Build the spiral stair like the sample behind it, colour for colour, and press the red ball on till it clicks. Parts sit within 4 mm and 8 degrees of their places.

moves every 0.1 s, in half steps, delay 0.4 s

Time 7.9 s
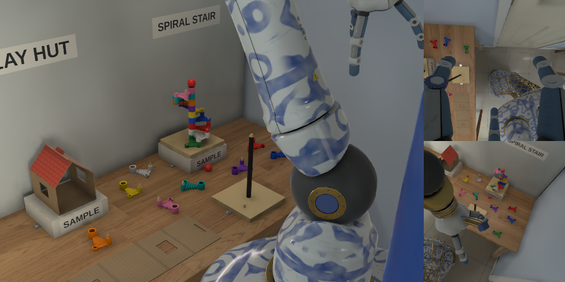C527 R581569480524595518530511405142t500418647i571541647m429541647e510514410

hold
B500497500
B499489500
B498478500
B497468500
B496462499
B496458499
B496456500
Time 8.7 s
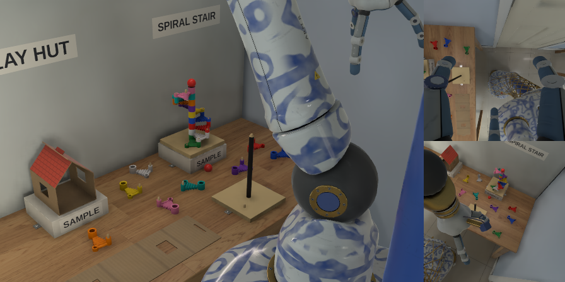C527 R582569482524595518530511405142t500418647i571541647m429541647e511514411

B496457500
B496462500
B497469499
B498479500
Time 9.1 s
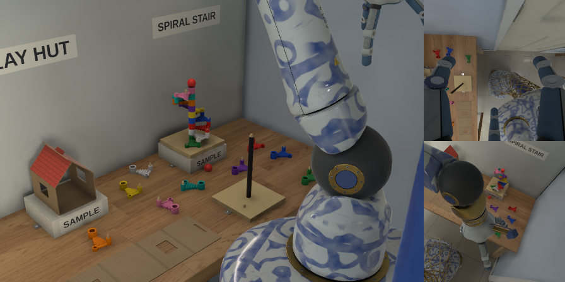C527 R592569497524595518529511405142t500418647i571541647m429541647e520514425

B499489500
hold
hold
hold
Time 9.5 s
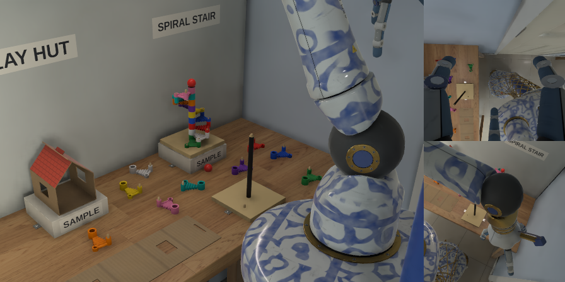C527 R601569510524595518529510405142t500418647i571541647m429541647e529514439

hold
hold
hold
R496510505496488499500t500504500i497498500m503498500
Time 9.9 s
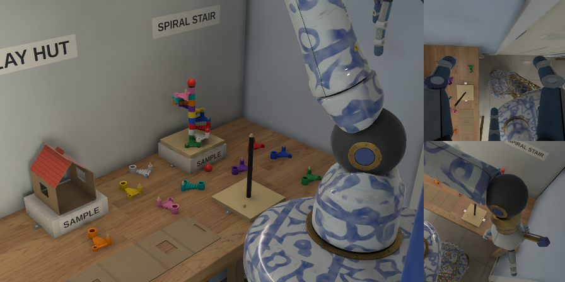C527 R601569511524595518529511405142t500418647i571541647m429541647e530514441

R491520507491472497500t500509500i492495500m508495500
R485530512489458494500t500512500i490494500m510494500
R482540515488446492500t500510500i491495500m509495500
R477548517489436488500t500507500i491495500m509495500
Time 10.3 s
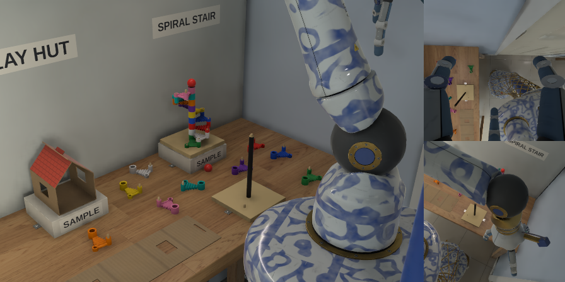C527 R601569511524595518530510405142t500418647i571541647m429541647e530514441

R476550519494430485500t500505500i491495500m509495500
R475552519497428484500t500505500i491495500m509495500
R474554521496426482500t500506500i491495500m509495500e538482471
R474554521494426481500t500507500i491495500m509495500
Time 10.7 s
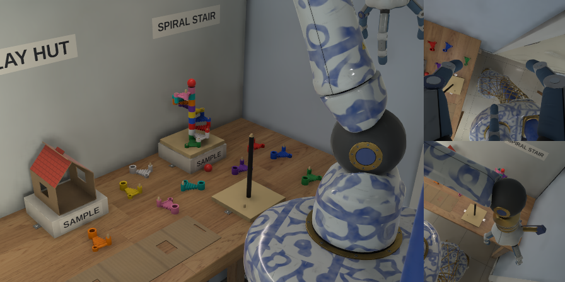C527 R598577514523596518561500421121t500432647i559534647m441534647e533512439

R474554521494426481500t500508500i491495500m509495500
R474554521489426482500t500508500i490494500m510494500
R476554521485428482500t500508500i490494500m510494500
R477554524484428484500t500508500i490494500m510494500
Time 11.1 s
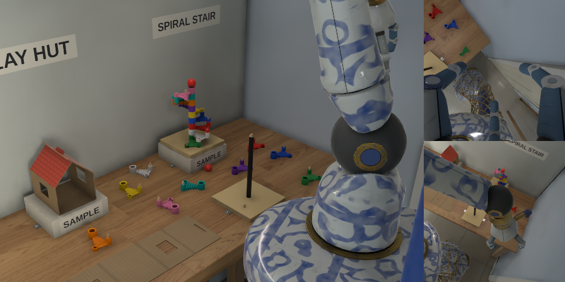C527 R592589519523594526593487464100t500438647i549528647m451528647e540509433

R475554523486428485500t500508500i489494500m511494500
R474554521486426485500t500510500i489494500m511494500
R474554521484426484500t500512499i489494499m511493499
R476554521486426485500t500512499i489493499m511493499
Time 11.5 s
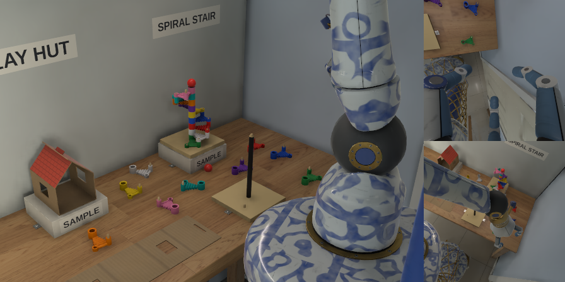C527 R587601523520593529595474519076t500448647i537521647m463521647e549507435

R476554521488426485500t500513500i495497500m505497500
R475554519491424484500t500512500i496497500m504498500
R474554521493424485500t500511500i497498500m503499500
R476554521494424485500t500503499i493496498m507496498
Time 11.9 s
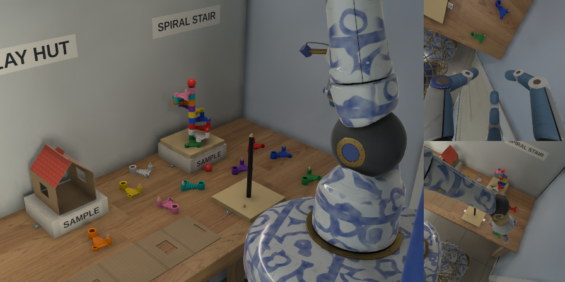C527 R582613528516595528567469568048t500461647i525514647m475514647e549509444

R476554521494424485500t500513494i479489489m520488489
R476554521490424486500t500504500i500500501m500500501
R475552523483424488500t500509497i491495495m508495495
R475554523474424491500t500495503i510506505m490506505
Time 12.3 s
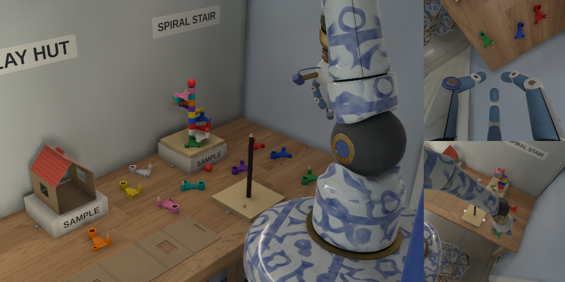C527 R576625533511595529516470594029t500476646i519511647m481511647e550512454

R474554525467424493500t500497502
R477552524463426498500
R480550523463432502500
R483548519470442507500
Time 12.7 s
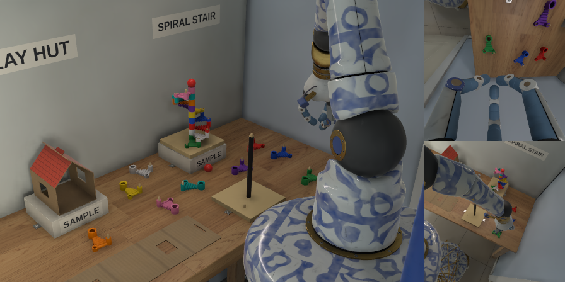C527 R571635537506597525467478592012t500482644i511506644m489506644e554518464

R484542516477452507500
R488534511484466505500
R494526506490480503500
R497518503
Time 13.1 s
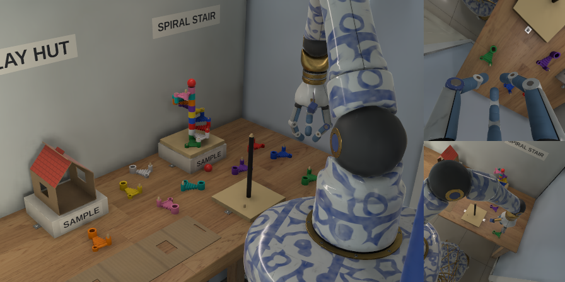C527 R566648542500600497420502559025t500479646i517510646m482510646e557530480

R500508500
R500504500500500500500
hold
hold
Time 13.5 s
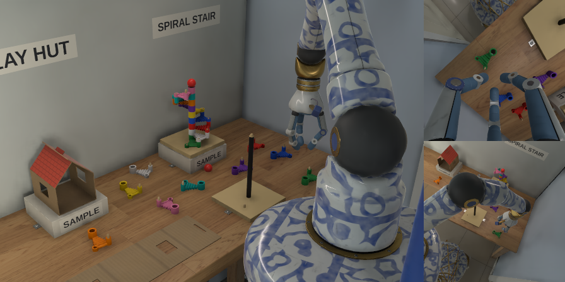C527 R564655543499599485408505540025t500479646i517510647m482510646e559540489

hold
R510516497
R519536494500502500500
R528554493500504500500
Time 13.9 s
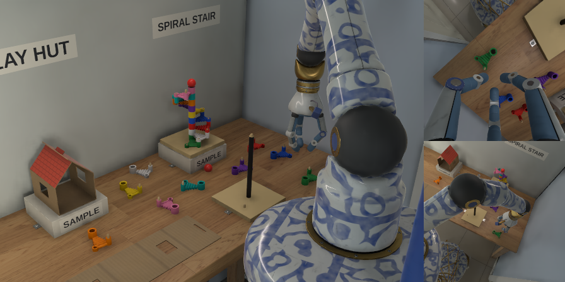C527 R564656544499599485408505540025t500479646i517510647m482510646e559542490

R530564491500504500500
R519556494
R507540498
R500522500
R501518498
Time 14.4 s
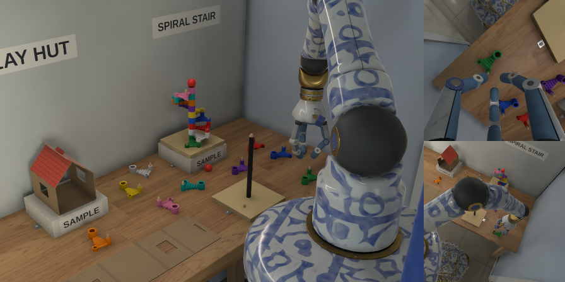C527 R566661543498599485409505541025t500479646i517510647m482510646e561545492

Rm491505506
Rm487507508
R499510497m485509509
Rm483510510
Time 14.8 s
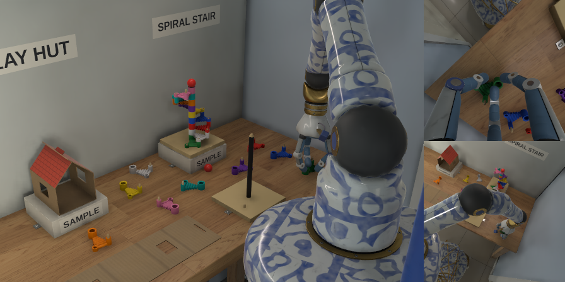C527 R570671542498599486409504542020t500479646i517510647m489506642e563550495

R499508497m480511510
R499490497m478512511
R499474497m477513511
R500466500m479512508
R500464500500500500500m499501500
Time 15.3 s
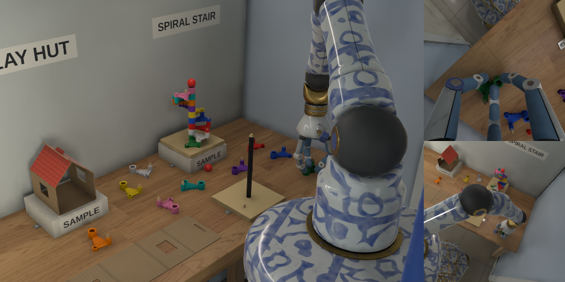C527 R570671542498599486409504542018t500479646i517510647m492505641e563550495

R500470500m510494496
R500484500m512493495
Rm508495496
Rm504498498
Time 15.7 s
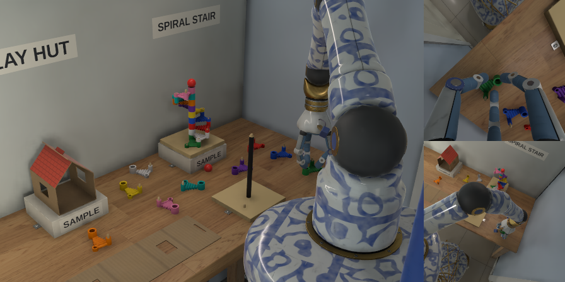C527 R570667542498599486409504542034t500479646i517510647m470517652e563547493

hold
hold
R504496514500504500500
R509494530500510500500
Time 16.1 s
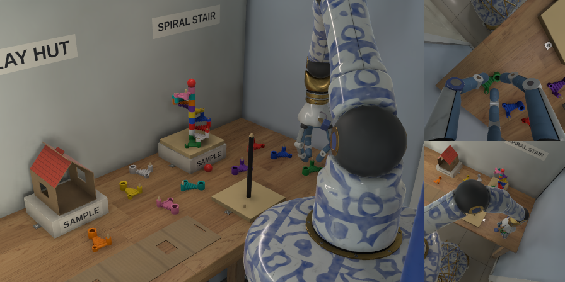C527 R570663542498599486409504542027t500479646i517510647m479512648e563544492

R514494545500514500500
R517498550500516500500
R514504539500512500500
R509512522502508501500
R503512510
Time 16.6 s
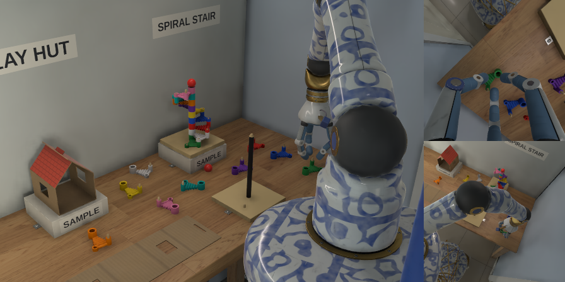C527 R571662545498599486411504545025t500479646i517510647m482510647e563546493

R499508502
hold
hold
hold
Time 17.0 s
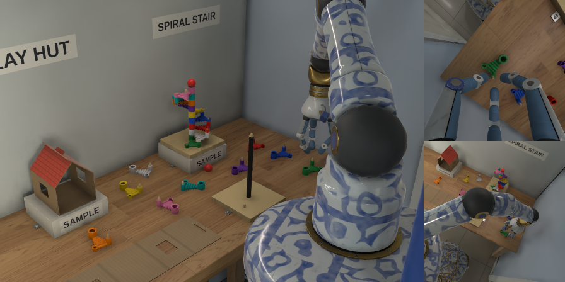C527 R574663553496599486415504553025t500479646i517510647m482510647e565553497

R502518501
R503536503500502500500
R501540503
R499532502500502500500
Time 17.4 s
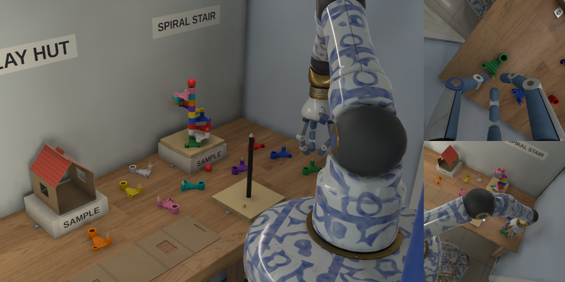C527 R573664553496599486415504553025t500479646i517510647m482510647e565553497

R500520500e494516506
R500512500
hold
hold
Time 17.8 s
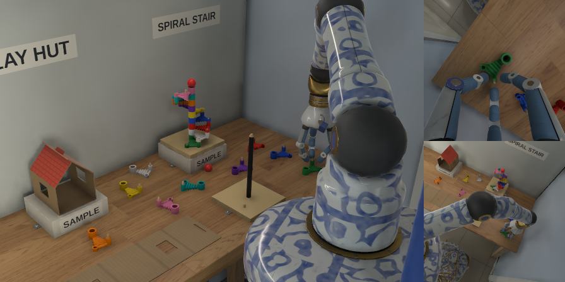C527 R574671554496599486416504554025t500479646i517510647m482510647e566558499

hold
Rt500505500i496497500m505497500
Rt500510500m509495500
Rt500505500i496497500m504498500
Rt500505500i495497500m505497500
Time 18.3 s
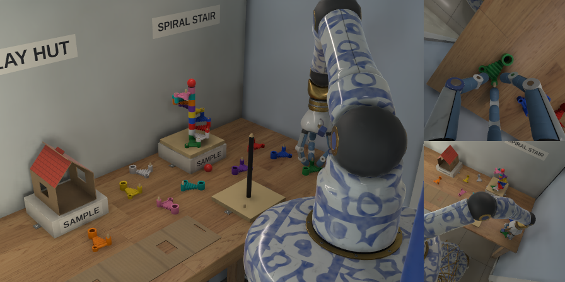C527 R574673554496599486416504554025t500479646i517510647m482510647e565560500

Rt500503500i495498500
Rt500504498i495498497m505497497
Rt500509495i489494492m512493492
Rt500514492i483490488m519489487
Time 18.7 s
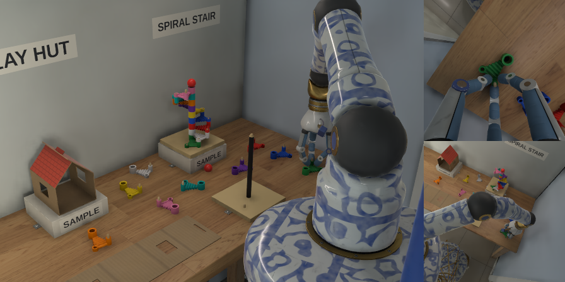C527 R574673554496599486416504554013t500486647i514508647m488507647e565560500

R500490500502500501500t500514492i482489488
R501470498504500499500i483490489m519490488
R495446490515508499500
R483424475528522499500
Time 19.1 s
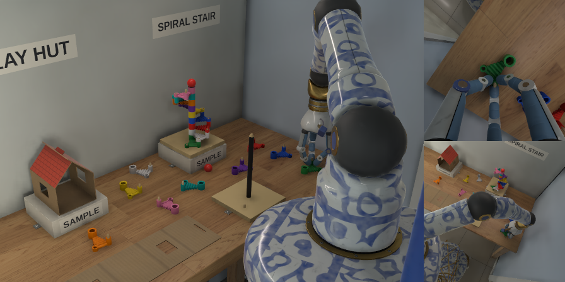C527 R574673554496599486416504554007t500489646i511506645m490505646e565560499

R470414452534540501500
R458418433534556505500
R451426422526568511500
R450428417512570515500
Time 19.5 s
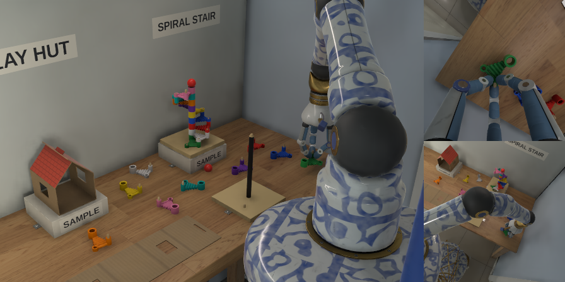C527 R573665553496600495419500558006t500489645i511506645m490505645e564552496

R450430419496570518500
R446430422483570518500
R446430424476568515500
R446428424471568511500
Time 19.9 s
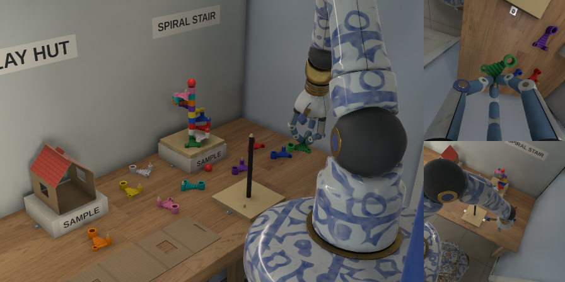C527 R564647539495598520451480585006t500489645i511506645m490505645e559526477

R446428424471570509500
R446428422475570504500
R447428420482572502500
R447428420490574503500
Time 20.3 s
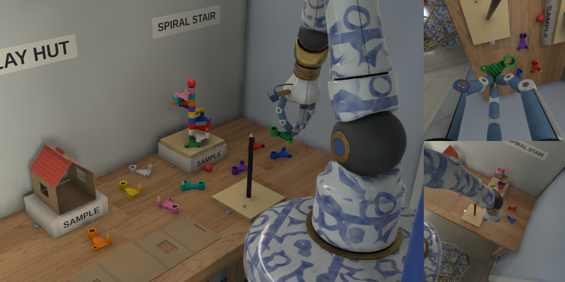C527 R552632522492599513502487599006t500489645i511506645m490505645e552514458

R455450429494572504500
R467486448496570505500
R479516469496556505500
R490530486497534503500
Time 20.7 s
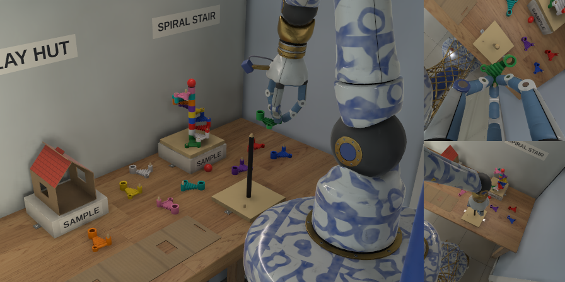C527 R540616506492600504552501585006t500489645i511506645m490505645e552507440

R497526497499516502500t500514492m519491488
R499518502500504500500
R502510501
hold
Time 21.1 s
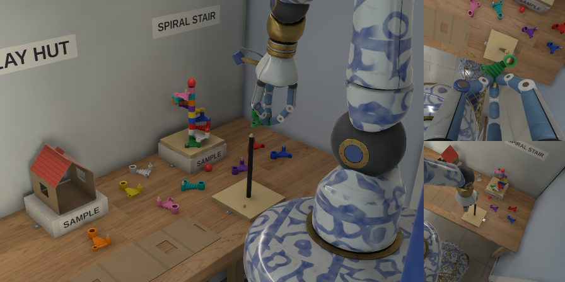C527 R534615496491599507584504553006t500489645i511506645m490505645e561505429

R500502500
hold
hold
hold
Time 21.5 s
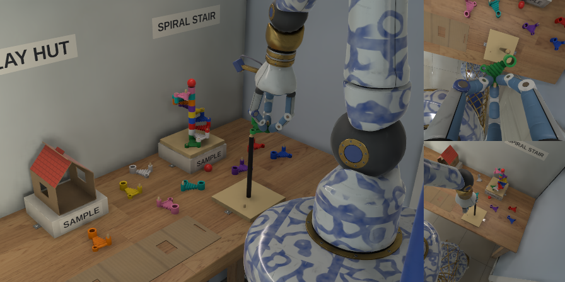C527 R534618496491599507586505550006t500490645i511506645m490505645e558505431

R496512507499504502500
R489526513499508504500i484490490m519491488
R489532513499508504500
R493530508499506504500
R497526503
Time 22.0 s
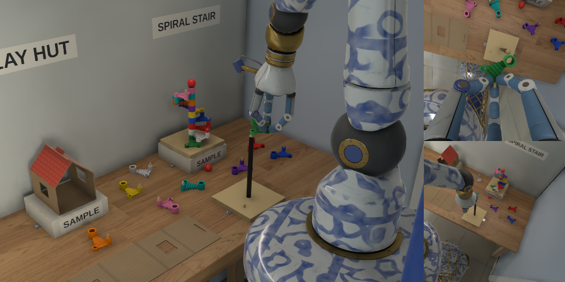C527 R534619496491599507586505550006t500490645i511506645m490505645e558505431

R500522500
R500518500
R503518499
R500518500
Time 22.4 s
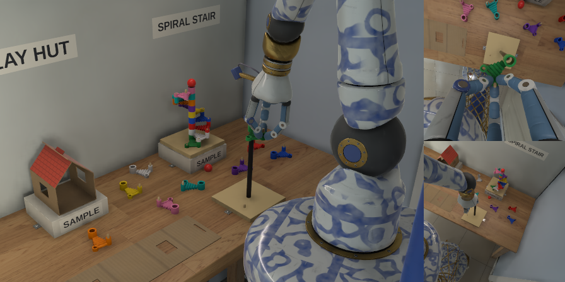C527 R532625498489599506589507546006t500490645i511506645m491506645e552507436

R500516500
hold
R500502500
hold
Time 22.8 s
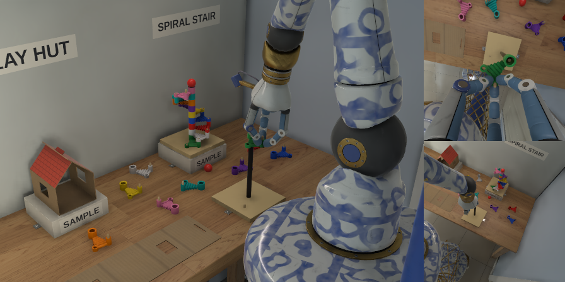C527 R532629498488599506589508545006t500490645i511506645m491506645e549508439

hold
R500520500501502498500
R500542500501502496500
R498562499
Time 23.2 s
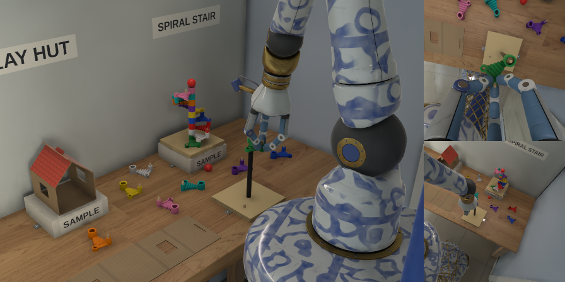C527 R532631498488599506589508545006t500490645i511506645m491506645e548508441

R501572498
R503574499
R500574500
R500574500
R500572500
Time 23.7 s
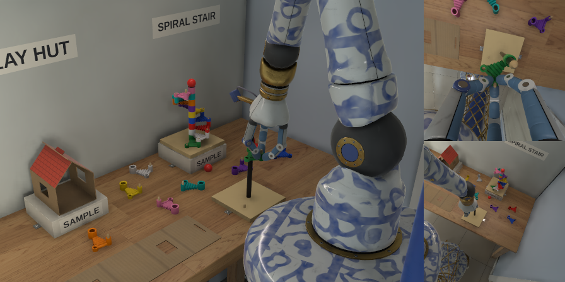C527 R531640498490599506589506545006t500490645i511506645m491506645e543511447

R500558500
R500542500
R500524500
R500512500
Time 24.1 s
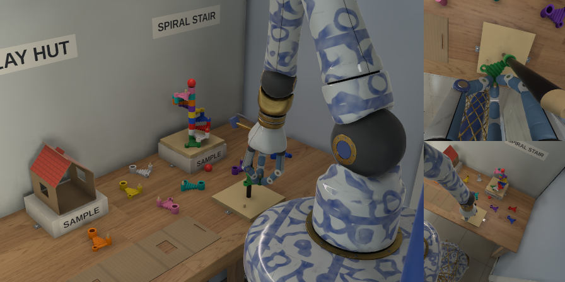C527 R532656498490599506589506545006t500490645i511506645m491506645e540519461

hold
hold
hold
R500506500500502500500
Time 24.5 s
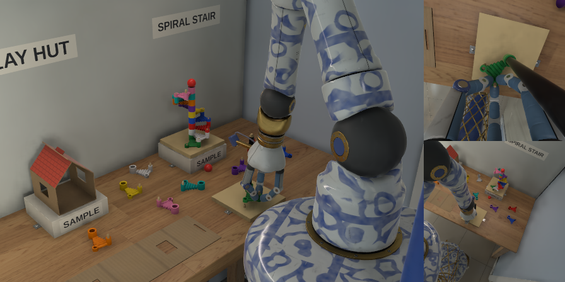C527 R532666498490599506589506545006t500490645i511506645m491506645e544525472

R500512500
R500514500
R500512500
R500510500
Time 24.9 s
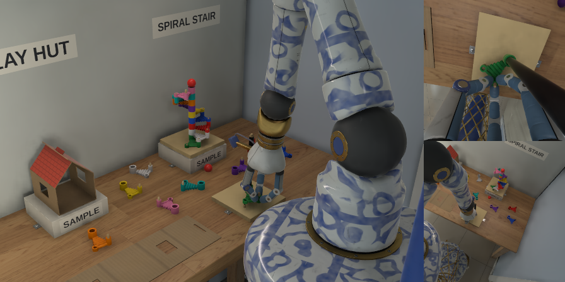C527 R531667498490599507589506545006t500490645i511506645m491506645e545526473

R500508500
hold
hold
Rt500511495i488493493m514494492
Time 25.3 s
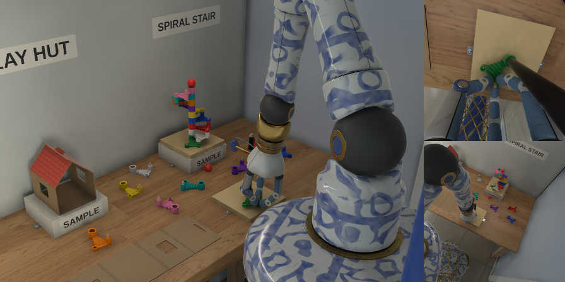C527 R531670498490599507590506544006t500490645i511506645m491506645e546528476

Rt500504498i496497498m505498497
Rt500499500i501500500m499500500
Rt500499500i501501500m499501500
Rt500498500i501501500m499501500
Rt500498500i502501500m498501500
Rt500494500i505503500m495503500
Rt500492500i506504500m494503500
Rt500494501i506505501
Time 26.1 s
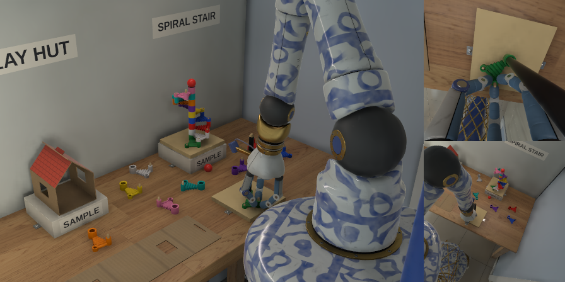C527 R531670498490599507590506544010t500488646i513507646m489507646e547529477

Ri502502501m497502501
R500496500i500500501
R500478500
R500456500
R501428498
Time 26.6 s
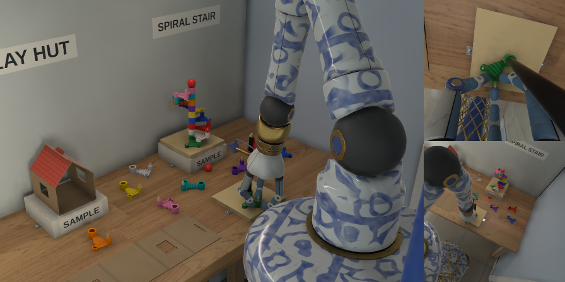C527 R531670498490599507590506544023t500480646i518510646m484509646e547529477

R501404498
R498386499
R498380499500500500500
R497380501
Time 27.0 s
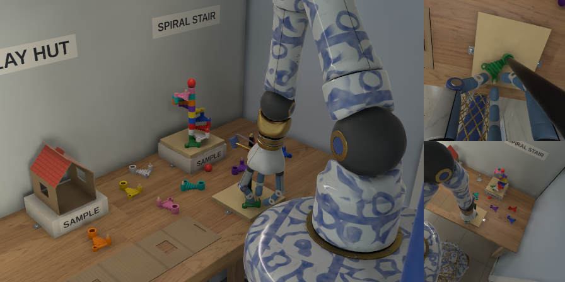C527 R531667498490599507590506544025t500479647i518511647m482510647e544525472

R490382503501494498500
R468392508501480496500
R441412511504464495500
R411458518506450494500
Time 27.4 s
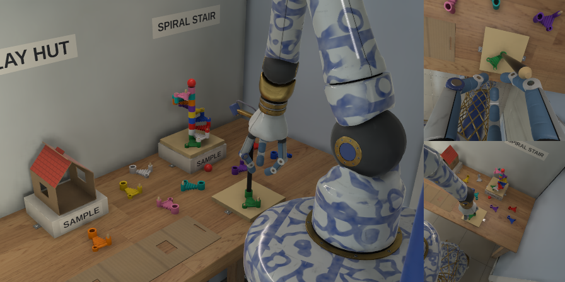C527 R531643498489599507590507544025t500480647i518510647m482510647e541512448

R394504520510438495500
R388540523516434497500
R394554525521436501500
R400560531525436502500
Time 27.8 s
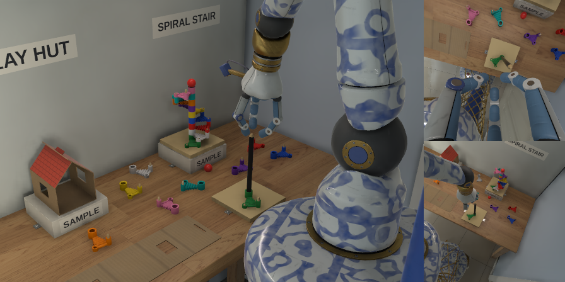C527 R525620499490599508583504556025t500480647i518510647m482510647e551507434

R405562541527434503500
R410564553526434498500e452544566
R417562562523436495500
R423562571520438492500
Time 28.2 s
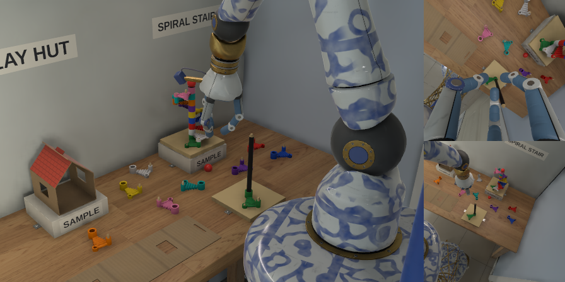C527 R502626504488598513549494587025t500480647i518510647m482510647e537511440

R428562579517438489500
R433560585510438482500
R438558589503440478500
R443556584496444475500
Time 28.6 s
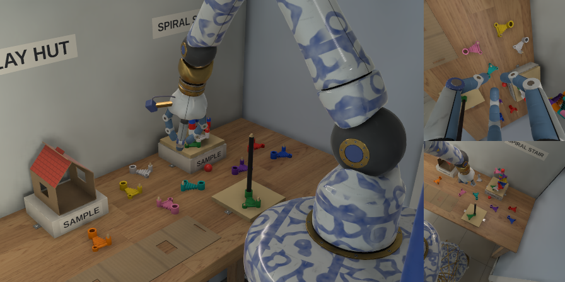C527 R483639515482596522503478598025t500480647i518510647m482510647e525521453

R451554574490452475500
R467544552489466483500
R483534530493480491500
R494520513
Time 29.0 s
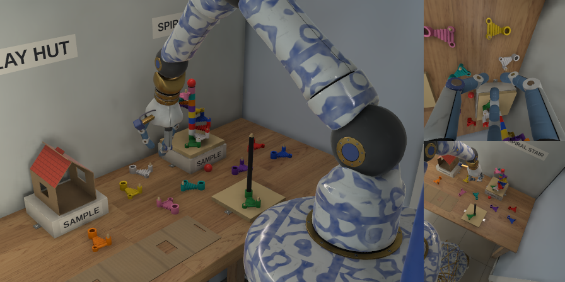C527 R468652532485597520457476587025t500480647i518510647m482510647e515539469

R499512504
R500506500
R500502500
hold
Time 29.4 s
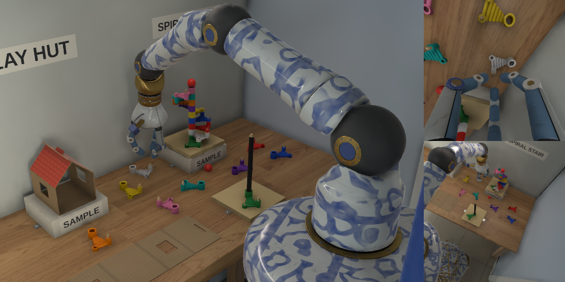C527 R461661543495599509433490573025t500480647i518510647m482510647e510563480

hold
R501518503
R502538507
R502542505
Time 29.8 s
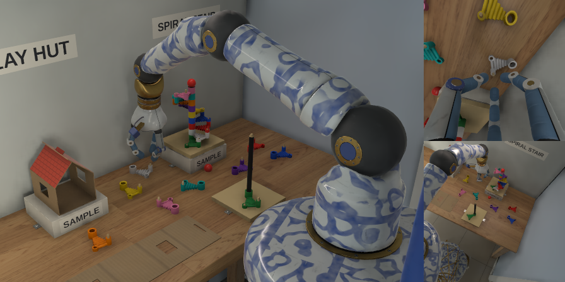C527 R461663544495599509432490573025t500480647i518510647m482510647e510565481

R501536503
R500522500
R500514500
hold
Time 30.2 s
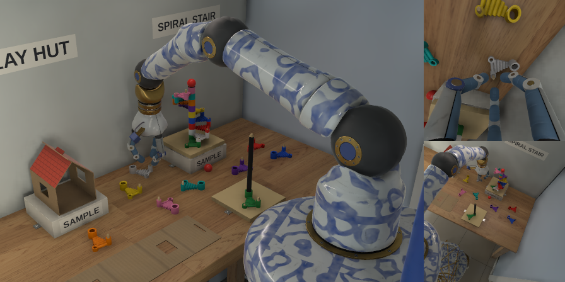C527 R461668545495599509432490573025t500480647i518510647m482510647e509568481

hold
hold
Rt500505500i495497500m504497500
hold
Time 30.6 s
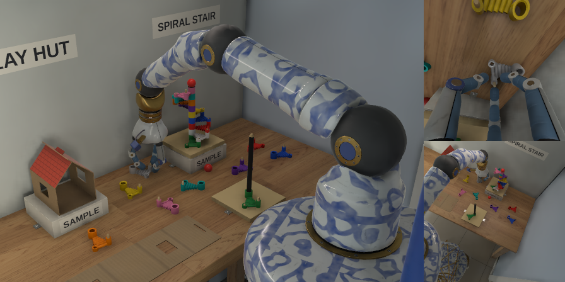C527 R461673545495599510432490573025t500480647i518510647m482510647e509572482

Rt500505500i495497500m505497500
Rt500505500i495497500m505497500
Rt500505500i496497500m505497500
Rt500505498i493496497m506496497
Rt500510495i487492492m513493492
Rt500515491i481489486m518490487
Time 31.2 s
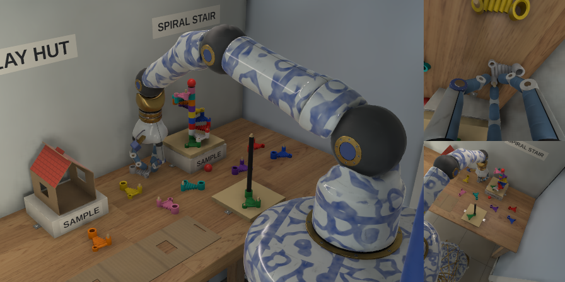C527 R461673545495599510432489573016t500484647i514508647m486508647e509572482

R500488500
R500466500
R505452491498516499500
R512450477496544501500
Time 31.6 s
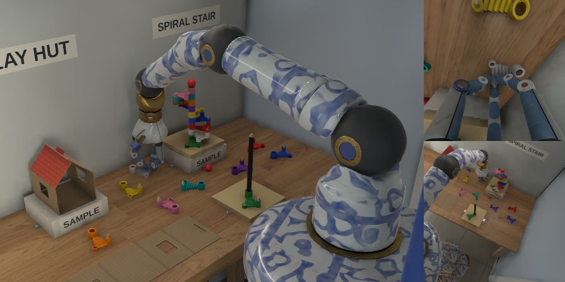C527 R461673545495599510432489573008t500488646i510506646m490505646e509572482

R518462466496570501500
R521482457496586501500
R525496453494594500500
R525500453496598501500
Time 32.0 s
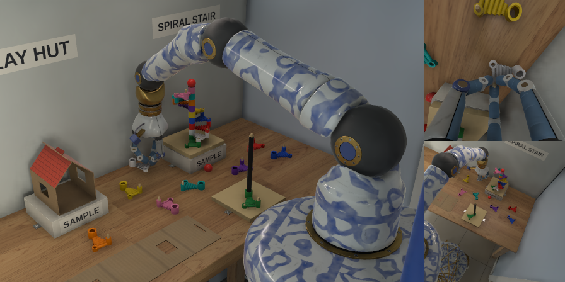C527 R461667544495599510436490576006t500489646i509506646m491505645e509567481

R525502453497598501500
R524502455498594499500
R518514466498574499500
R511534481498544499500
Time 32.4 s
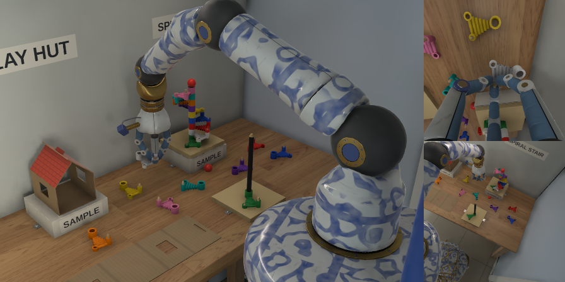C527 R465662537499600509481491598006t500489646i509506646m491505645e507557474

R505546491499520497500
R501542496
R501532498
R500520500
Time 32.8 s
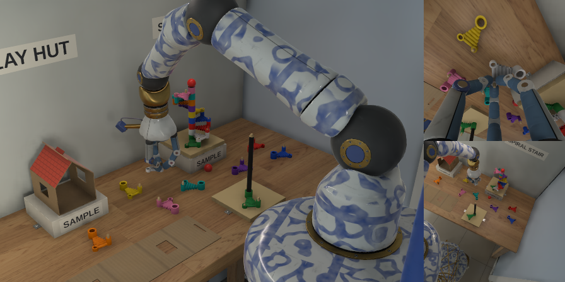C527 R471663527504600506553493584006t500489646i509506645m491505645e502553466

R499508502
R500502500t500514492i483489488
hold
hold
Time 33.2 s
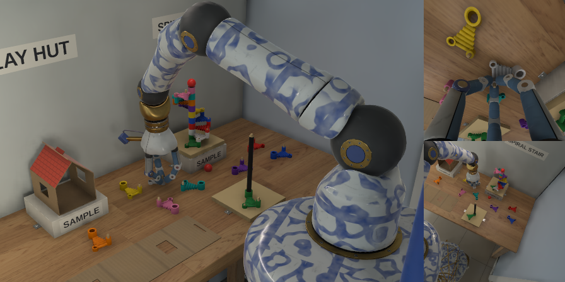C527 R471672525505600505560493579006t500489646i509506645m491505645e500558467

hold
Rt500507496i491494495m509495495
Rt500501500i499500500m501500500
Rt500499500i501500500m499500500
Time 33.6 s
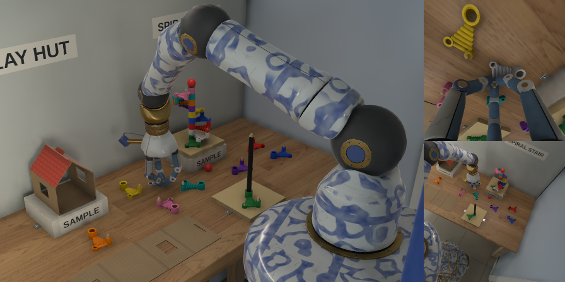C527 R471673525505600505560493579007t500488646i510506646m490505646e500559467

Rt500499500i501501500m499501500
Rt500498499i502501499m499501499
Rt500498500i502501500m498501500
Rt500494500i506503500m494504500
Ri507504501
Ri507504501m496503501
Ri504502501
Rt500499501
hold
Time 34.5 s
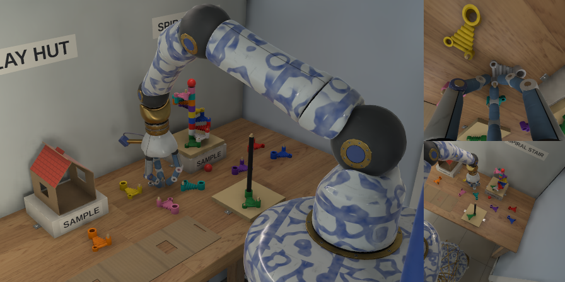C527 R471673525505600505560493579017t500483646i514508646m486508646e500559467

R500498500501504503500
R500496500502510507500
R502494501502524513500i500500501
R504494499501542522500i499500500
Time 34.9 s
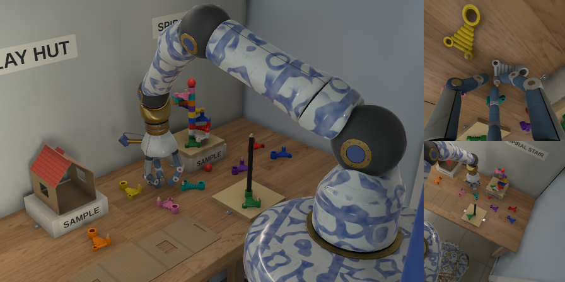C527 R471673525505600505560493579025t500480647i518510646m483510647e500559467

R506496500499554527500
R506500500498560531500
R504504499497550527500
R504504499498530518500
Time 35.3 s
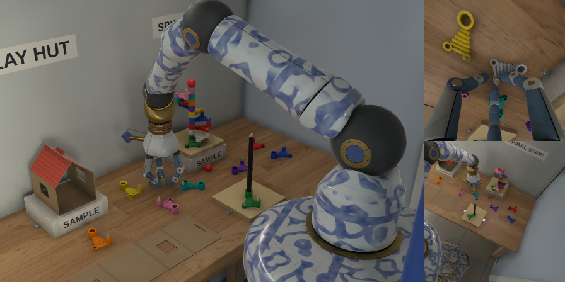C527 R471672525499600506571497571026t500480647i519511647m483510647e501557467

R502504501499514508500
R500502500499506504500
hold
hold
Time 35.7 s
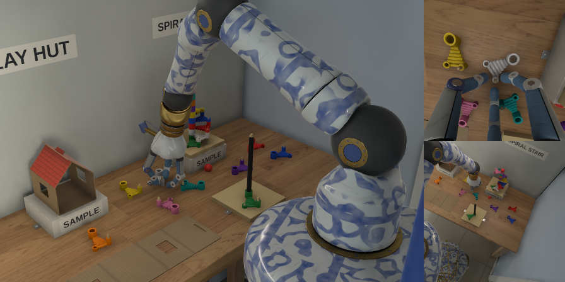C527 R472672525482598509591513539025t500480647i518511647m483510647e507551470

R498500506t500504500i498498500m502498500
R495500509t500506500i493496500m504497500
R496500505t500506500i494496500m504497500
Rt500506500m505497500
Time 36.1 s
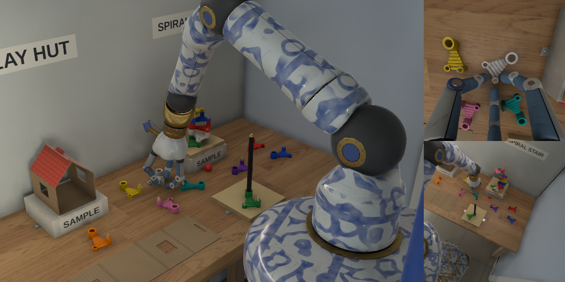C527 R472673525479597509592516535025t500480647i518511647m483510647e509550472

Ri496497500m505498500
Rt500504498i495497498m505497498
Rt500510495i487493493m512493493
Rt500515491i481489487m518490487
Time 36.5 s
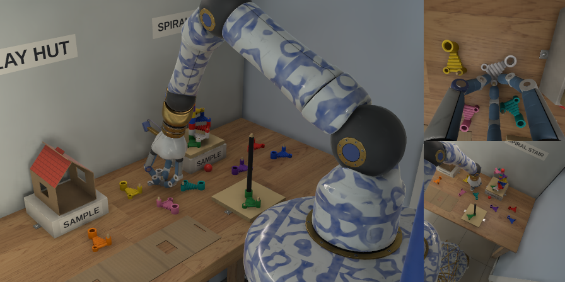C527 R471673526479597509592516535014t500486647i513507647m486508647e509551472

Rt500515492m518490488
R500496500i481489487m518490488
R500478500t500514492
R504456501504498501500
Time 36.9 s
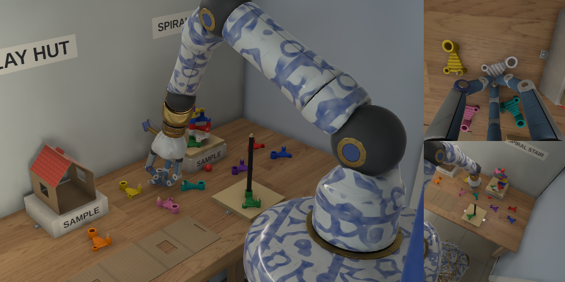C527 R471673526479597509592516535007t500489646i510506646m489506646e509551472

R525434502507494504500
R551420505509486505500
R577422510512478502500
R595430512513474500500
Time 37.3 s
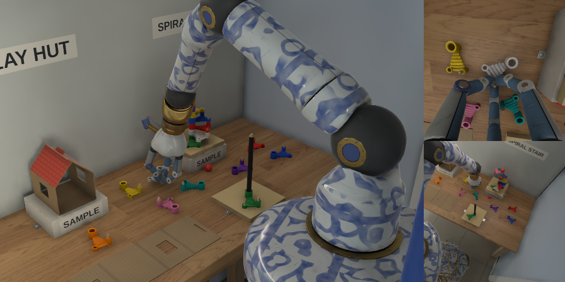C527 R471670526479597509592516535006t500490646i510506646m490505646e509550471

R603434508513470498500
R606432507514470496500
R604432498513470494500
R602432486511468493500
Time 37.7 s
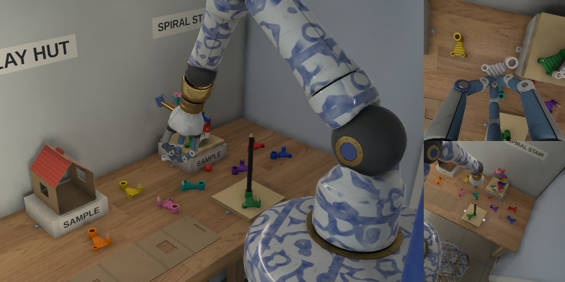C527 R483654528475596515587516548006t500490646i510506646m490505646e520535469

R598430473506468489500
R593428462502468488500
R585430451494468485500
R583432442488468485500
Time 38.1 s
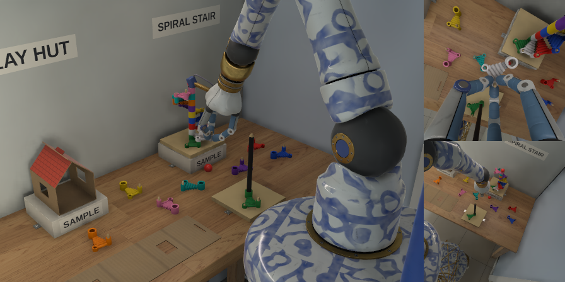C527 R505639528473594519574508567006t500490646i510506646m490505646e538522465

R579434436484466486500
R576440433481466487500i481488487
R566468442482466490500
R552500454484466492500
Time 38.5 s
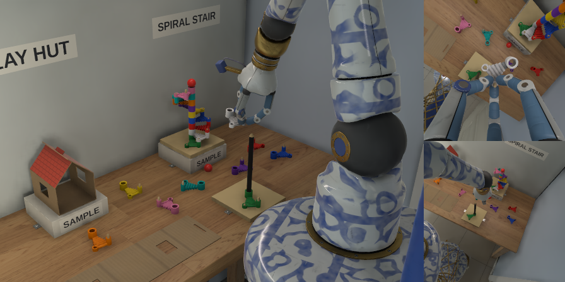C527 R525624519477596513556502583006t500490646i510506646m490505646e551511452

R530524474487476494500
R511532491491488495500
R500524500
R500514500498498499500
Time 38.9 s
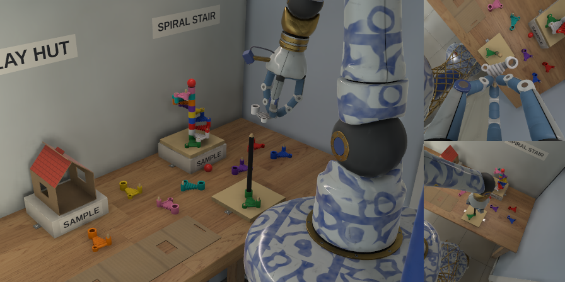C527 R540615505483598498535508593006t500490646i510506646m490505646e558507440

R500506500
R500504500
hold
hold
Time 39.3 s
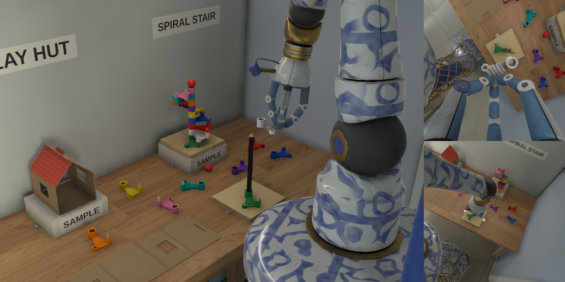C527 R542620503486599491527512596006t500490646i510506646m490505646e557508444

hold
R486508504504502501500
R473518505509506503500
R475522504
R485520501505502504500
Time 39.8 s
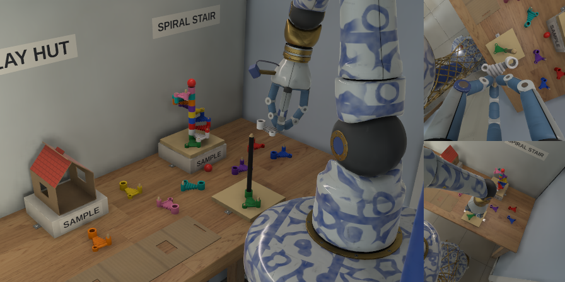C527 R542621503485599491526512596006t500490646i510506646m490505646e557508445

R493518502i481487486m518491488
R497518501
R500520500
R500520500
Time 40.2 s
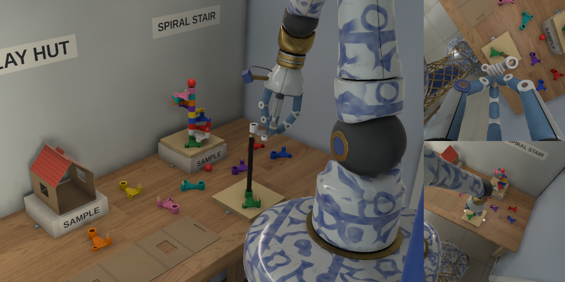C527 R538624504484599496529509595006t500490646i510506646m490505646e556509446

R500518500
R500514500
R500508500
hold
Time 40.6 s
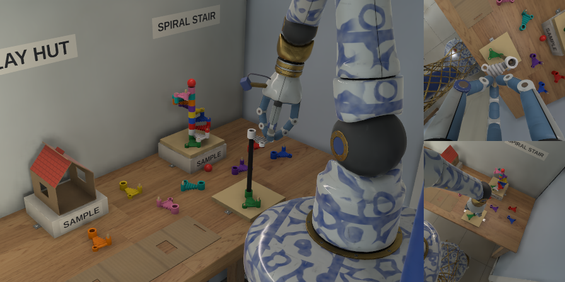C527 R537628504483598497529508595006t500490646i510506646m490506646e555509448

hold
R500522500501502498500
R500546500
R500564500
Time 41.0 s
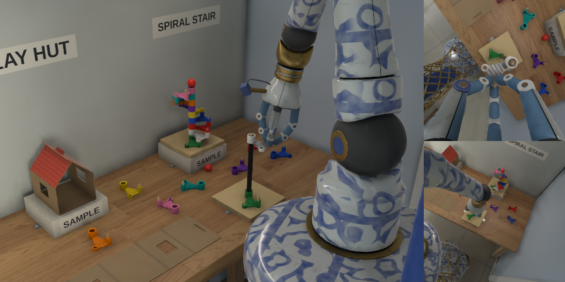C527 R537631504483598497529508595006t500490646i510506646m490506646e554510450

R501572498
R501578498
R500578500
R500574500
R502568501
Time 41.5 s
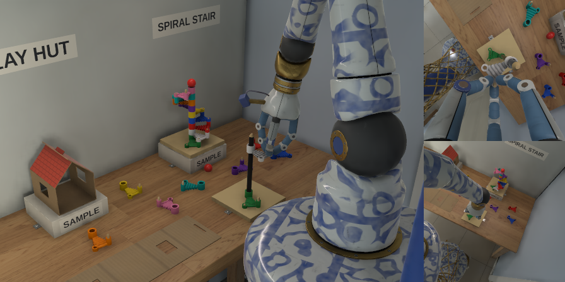C527 R537640504484599497530508595006t500490646i510506646m490506646e553513457

R502552501
R500534500
R499520497
R500510500
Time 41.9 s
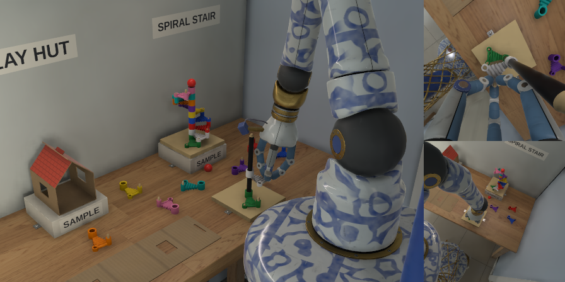C527 R537657504484599497529508595006t500490646i510506646m490506646e552522470

R500504500
hold
hold
Rt500507497i490493494m509495495
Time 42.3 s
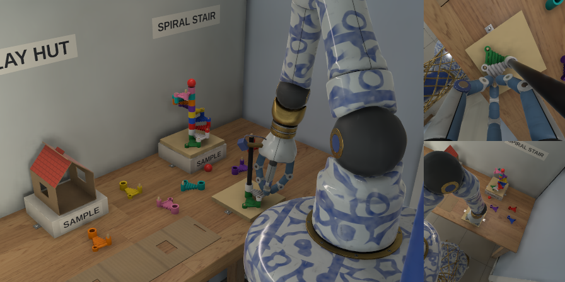C527 R537665504483599497529508595006t500490646i510506646m490506646e553527477

Rt500499500i499500500m501500500
Ri501500500m499500500
Rt500498500i501501500m499501500
Ri502501499m499501499
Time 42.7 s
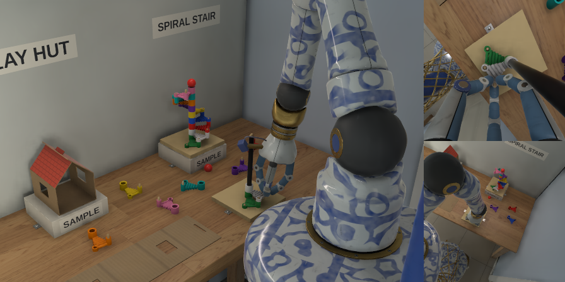C527 R537666504483599497529508595006t500490646i510506646m490506646e553528478

Rt500498499m498501499
Rt500493500i506503500m495503500
hold
hold
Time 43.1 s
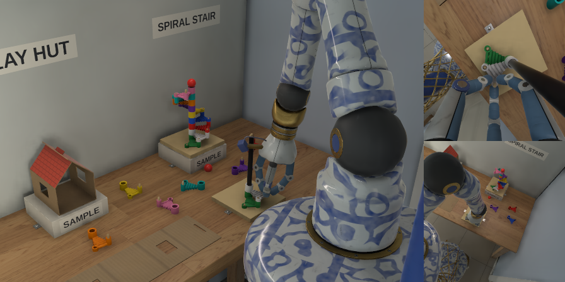C527 R537666504483599497529508595010t500488646i511507646m488506646e553528478

Ri502501501
R500488500
R500468500t500499500
R501444504500498500500
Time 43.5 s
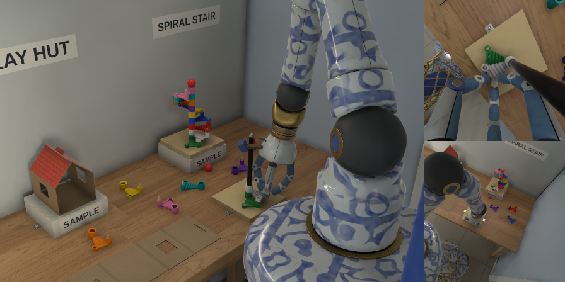C527 R537666504483599497529508595020t500482646i516509646m484509646e553528478

R501420515503492499500
R498428544508476496500
R494466585515452494500
R492498616520436492500
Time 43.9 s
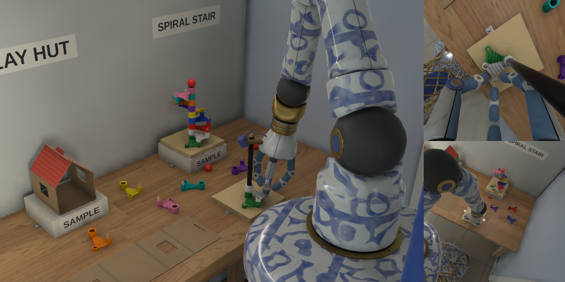C527 R537661504483599497529508595024t500480646i518510647m483510646e553526475

R493514625520432490500
R492516620520430490500
R492518622521430488500
R492518622520432486500
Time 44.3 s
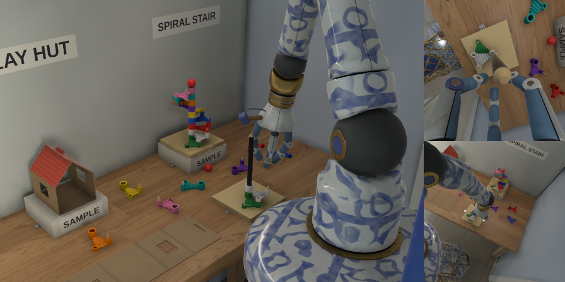C527 R537650517486599501505499600024t500479646i518510647m483510646e551521468

R492518622520432486500
R492518622519430483500
R494518623517430481500
R492518616517434482500
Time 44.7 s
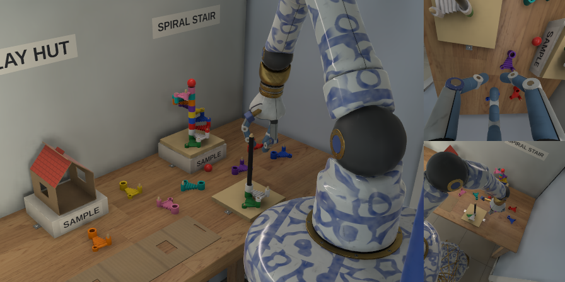C527 R536654544492599509454488588024t500479646i518510647m483510646e549531480

R493518606515440482500
R496520585512452485500
R498524556510468491500
R498522529506484496500
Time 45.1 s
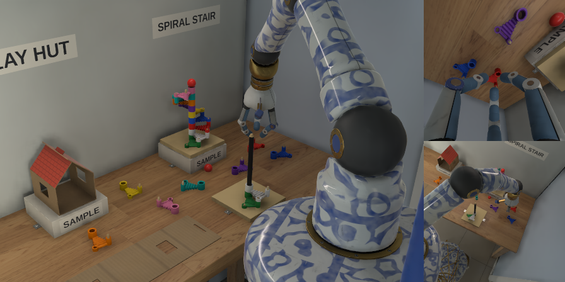C527 R534657570498598517415489552025t500479646i518510647m483510646e549547492

R498516512
R497508503
R498504499
hold
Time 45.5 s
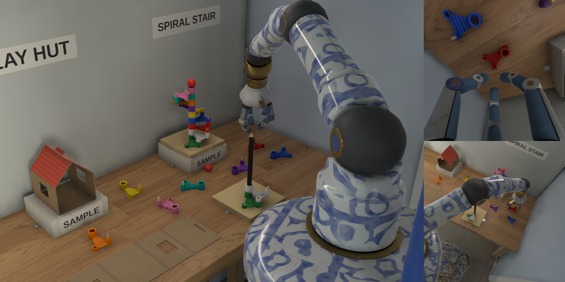C527 R534661586501597523403495524025t500479646i518510647m483510646e549563499

hold
R503520499500502500500
R504538499500506500500
R504544499
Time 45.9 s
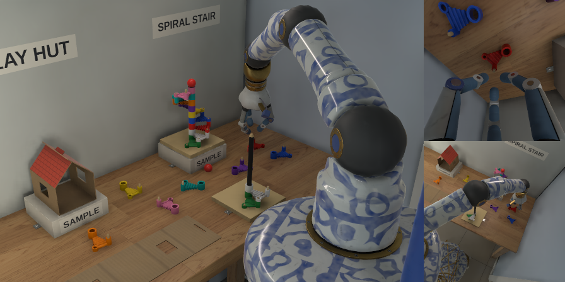C527 R533663586501597524403495523025t500479646i518510647m483510646e548566500

R503538499
R500524500
R500512500
R500506500
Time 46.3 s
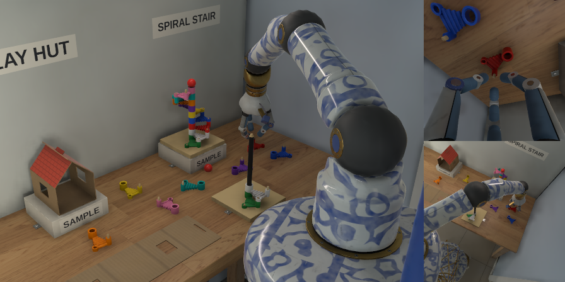C527 R534668586501597524403495525025t500479646i518510647m483510646e548569501

hold
R500500500500502500500
hold
hold
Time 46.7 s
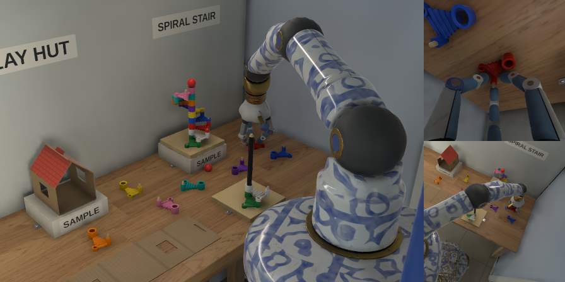C527 R534673586501597524403495525025t500479646i518510647m483510646e548572502

R503498499t500502500i497499500m502499500
R503496499t500508500i495498500m507497500
Rt500510501i495497500m504498501
Rt500504500i495497500m504498500
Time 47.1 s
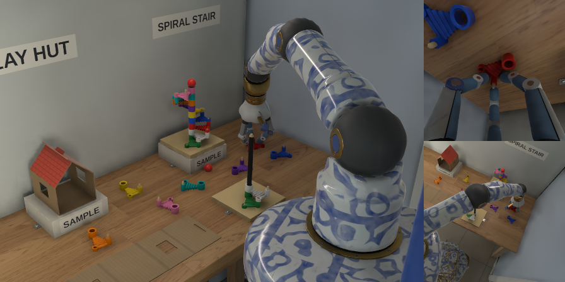C527 R534673586502597524404495526025t500479646i518510647m483510646e548573502

Rt500503500i495497500m504498500
Rt500505498i494496497m506496497
Rt500511495i488493492m513492493
Rt500514492i483490488m517490488
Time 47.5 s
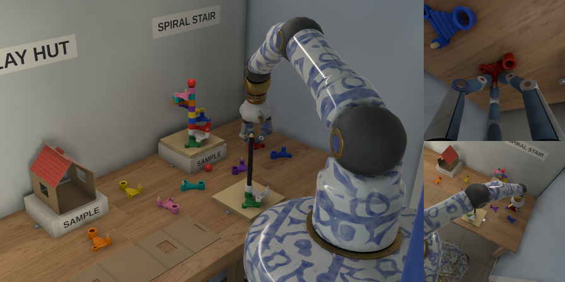C527 R534673586502597524404495526013t500487647i514508647m487508647e548572502

Rt500511494i487492492m514493492
R500496500m513493492
R500478500504500499500
R502460494510502501500
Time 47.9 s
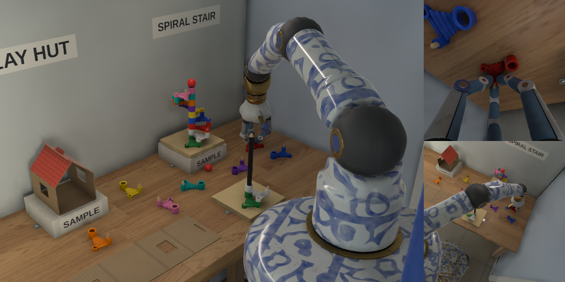C527 R534673586502597524404495526008t500489646i511507646m490506646e548572502

R513448469514518507500
R525452439513540511500
R539468412506558513500i487490491m514493491
R547490395497570514500t500512493i485489490m516492490
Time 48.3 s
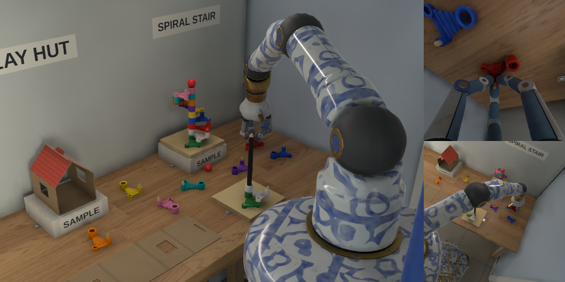C527 R534670586502597526404495526007t500489646i510507646m490506646e548570501

R551500389489576513500t500514492i483488488m517490489
R551502389486578510500i482488487m518490488
R547508395483574507500
R539514410482566502500
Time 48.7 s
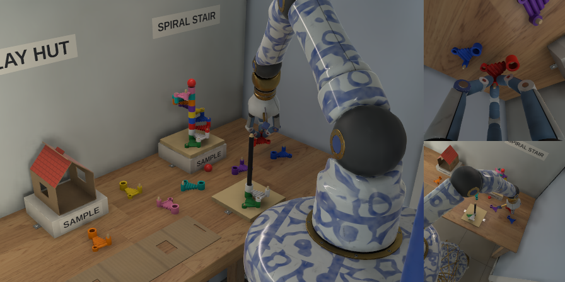C527 R541662572504594533418484555007t500489646i510507646m490506646e546549493

R527528441481544500500
R511542474482522498500
R504544493485508499500t500512494i485489490m515492491
R500536500492502499500t500510495i488490492m512494493
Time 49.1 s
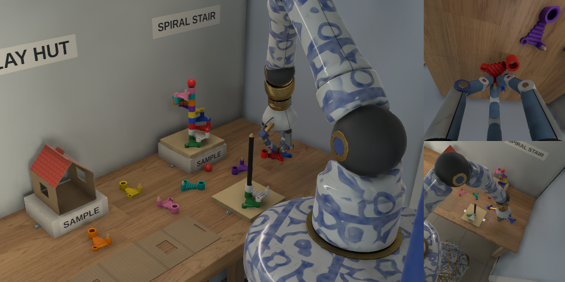C527 R551662549512597520460486591007t500490646i510507646m490506646e541539485

R500524500
R500512500
R500504500
hold
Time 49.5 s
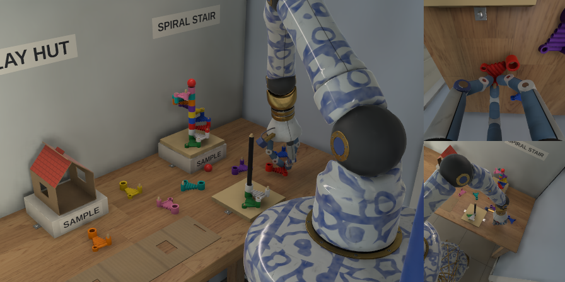C527 R554670543515599508475496597007t500490646i510507646m490506646e539544487

hold
Rt500505498i494495497m506497497
Rt500501500i499500500m501500500
Rt500499500i501500500m499500500
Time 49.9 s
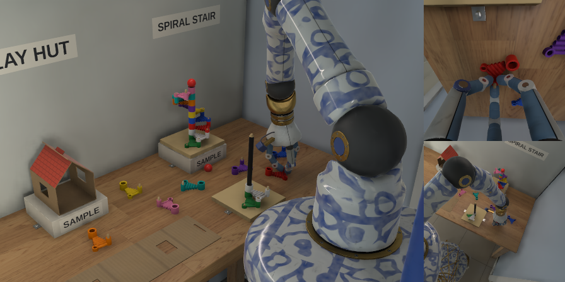C527 R554673543515599507475497597007t500489646i510507646m490506646e539546489

Rt500498500i501501500m499501500
Rt500498499i502501499m498501499
Rt500497499i502501499
Rt500493500i506503500m495503500
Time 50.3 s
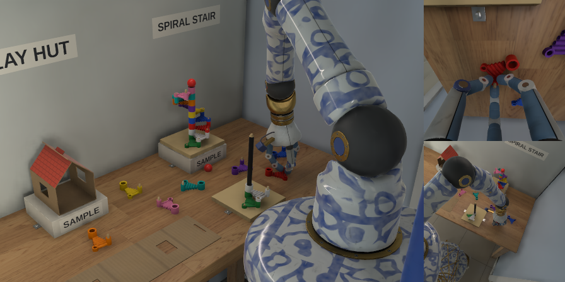C527 R554673543515599507475497597009t500489646i511507647m489507646e539546489

Ri504502501m495503501
hold
hold
Ri501500500
hold
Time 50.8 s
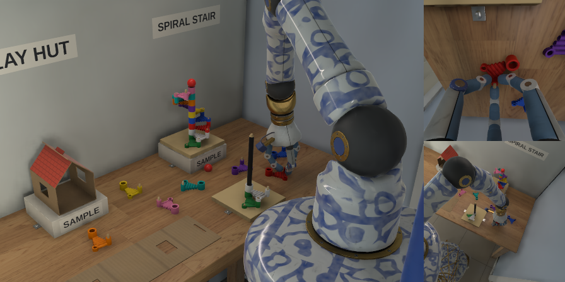C527 R554673543515599507475497597016t500484646i514509646m487508645e539547489

R500498500499500502500m499500500
R500496500498500506500
R502494501494504511500
R503494503490508522500
R505496504486510529500
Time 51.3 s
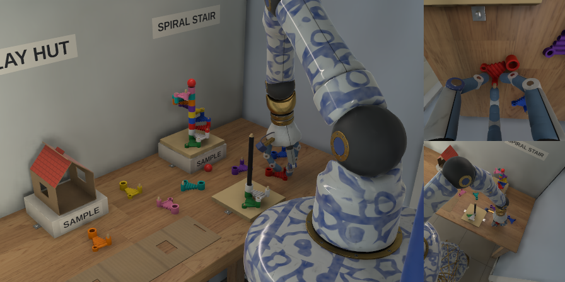C527 R554673543515599507475497597024t500480646i517510647m483510646e539547489

R505500504485512531500
R503504503487510525500
R501504503492506516500
R502504501497504509500
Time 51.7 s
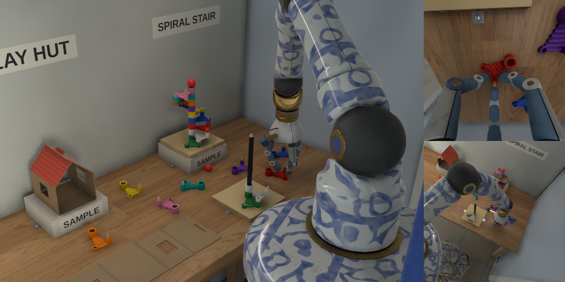C527 R554672543503600501479499598024t500480646i518510647m482510646e546546491

hold
hold
hold
Rt500505500i496497500m504498500
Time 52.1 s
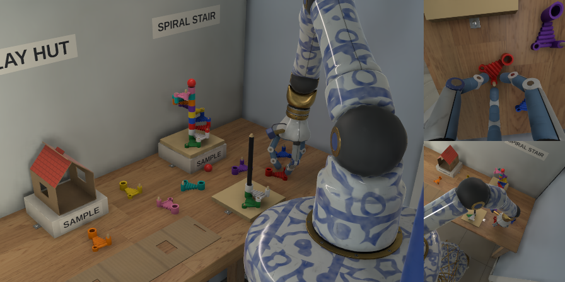C527 R554673544489599494484504599024t500480646i518510647m482510646e558548494

Rt500509500m508495500
Rt500504500i495497500m504498500
Rt500504500i495498500m504498500
Rt500501500i497499500
Rt500504498i495497497m506497497
Rt500510495i488493492m513492492
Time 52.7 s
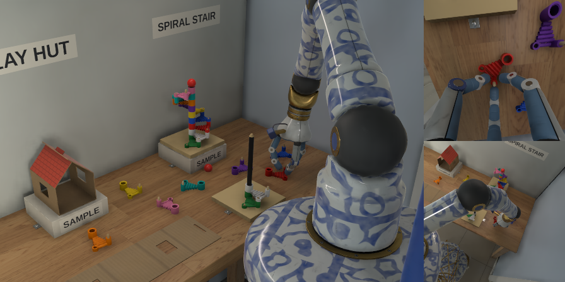C527 R554673544487599494485504599020t500483646i516509647m484509646e560549494

Rt500515492i482489487m519489487
R501490498502500501500
R501472498506500500500
R499446497515500501500
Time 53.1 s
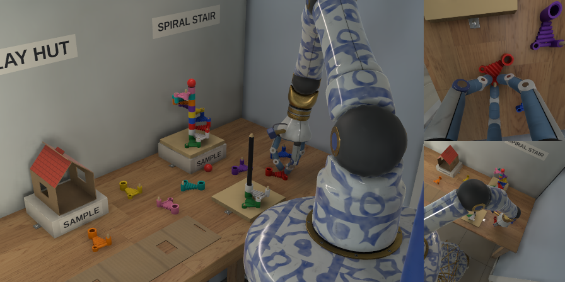C527 R554673544487599494485504599010t500487646i512507647m489507646e560549494

R499418497523498500500
R495402484530494500500i484490489
R483398463529492502500
R475402445522490499500
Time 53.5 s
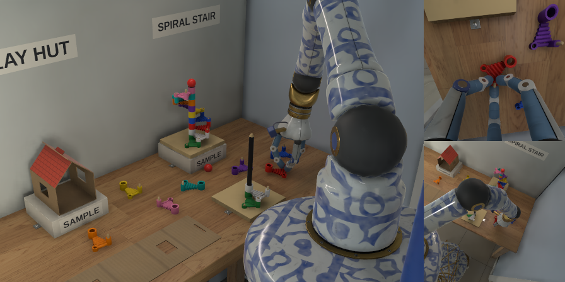C527 R554670544487599496485502599006t500489645i510506645m490505645e560546493

R469408436510488497500
R466412433495488496500
R467414431482486496500
R467418436472486495500
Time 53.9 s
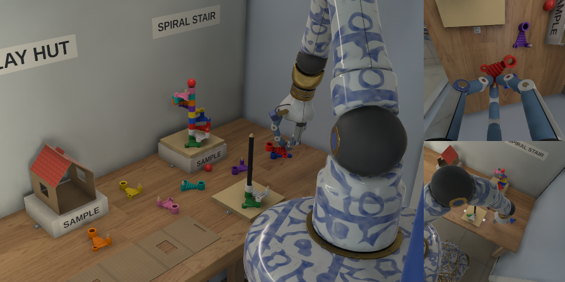C527 R553651540486598515482482597006t500489645i510506645m490505645e562527478

R469426443467488493500
R475444455469490491500
R485470469479494495500
R493490485486496497500
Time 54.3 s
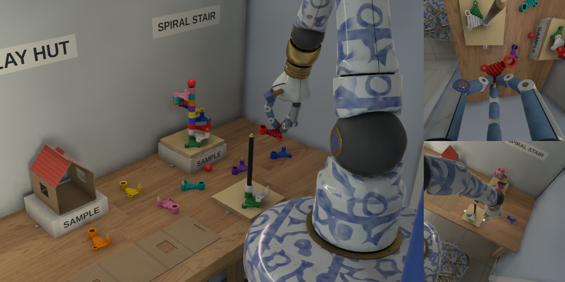C527 R546631526487598514473482595006t500489645i510506645m490505645e558514458

R496502494
R498508499
R500506500
hold
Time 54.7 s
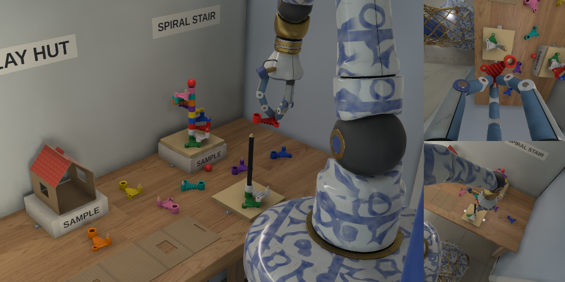C527 R541620516491599495466502594006t500489645i510506645m490505645e556511452

hold
R496510494498504499500
R489522490495506496500
R489526490495504496500t500514492i484490490m518491488
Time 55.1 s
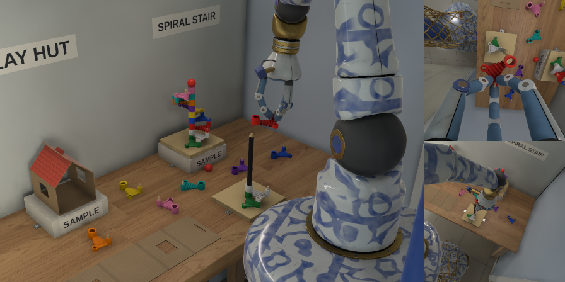C527 R540620515492599492465505593006t500489645i510506645m490505645e556512454

R494524494496504499500
R499520496
R500518500
R500520500
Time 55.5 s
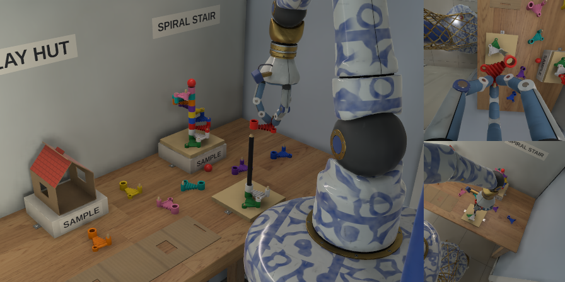C527 R539623513493599490467507594006t500489645i510506645m490505645e555512455

R500520500
R500518500
R500514500
R500508500
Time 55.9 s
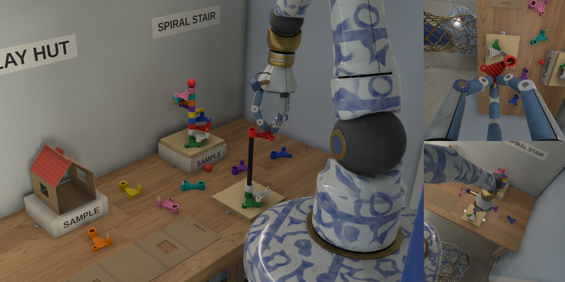C527 R538628513493599489469508595006t500489645i510506645m490506645e554514457

hold
hold
R500518500502500501500
R501540498504500501500
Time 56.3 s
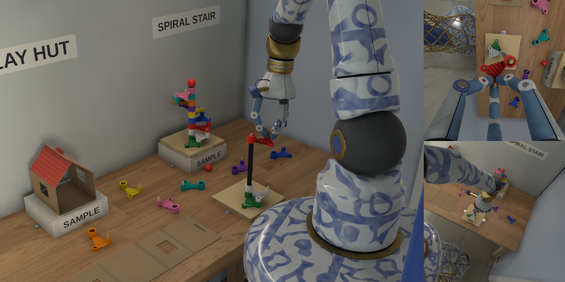C527 R538632513493599489469508595006t500489645i510506645m490506645e553515460

R502556501
R502566501
R500570500
R500570500
R500564500
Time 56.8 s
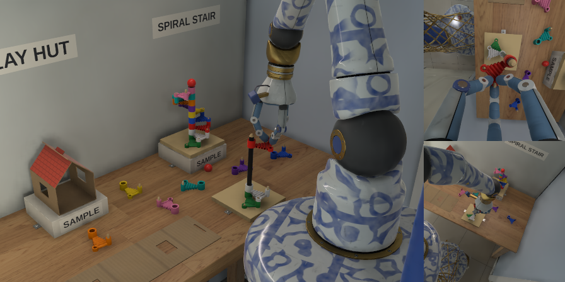C527 R538635513493599490469507595006t500489645i510506645m490506645e553516462

R500556500502500501500
R500540500
R501526498
R500516500
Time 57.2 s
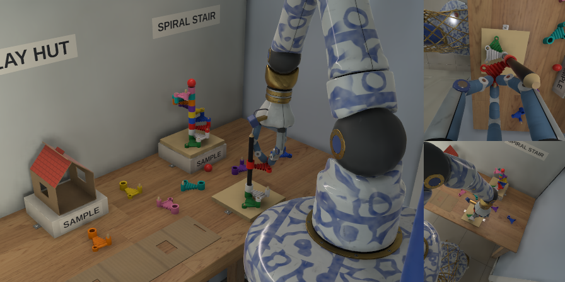C527 R538651513492599490469507595006t500489645i510506645m490506645e551523471

R502510501
hold
Rt500514492i485491491m518491489
hold
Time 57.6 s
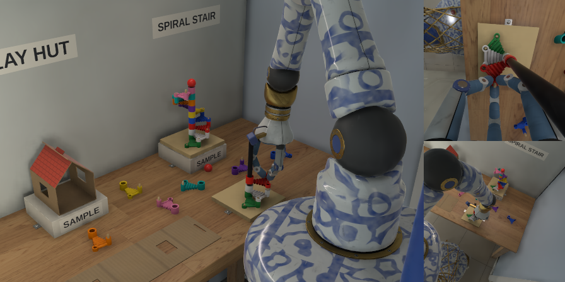C527 R538660513492599491468506595006t500489645i510506645m490506645e550528477

R500500500
Rt500511494i488493493m514493492
Rt500504498i496497498m505497497
Rt500499500i501500500m499500500
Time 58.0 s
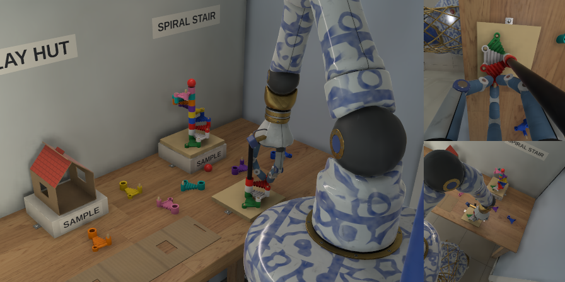C527 R538661513492599491468506595006t500490645i510506645m491506645e550529478

Rt500499500i501501500m499501500
Rt500498500i501501500m499501500
Rt500498500i502501500m498501500
Rt500495500i504503500m496502500
Rt500494500i506503500m495503500
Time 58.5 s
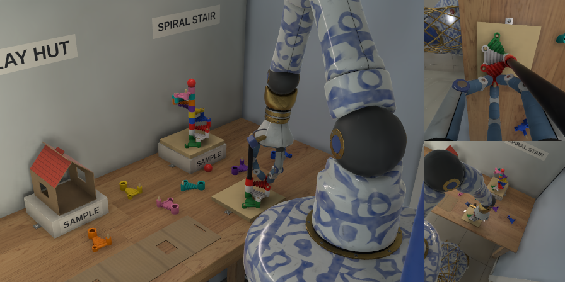C527 R538661513492599491468506595008t500488646i511506646m489506646e550529478

Rt500495501i504502501
Ri502501501m497502501
R500496500
R502478501502500501500t500499500
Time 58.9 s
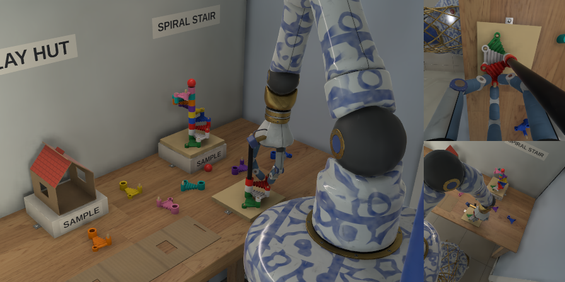C527 R538661513492599491468506595016t500484646i514508646m486508646e550529478

R507460504506498500500
R531458526516492501500
R553468554524486504500
R552488588528480503500
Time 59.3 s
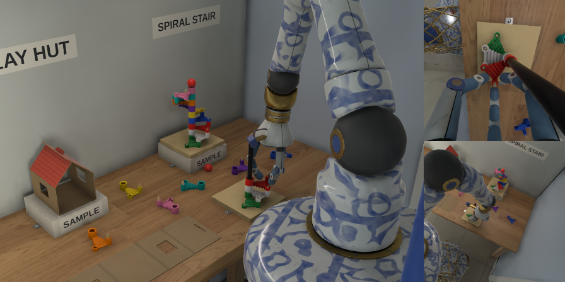C527 R538661513492599491468506595024t500480647i518510647m483510647e550528478

R536504610530478500500
R522512620524476498500
R518514625514476496500
R516514626499476496500
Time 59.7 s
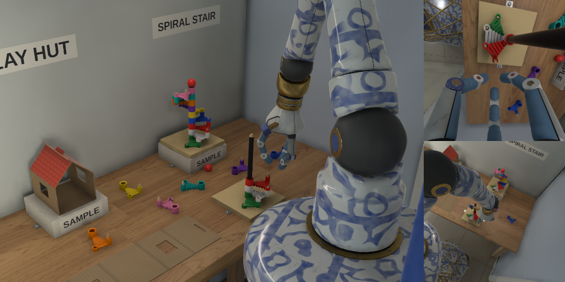C527 R546653521490599504462493592024t500480646i518510647m483510647e556523473

R514514625487478494500
R512514612480480495500
R511514597476480496500
R510516575480484497500
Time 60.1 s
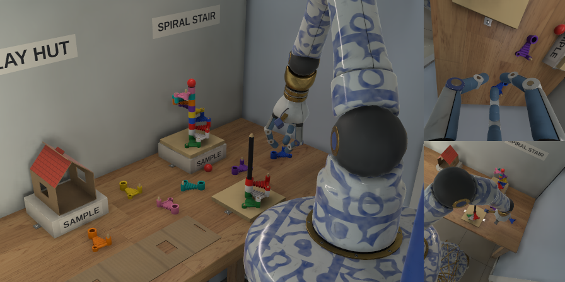C527 R551656547490598515446482582024t500480646i518510647m483510647e562531482

R505520553488490498500
R502520530494496500500
R500514513498498499500
R499508502
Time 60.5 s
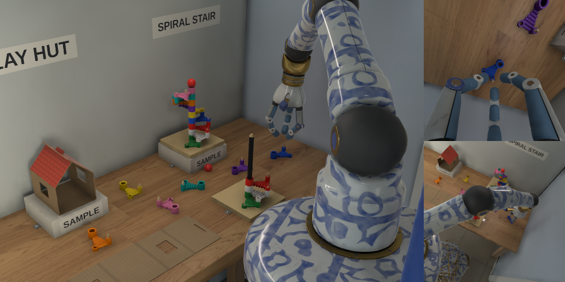C527 R554658569492600497433497574024t500480646i518510647m483510647e562554497

hold
R500500500
hold
hold
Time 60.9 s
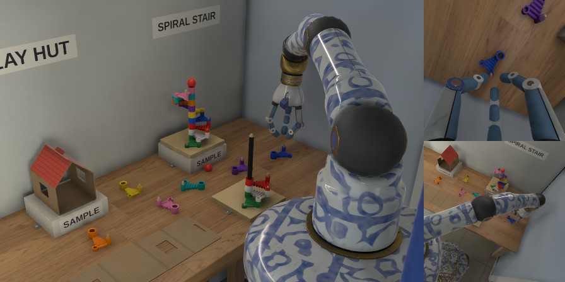C527 R555662575493599492431501572024t500480646i518510647m483510647e562572503

R504520499
R509540499
R509546499
R504540499
R501528498
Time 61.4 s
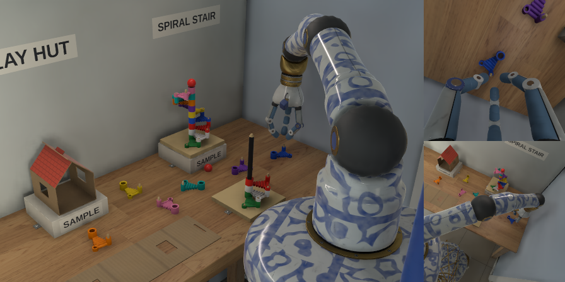C527 R555662575493599492431501572024t500480646i518510647m483510647e562572503

R500514500
hold
hold
hold
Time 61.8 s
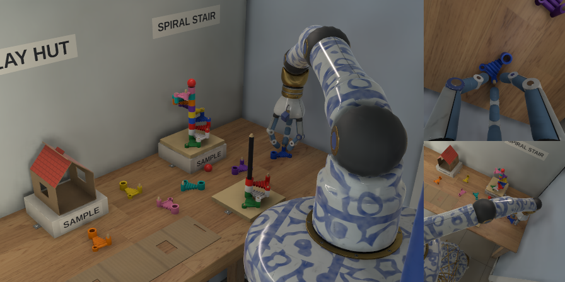C527 R556672574493599492431501572024t500480646i518510647m483510647e562578504

Rt500505500i496498500m504497500
Rt500510500
Rt500505500i496498500m505497500
Rt500505500i495497500m505497500
Rm504498500
Rt500502500i498499499m503498499
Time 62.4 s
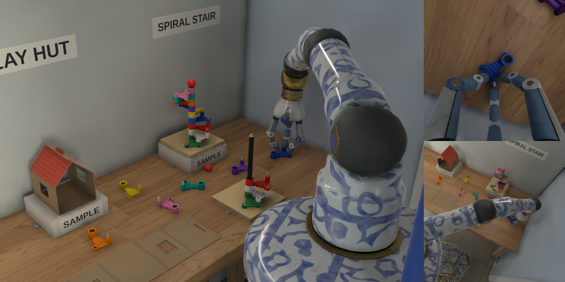C527 R556673574493599492431501572024t500480646i517510647m483510647e562579504

Rt500507496i491495494m510495494
Rt500513493i484491489m516491489
R500490500502502501500t500515491i481489488m519489487
R500470500506502500500
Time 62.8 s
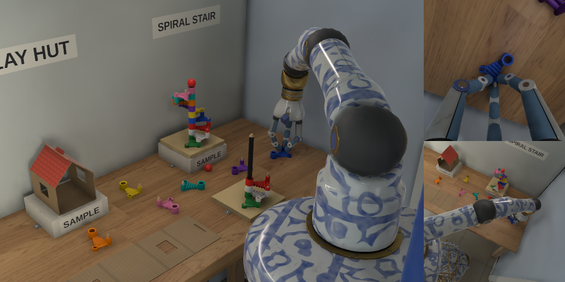C527 R556673574493599492431501572010t500488647i512507647m489507647e562579504

R495446490515500501500
R488428473525496502500
R479420450532494500500m518491488
R470420426536490500500
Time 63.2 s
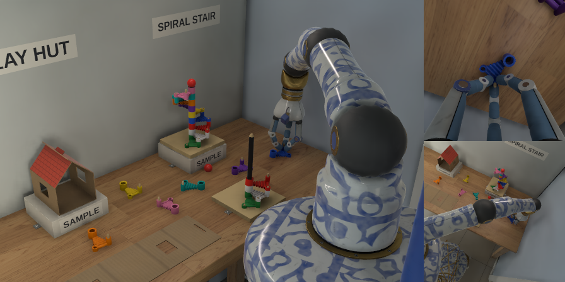C527 R556673574493599492431501572007t500490646i511506645m490505646e563577504

R462426409534488501500
R460428402525486500500
R460430406513486500500
R459430410497486497500
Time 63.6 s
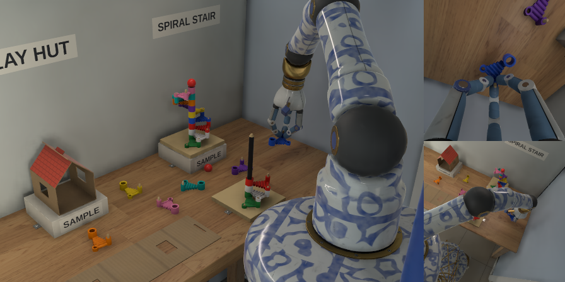C527 R555660571492599507430490571006t500490645i511506646m490505646e562551496

R459430410482486496500
R458430414470484494500
R461432417461484491500
R463438424460486488500
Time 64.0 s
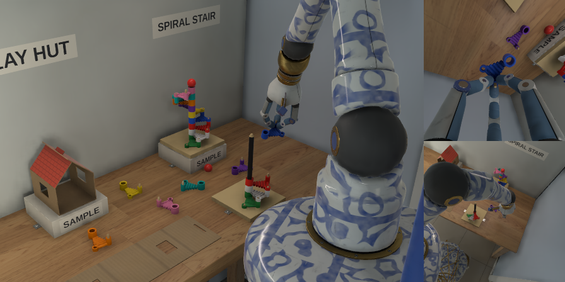C527 R546642551490595529424474559006t500490645i511506646m490505646e561525476

R469450436463488490500
R479470457473492493500
R488490475484496497500
R495504490
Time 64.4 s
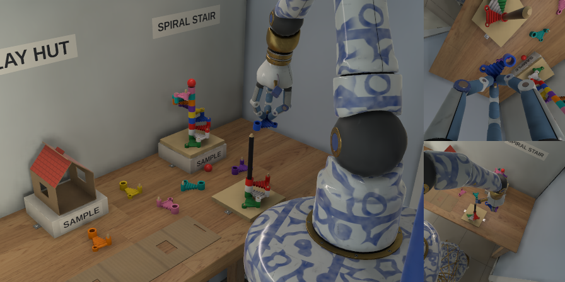C527 R537627532492599512417487553006t500490645i511506646m490505646e558515462

R499508497
R500506500498500499500
R500504500
Ri482489488m519492488
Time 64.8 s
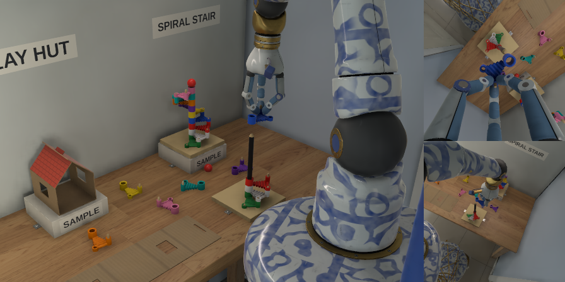C527 R532620521497600493413501549006t500490645i511506646m490505646e555514459

hold
hold
R506508496500508500500
R510516491499516497500
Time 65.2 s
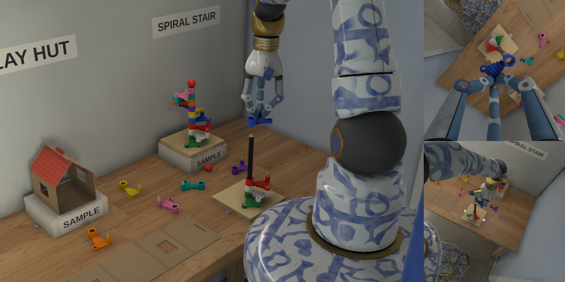C527 R532621521498600492413502549006t500490645i511506646m490505646e555515460

R510518491499514497500
R504518493501510498500
R503518499
R501518498
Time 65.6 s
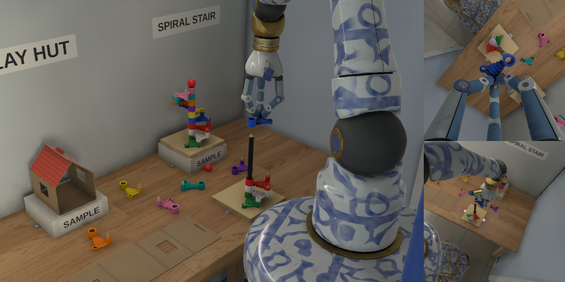C527 R532621521498600492413502550006t500490645i511506646m490506646e555515460

R500520500
R500520500
R500518500
R500514500
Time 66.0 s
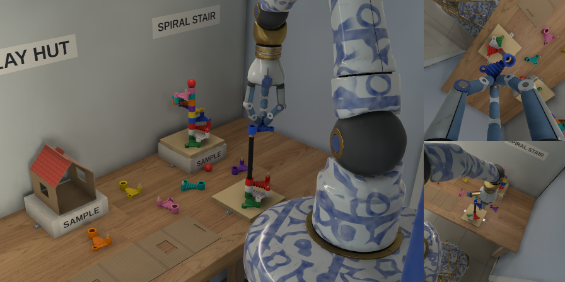C527 R534626519498600492418503558006t500490645i511506646m490506646e555515461

R500508500
hold
hold
hold
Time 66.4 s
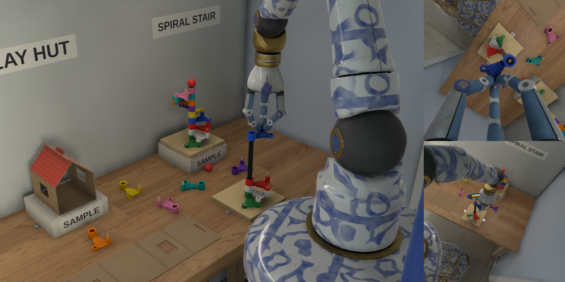C527 R534630519498600492418503558006t500490645i511506646m490506646e554517463

R502522501
R502544501
R500562500
R500572500
R500574500
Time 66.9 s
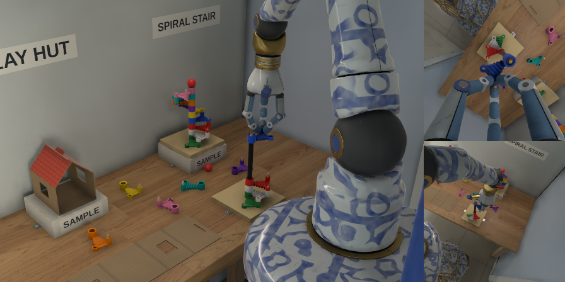C527 R534631519498600492418503558006t500490645i511506646m490506646e554517464

R500566500
R500550500
R500534500
R500520500
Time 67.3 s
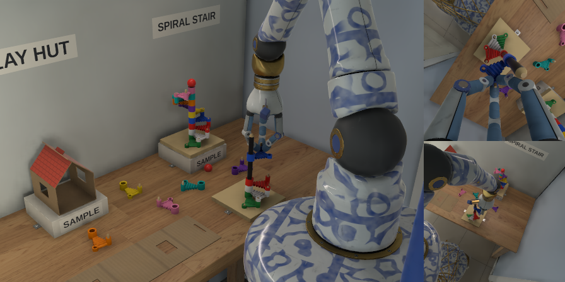C527 R534646519498600492418503558006t500490645i511506646m490505646e552522471

R500510500
hold
R502500501499500502500
hold
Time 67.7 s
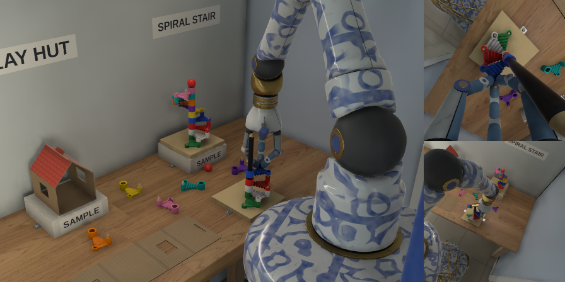C527 R534656519498600492418503558006t500490645i511506646m490505646e551528477

hold
R500500500t500510495i486492492m514494492
Rt500503499i495497498m505498498
Rt500499500i501500500m499500500
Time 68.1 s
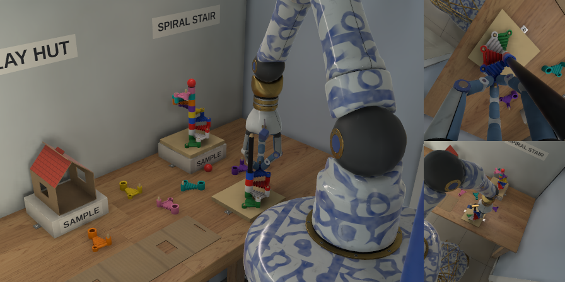C527 R534656519498600492418503558006t500490645i511506646m491505646e551529478

Rt500499500i501501500m499501500
Rt500499499i501501499m499501499
Rt500498499i502501499m499501499
Rt500494500i505503500m495503500
Rt500493501i506503501
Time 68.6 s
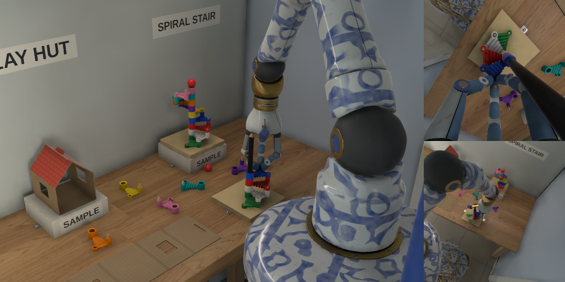C527 R534656519498600492418503558009t500489646i512507646m489506646e551529478

Ri503502501m495503501
Rt500497501
R500496500
R500478500
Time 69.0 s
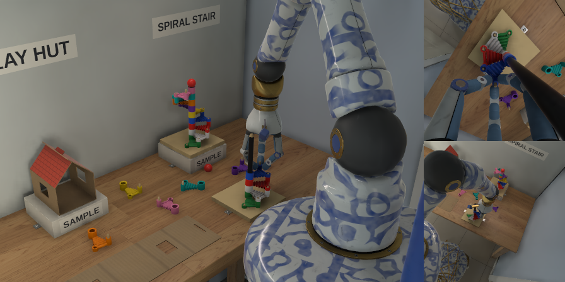C527 R534657519498600492418503558014t500486645i514508645m487507645e551529478

R502456505t500499500
R506434525500502500500
R502426543500508500500
R459456534500530500500
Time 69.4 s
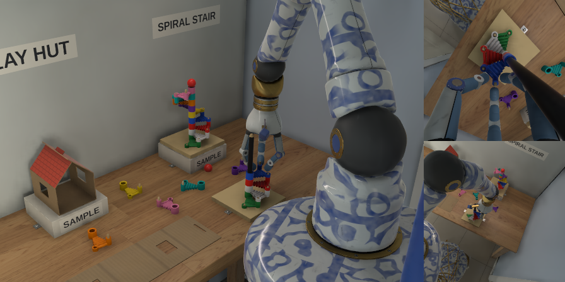C527 R534656519498600492418503558024t500480647i518510646m483510646e551528478

R409492513500554500500
R381518495500562500500
R378526485500562500500
R381530482499562502500
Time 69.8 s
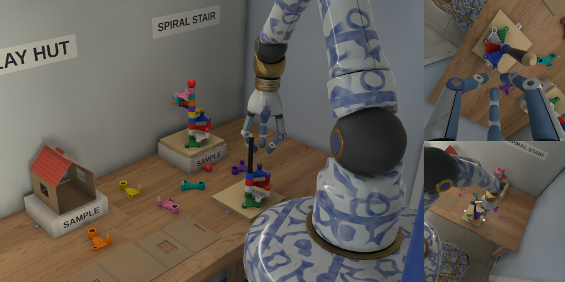C527 R535644524497600492420502560025t500480647i517510646m483510646e553524473

R380532480499562504500
R380530480497560503500
R382530480497560503500
R382530480497562503500
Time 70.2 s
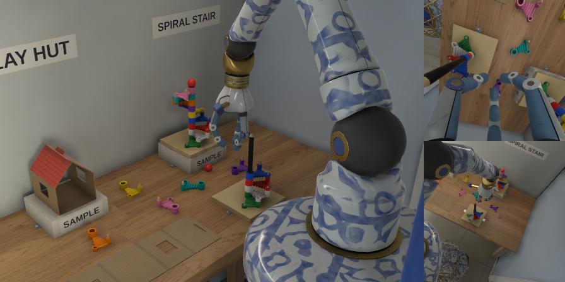C527 R512645525495600494451503587025t500479647i517510646m483510646e540528473

R384530481497560503500
R390530481497556503500
R404530484499550504500
R432528489499536504500
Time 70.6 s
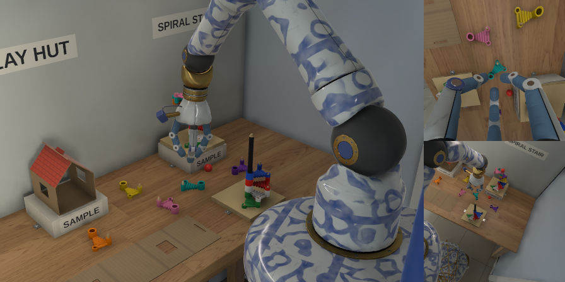C527 R486652521492600495495505600025t500479647i517510646m483510646e523535472

R462526493499520502500
R485518499
R496510501501502503500
R500504500
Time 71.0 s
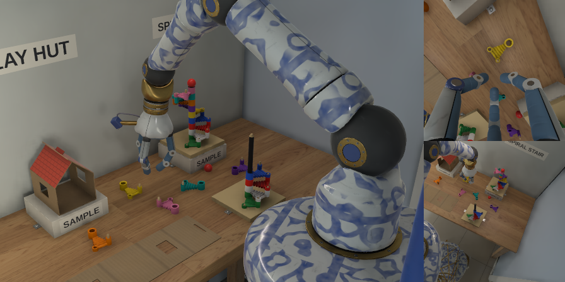C527 R463658517489599497535507593025t500479647i517510646m483510646e509546468

R502502501
R502500501500500500500
hold
R501502503
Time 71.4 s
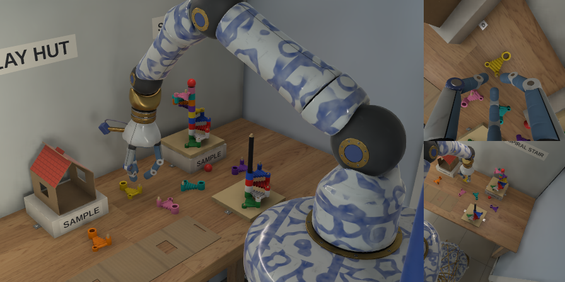C527 R457662516488599498544508590025t500479647i517510646m483510646e505550467

R502520507500496500500
R501536511500492500500
R499540508500492500500
R501538503
R502526501
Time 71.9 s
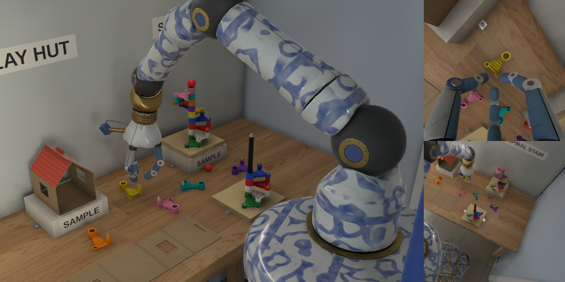C527 R458663517487599498543508590025t500479647i517510646m483510646e505550468

R500512500
R500504500
hold
hold
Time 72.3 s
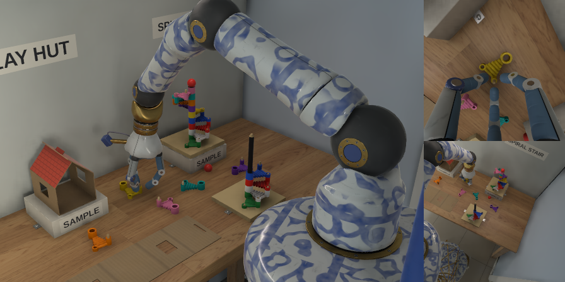C527 R458671518488599497540508591025t500479647i517510646m483510646e504556471

hold
Rt500505500i496497500m504498500
hold
Rt500505500i496497500m504498500
Rt500505500i496498500m504497500
Rt500505500i496498500m504498500
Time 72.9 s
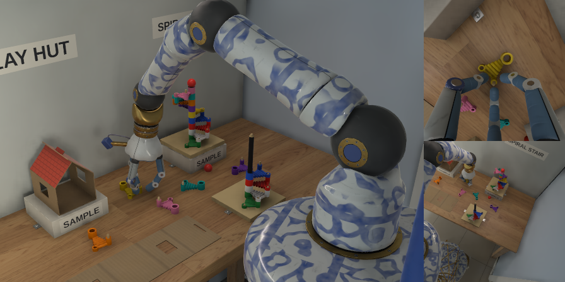C527 R458673518488599497540508591025t500479647i517510646m483510646e504557471

Rt500501500i499500500m501499500
Rt500505497i492495496m507496496
Rt500508495i489493493m510494493
R500488500502500501500t500509495i488492492m511494493
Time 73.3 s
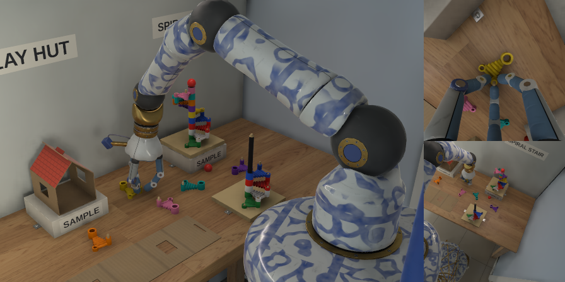C527 R458673518488599497540508591014t500486647i513507647m487508647e504557471

R501466498505500504500t500510495i487492492m511494493
R517440500512488508500
R544420502523464512500
R572414506532440511500m511495494
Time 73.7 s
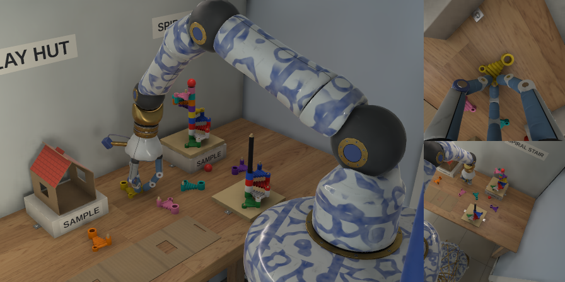C527 R458673518488599497540508591008t500488646i511507646m490506645e504557471

R595420507539420503500i487491492m512494494
R605426509539408492500t500511494i485490490m514493492
R607428507536404481500t500513493i484489489m516492490
R607428509531406472500i483488488
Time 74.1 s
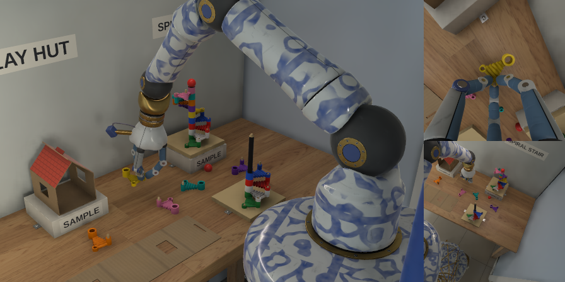C527 R460664518483599503533503594007t500489646i510507646m490505645e510544468

R604430511524406468500t500514493
R605430513511404462500m516492490
R605430513494404456500
R600432516481406457500
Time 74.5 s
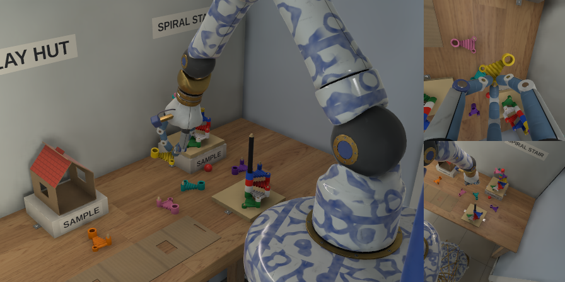C527 R483645520477595519465474590007t500489645i510506646m491505645e532525465

R596436516471412462500
R578450512471428473500e530514529
R552474509478450484500
R530492506486474491500
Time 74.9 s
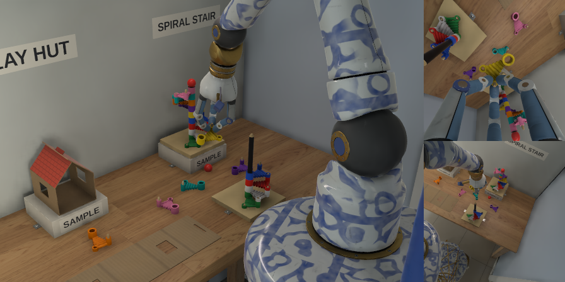C527 R503631522487598517415480549006t500489646i510506646m491505645e547516460

R509504503495490496500
R502508501t500509495i488491492m510495494
R500506500
hold
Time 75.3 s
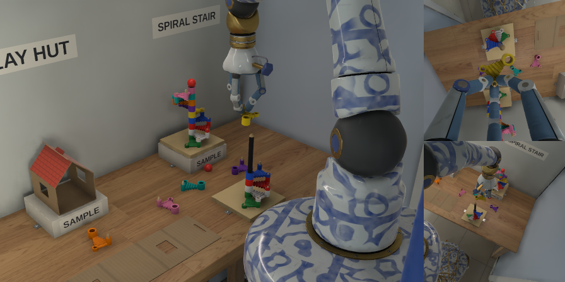C527 R523619524506600495401505490006t500489646i510506646m491505645e554518464

hold
hold
R503498510495510496500
R508498520489520494500
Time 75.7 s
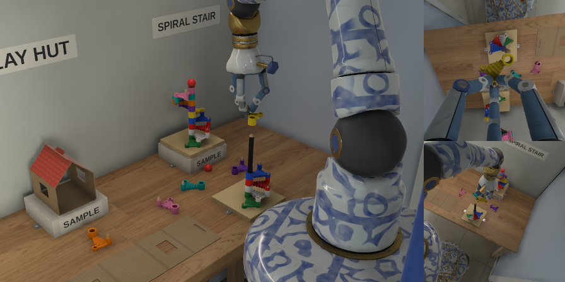C527 R524620524507600494401506485007t500489646i510506646m491505645e554518466

R505502516491514495500
R502506505
R501506498
hold
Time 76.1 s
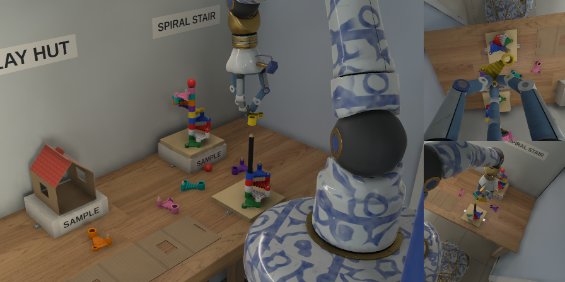C527 R525620525508599492401507488007t500488646i510506646m491505645e554519467

hold
R500500500
hold
hold
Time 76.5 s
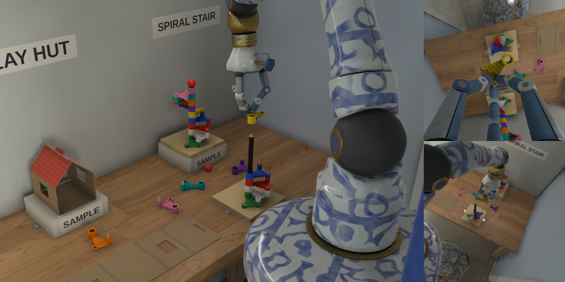C527 R525621527510599488401509494007t500488646i510506646m491505645e553522470

R501508485
R501514473501500503500
R500516475
R499516485i488490492m509495495
R498518495
R501520498
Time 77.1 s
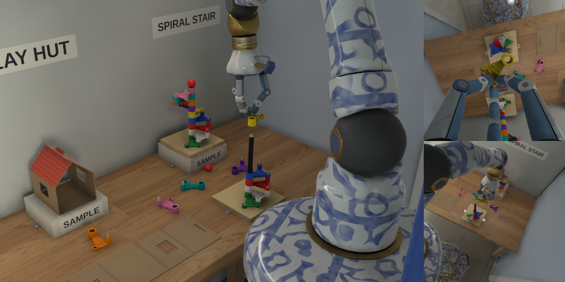C527 R525623525510599488401509494007t500488646i510506646m491505645e553522470

R500520500
R500518500
R500518500
R500516500
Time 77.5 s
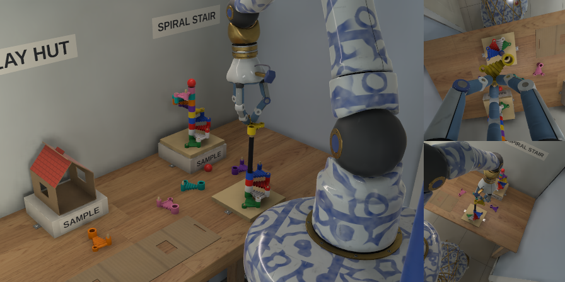C527 R525626522509599488401508494007t500488646i511506646m490505645e553521469

hold
R499502502
hold
Rt500511494i487490491m510495494
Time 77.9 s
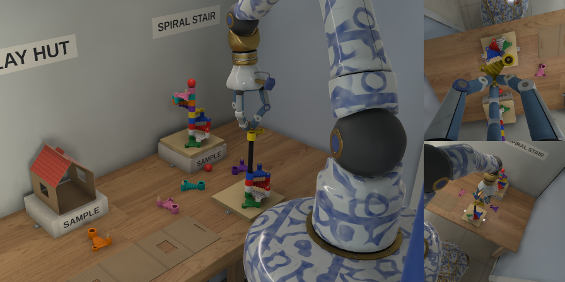C527 R525630522509599488401508494007t500488646i511506646m490505645e552522471

R500502500t500513493i484489489m513493492
R501516498504500501500t500515492i482488488m515492491
R501536498508500501500t500512493i485489490m512494493
R501552498t500510495i488490492m509496495
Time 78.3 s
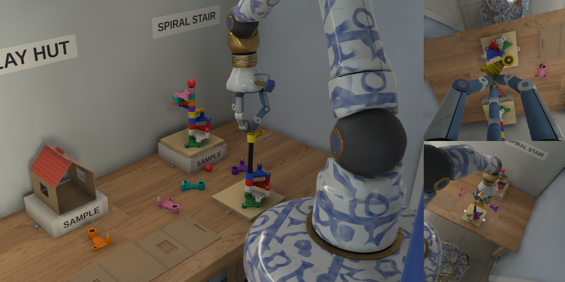C527 R525631522509599488401508494007t500488646i511506646m491505645e552523471

R500562500t500510494i487490491m510495494
R500560500t500510495i488490492m509496495
R500552500t500511494i486489491m511494494
R500538500i487490491m510495494
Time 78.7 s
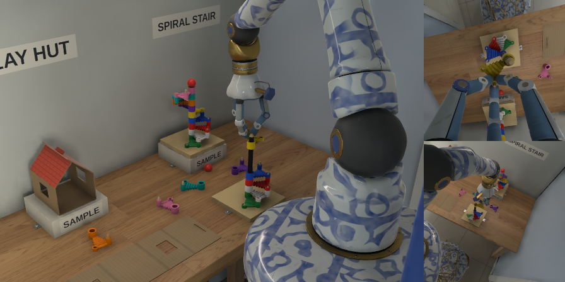C527 R525637522509599492401508494007t500489646i511506646m491505645e552523472

R500526500t500510495i488491492m509496495
R501514498
R500508500
hold
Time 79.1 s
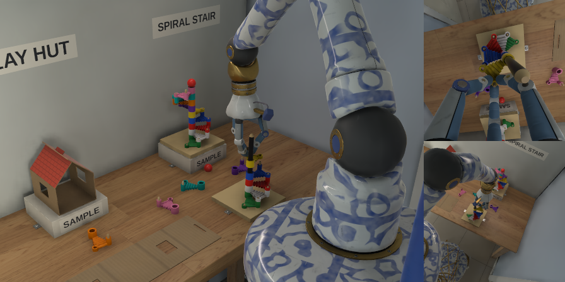C527 R525649522509599491401508494007t500489646i511506646m491505645e550528477

hold
hold
Rt500505498i494495497m505498498
Rt500499500i499500500m501500500
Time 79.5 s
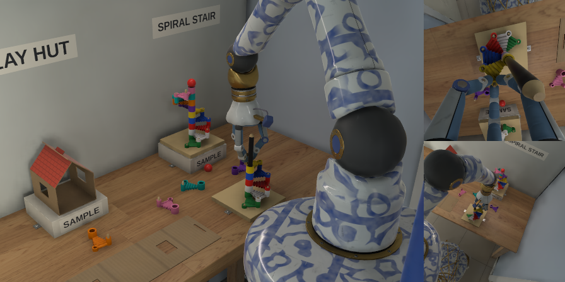C527 R525652522509599492401508494007t500488646i511506646m490505645e549530479

Ri501500500m499500500
Rt500499500i501501500m499501500
Rt500499499i502501499m498501499
Rt500498499i502501499m498502499
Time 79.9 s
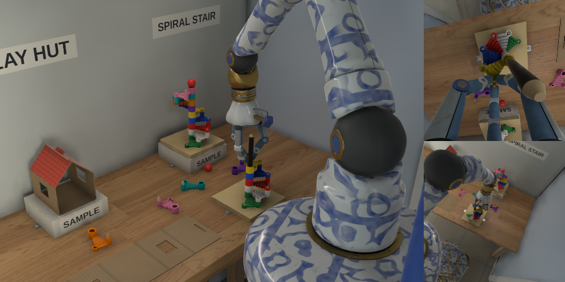C527 R525652522509599492401508494008t500488646i511506646m490505645e549530479

Rt500494500i505503500m495503500
Rm495503501
Rt500496501
Rm497502501
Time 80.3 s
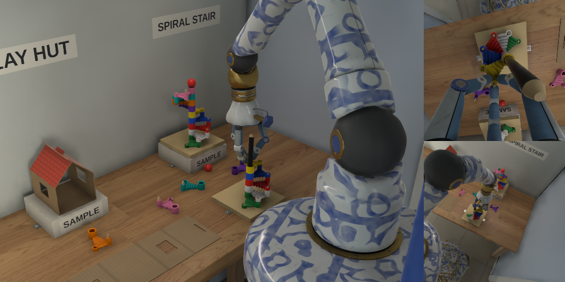C527 R525652522509599492401508494012t500486646i513507646m489506645e549530479

R500488500
R500468500
R495460521503510499500
R489470557508526496500
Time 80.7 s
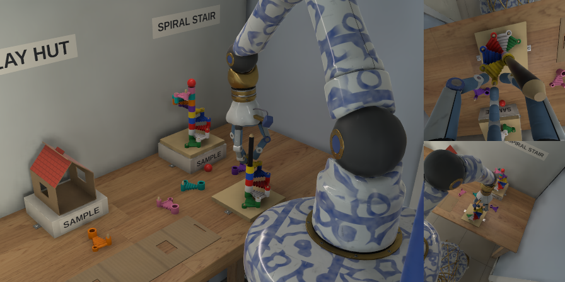C527 R525652522509599492401508494023t500480646i517510646m484509646e549530479

R486498588510540495500
R493534599512548496500
R500558597514548496500
R505566590515544494500
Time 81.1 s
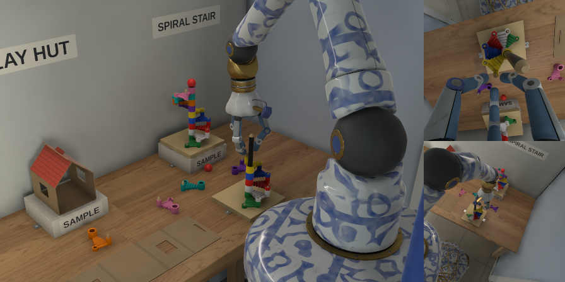C527 R525646525509599493400509500024t500480646i518510646m482510646e549528477

R503558571514536496500
R502546543509522499500
R503532522506510500500
R503518510
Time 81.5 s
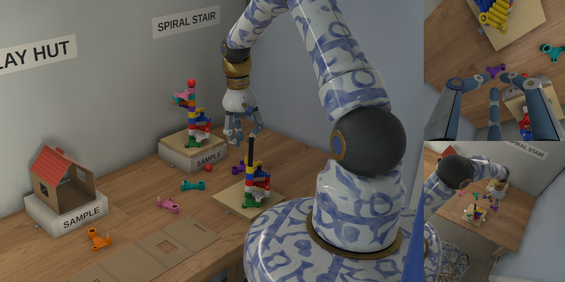C527 R524653546511599498406511533024t500480646i518510646m482510646e543540486

R499510502
hold
hold
hold
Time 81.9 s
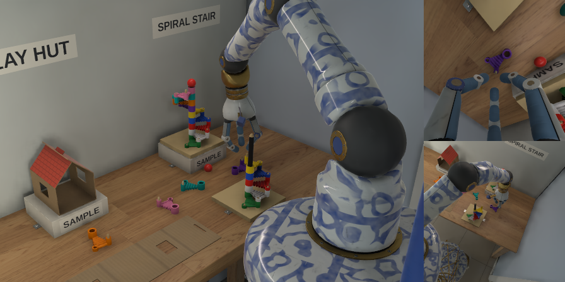C527 R524662554513599501412511547024t500480646i518510646m482510646e540551492

R503518499500502500500
R503538497500504500500
R501544498
R501538498
R501524498
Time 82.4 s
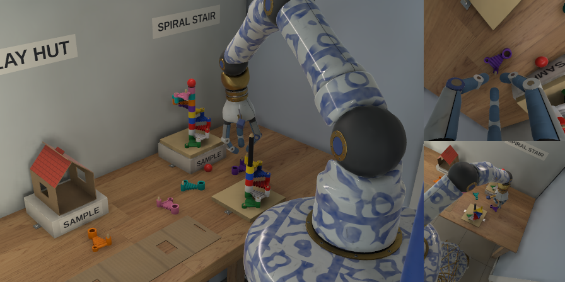C527 R524663554513599502412510547024t500480646i518510646m482510646e539552492

R500512500
hold
R500502500
hold
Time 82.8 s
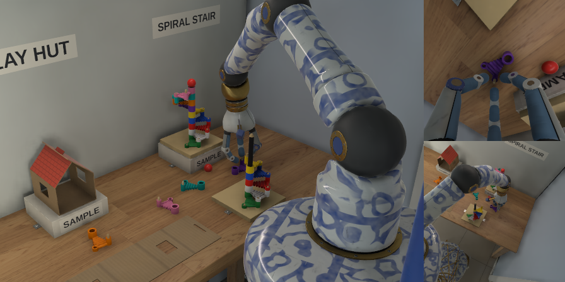C527 R524671554513599501413510548024t500480646i518510646m482510646e538557494

hold
Rt500502500i498499500m502499500
Rt500505500i493496500m506496500
Ri492495500m508495500
Rt500505500i496498500m504498500
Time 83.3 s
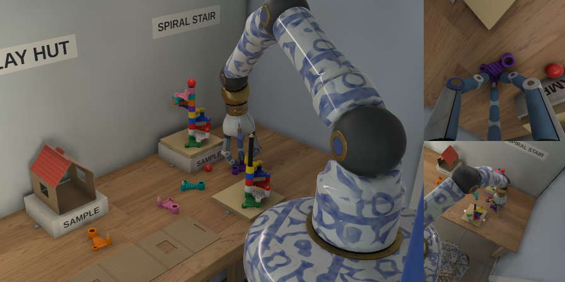C527 R524673554513599502413510548024t500480646i518510646m482510646e538558495

Rt500505500i497498500m504498500
Rt500501500m501500500
Rt500505497i491495495m509495495
Rt500511494i484491490m516491490
R500496500t500514492i481489487m519488487
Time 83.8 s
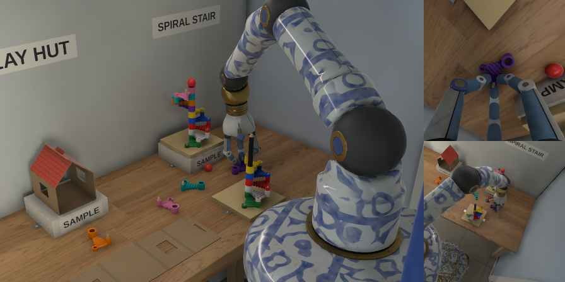C527 R524673554513599502413510548011t500485646i511506646m488507646e538558495

R500480500504500501500m518489488
R501458498509498503500m517490488
R501428496520488505500
R501404496529476508500
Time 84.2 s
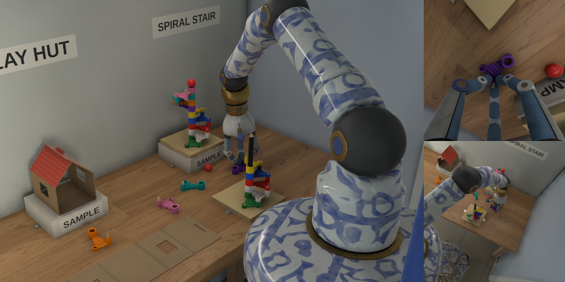C527 R524673554513599502413510548007t500487646i509506646m490506646e538558495

R501388496534460505500
R501382492534446501500
R498386480527438495500
R495390466519434488500m516489489
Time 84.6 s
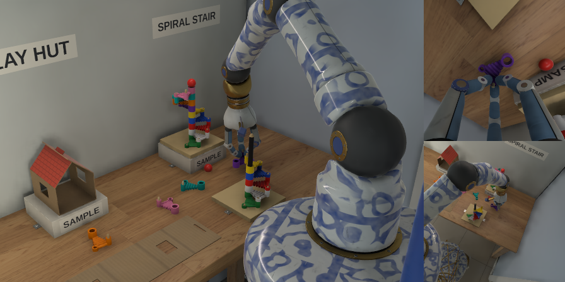C527 R524664554510599510411505546006t500487646i509505646m491506645e539548490

R490406442508432482500
R486426419497432478500
R481446402483436477500
R476462397470440477500
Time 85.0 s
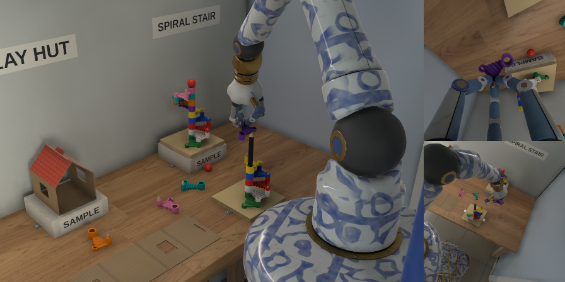C527 R524640552500594535401496510006t500487646i509505646m491506645e546526474

R477474401465446478500
R480482411467454480500
R486492436475468487500
R492502463484480492500
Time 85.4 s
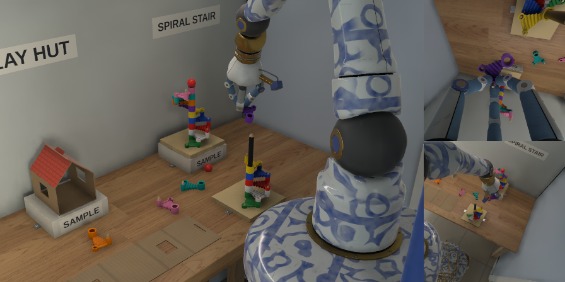C527 R521623536496594533408510461006t500487646i509505646m491505645e555514459

R495508484
R498510495t500514492i483489488
hold
R500504500
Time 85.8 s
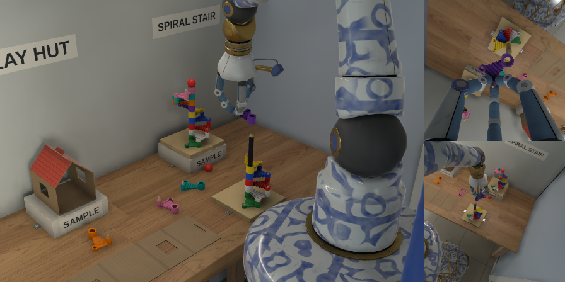C527 R517619517501599513428510431006t500487646i509505646m491505645e556512454

hold
hold
hold
R502510507497506497500
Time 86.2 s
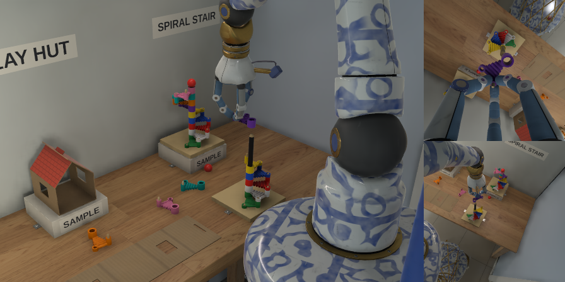C527 R517620515503600509431509428006t500487646i509505646m491505645e556512455

R504520514495510496500
R504524514497510497500i483488488m515488489
R501522509499506497500
R499520502
R499518502
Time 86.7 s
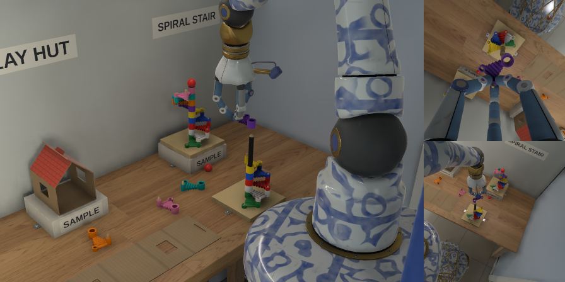C527 R517621516504600508430508429006t500487646i509505646m491505645e556513457

R502520501
R501520498e502506513
R500518500
R499516502
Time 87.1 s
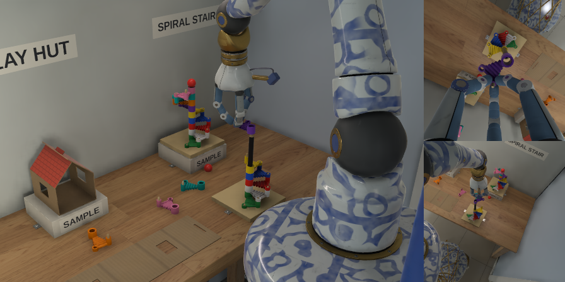C527 R517626518506600506427509432006t500487646i509505646m491505645e554516461

hold
hold
hold
R500520500504500501500
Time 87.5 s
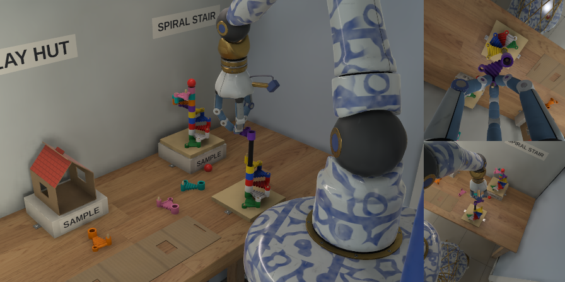C527 R518630518506600506427509433006t500487646i509505646m491505645e554517464

R501542498507500504500
R501558498
R501560498i484488488m515489490
R500548500
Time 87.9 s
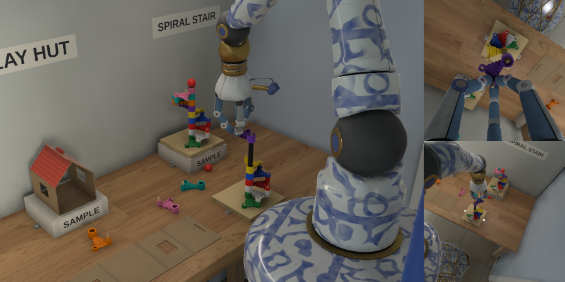C527 R518632518506600507427509433006t500487646i509505646m491505645e554518465

R501532498
R501518498
R500512500
hold
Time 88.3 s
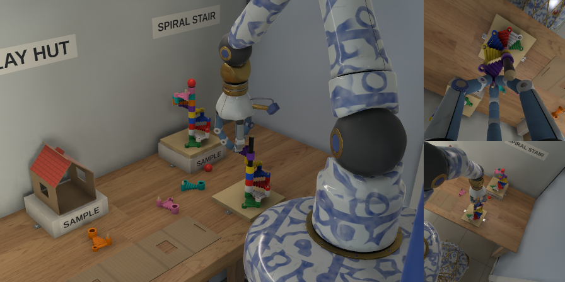C527 R518644517504600509427509433006t500487646i509505646m491505645e551521469

hold
hold
Rt500513493i486489489m514489490
Rt500506497i493495496m506495496
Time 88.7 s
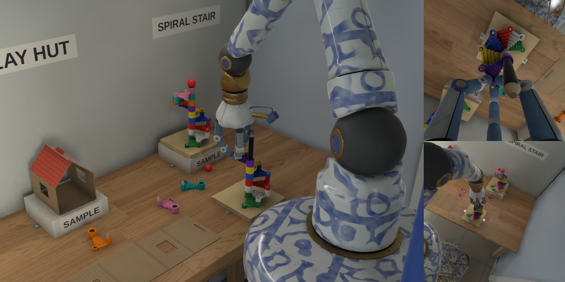C527 R518648517504599509427509433006t500487646i509505645m491505646e550523472

Rt500499500i501500500m500501500
Ri501501500m499501500
Rt500499500i501501500m499501500
Rt500498500i501501500m498501500
Rt500496500i503502500m497501500
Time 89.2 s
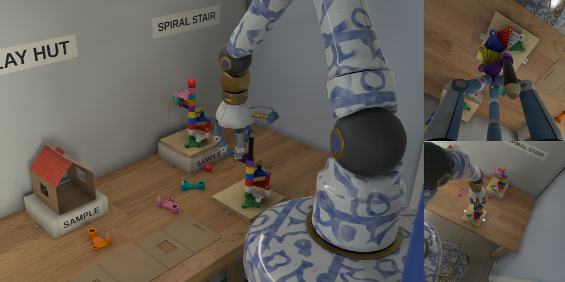C527 R518648517504599509427509433007t500486646i509505646m490505646e550523472

Rt500494500i506504500m494503500
Rt500495500
Rt500498501i504503501
Rm498502501
R500484500i502501501
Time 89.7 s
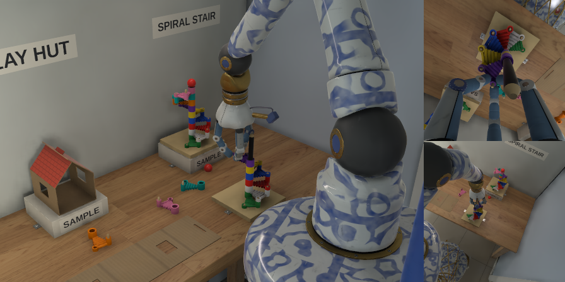C527 R518648517504599509427509433013t500483646i511506646m488507646e550523472

R497462501500502500500
R476456509499526504500
R449466520499558508500
R427488504499580510500
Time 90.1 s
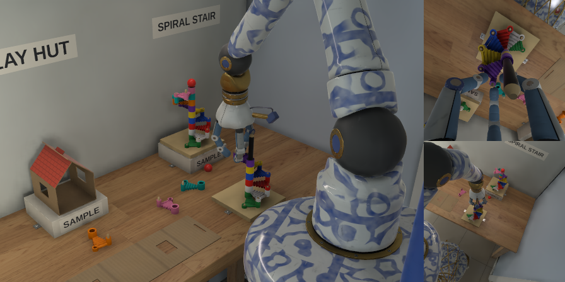C527 R518648517504599509427509433024t500479647i516510646m483509646e550523472

R419508470498592512500
R418520442497596514500
R418524430497598514500
R420526426495598513500
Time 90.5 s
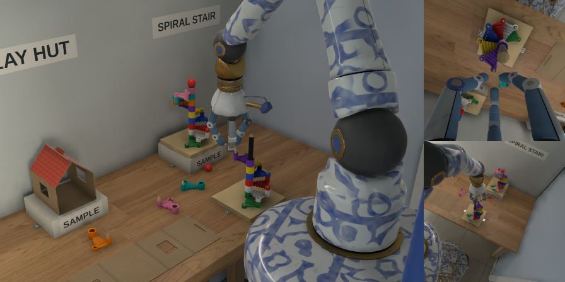C527 R512640519503600509414507449025t500479647i518510647m482510647e549522469

R420526424494598513500
R420524424492598512500
R420524424490598509500
R420526424490598509500
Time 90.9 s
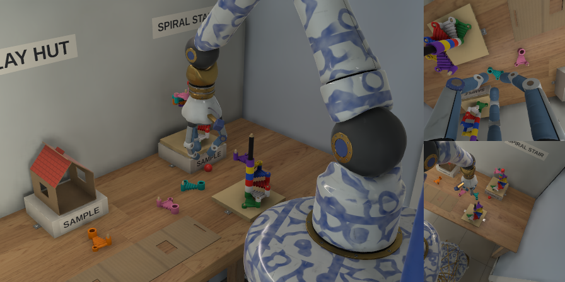C527 R495644509499600506401498517025t500479647i518510647m482510647e536523465

R423526423490598509500
R423524423489596509500
R420524424489596509500
R423526429487592508500
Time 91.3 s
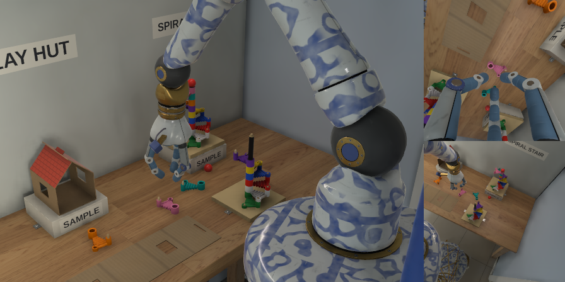C527 R477649493495600504438494578025t500479647i518510647m482510647e522525457

R430524434487586506500
R448524448490568505500
R467526466494544504500
R484522484497522503500
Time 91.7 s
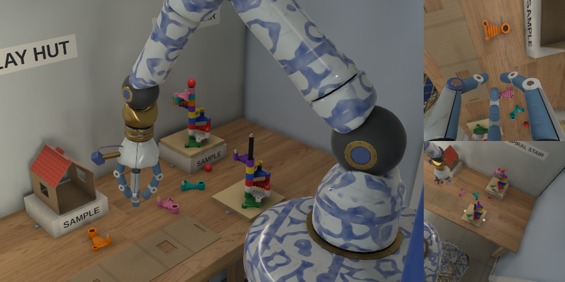C527 R460655476491600501506499600025t500479647i518510647m482510647e509530446

R494514494
R498506499
hold
hold
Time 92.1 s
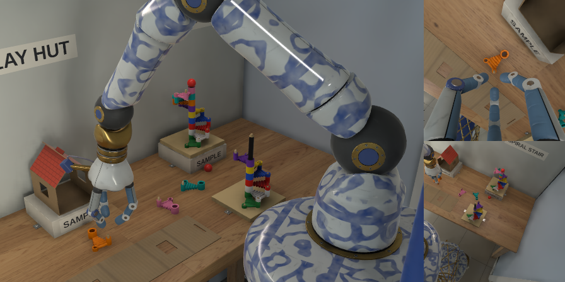C527 R448660465488599500553507584025t500479647i518510647m482510647e500536437

R502520505
R503540510
R501544509
R501538504
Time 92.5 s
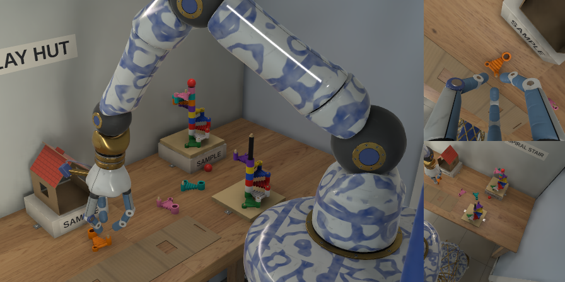C527 R447662465487599500556507583025t500479647i518510647m482510647e499537437

R503526499
R500514500
hold
hold
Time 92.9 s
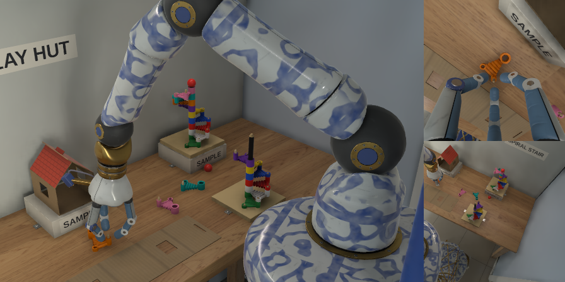C527 R448670466487599500556507583025t500479647i518510647m482510647e496541440

hold
Rt500506500i495497500m505497500
hold
Rt500506500i495497500m505497500
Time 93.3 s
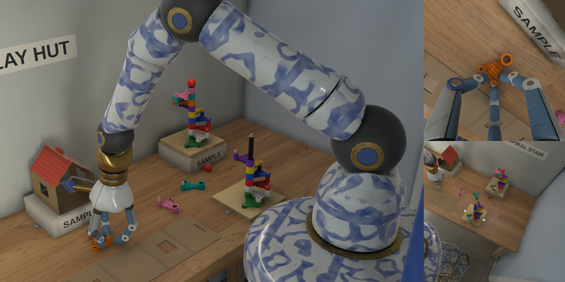C527 R448673466487599500556508583025t500479647i518510647m482510647e495544441

Rt500506500i495497500m505497500
Rt500504498i496498498m504497498
Rt500509496i489494494m511493494
R501488498t500513493i483490489m517490489
R503470499501498503500t500516492i480489487m520489487
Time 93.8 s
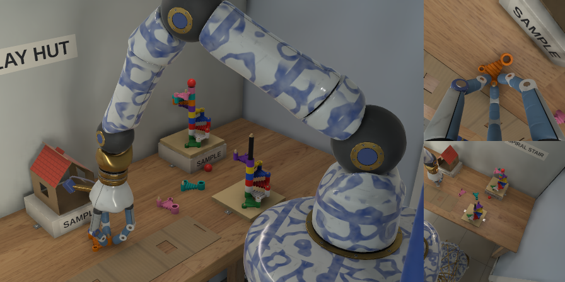C527 R448673466487599500556508583014t500486647i513507647m487508647e495544441

R509450505504486506500
R520432515510466508500
R536432525517442506500t500514492i480488487
R548446531520422503500
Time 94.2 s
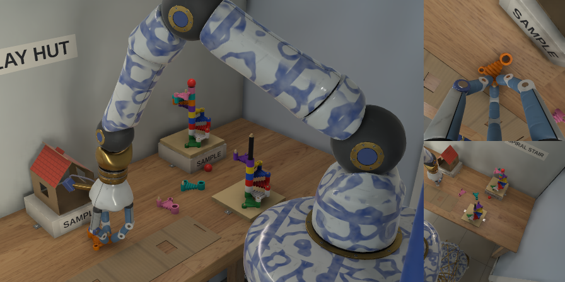C527 R448672466487599500556508583007t500489646i511506646m490506646e495543440

R553460537522414497500
R554462540523410493500e558466535
R552462539522408491500e559468531
R552462539522410491500
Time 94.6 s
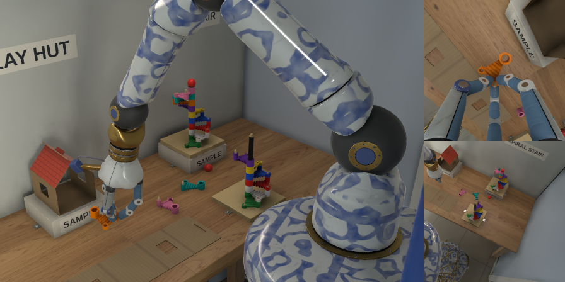C527 R453658470482598504526501597006t500490646i510506646m491506646e505532442

R553462537522410491500
R555462538523410489500
R554462540522410486500
R552462539521410482500
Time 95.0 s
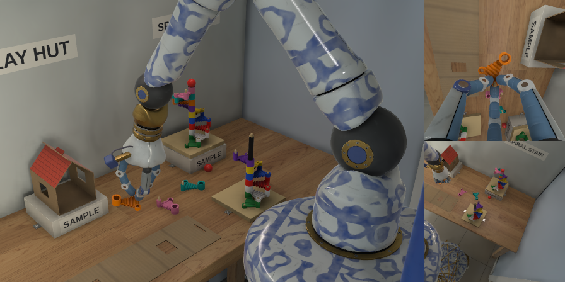C527 R465650478482598508460486591006t500490646i510506646m491506646e517524448

R552462539517410481500
R552462539514410477500
R552462539512410477500
R553462537512410477500
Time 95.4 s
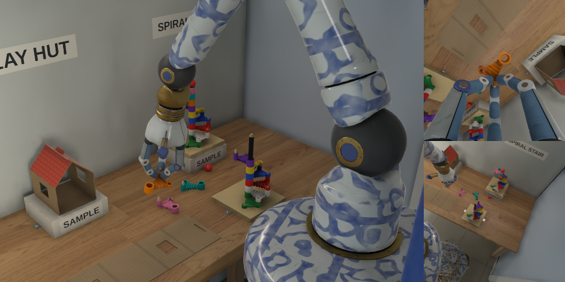C527 R476642486484598512412480543006t500490646i510506646m491506646e530518452

R553462537512410479500
R552462539511410481500
R552462539510408478500
R554462540508408477500
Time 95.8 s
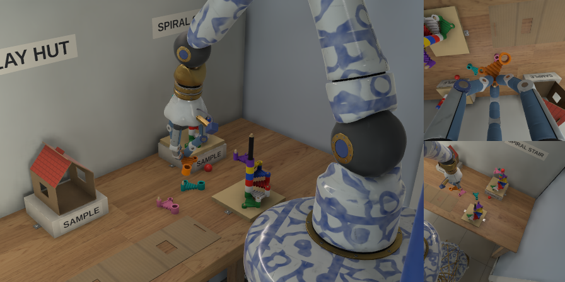C527 R488633495491599513403494476006t500490646i510506646m491506646e541515454

R550462538500412475500
R545466535488420473500
R534478529483436475500
R523492520486458485500
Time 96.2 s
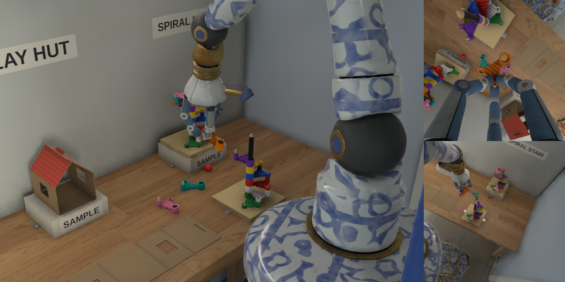C527 R500625503496599516440510420006t500490646i510506646m491506646e550512453

R511502510493478491500
R504508501
R500508500
R500506500500500500500
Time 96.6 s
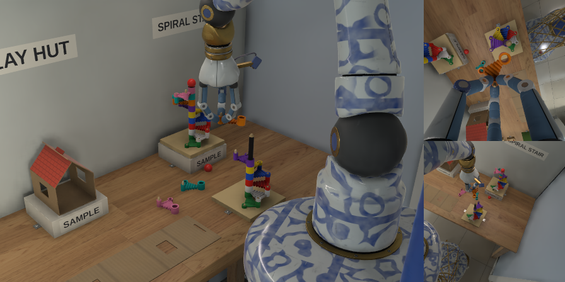C527 R509619510506600508491508401006t500490646i510506646m491506646e556513457

hold
hold
hold
R506506500501510498500
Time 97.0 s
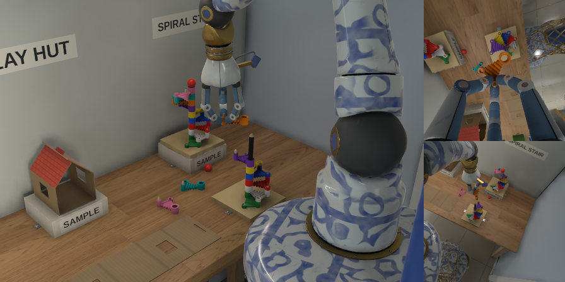C527 R510620510508599506497506400006t500490646i510506646m491506646e556515460

R513512500503520497500
R516516501504526495500
R516514501504526495500
R513516500502520494500m517489488
R509516499501512496500
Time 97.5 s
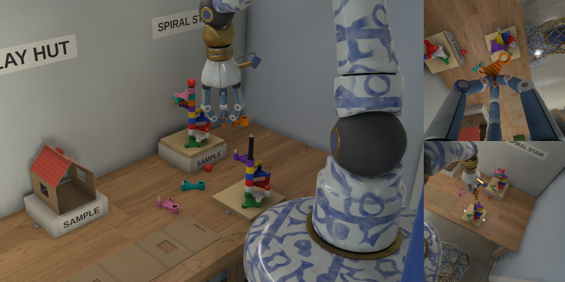C527 R510621510509599506494507400006t500490646i510506646m491506646e556515460

R504516499
R500516500
R500518500
R500520500
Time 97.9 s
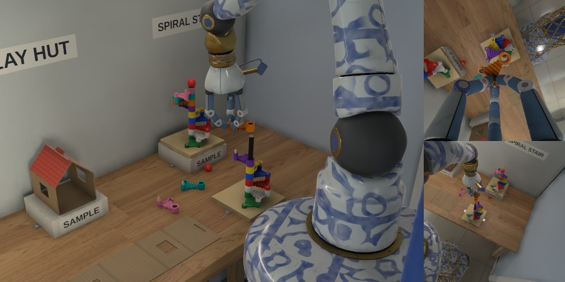C527 R514624511513599507477510403006t500490646i510506646m491506646e554516461

R500518500
R500516500
hold
hold
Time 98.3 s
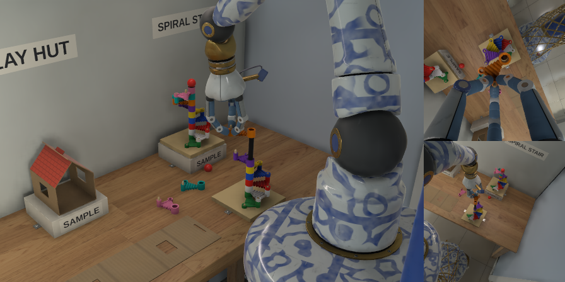C527 R514628511514599507476510404006t500490646i510506646m490506646e553517463

R500500500
hold
R500502500
R500516500499500502500
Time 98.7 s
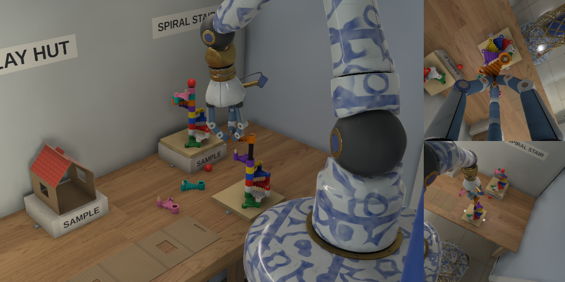C527 R514632511514599507476510404006t500490646i510506646m490506646e552518464

R500530500499502504500
R500540500
R500540500
R500532500
R500520500
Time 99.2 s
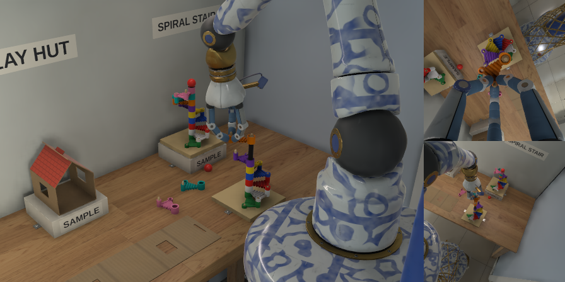C527 R514633511514599507476510404006t500490646i510506646m490506646e552518465

R500512500
R500508500
hold
hold
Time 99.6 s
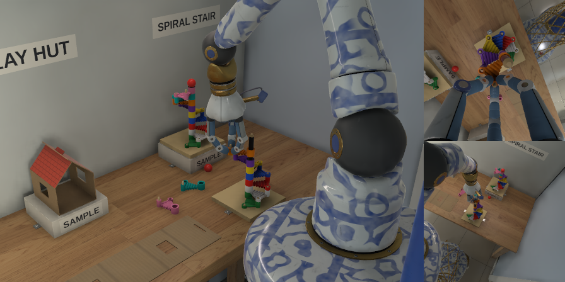C527 R514640511513599506475509404006t500490646i510506646m491506646e550522469

hold
Rt500507496i490494494m509494495
Rt500500501i499500500m501500500
Rt500499500i501501500m499500500
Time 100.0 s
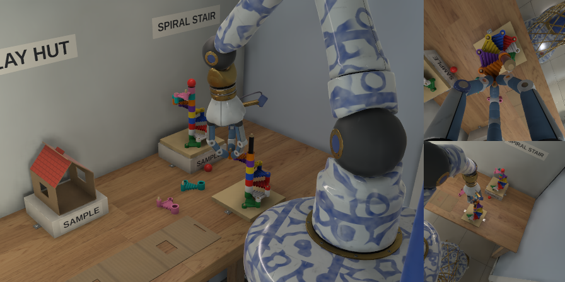C527 R514643511513599506475509404006t500490646i510506646m490506646e550522470

Rt500499500i501501500m499501500
Rt500498499i501501499m499501499
Rt500498499i502501499m498501499
Rt500493500i506504500m494503500
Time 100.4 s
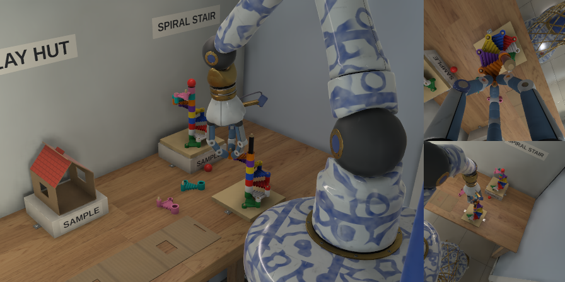C527 R514643511513599506475509404009t500488647i511506647m489506647e550522470

Ri505503500
Ri503502501
hold
R498488499
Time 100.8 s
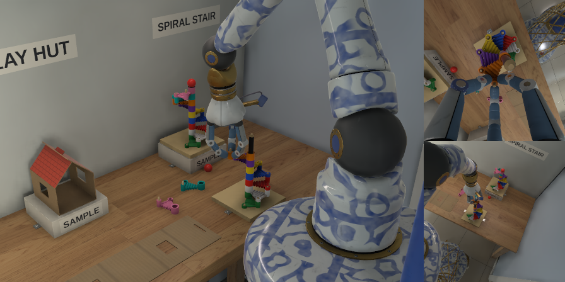C527 R514643511513599506475509404013t500486646i513507646m488508646e550522470

R497466501500498500500
R475462504499490502500
R438478508499478504500e491512514
R411516518498468506500
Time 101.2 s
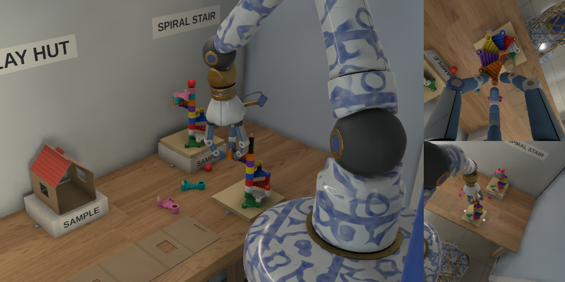C527 R514643511513599506475509404024t500480647i518510647m483510646e550522470

R410560528498462506500
R419588533497460508500
R429594535499462508500
R443582529502470507500
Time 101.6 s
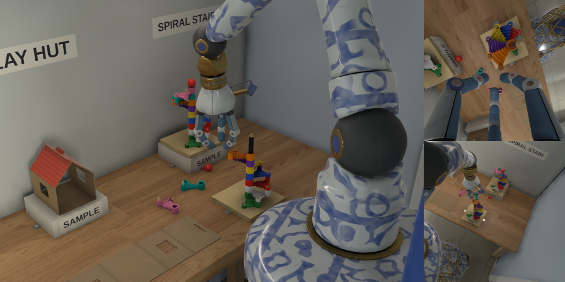C527 R505637512510599507485508401024t500480647i517510647m483510646e550522469

R464562517502482505500
R482540509501490503500
R494524504501496503500
hold
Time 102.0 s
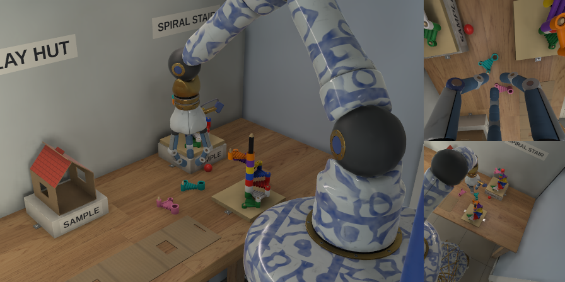C527 R489655519504600507513506401024t500480647i517510647m483510646e541537483

R501504498
R500500500
hold
hold
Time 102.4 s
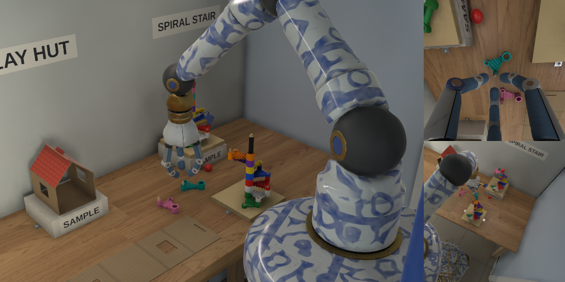C527 R485663521502600507519507402024t500480647i517510647m483510646e537545487

R501518498500504500500
R499538496500506500500
R499542497
R499536497500502500500
R501524498
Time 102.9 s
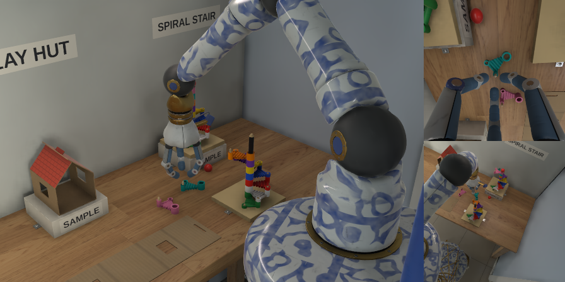C527 R485663521502600508519507402024t500480647i517510647m483510646e537545487

R502512501
R500504500
R500500500
hold
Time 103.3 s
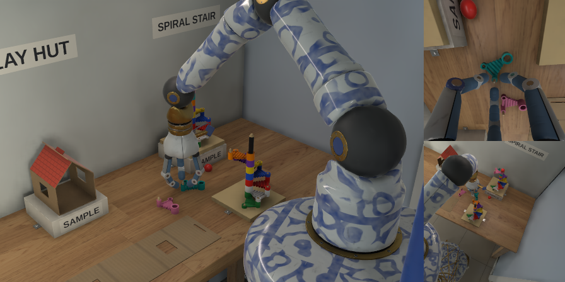C527 R485671520502600507516507402024t500480647i517510647m483510646e534550489

hold
Rt500503500i497498500m502499500
R500500500t500505500i495497500m504498500
Rt500505500
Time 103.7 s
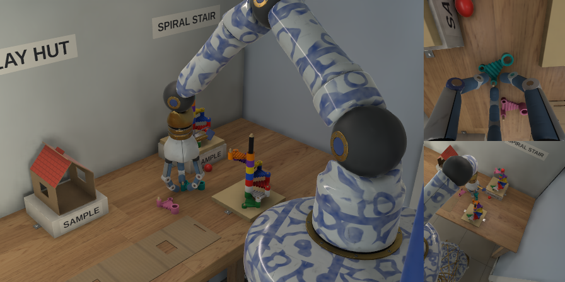C527 R485673520502600508516507401024t500480647i517510647m483510646e533551489

Rt500505500i495497500m504498500
Rt500505500i496498500m504497500
Rm504497500
Rt500503498i495497497m504498498
Rt500508495i488493492m511494493
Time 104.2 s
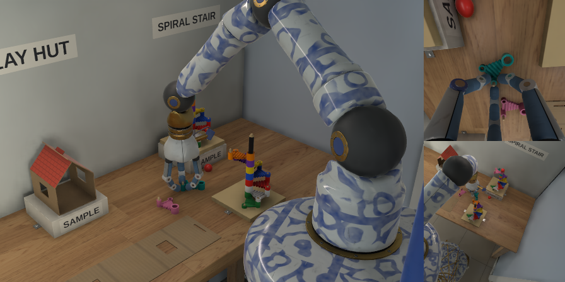C527 R485673520502600508516507401015t500485647i513507647m486508646e533551489

R500496500t500514492i481489487m517490488
R500478500t500514492i481489487m518489488
R501456498500504500500m518490488
R506442496501528503500i482490488
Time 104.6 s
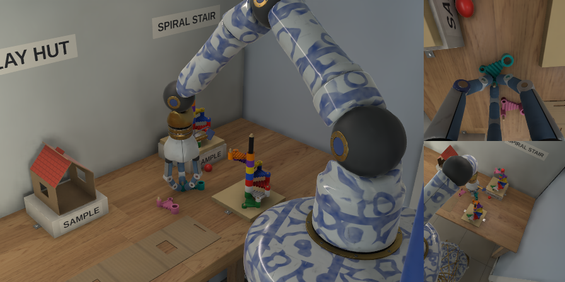C527 R485673520502600508516507401009t500488646i510506647m488507647e533551489

R511438493501556504500
R514450490500578506500
R517466489500592506500
R518474489499598508500
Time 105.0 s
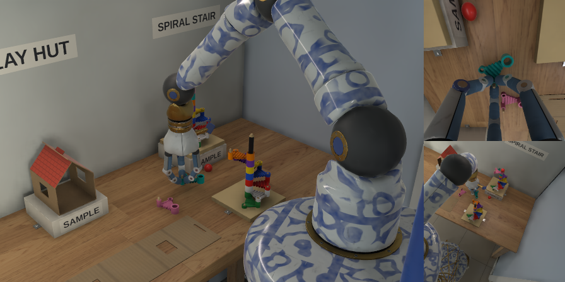C527 R485666520502600508512507401006t500489645i509505645m489506646e535548488

R517474489499596508500
R518474489500596506500
R518474489500598506500
R517474489499598508500
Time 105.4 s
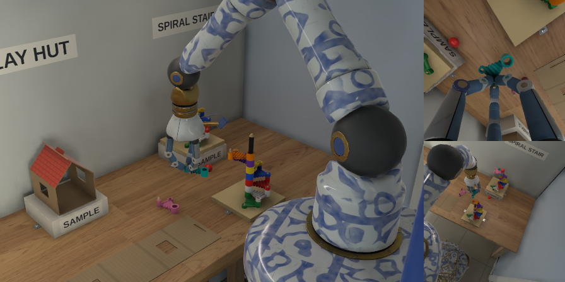C527 R488657518502600508453508412006t500489645i509505645m489506646e535538481

R517474487499598508500
R517474489499598508500
R517476489499596508500
R519476488498596506500
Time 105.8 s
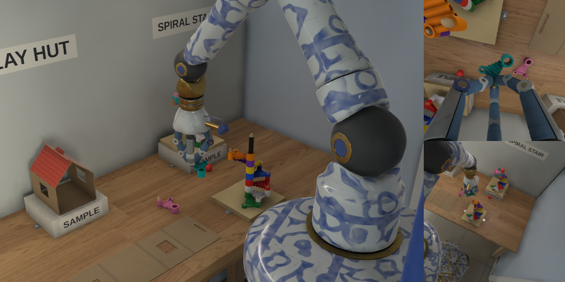C527 R492652516501600508410505457006t500489645i509505645m489506646e534531474

R518474489498596506500
R517474489499598508500
R517474489499598508500e503480472
R519474488500596506500i482491489m518489488
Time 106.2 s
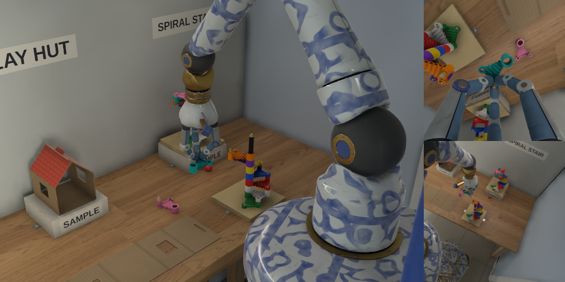C527 R496646513500600507407497536006t500489645i509505645m489506646e533525466

R518474489500596506500
R517474487497598508500
R517474487497598508500
R518474489499598508500
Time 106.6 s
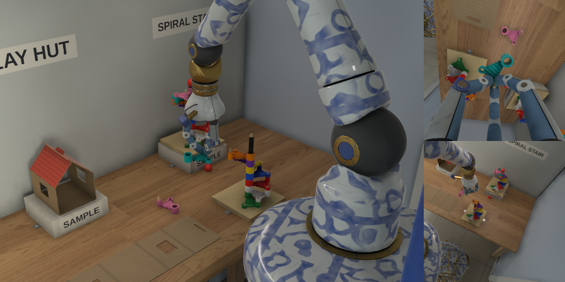C527 R499640511500600507455494589006t500489645i509505645m489506646e533521459

R518476489500598506500
R517476489498596506500
R517474487497598508500
R518474489499598508500
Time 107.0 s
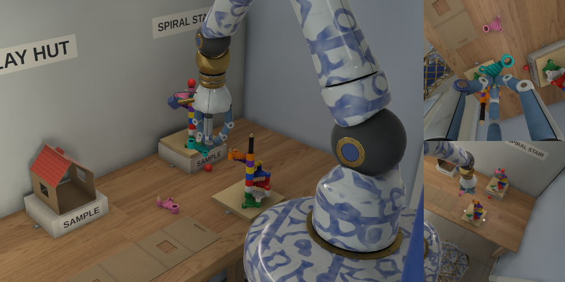C527 R503635508499600507526494596006t500489645i509505646m489506646e533517452

R519474488498598506500
R517474489498596506500
R517474489497598508500
R519474488497598508500
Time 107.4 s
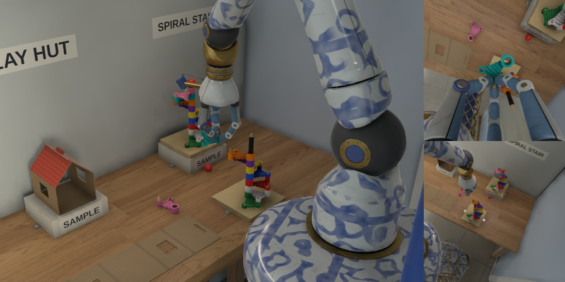C527 R507629505499600507584497554006t500489645i509505646m489506646e534514445

R517476489498596506500
R514478490498590506500
R514480490498580506500
R511490493499560504500
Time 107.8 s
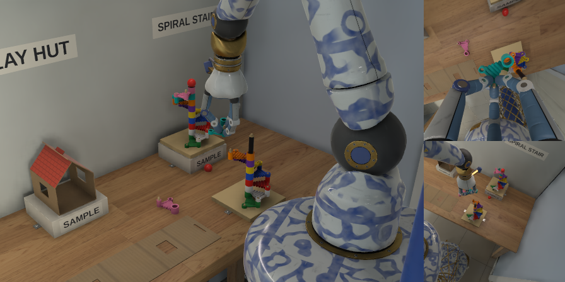C527 R511623503498600507599503485006t500489645i509505646m489506646e535511439

R508502496499536502500
R503508499500516500500
R500508500
R500506500
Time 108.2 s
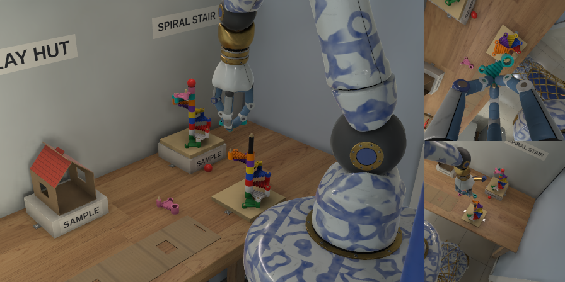C527 R514619501498600507570506429006t500489645i509505646m489506646e538509434

R500504500
hold
hold
R506510506497508497500
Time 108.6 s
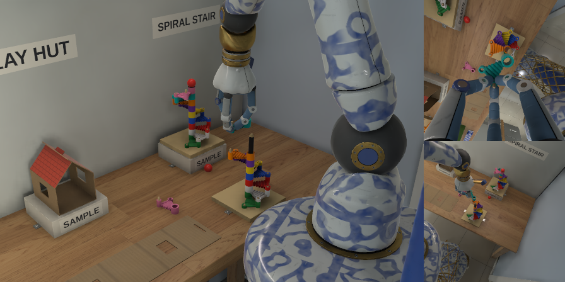C527 R514620500498600507562507422006t500489645i509505646m489506646e538510434

R513518513495516496500
R511522512497516497500
R508520507499510497500
R503518503
R501518503500502500500
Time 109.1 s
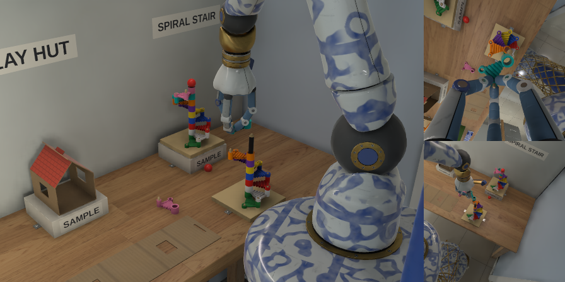C527 R515621501499600506560505421006t500489645i509505646m489506646e536510435

R500518500
R500518500
R500518500
R500516500
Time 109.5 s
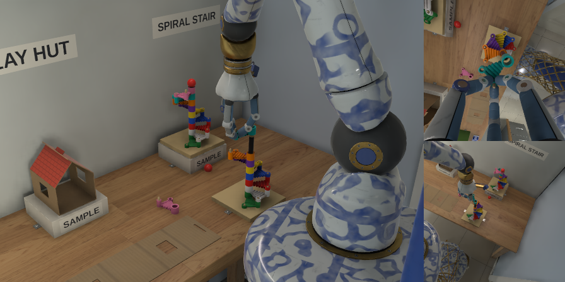C527 R517626502502600504554503416006t500489645i509505646m489506646e531513438

R500510500
hold
Ri482492489m519488487
hold
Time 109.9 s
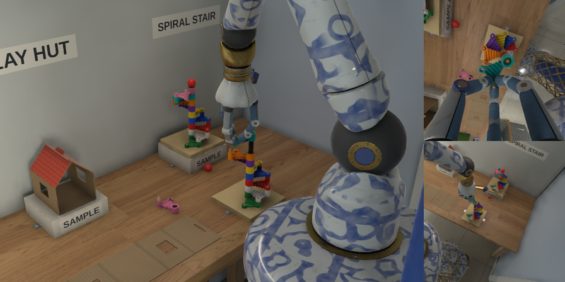C527 R517630503502600504553503416006t500489645i509505646m489506646e529514440

R501502498
R501514498502500501500e501502509
R500526500
R500528500
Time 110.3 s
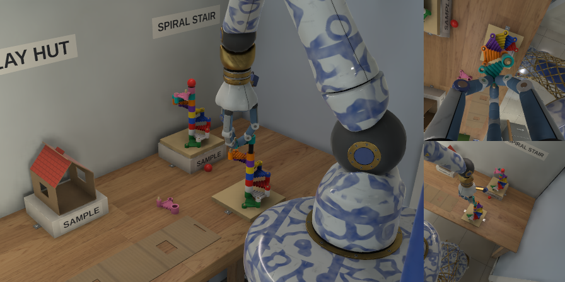C527 R517631503502600504553503416006t500489645i509505646m489506646e528515440

R500522500
R500514500
R500508500
R500504500
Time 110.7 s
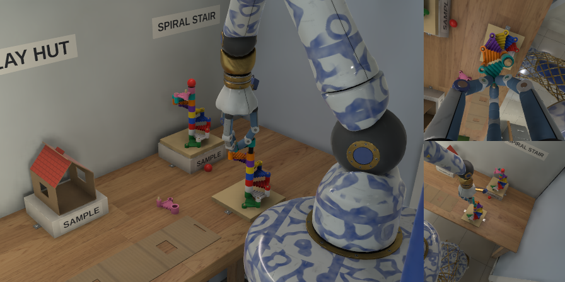C527 R517634503501600505553504416006t500489645i509505646m489506646e528515442

hold
hold
Rt500510495i487494493m515491491
Rt500503499i495498498m505497498
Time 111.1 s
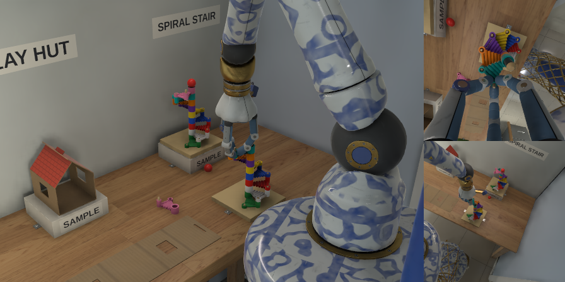C527 R517638503501600505553504416006t500489645i509505646m489506646e526517444

Rt500499500i501500500m499500500
Rt500499500i501501500m499501500
Rt500499499i501501499m499501499
Rt500498499i502501499m498501499
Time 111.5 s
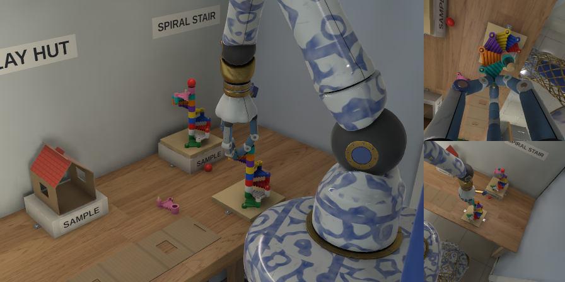C527 R517638503501600505554504416007t500489645i509505646m489506646e526517444

Rt500494500i506504500m495503500
Rt500494501i507504501
Ri505503501m497502501
Rt500498501
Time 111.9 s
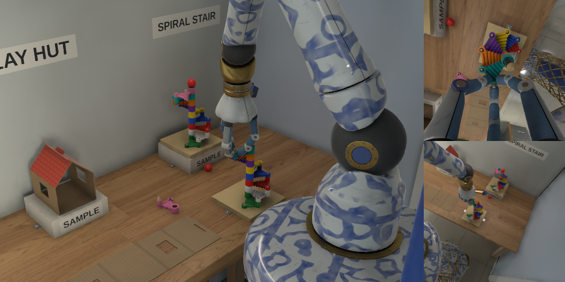C527 R517638503501600505554504416011t500487646i511506646m487507646e526517444

R500496500
R500478500t500499500
R499458497500492500500
R487456487500464500500
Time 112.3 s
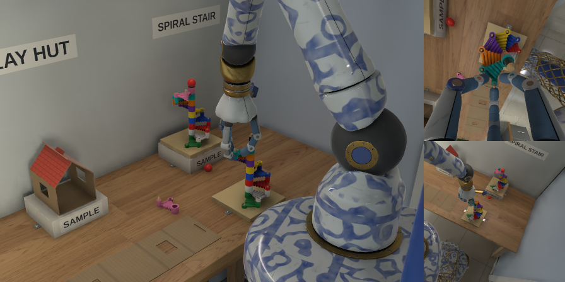C527 R517638503501600505553504416023t500481646i517510646m483510646e526517444

R478466478501434498500
R471482473501414496500
R470494471501404496500
R470500471501402496500
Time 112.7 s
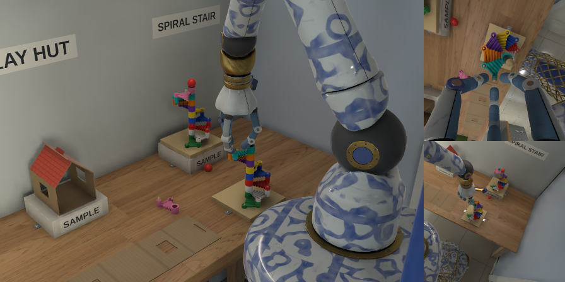C527 R516632502501600505558504419024t500480646i517510646m483510646e528515441

R471502469501402496500
R469502472501402496500
R469504479501404496500
R469508485503404497500
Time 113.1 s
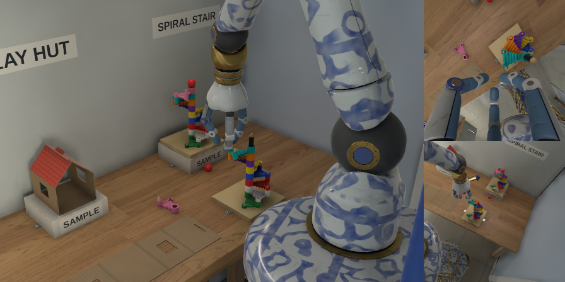C527 R510629496500600506595502470024t500480646i517510646m483510646e534511438

R470512490503402497500
R470516494504402495500
R470520500504404495500
R471524505504404495500
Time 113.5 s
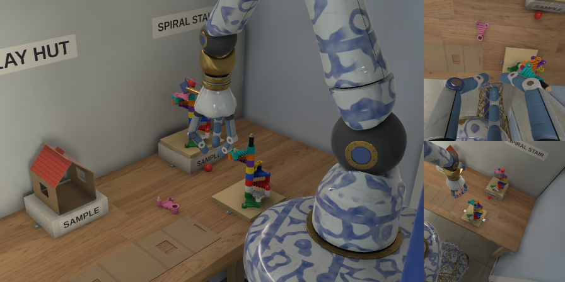C527 R504630491498600507591499541024t500480646i517510646m483510646e536511437

R471526509506402496500
R470526513506402496500
R470528513506402496500
R470528513506404496500
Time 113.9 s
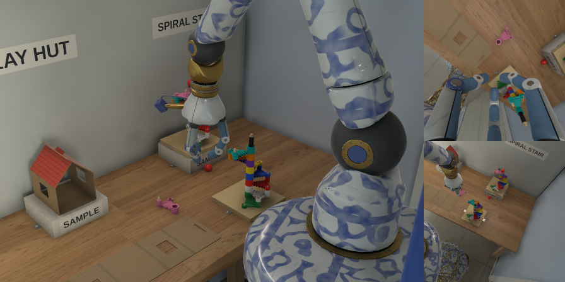C527 R497634490497600507540495591024t500480646i517510646m483510646e535512441

R472528514506404496500
R471528516508402494500
R471528516508402494500
R470528513508404494500
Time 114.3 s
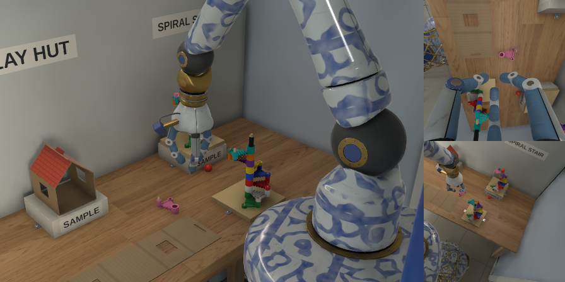C527 R491640493495600508469491595024t500480646i517510646m483510646e531516448

R472528514508404494500
R472528514508404494500
R472528514508402494500
R472528514510402495500
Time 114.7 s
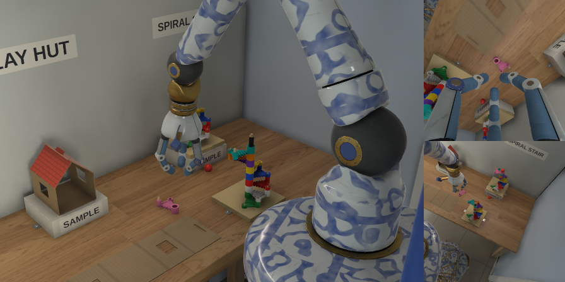C527 R484646496494599508413490549024t500480646i517510646m483510646e529521456

R472528514511404493500e501534540
R472528514511410493500
R475526512510420495500
R482526509508440496500
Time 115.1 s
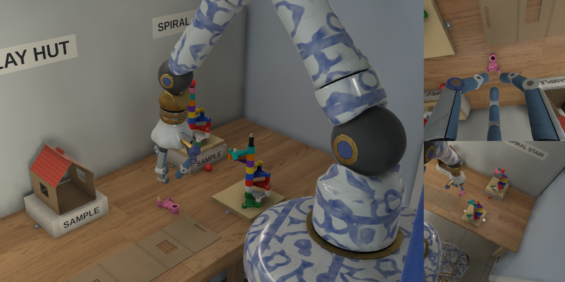C527 R478653499492599509402494479024t500480646i517510646m483510646e528527465

R490526505505462498500
R495520502502482501500
R498514499
hold
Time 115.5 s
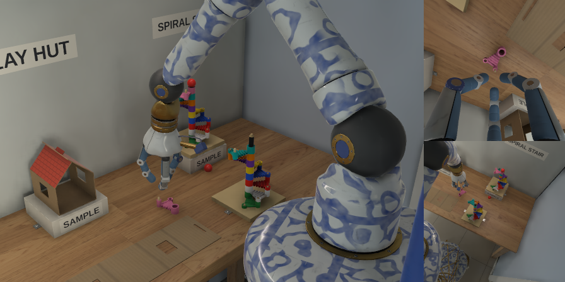C527 R472659502491599510434501425024t500480646i517510646m483510646e527534473

hold
hold
R500520500
R499540502500502500500
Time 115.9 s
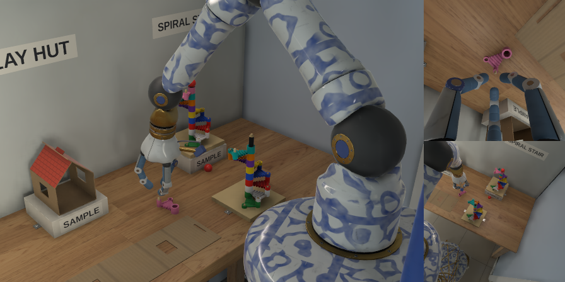C527 R471663502490599510444502417024t500480646i517510646m483510646e526538476

R499546502
R500538500
R500526500
R500514500
hold
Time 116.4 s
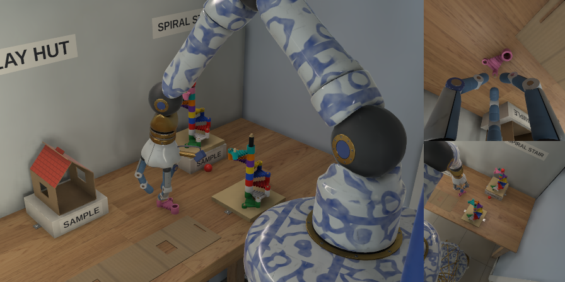C527 R471667503490599510443502418024t500480646i517510646m483510646e524541477

hold
hold
Rt500502500i498499500m502499500
Rt500508500i496498500m504498500
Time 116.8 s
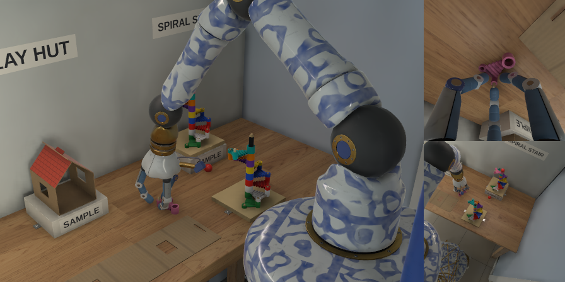C527 R471673503490599510443502418024t500480646i517510646m483510646e521545478

Rt500504500i496498500m504498500
Rt500505500i496498500m504498500
Rt500504500i496498500m504498500
Ri496498500m504498500
Rt500504498i494497497m506497497
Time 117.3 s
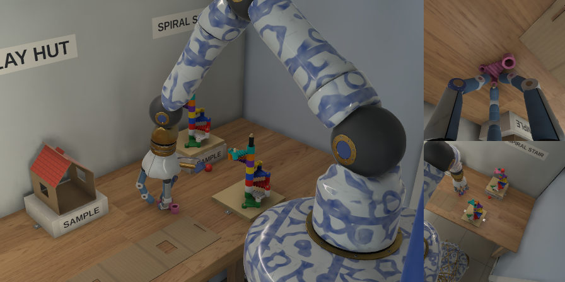C527 R471673503490599510443502418018t500484647i515509647m485509647e521544478

Rt500509495i487492492m512493493
Rt500515491i481488486m518489487
Ri482488487
R500496500m517491489
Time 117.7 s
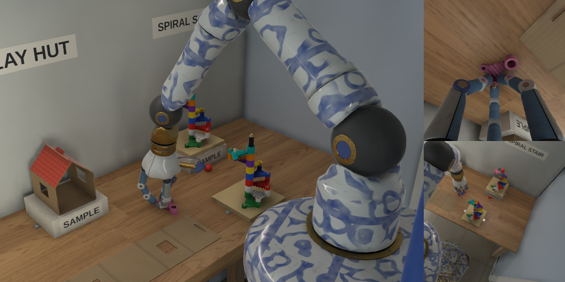C527 R471673503490599510443502418010t500488647i512507647m489507647e521544478

R500478500502500501500i483487488
R500456500501504503500
R501432498500526506500
R502418501498554512500
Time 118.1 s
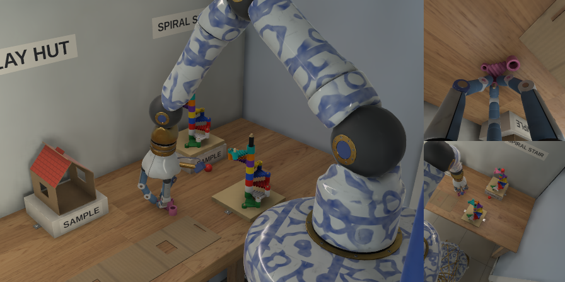C527 R471673503490599510443502418006t500489645i510507646m491505645e521544478

R503424499494576517500
R504436499488588521500
R509446499486594523500i484486488
R517450500485594520500
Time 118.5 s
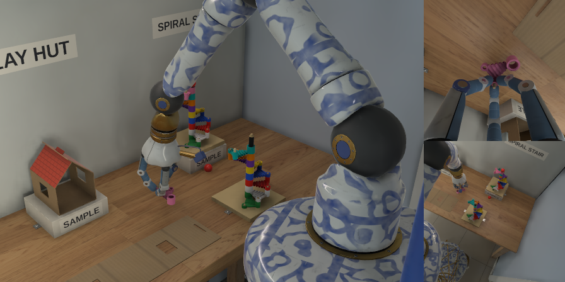C527 R471664503488599512437502423006t500489645i510507646m491505645e524538475

R528456497483594519500
R535462495481594519500
R544466496480594516500
R548468495478594514500
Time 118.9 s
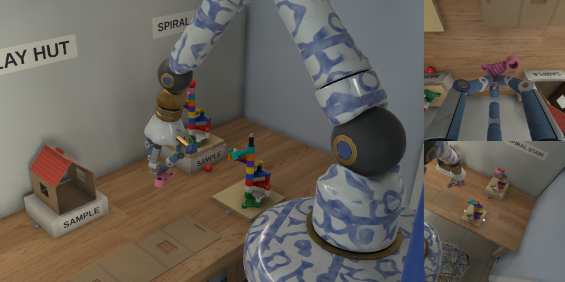C527 R473648503481597515403484484006t500489645i510507646m491505645e529527465

R551470494475594511500i484485488m516492490
R553472495474592508500
R552474497473594505500
R553474495472596501500
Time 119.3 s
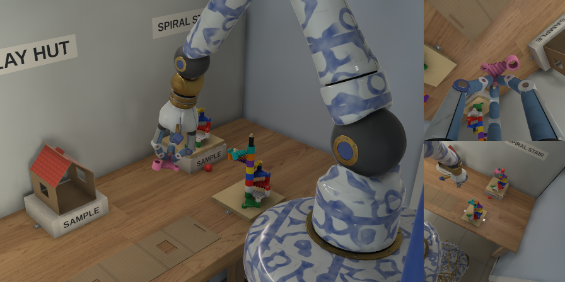C527 R481640502479597516419474553006t500489646i510507646m491505645e534519457

R553474495472594497500
R553474495474596495500
R554474495476596496500i484484487
R554474495479596495500
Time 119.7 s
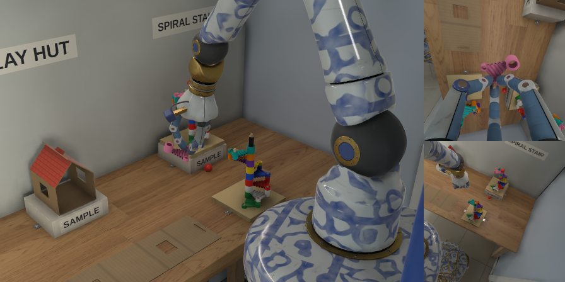C527 R491635500482598512467483593006t500489646i510507646m491505645e538514451

R553472495481596493500
R553472495484596492500
R554474495484596492500
R554474495486596491500
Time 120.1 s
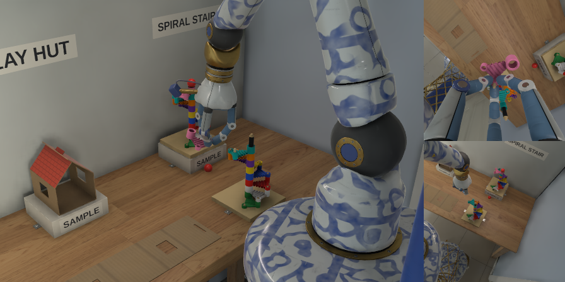C527 R504628499490599501545503589006t500489646i510507646m491505645e540512446

R550476496488592492500
R544478494490580492500
R531490496494558494500
R520502498496536494500i485483487m514492491
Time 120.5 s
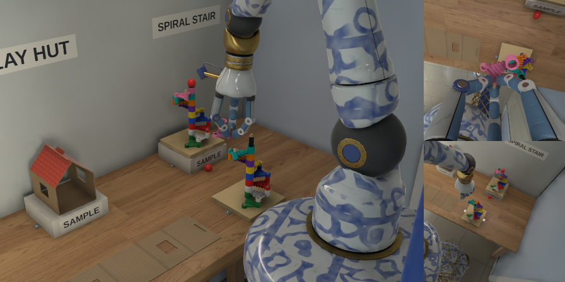C527 R516623497494600495593508536006t500489646i510507646m491505645e544510442

R508508501
R502508501501504498500
R500506500
R500504500
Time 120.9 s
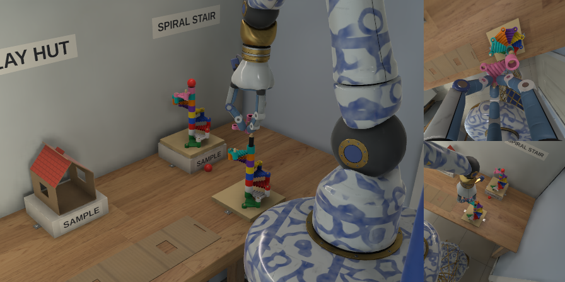C527 R524619496495600492599504485006t500489646i510506646m491505645e547508439

hold
hold
hold
R497508503494500500500
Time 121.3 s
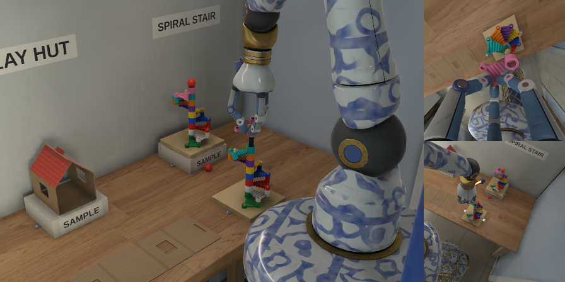C527 R524621496496600492598503480006t500488646i511506646m491505645e547509440

R494518506490500499500e481512531
R496524507490500499500
R498522506
R499518502498500499500
R500518500
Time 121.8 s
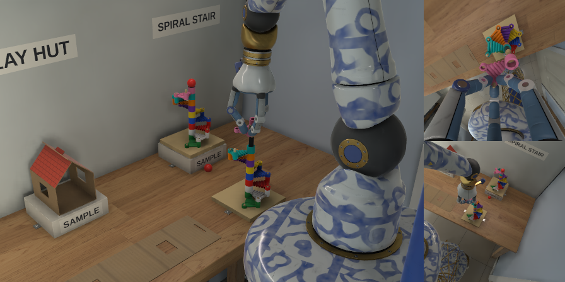C527 R524621496496599490598502481006t500488646i511506646m491505645e545509441

R500518500m513493492
R500518500
R500516500
R498512499
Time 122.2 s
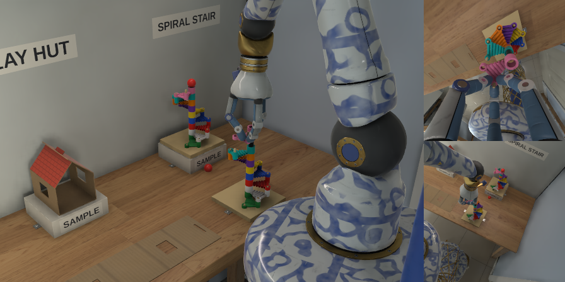C527 R524626497497599485598500481007t500488646i511506646m491505645e542512446

hold
hold
hold
R500506500500502500500
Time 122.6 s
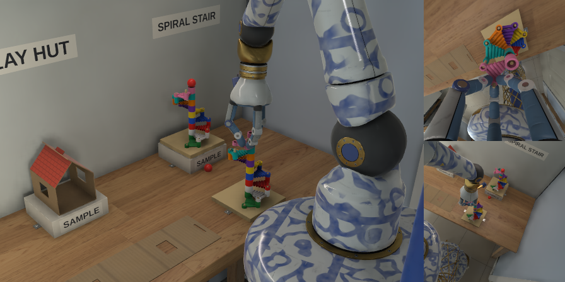C527 R524630498497599485598500480007t500488646i511506646m491505645e540513448

R500510500
R500514500
R500514500i485483487m512493493
R500510500
R500506500
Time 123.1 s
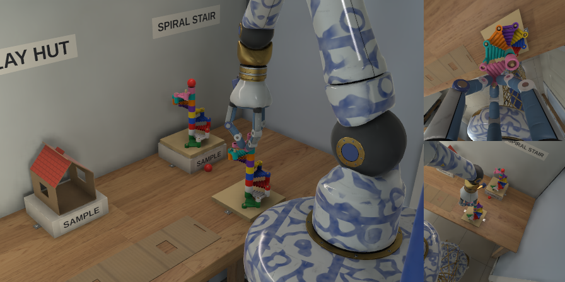C527 R524631497497599486598500480007t500488646i511506646m491505645e539513449

Rt501515491
hold
hold
Rt500508496i491492494m506496496
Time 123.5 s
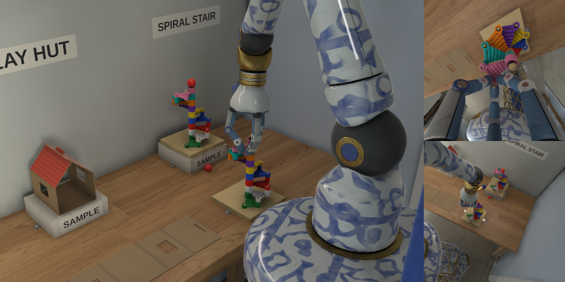C527 R523634498497599486598500479007t500488646i511506646m491505645e538514450

Rt500500501i499500500m500500501
Rt500499500i501500500m499501500
Rt500498500i501501500m499501500
Rt500498499i502501499m499501499
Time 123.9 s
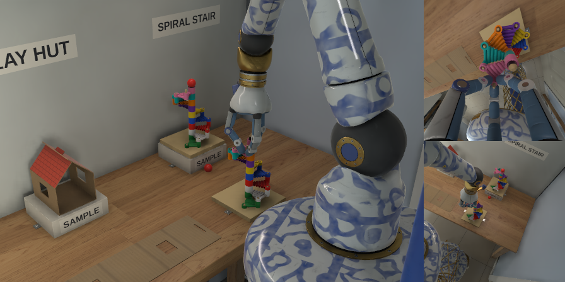C527 R523634498497599486598500479007t500488646i511506646m491505645e538514451

Rt500498500i502501500m498501500
Rt500495500i505503500m494503500
Rm494503501
Rt500496501
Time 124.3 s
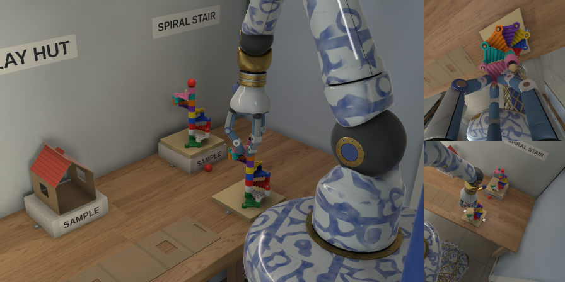C527 R523634498497599486598500479011t500486646i512507646m489506646e538514451

Rm497502501
R500488500
R500468500i500500501m499501500
R500440500
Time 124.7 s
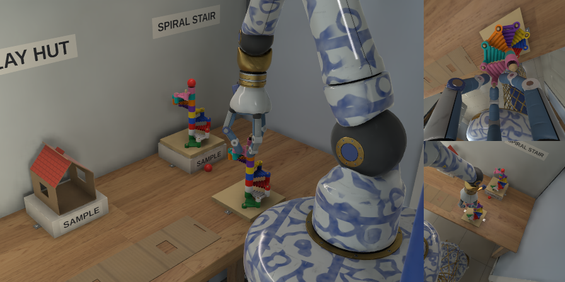C527 R523634497497599486598500479021t500481646i517509646m484509646e538514451

R500410500
R481414506502496505500
R449448520507490515500
R421494534512486521500
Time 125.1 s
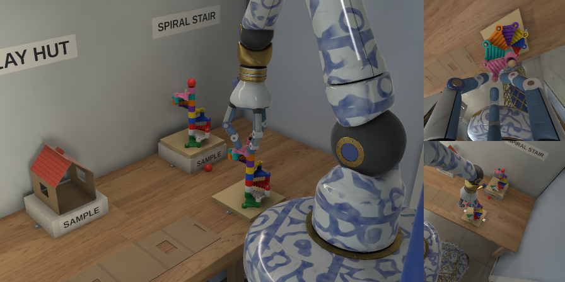C527 R523630498497599486598500479025t500480647i518510646m482510647e539513449

R412538540515484524500
R416564547518482527500
R430576561522482529500
R451580576524482527500
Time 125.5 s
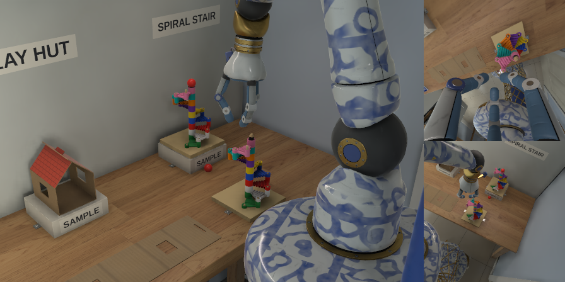C527 R516616500490599490598508484024t500480647i517510647m482510647e545509442

R472580588524482527500
R491578594525482526500
R502576598525484526500
R508580587526486524500e565568605
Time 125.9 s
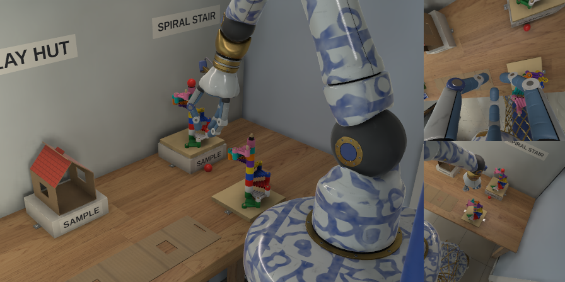C527 R499629512473596500596527500024t500480647i517510647m482510647e538515452

R509584565524488521500e582572598
R508576537519490517500
R506558515511494510500
R502538505507498504500
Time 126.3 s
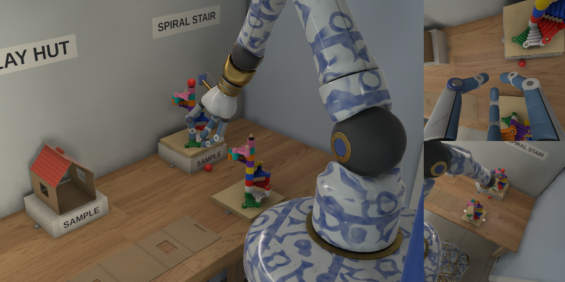C527 R496645532455589511589543518024t500480647i517510647m482510647e540526472

R500522500
R501510498
R500504500
hold
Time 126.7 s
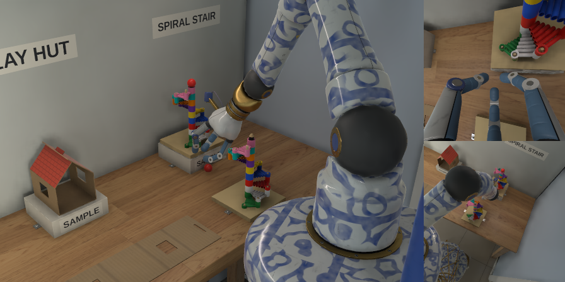C527 R497660539446582517583548529024t500480647i517510647m482510647e554540488

hold
hold
R497508497t500506500i495497500m504497500
R494518498
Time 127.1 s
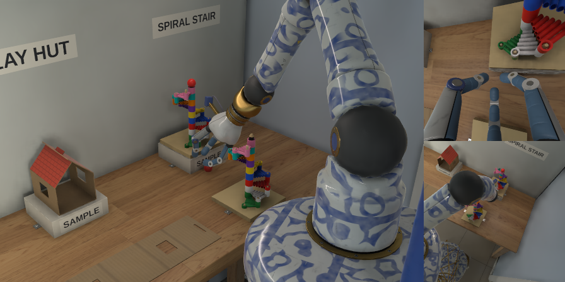C527 R497662539446582518583548529024t500480647i517510647m482510647e556542490

R492526497t500506500i495497500m504497500
R492528497t500506500i495497500m505498500
R492528497i495497500m505498500
R496528501m505498500
R497526503t500504498i495497497m504498498
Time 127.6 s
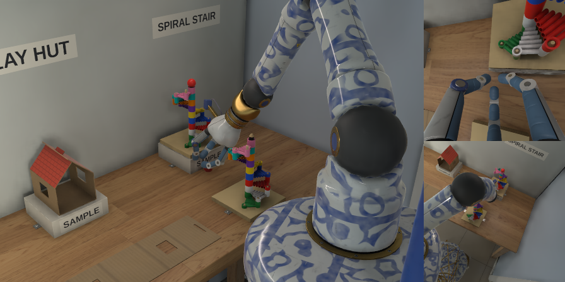C527 R496664539446582518583548529016t500485647i514508647m485508647e557544492

R501522504t500501500i499500500m502499500
R506514506m501499500
R509506510i501501501
R514500515
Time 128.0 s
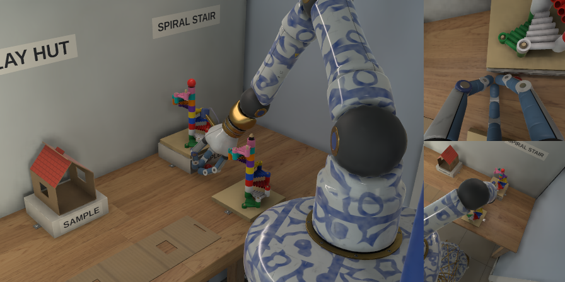C527 R495671539446582518582548529005t500490647i509505647m490506647e558550495

R517500519
R519500519
R521500520
R521500518
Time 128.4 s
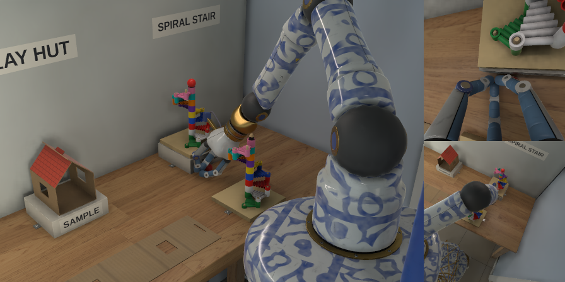C527 R496673540445582518582548529003t500491647i508505647m492505647e559553496

R522498516
R525500513
R526500509
R530500506
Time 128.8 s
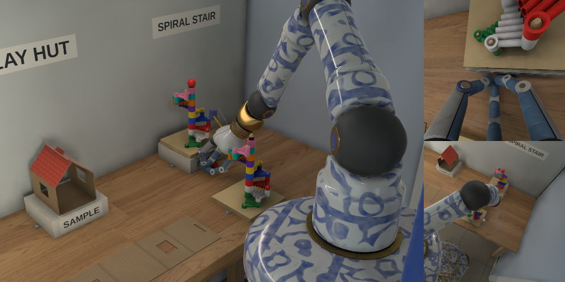C527 R500673545446582518582548529003t500491647i508505647m492505646e558553496

R533498503
R534500501
R531500502
R525500502
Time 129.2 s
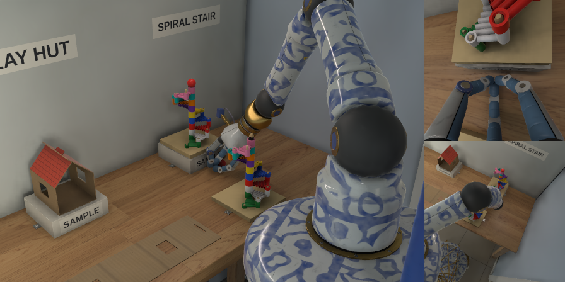C527 R506673547446582518582548529003t500491647i508505647m492505646e559553497

R517496500
R508484501
R500472500498502499500
R499466502491506490500
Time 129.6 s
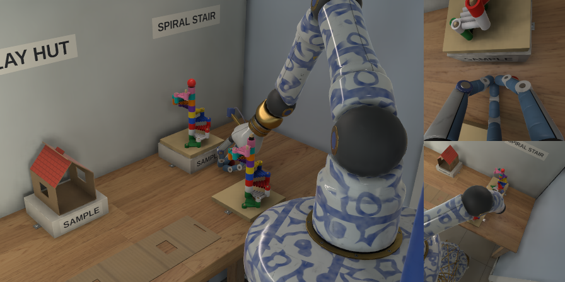C527 R512673548446582518582548529003t500491647i508505647m492505646e563553497

R504466501484512480500
R505470504482516473500
R506476506483518471500
R507484504483520471500
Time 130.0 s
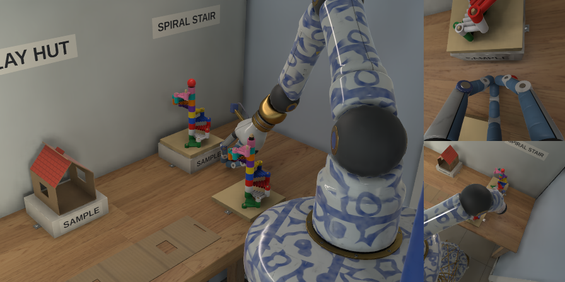C527 R514669548447583518583548527003t500491647i508505647m492505646e563550495

R505490504483520469500
R505494504485520469500
R505496504487520470500
R507498504488518473500
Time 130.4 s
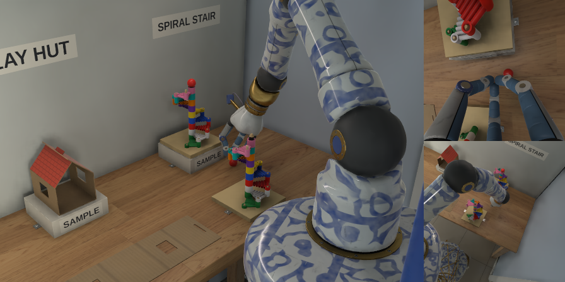C527 R516664548465593511593534512003t500491647i508505647m492505646e545544489

R505498504491514476500
R502500501496508486500
hold
hold
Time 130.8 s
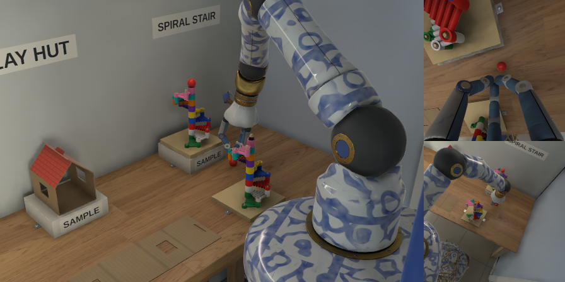C527 R518663549486599504599514495003t500491647i508505647m492505646e529547485

R501502504500496500500t500498499i502501499m498501500
R499504508500494500500t500492499i507504499m493504500
R500508513503490499500t500487500i511506500m489507500
R500510513503488499500t500486500i513507500m487507500
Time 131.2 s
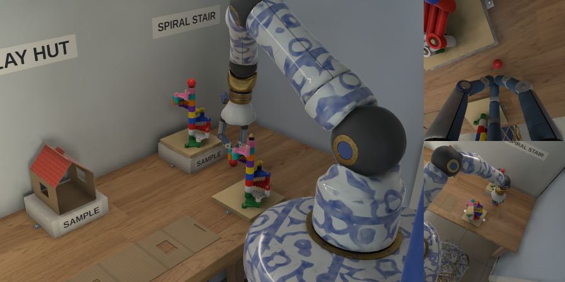C527 R519663549495600502599505489003t500491647i508505647m492505646e522550483

R499512515503488499500
R501514515503490499500i505503500
R501516511502492501500
R500518506500494500500
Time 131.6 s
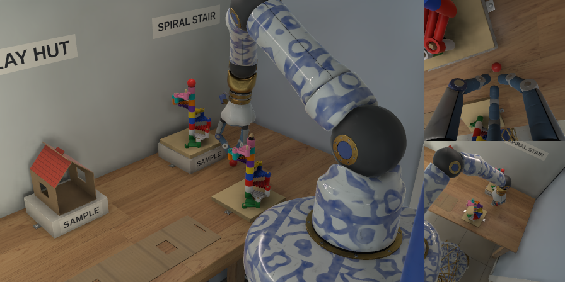C527 R519664551495600503600505495020t500481647i515509646m485509646e523552484

R501520504
R499520502
R500522500
R500522500
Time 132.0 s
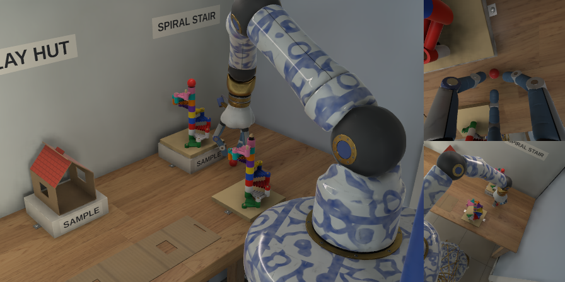C527 R519667553496600503600504502035t500474646i522513646m478513646e523555486

R500518500
R501514498
R500508500
R500504500
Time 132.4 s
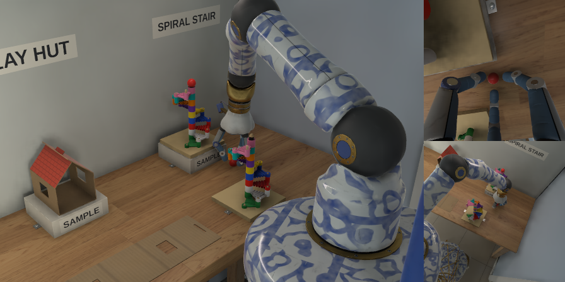C527 R519672554496600503600504503036t500474646i522513646m477513646e523558488

hold
Rm500501501
hold
hold
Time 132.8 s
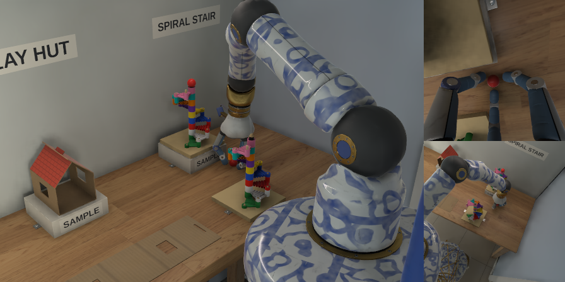C527 R519674554496600503600504503035t500474646i522513646m478512646e523560489

R497504503t500505500i496498500m503499501
R494504504t500510500i491495500m508496501
Rt500502500i498499500m502499500
Rt500505498i493496497m507495497
Rt500509496i488493494m512492495
Rt500512496i487492494m513492495
hold
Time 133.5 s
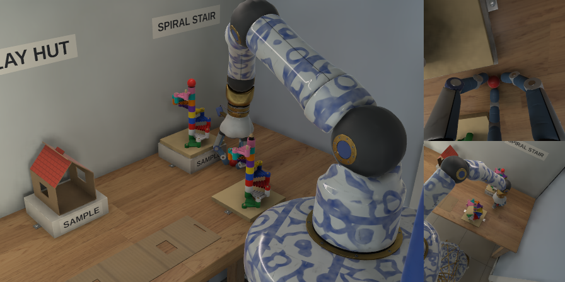C527 R519674554496600503600504503028t500479646i519511646m480512646e523561489

Rt500509496
Ri489495495
R499498502502500501500m511493495
R500480500506500502500
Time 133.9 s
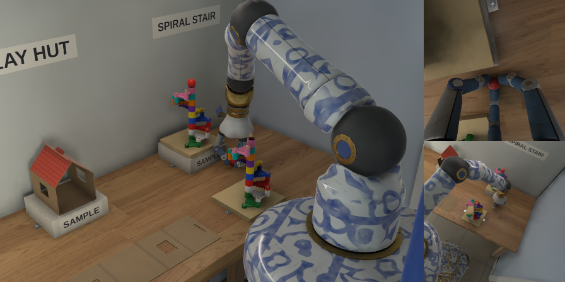C527 R518674554496600503600504503018t500483645i514508645m485509645e523561489

R500456500509500503500
R501422496519500507500
R501398496528500510500
R502382494532500511500
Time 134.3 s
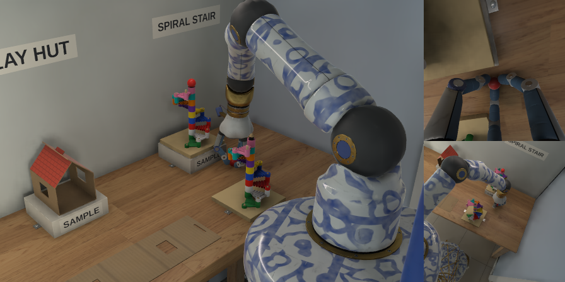C527 R518674554496600503600504503017t500483646i514508645m485509645e523561489

R503378491530500510500
R505384472523500508500
R510394446515500505500
R515416420504500501500
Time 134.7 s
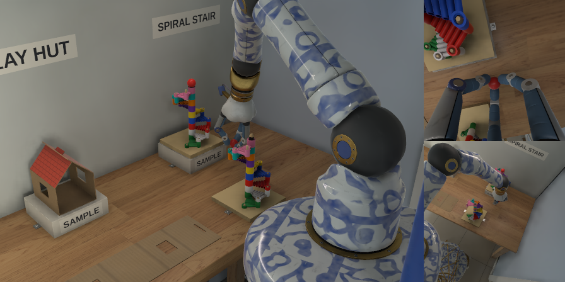C527 R518659555491598517600509504017t500483646i514508645m485509645e526545481

R519438401492500497500
R519458390477500492500
R520470386466500488500t500508496m512493493
R520478393462500487500
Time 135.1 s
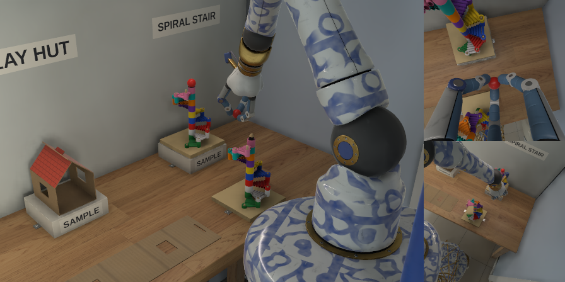C527 R520632547484592536599515506017t500483646i514508645m485509645e534524465

R518484405465500486500
R513494431472500488500
R508502458482500492500
R504508482
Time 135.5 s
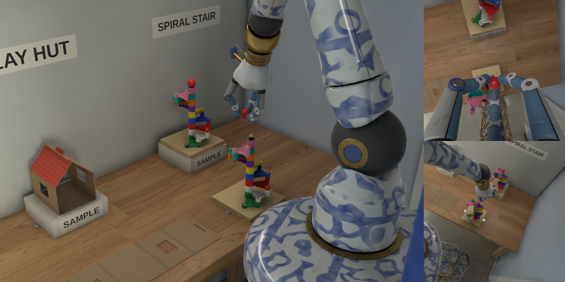C527 R523624526488596523599511505017t500483646i514508645m485509645e538513447

R501510496
R500508500498500499500
R500504500
Ri488496495
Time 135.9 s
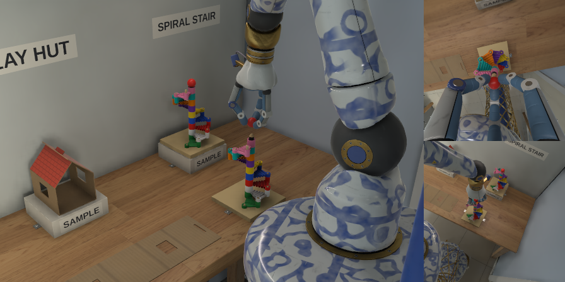C527 R526622509495600504600505503017t500483646i514508645m486509645e540511442

hold
hold
R501508503
R502514501
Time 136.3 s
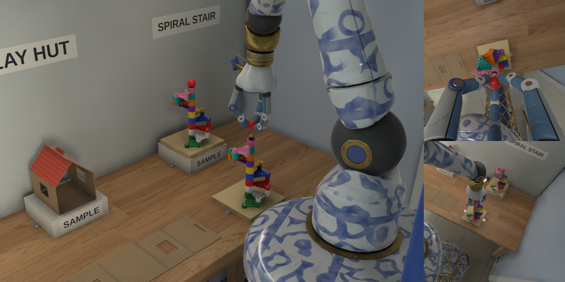C527 R527624509496600503600504503017t500483646i514508645m486509645e539511443

R502516501
R502514501
R500514500
R500514500
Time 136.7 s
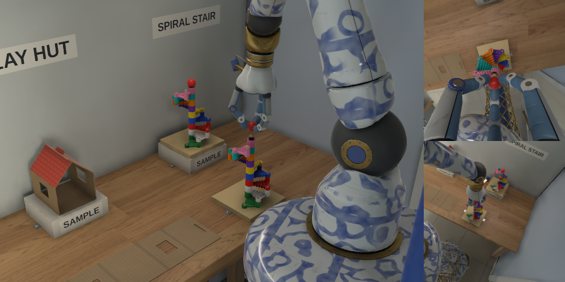C527 R527625509496600503600504503017t500483645i514508645m485509645e539512443

R500510500
R500508500
R500506500
hold
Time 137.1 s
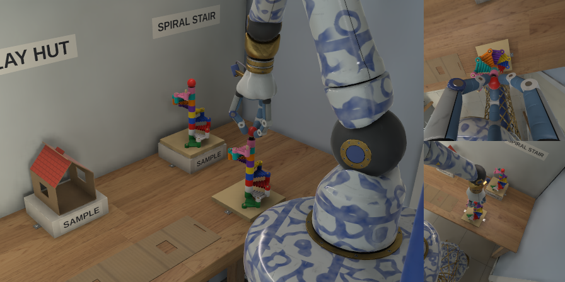C527 R527628509496600503600504503017t500483645i514508645m485509645e537513445

hold
R503500499
hold
hold
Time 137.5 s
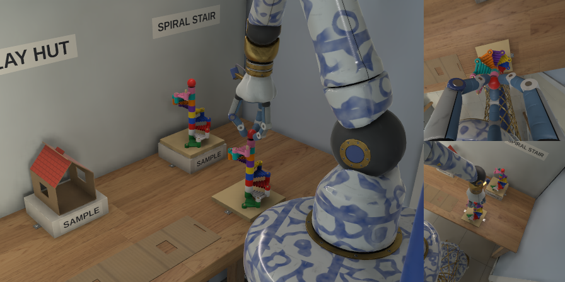C527 R527630509496600503600504503017t500483645i514508645m485509645e536513446

R500500500t500506498i491497496m509495496
R497500501t500502499i497499499m503498499
Rt500499500i501500500m499500500
R499496502t500499500i501501500m499501500
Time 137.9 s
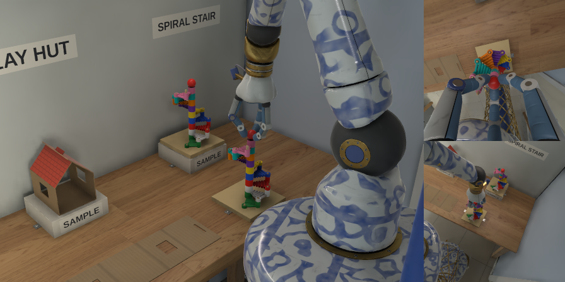C527 R527630509496600503600504503017t500483645i514508645m486509645e536513446

R500488500t500498500i502501500m499501500
R500478500t500498500i502501500m498501500
R500472500t500497500i503502500m497502500
R500476500t500497500i504502500
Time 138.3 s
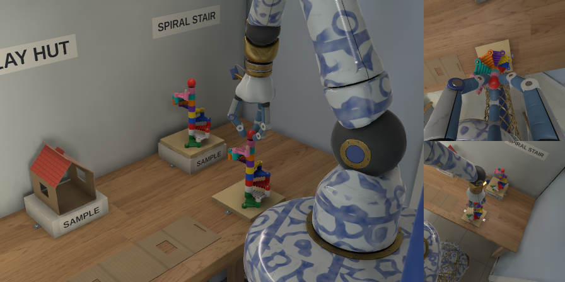C527 R526630510496600503600504503020t500481646i515508646m484509645e536513446

R500486500t500497500i504502500m497501500
R500494500t500497501i503502501m498501501
Rm498501501
R500500500
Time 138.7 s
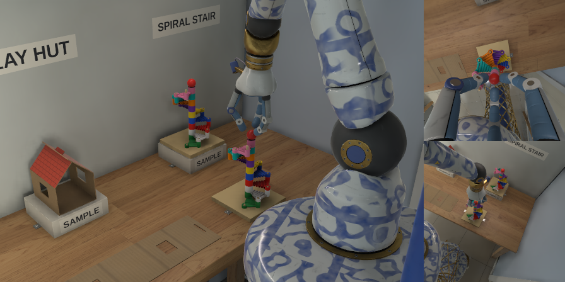C527 R526625510496600503600504503026t500479646i518510646m482511646e538512444

Rt500503500i498499500m501499500
Rt500506500i495498500m504498500
hold
Rt500505500i496498500m504498500
Rt500506500i496497500m504498500
Ri496497500m504498500
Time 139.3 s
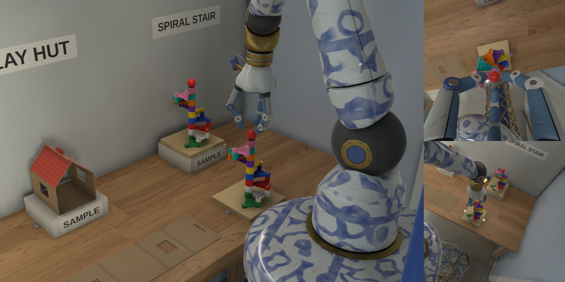C527 R526624510496600503600504503032t500476647i521512647m479512646e538512443

Rt500506500i495497500m504498500
Rt500506500i495497500m504497500
Rt500506500i495497500m504497500
Rt500506500i495497500m504497500
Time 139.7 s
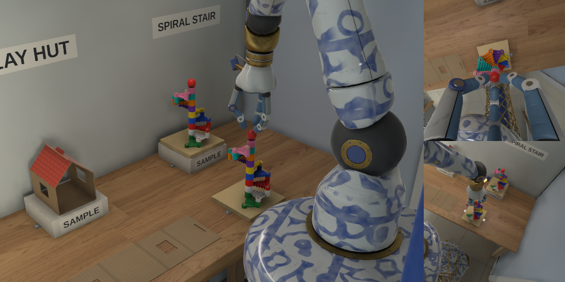C527 R526624510496600503600504503020t500483647i516509647m484510646e538512443

Rt500505500i495497500m504497500
Ri495497500m504498500
Ri495497499m505498500
R500506500m505497500
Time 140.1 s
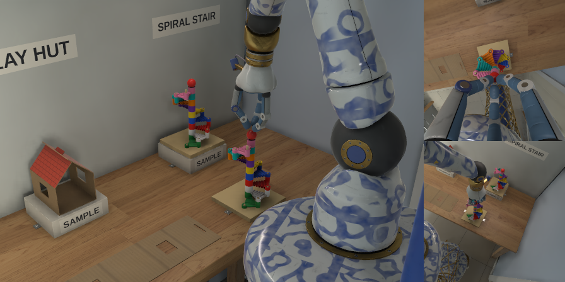C527 R526624510496600503600504503007t500491647i510506647m488507647e538512443

R500512500t500505497i494496496m504497497
R500514500t500506497i493496496m504497497
R500518500m504498497
R500522500t500509496i490494495m508496496
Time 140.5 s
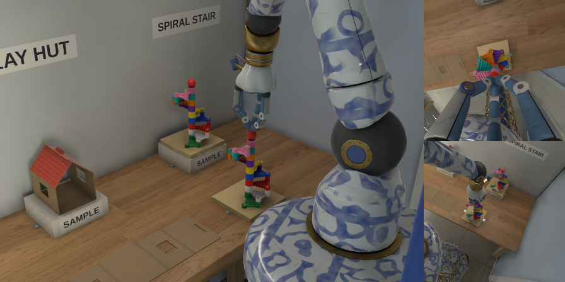C527 R526624510496600503600504503000t500493648i507504648m492505647e538512443

R497524501
R497526501
R497524501
R497516501
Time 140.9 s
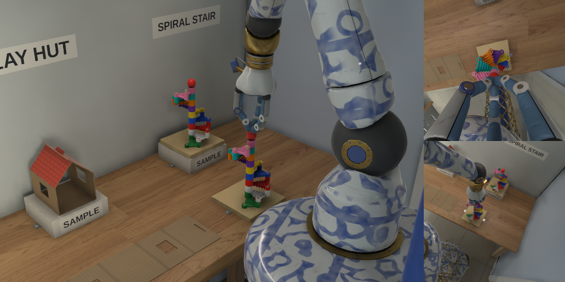C527 R527625510496600504600504503000t500494648i507504648m492504646e538512444

R497504501
R497494501
R500484500i490494494
R500484500i490493494m508495496
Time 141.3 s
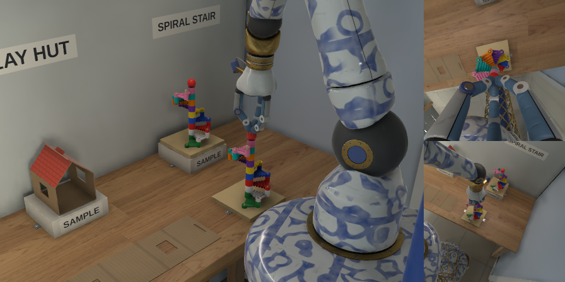C527 R527626509496600504600504503000t500494648i507504647m492504646e538512445

Ri489492493m509494495
Rt500509495i488492492m510494494
R500500500t500510495i487492492
Rt500511494i486491491m512493493
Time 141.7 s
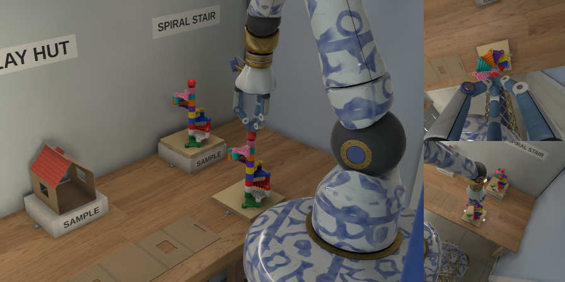C527 R526624510496600503600504503000t500495647i506505648m493505647e538512443

Rt500512493i485490490m513492492
Rt500507496i490493494m508495495
Rt500504498i494496497m504498498
Rt500504497i494496496
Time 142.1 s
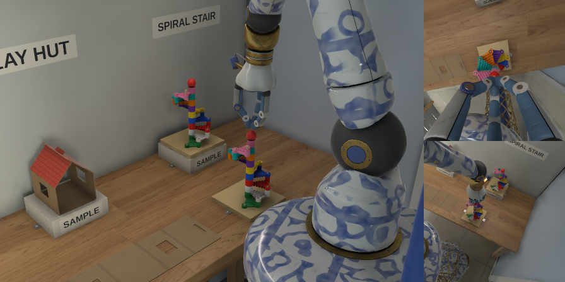C527 R526623510496600503600504503000t500495647i506504648m493504647e539511443

R500496500t500504497
R500480500t500498499i500500498m499501499
R500462500502500501500t500486500i511506499m489506500
R501442498509500503500t500479500i518510500m483510500
R501432498518500504500t500481500i517510500
R501442496520500505500i511506500
R499462497516500503500
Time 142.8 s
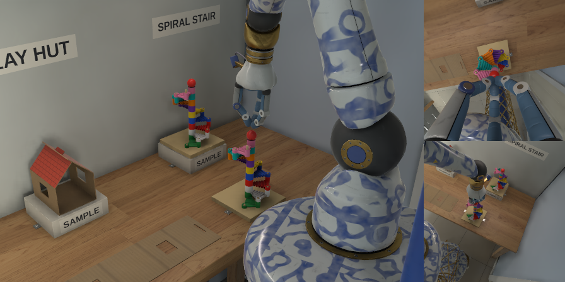C527 R526621510496600503600504503000t500493647i506504647m493505647e540511442

R498480499510500501500t500499500
R499488502506502502500t500501500
Ri500499500
hold
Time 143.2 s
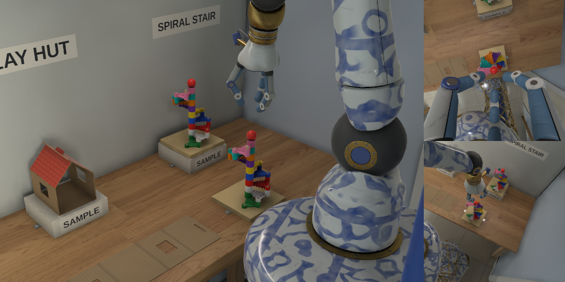C527 R526609510493599514600507504038t500472647i523514647m477514647e551506433

hold
hold
hold
hold
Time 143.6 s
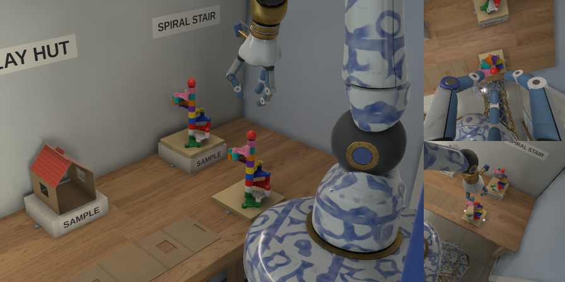C527 R526606510492598519600508503041t500472647i525514647m476514647e556505430

hold
hold
hold
hold
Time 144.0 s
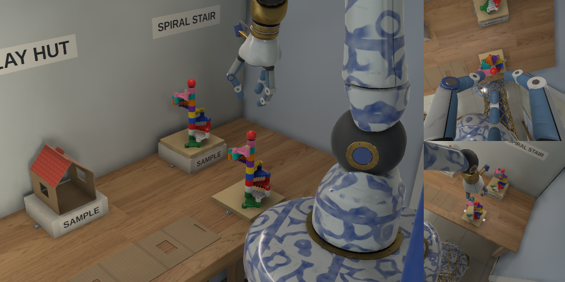C527 R526606510492598519600508503040t500472647i525514647m476514647e556505430

hold
hold
hold
hold
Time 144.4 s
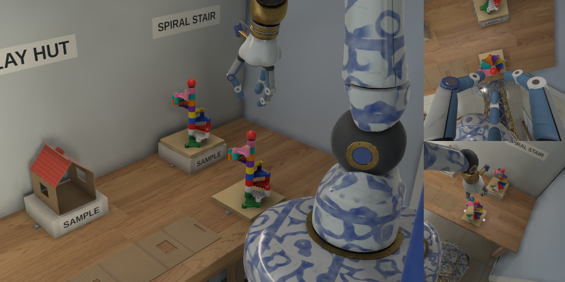C527 R526606510492598519600508503040t500472647i525514647m476514647e556505430

done
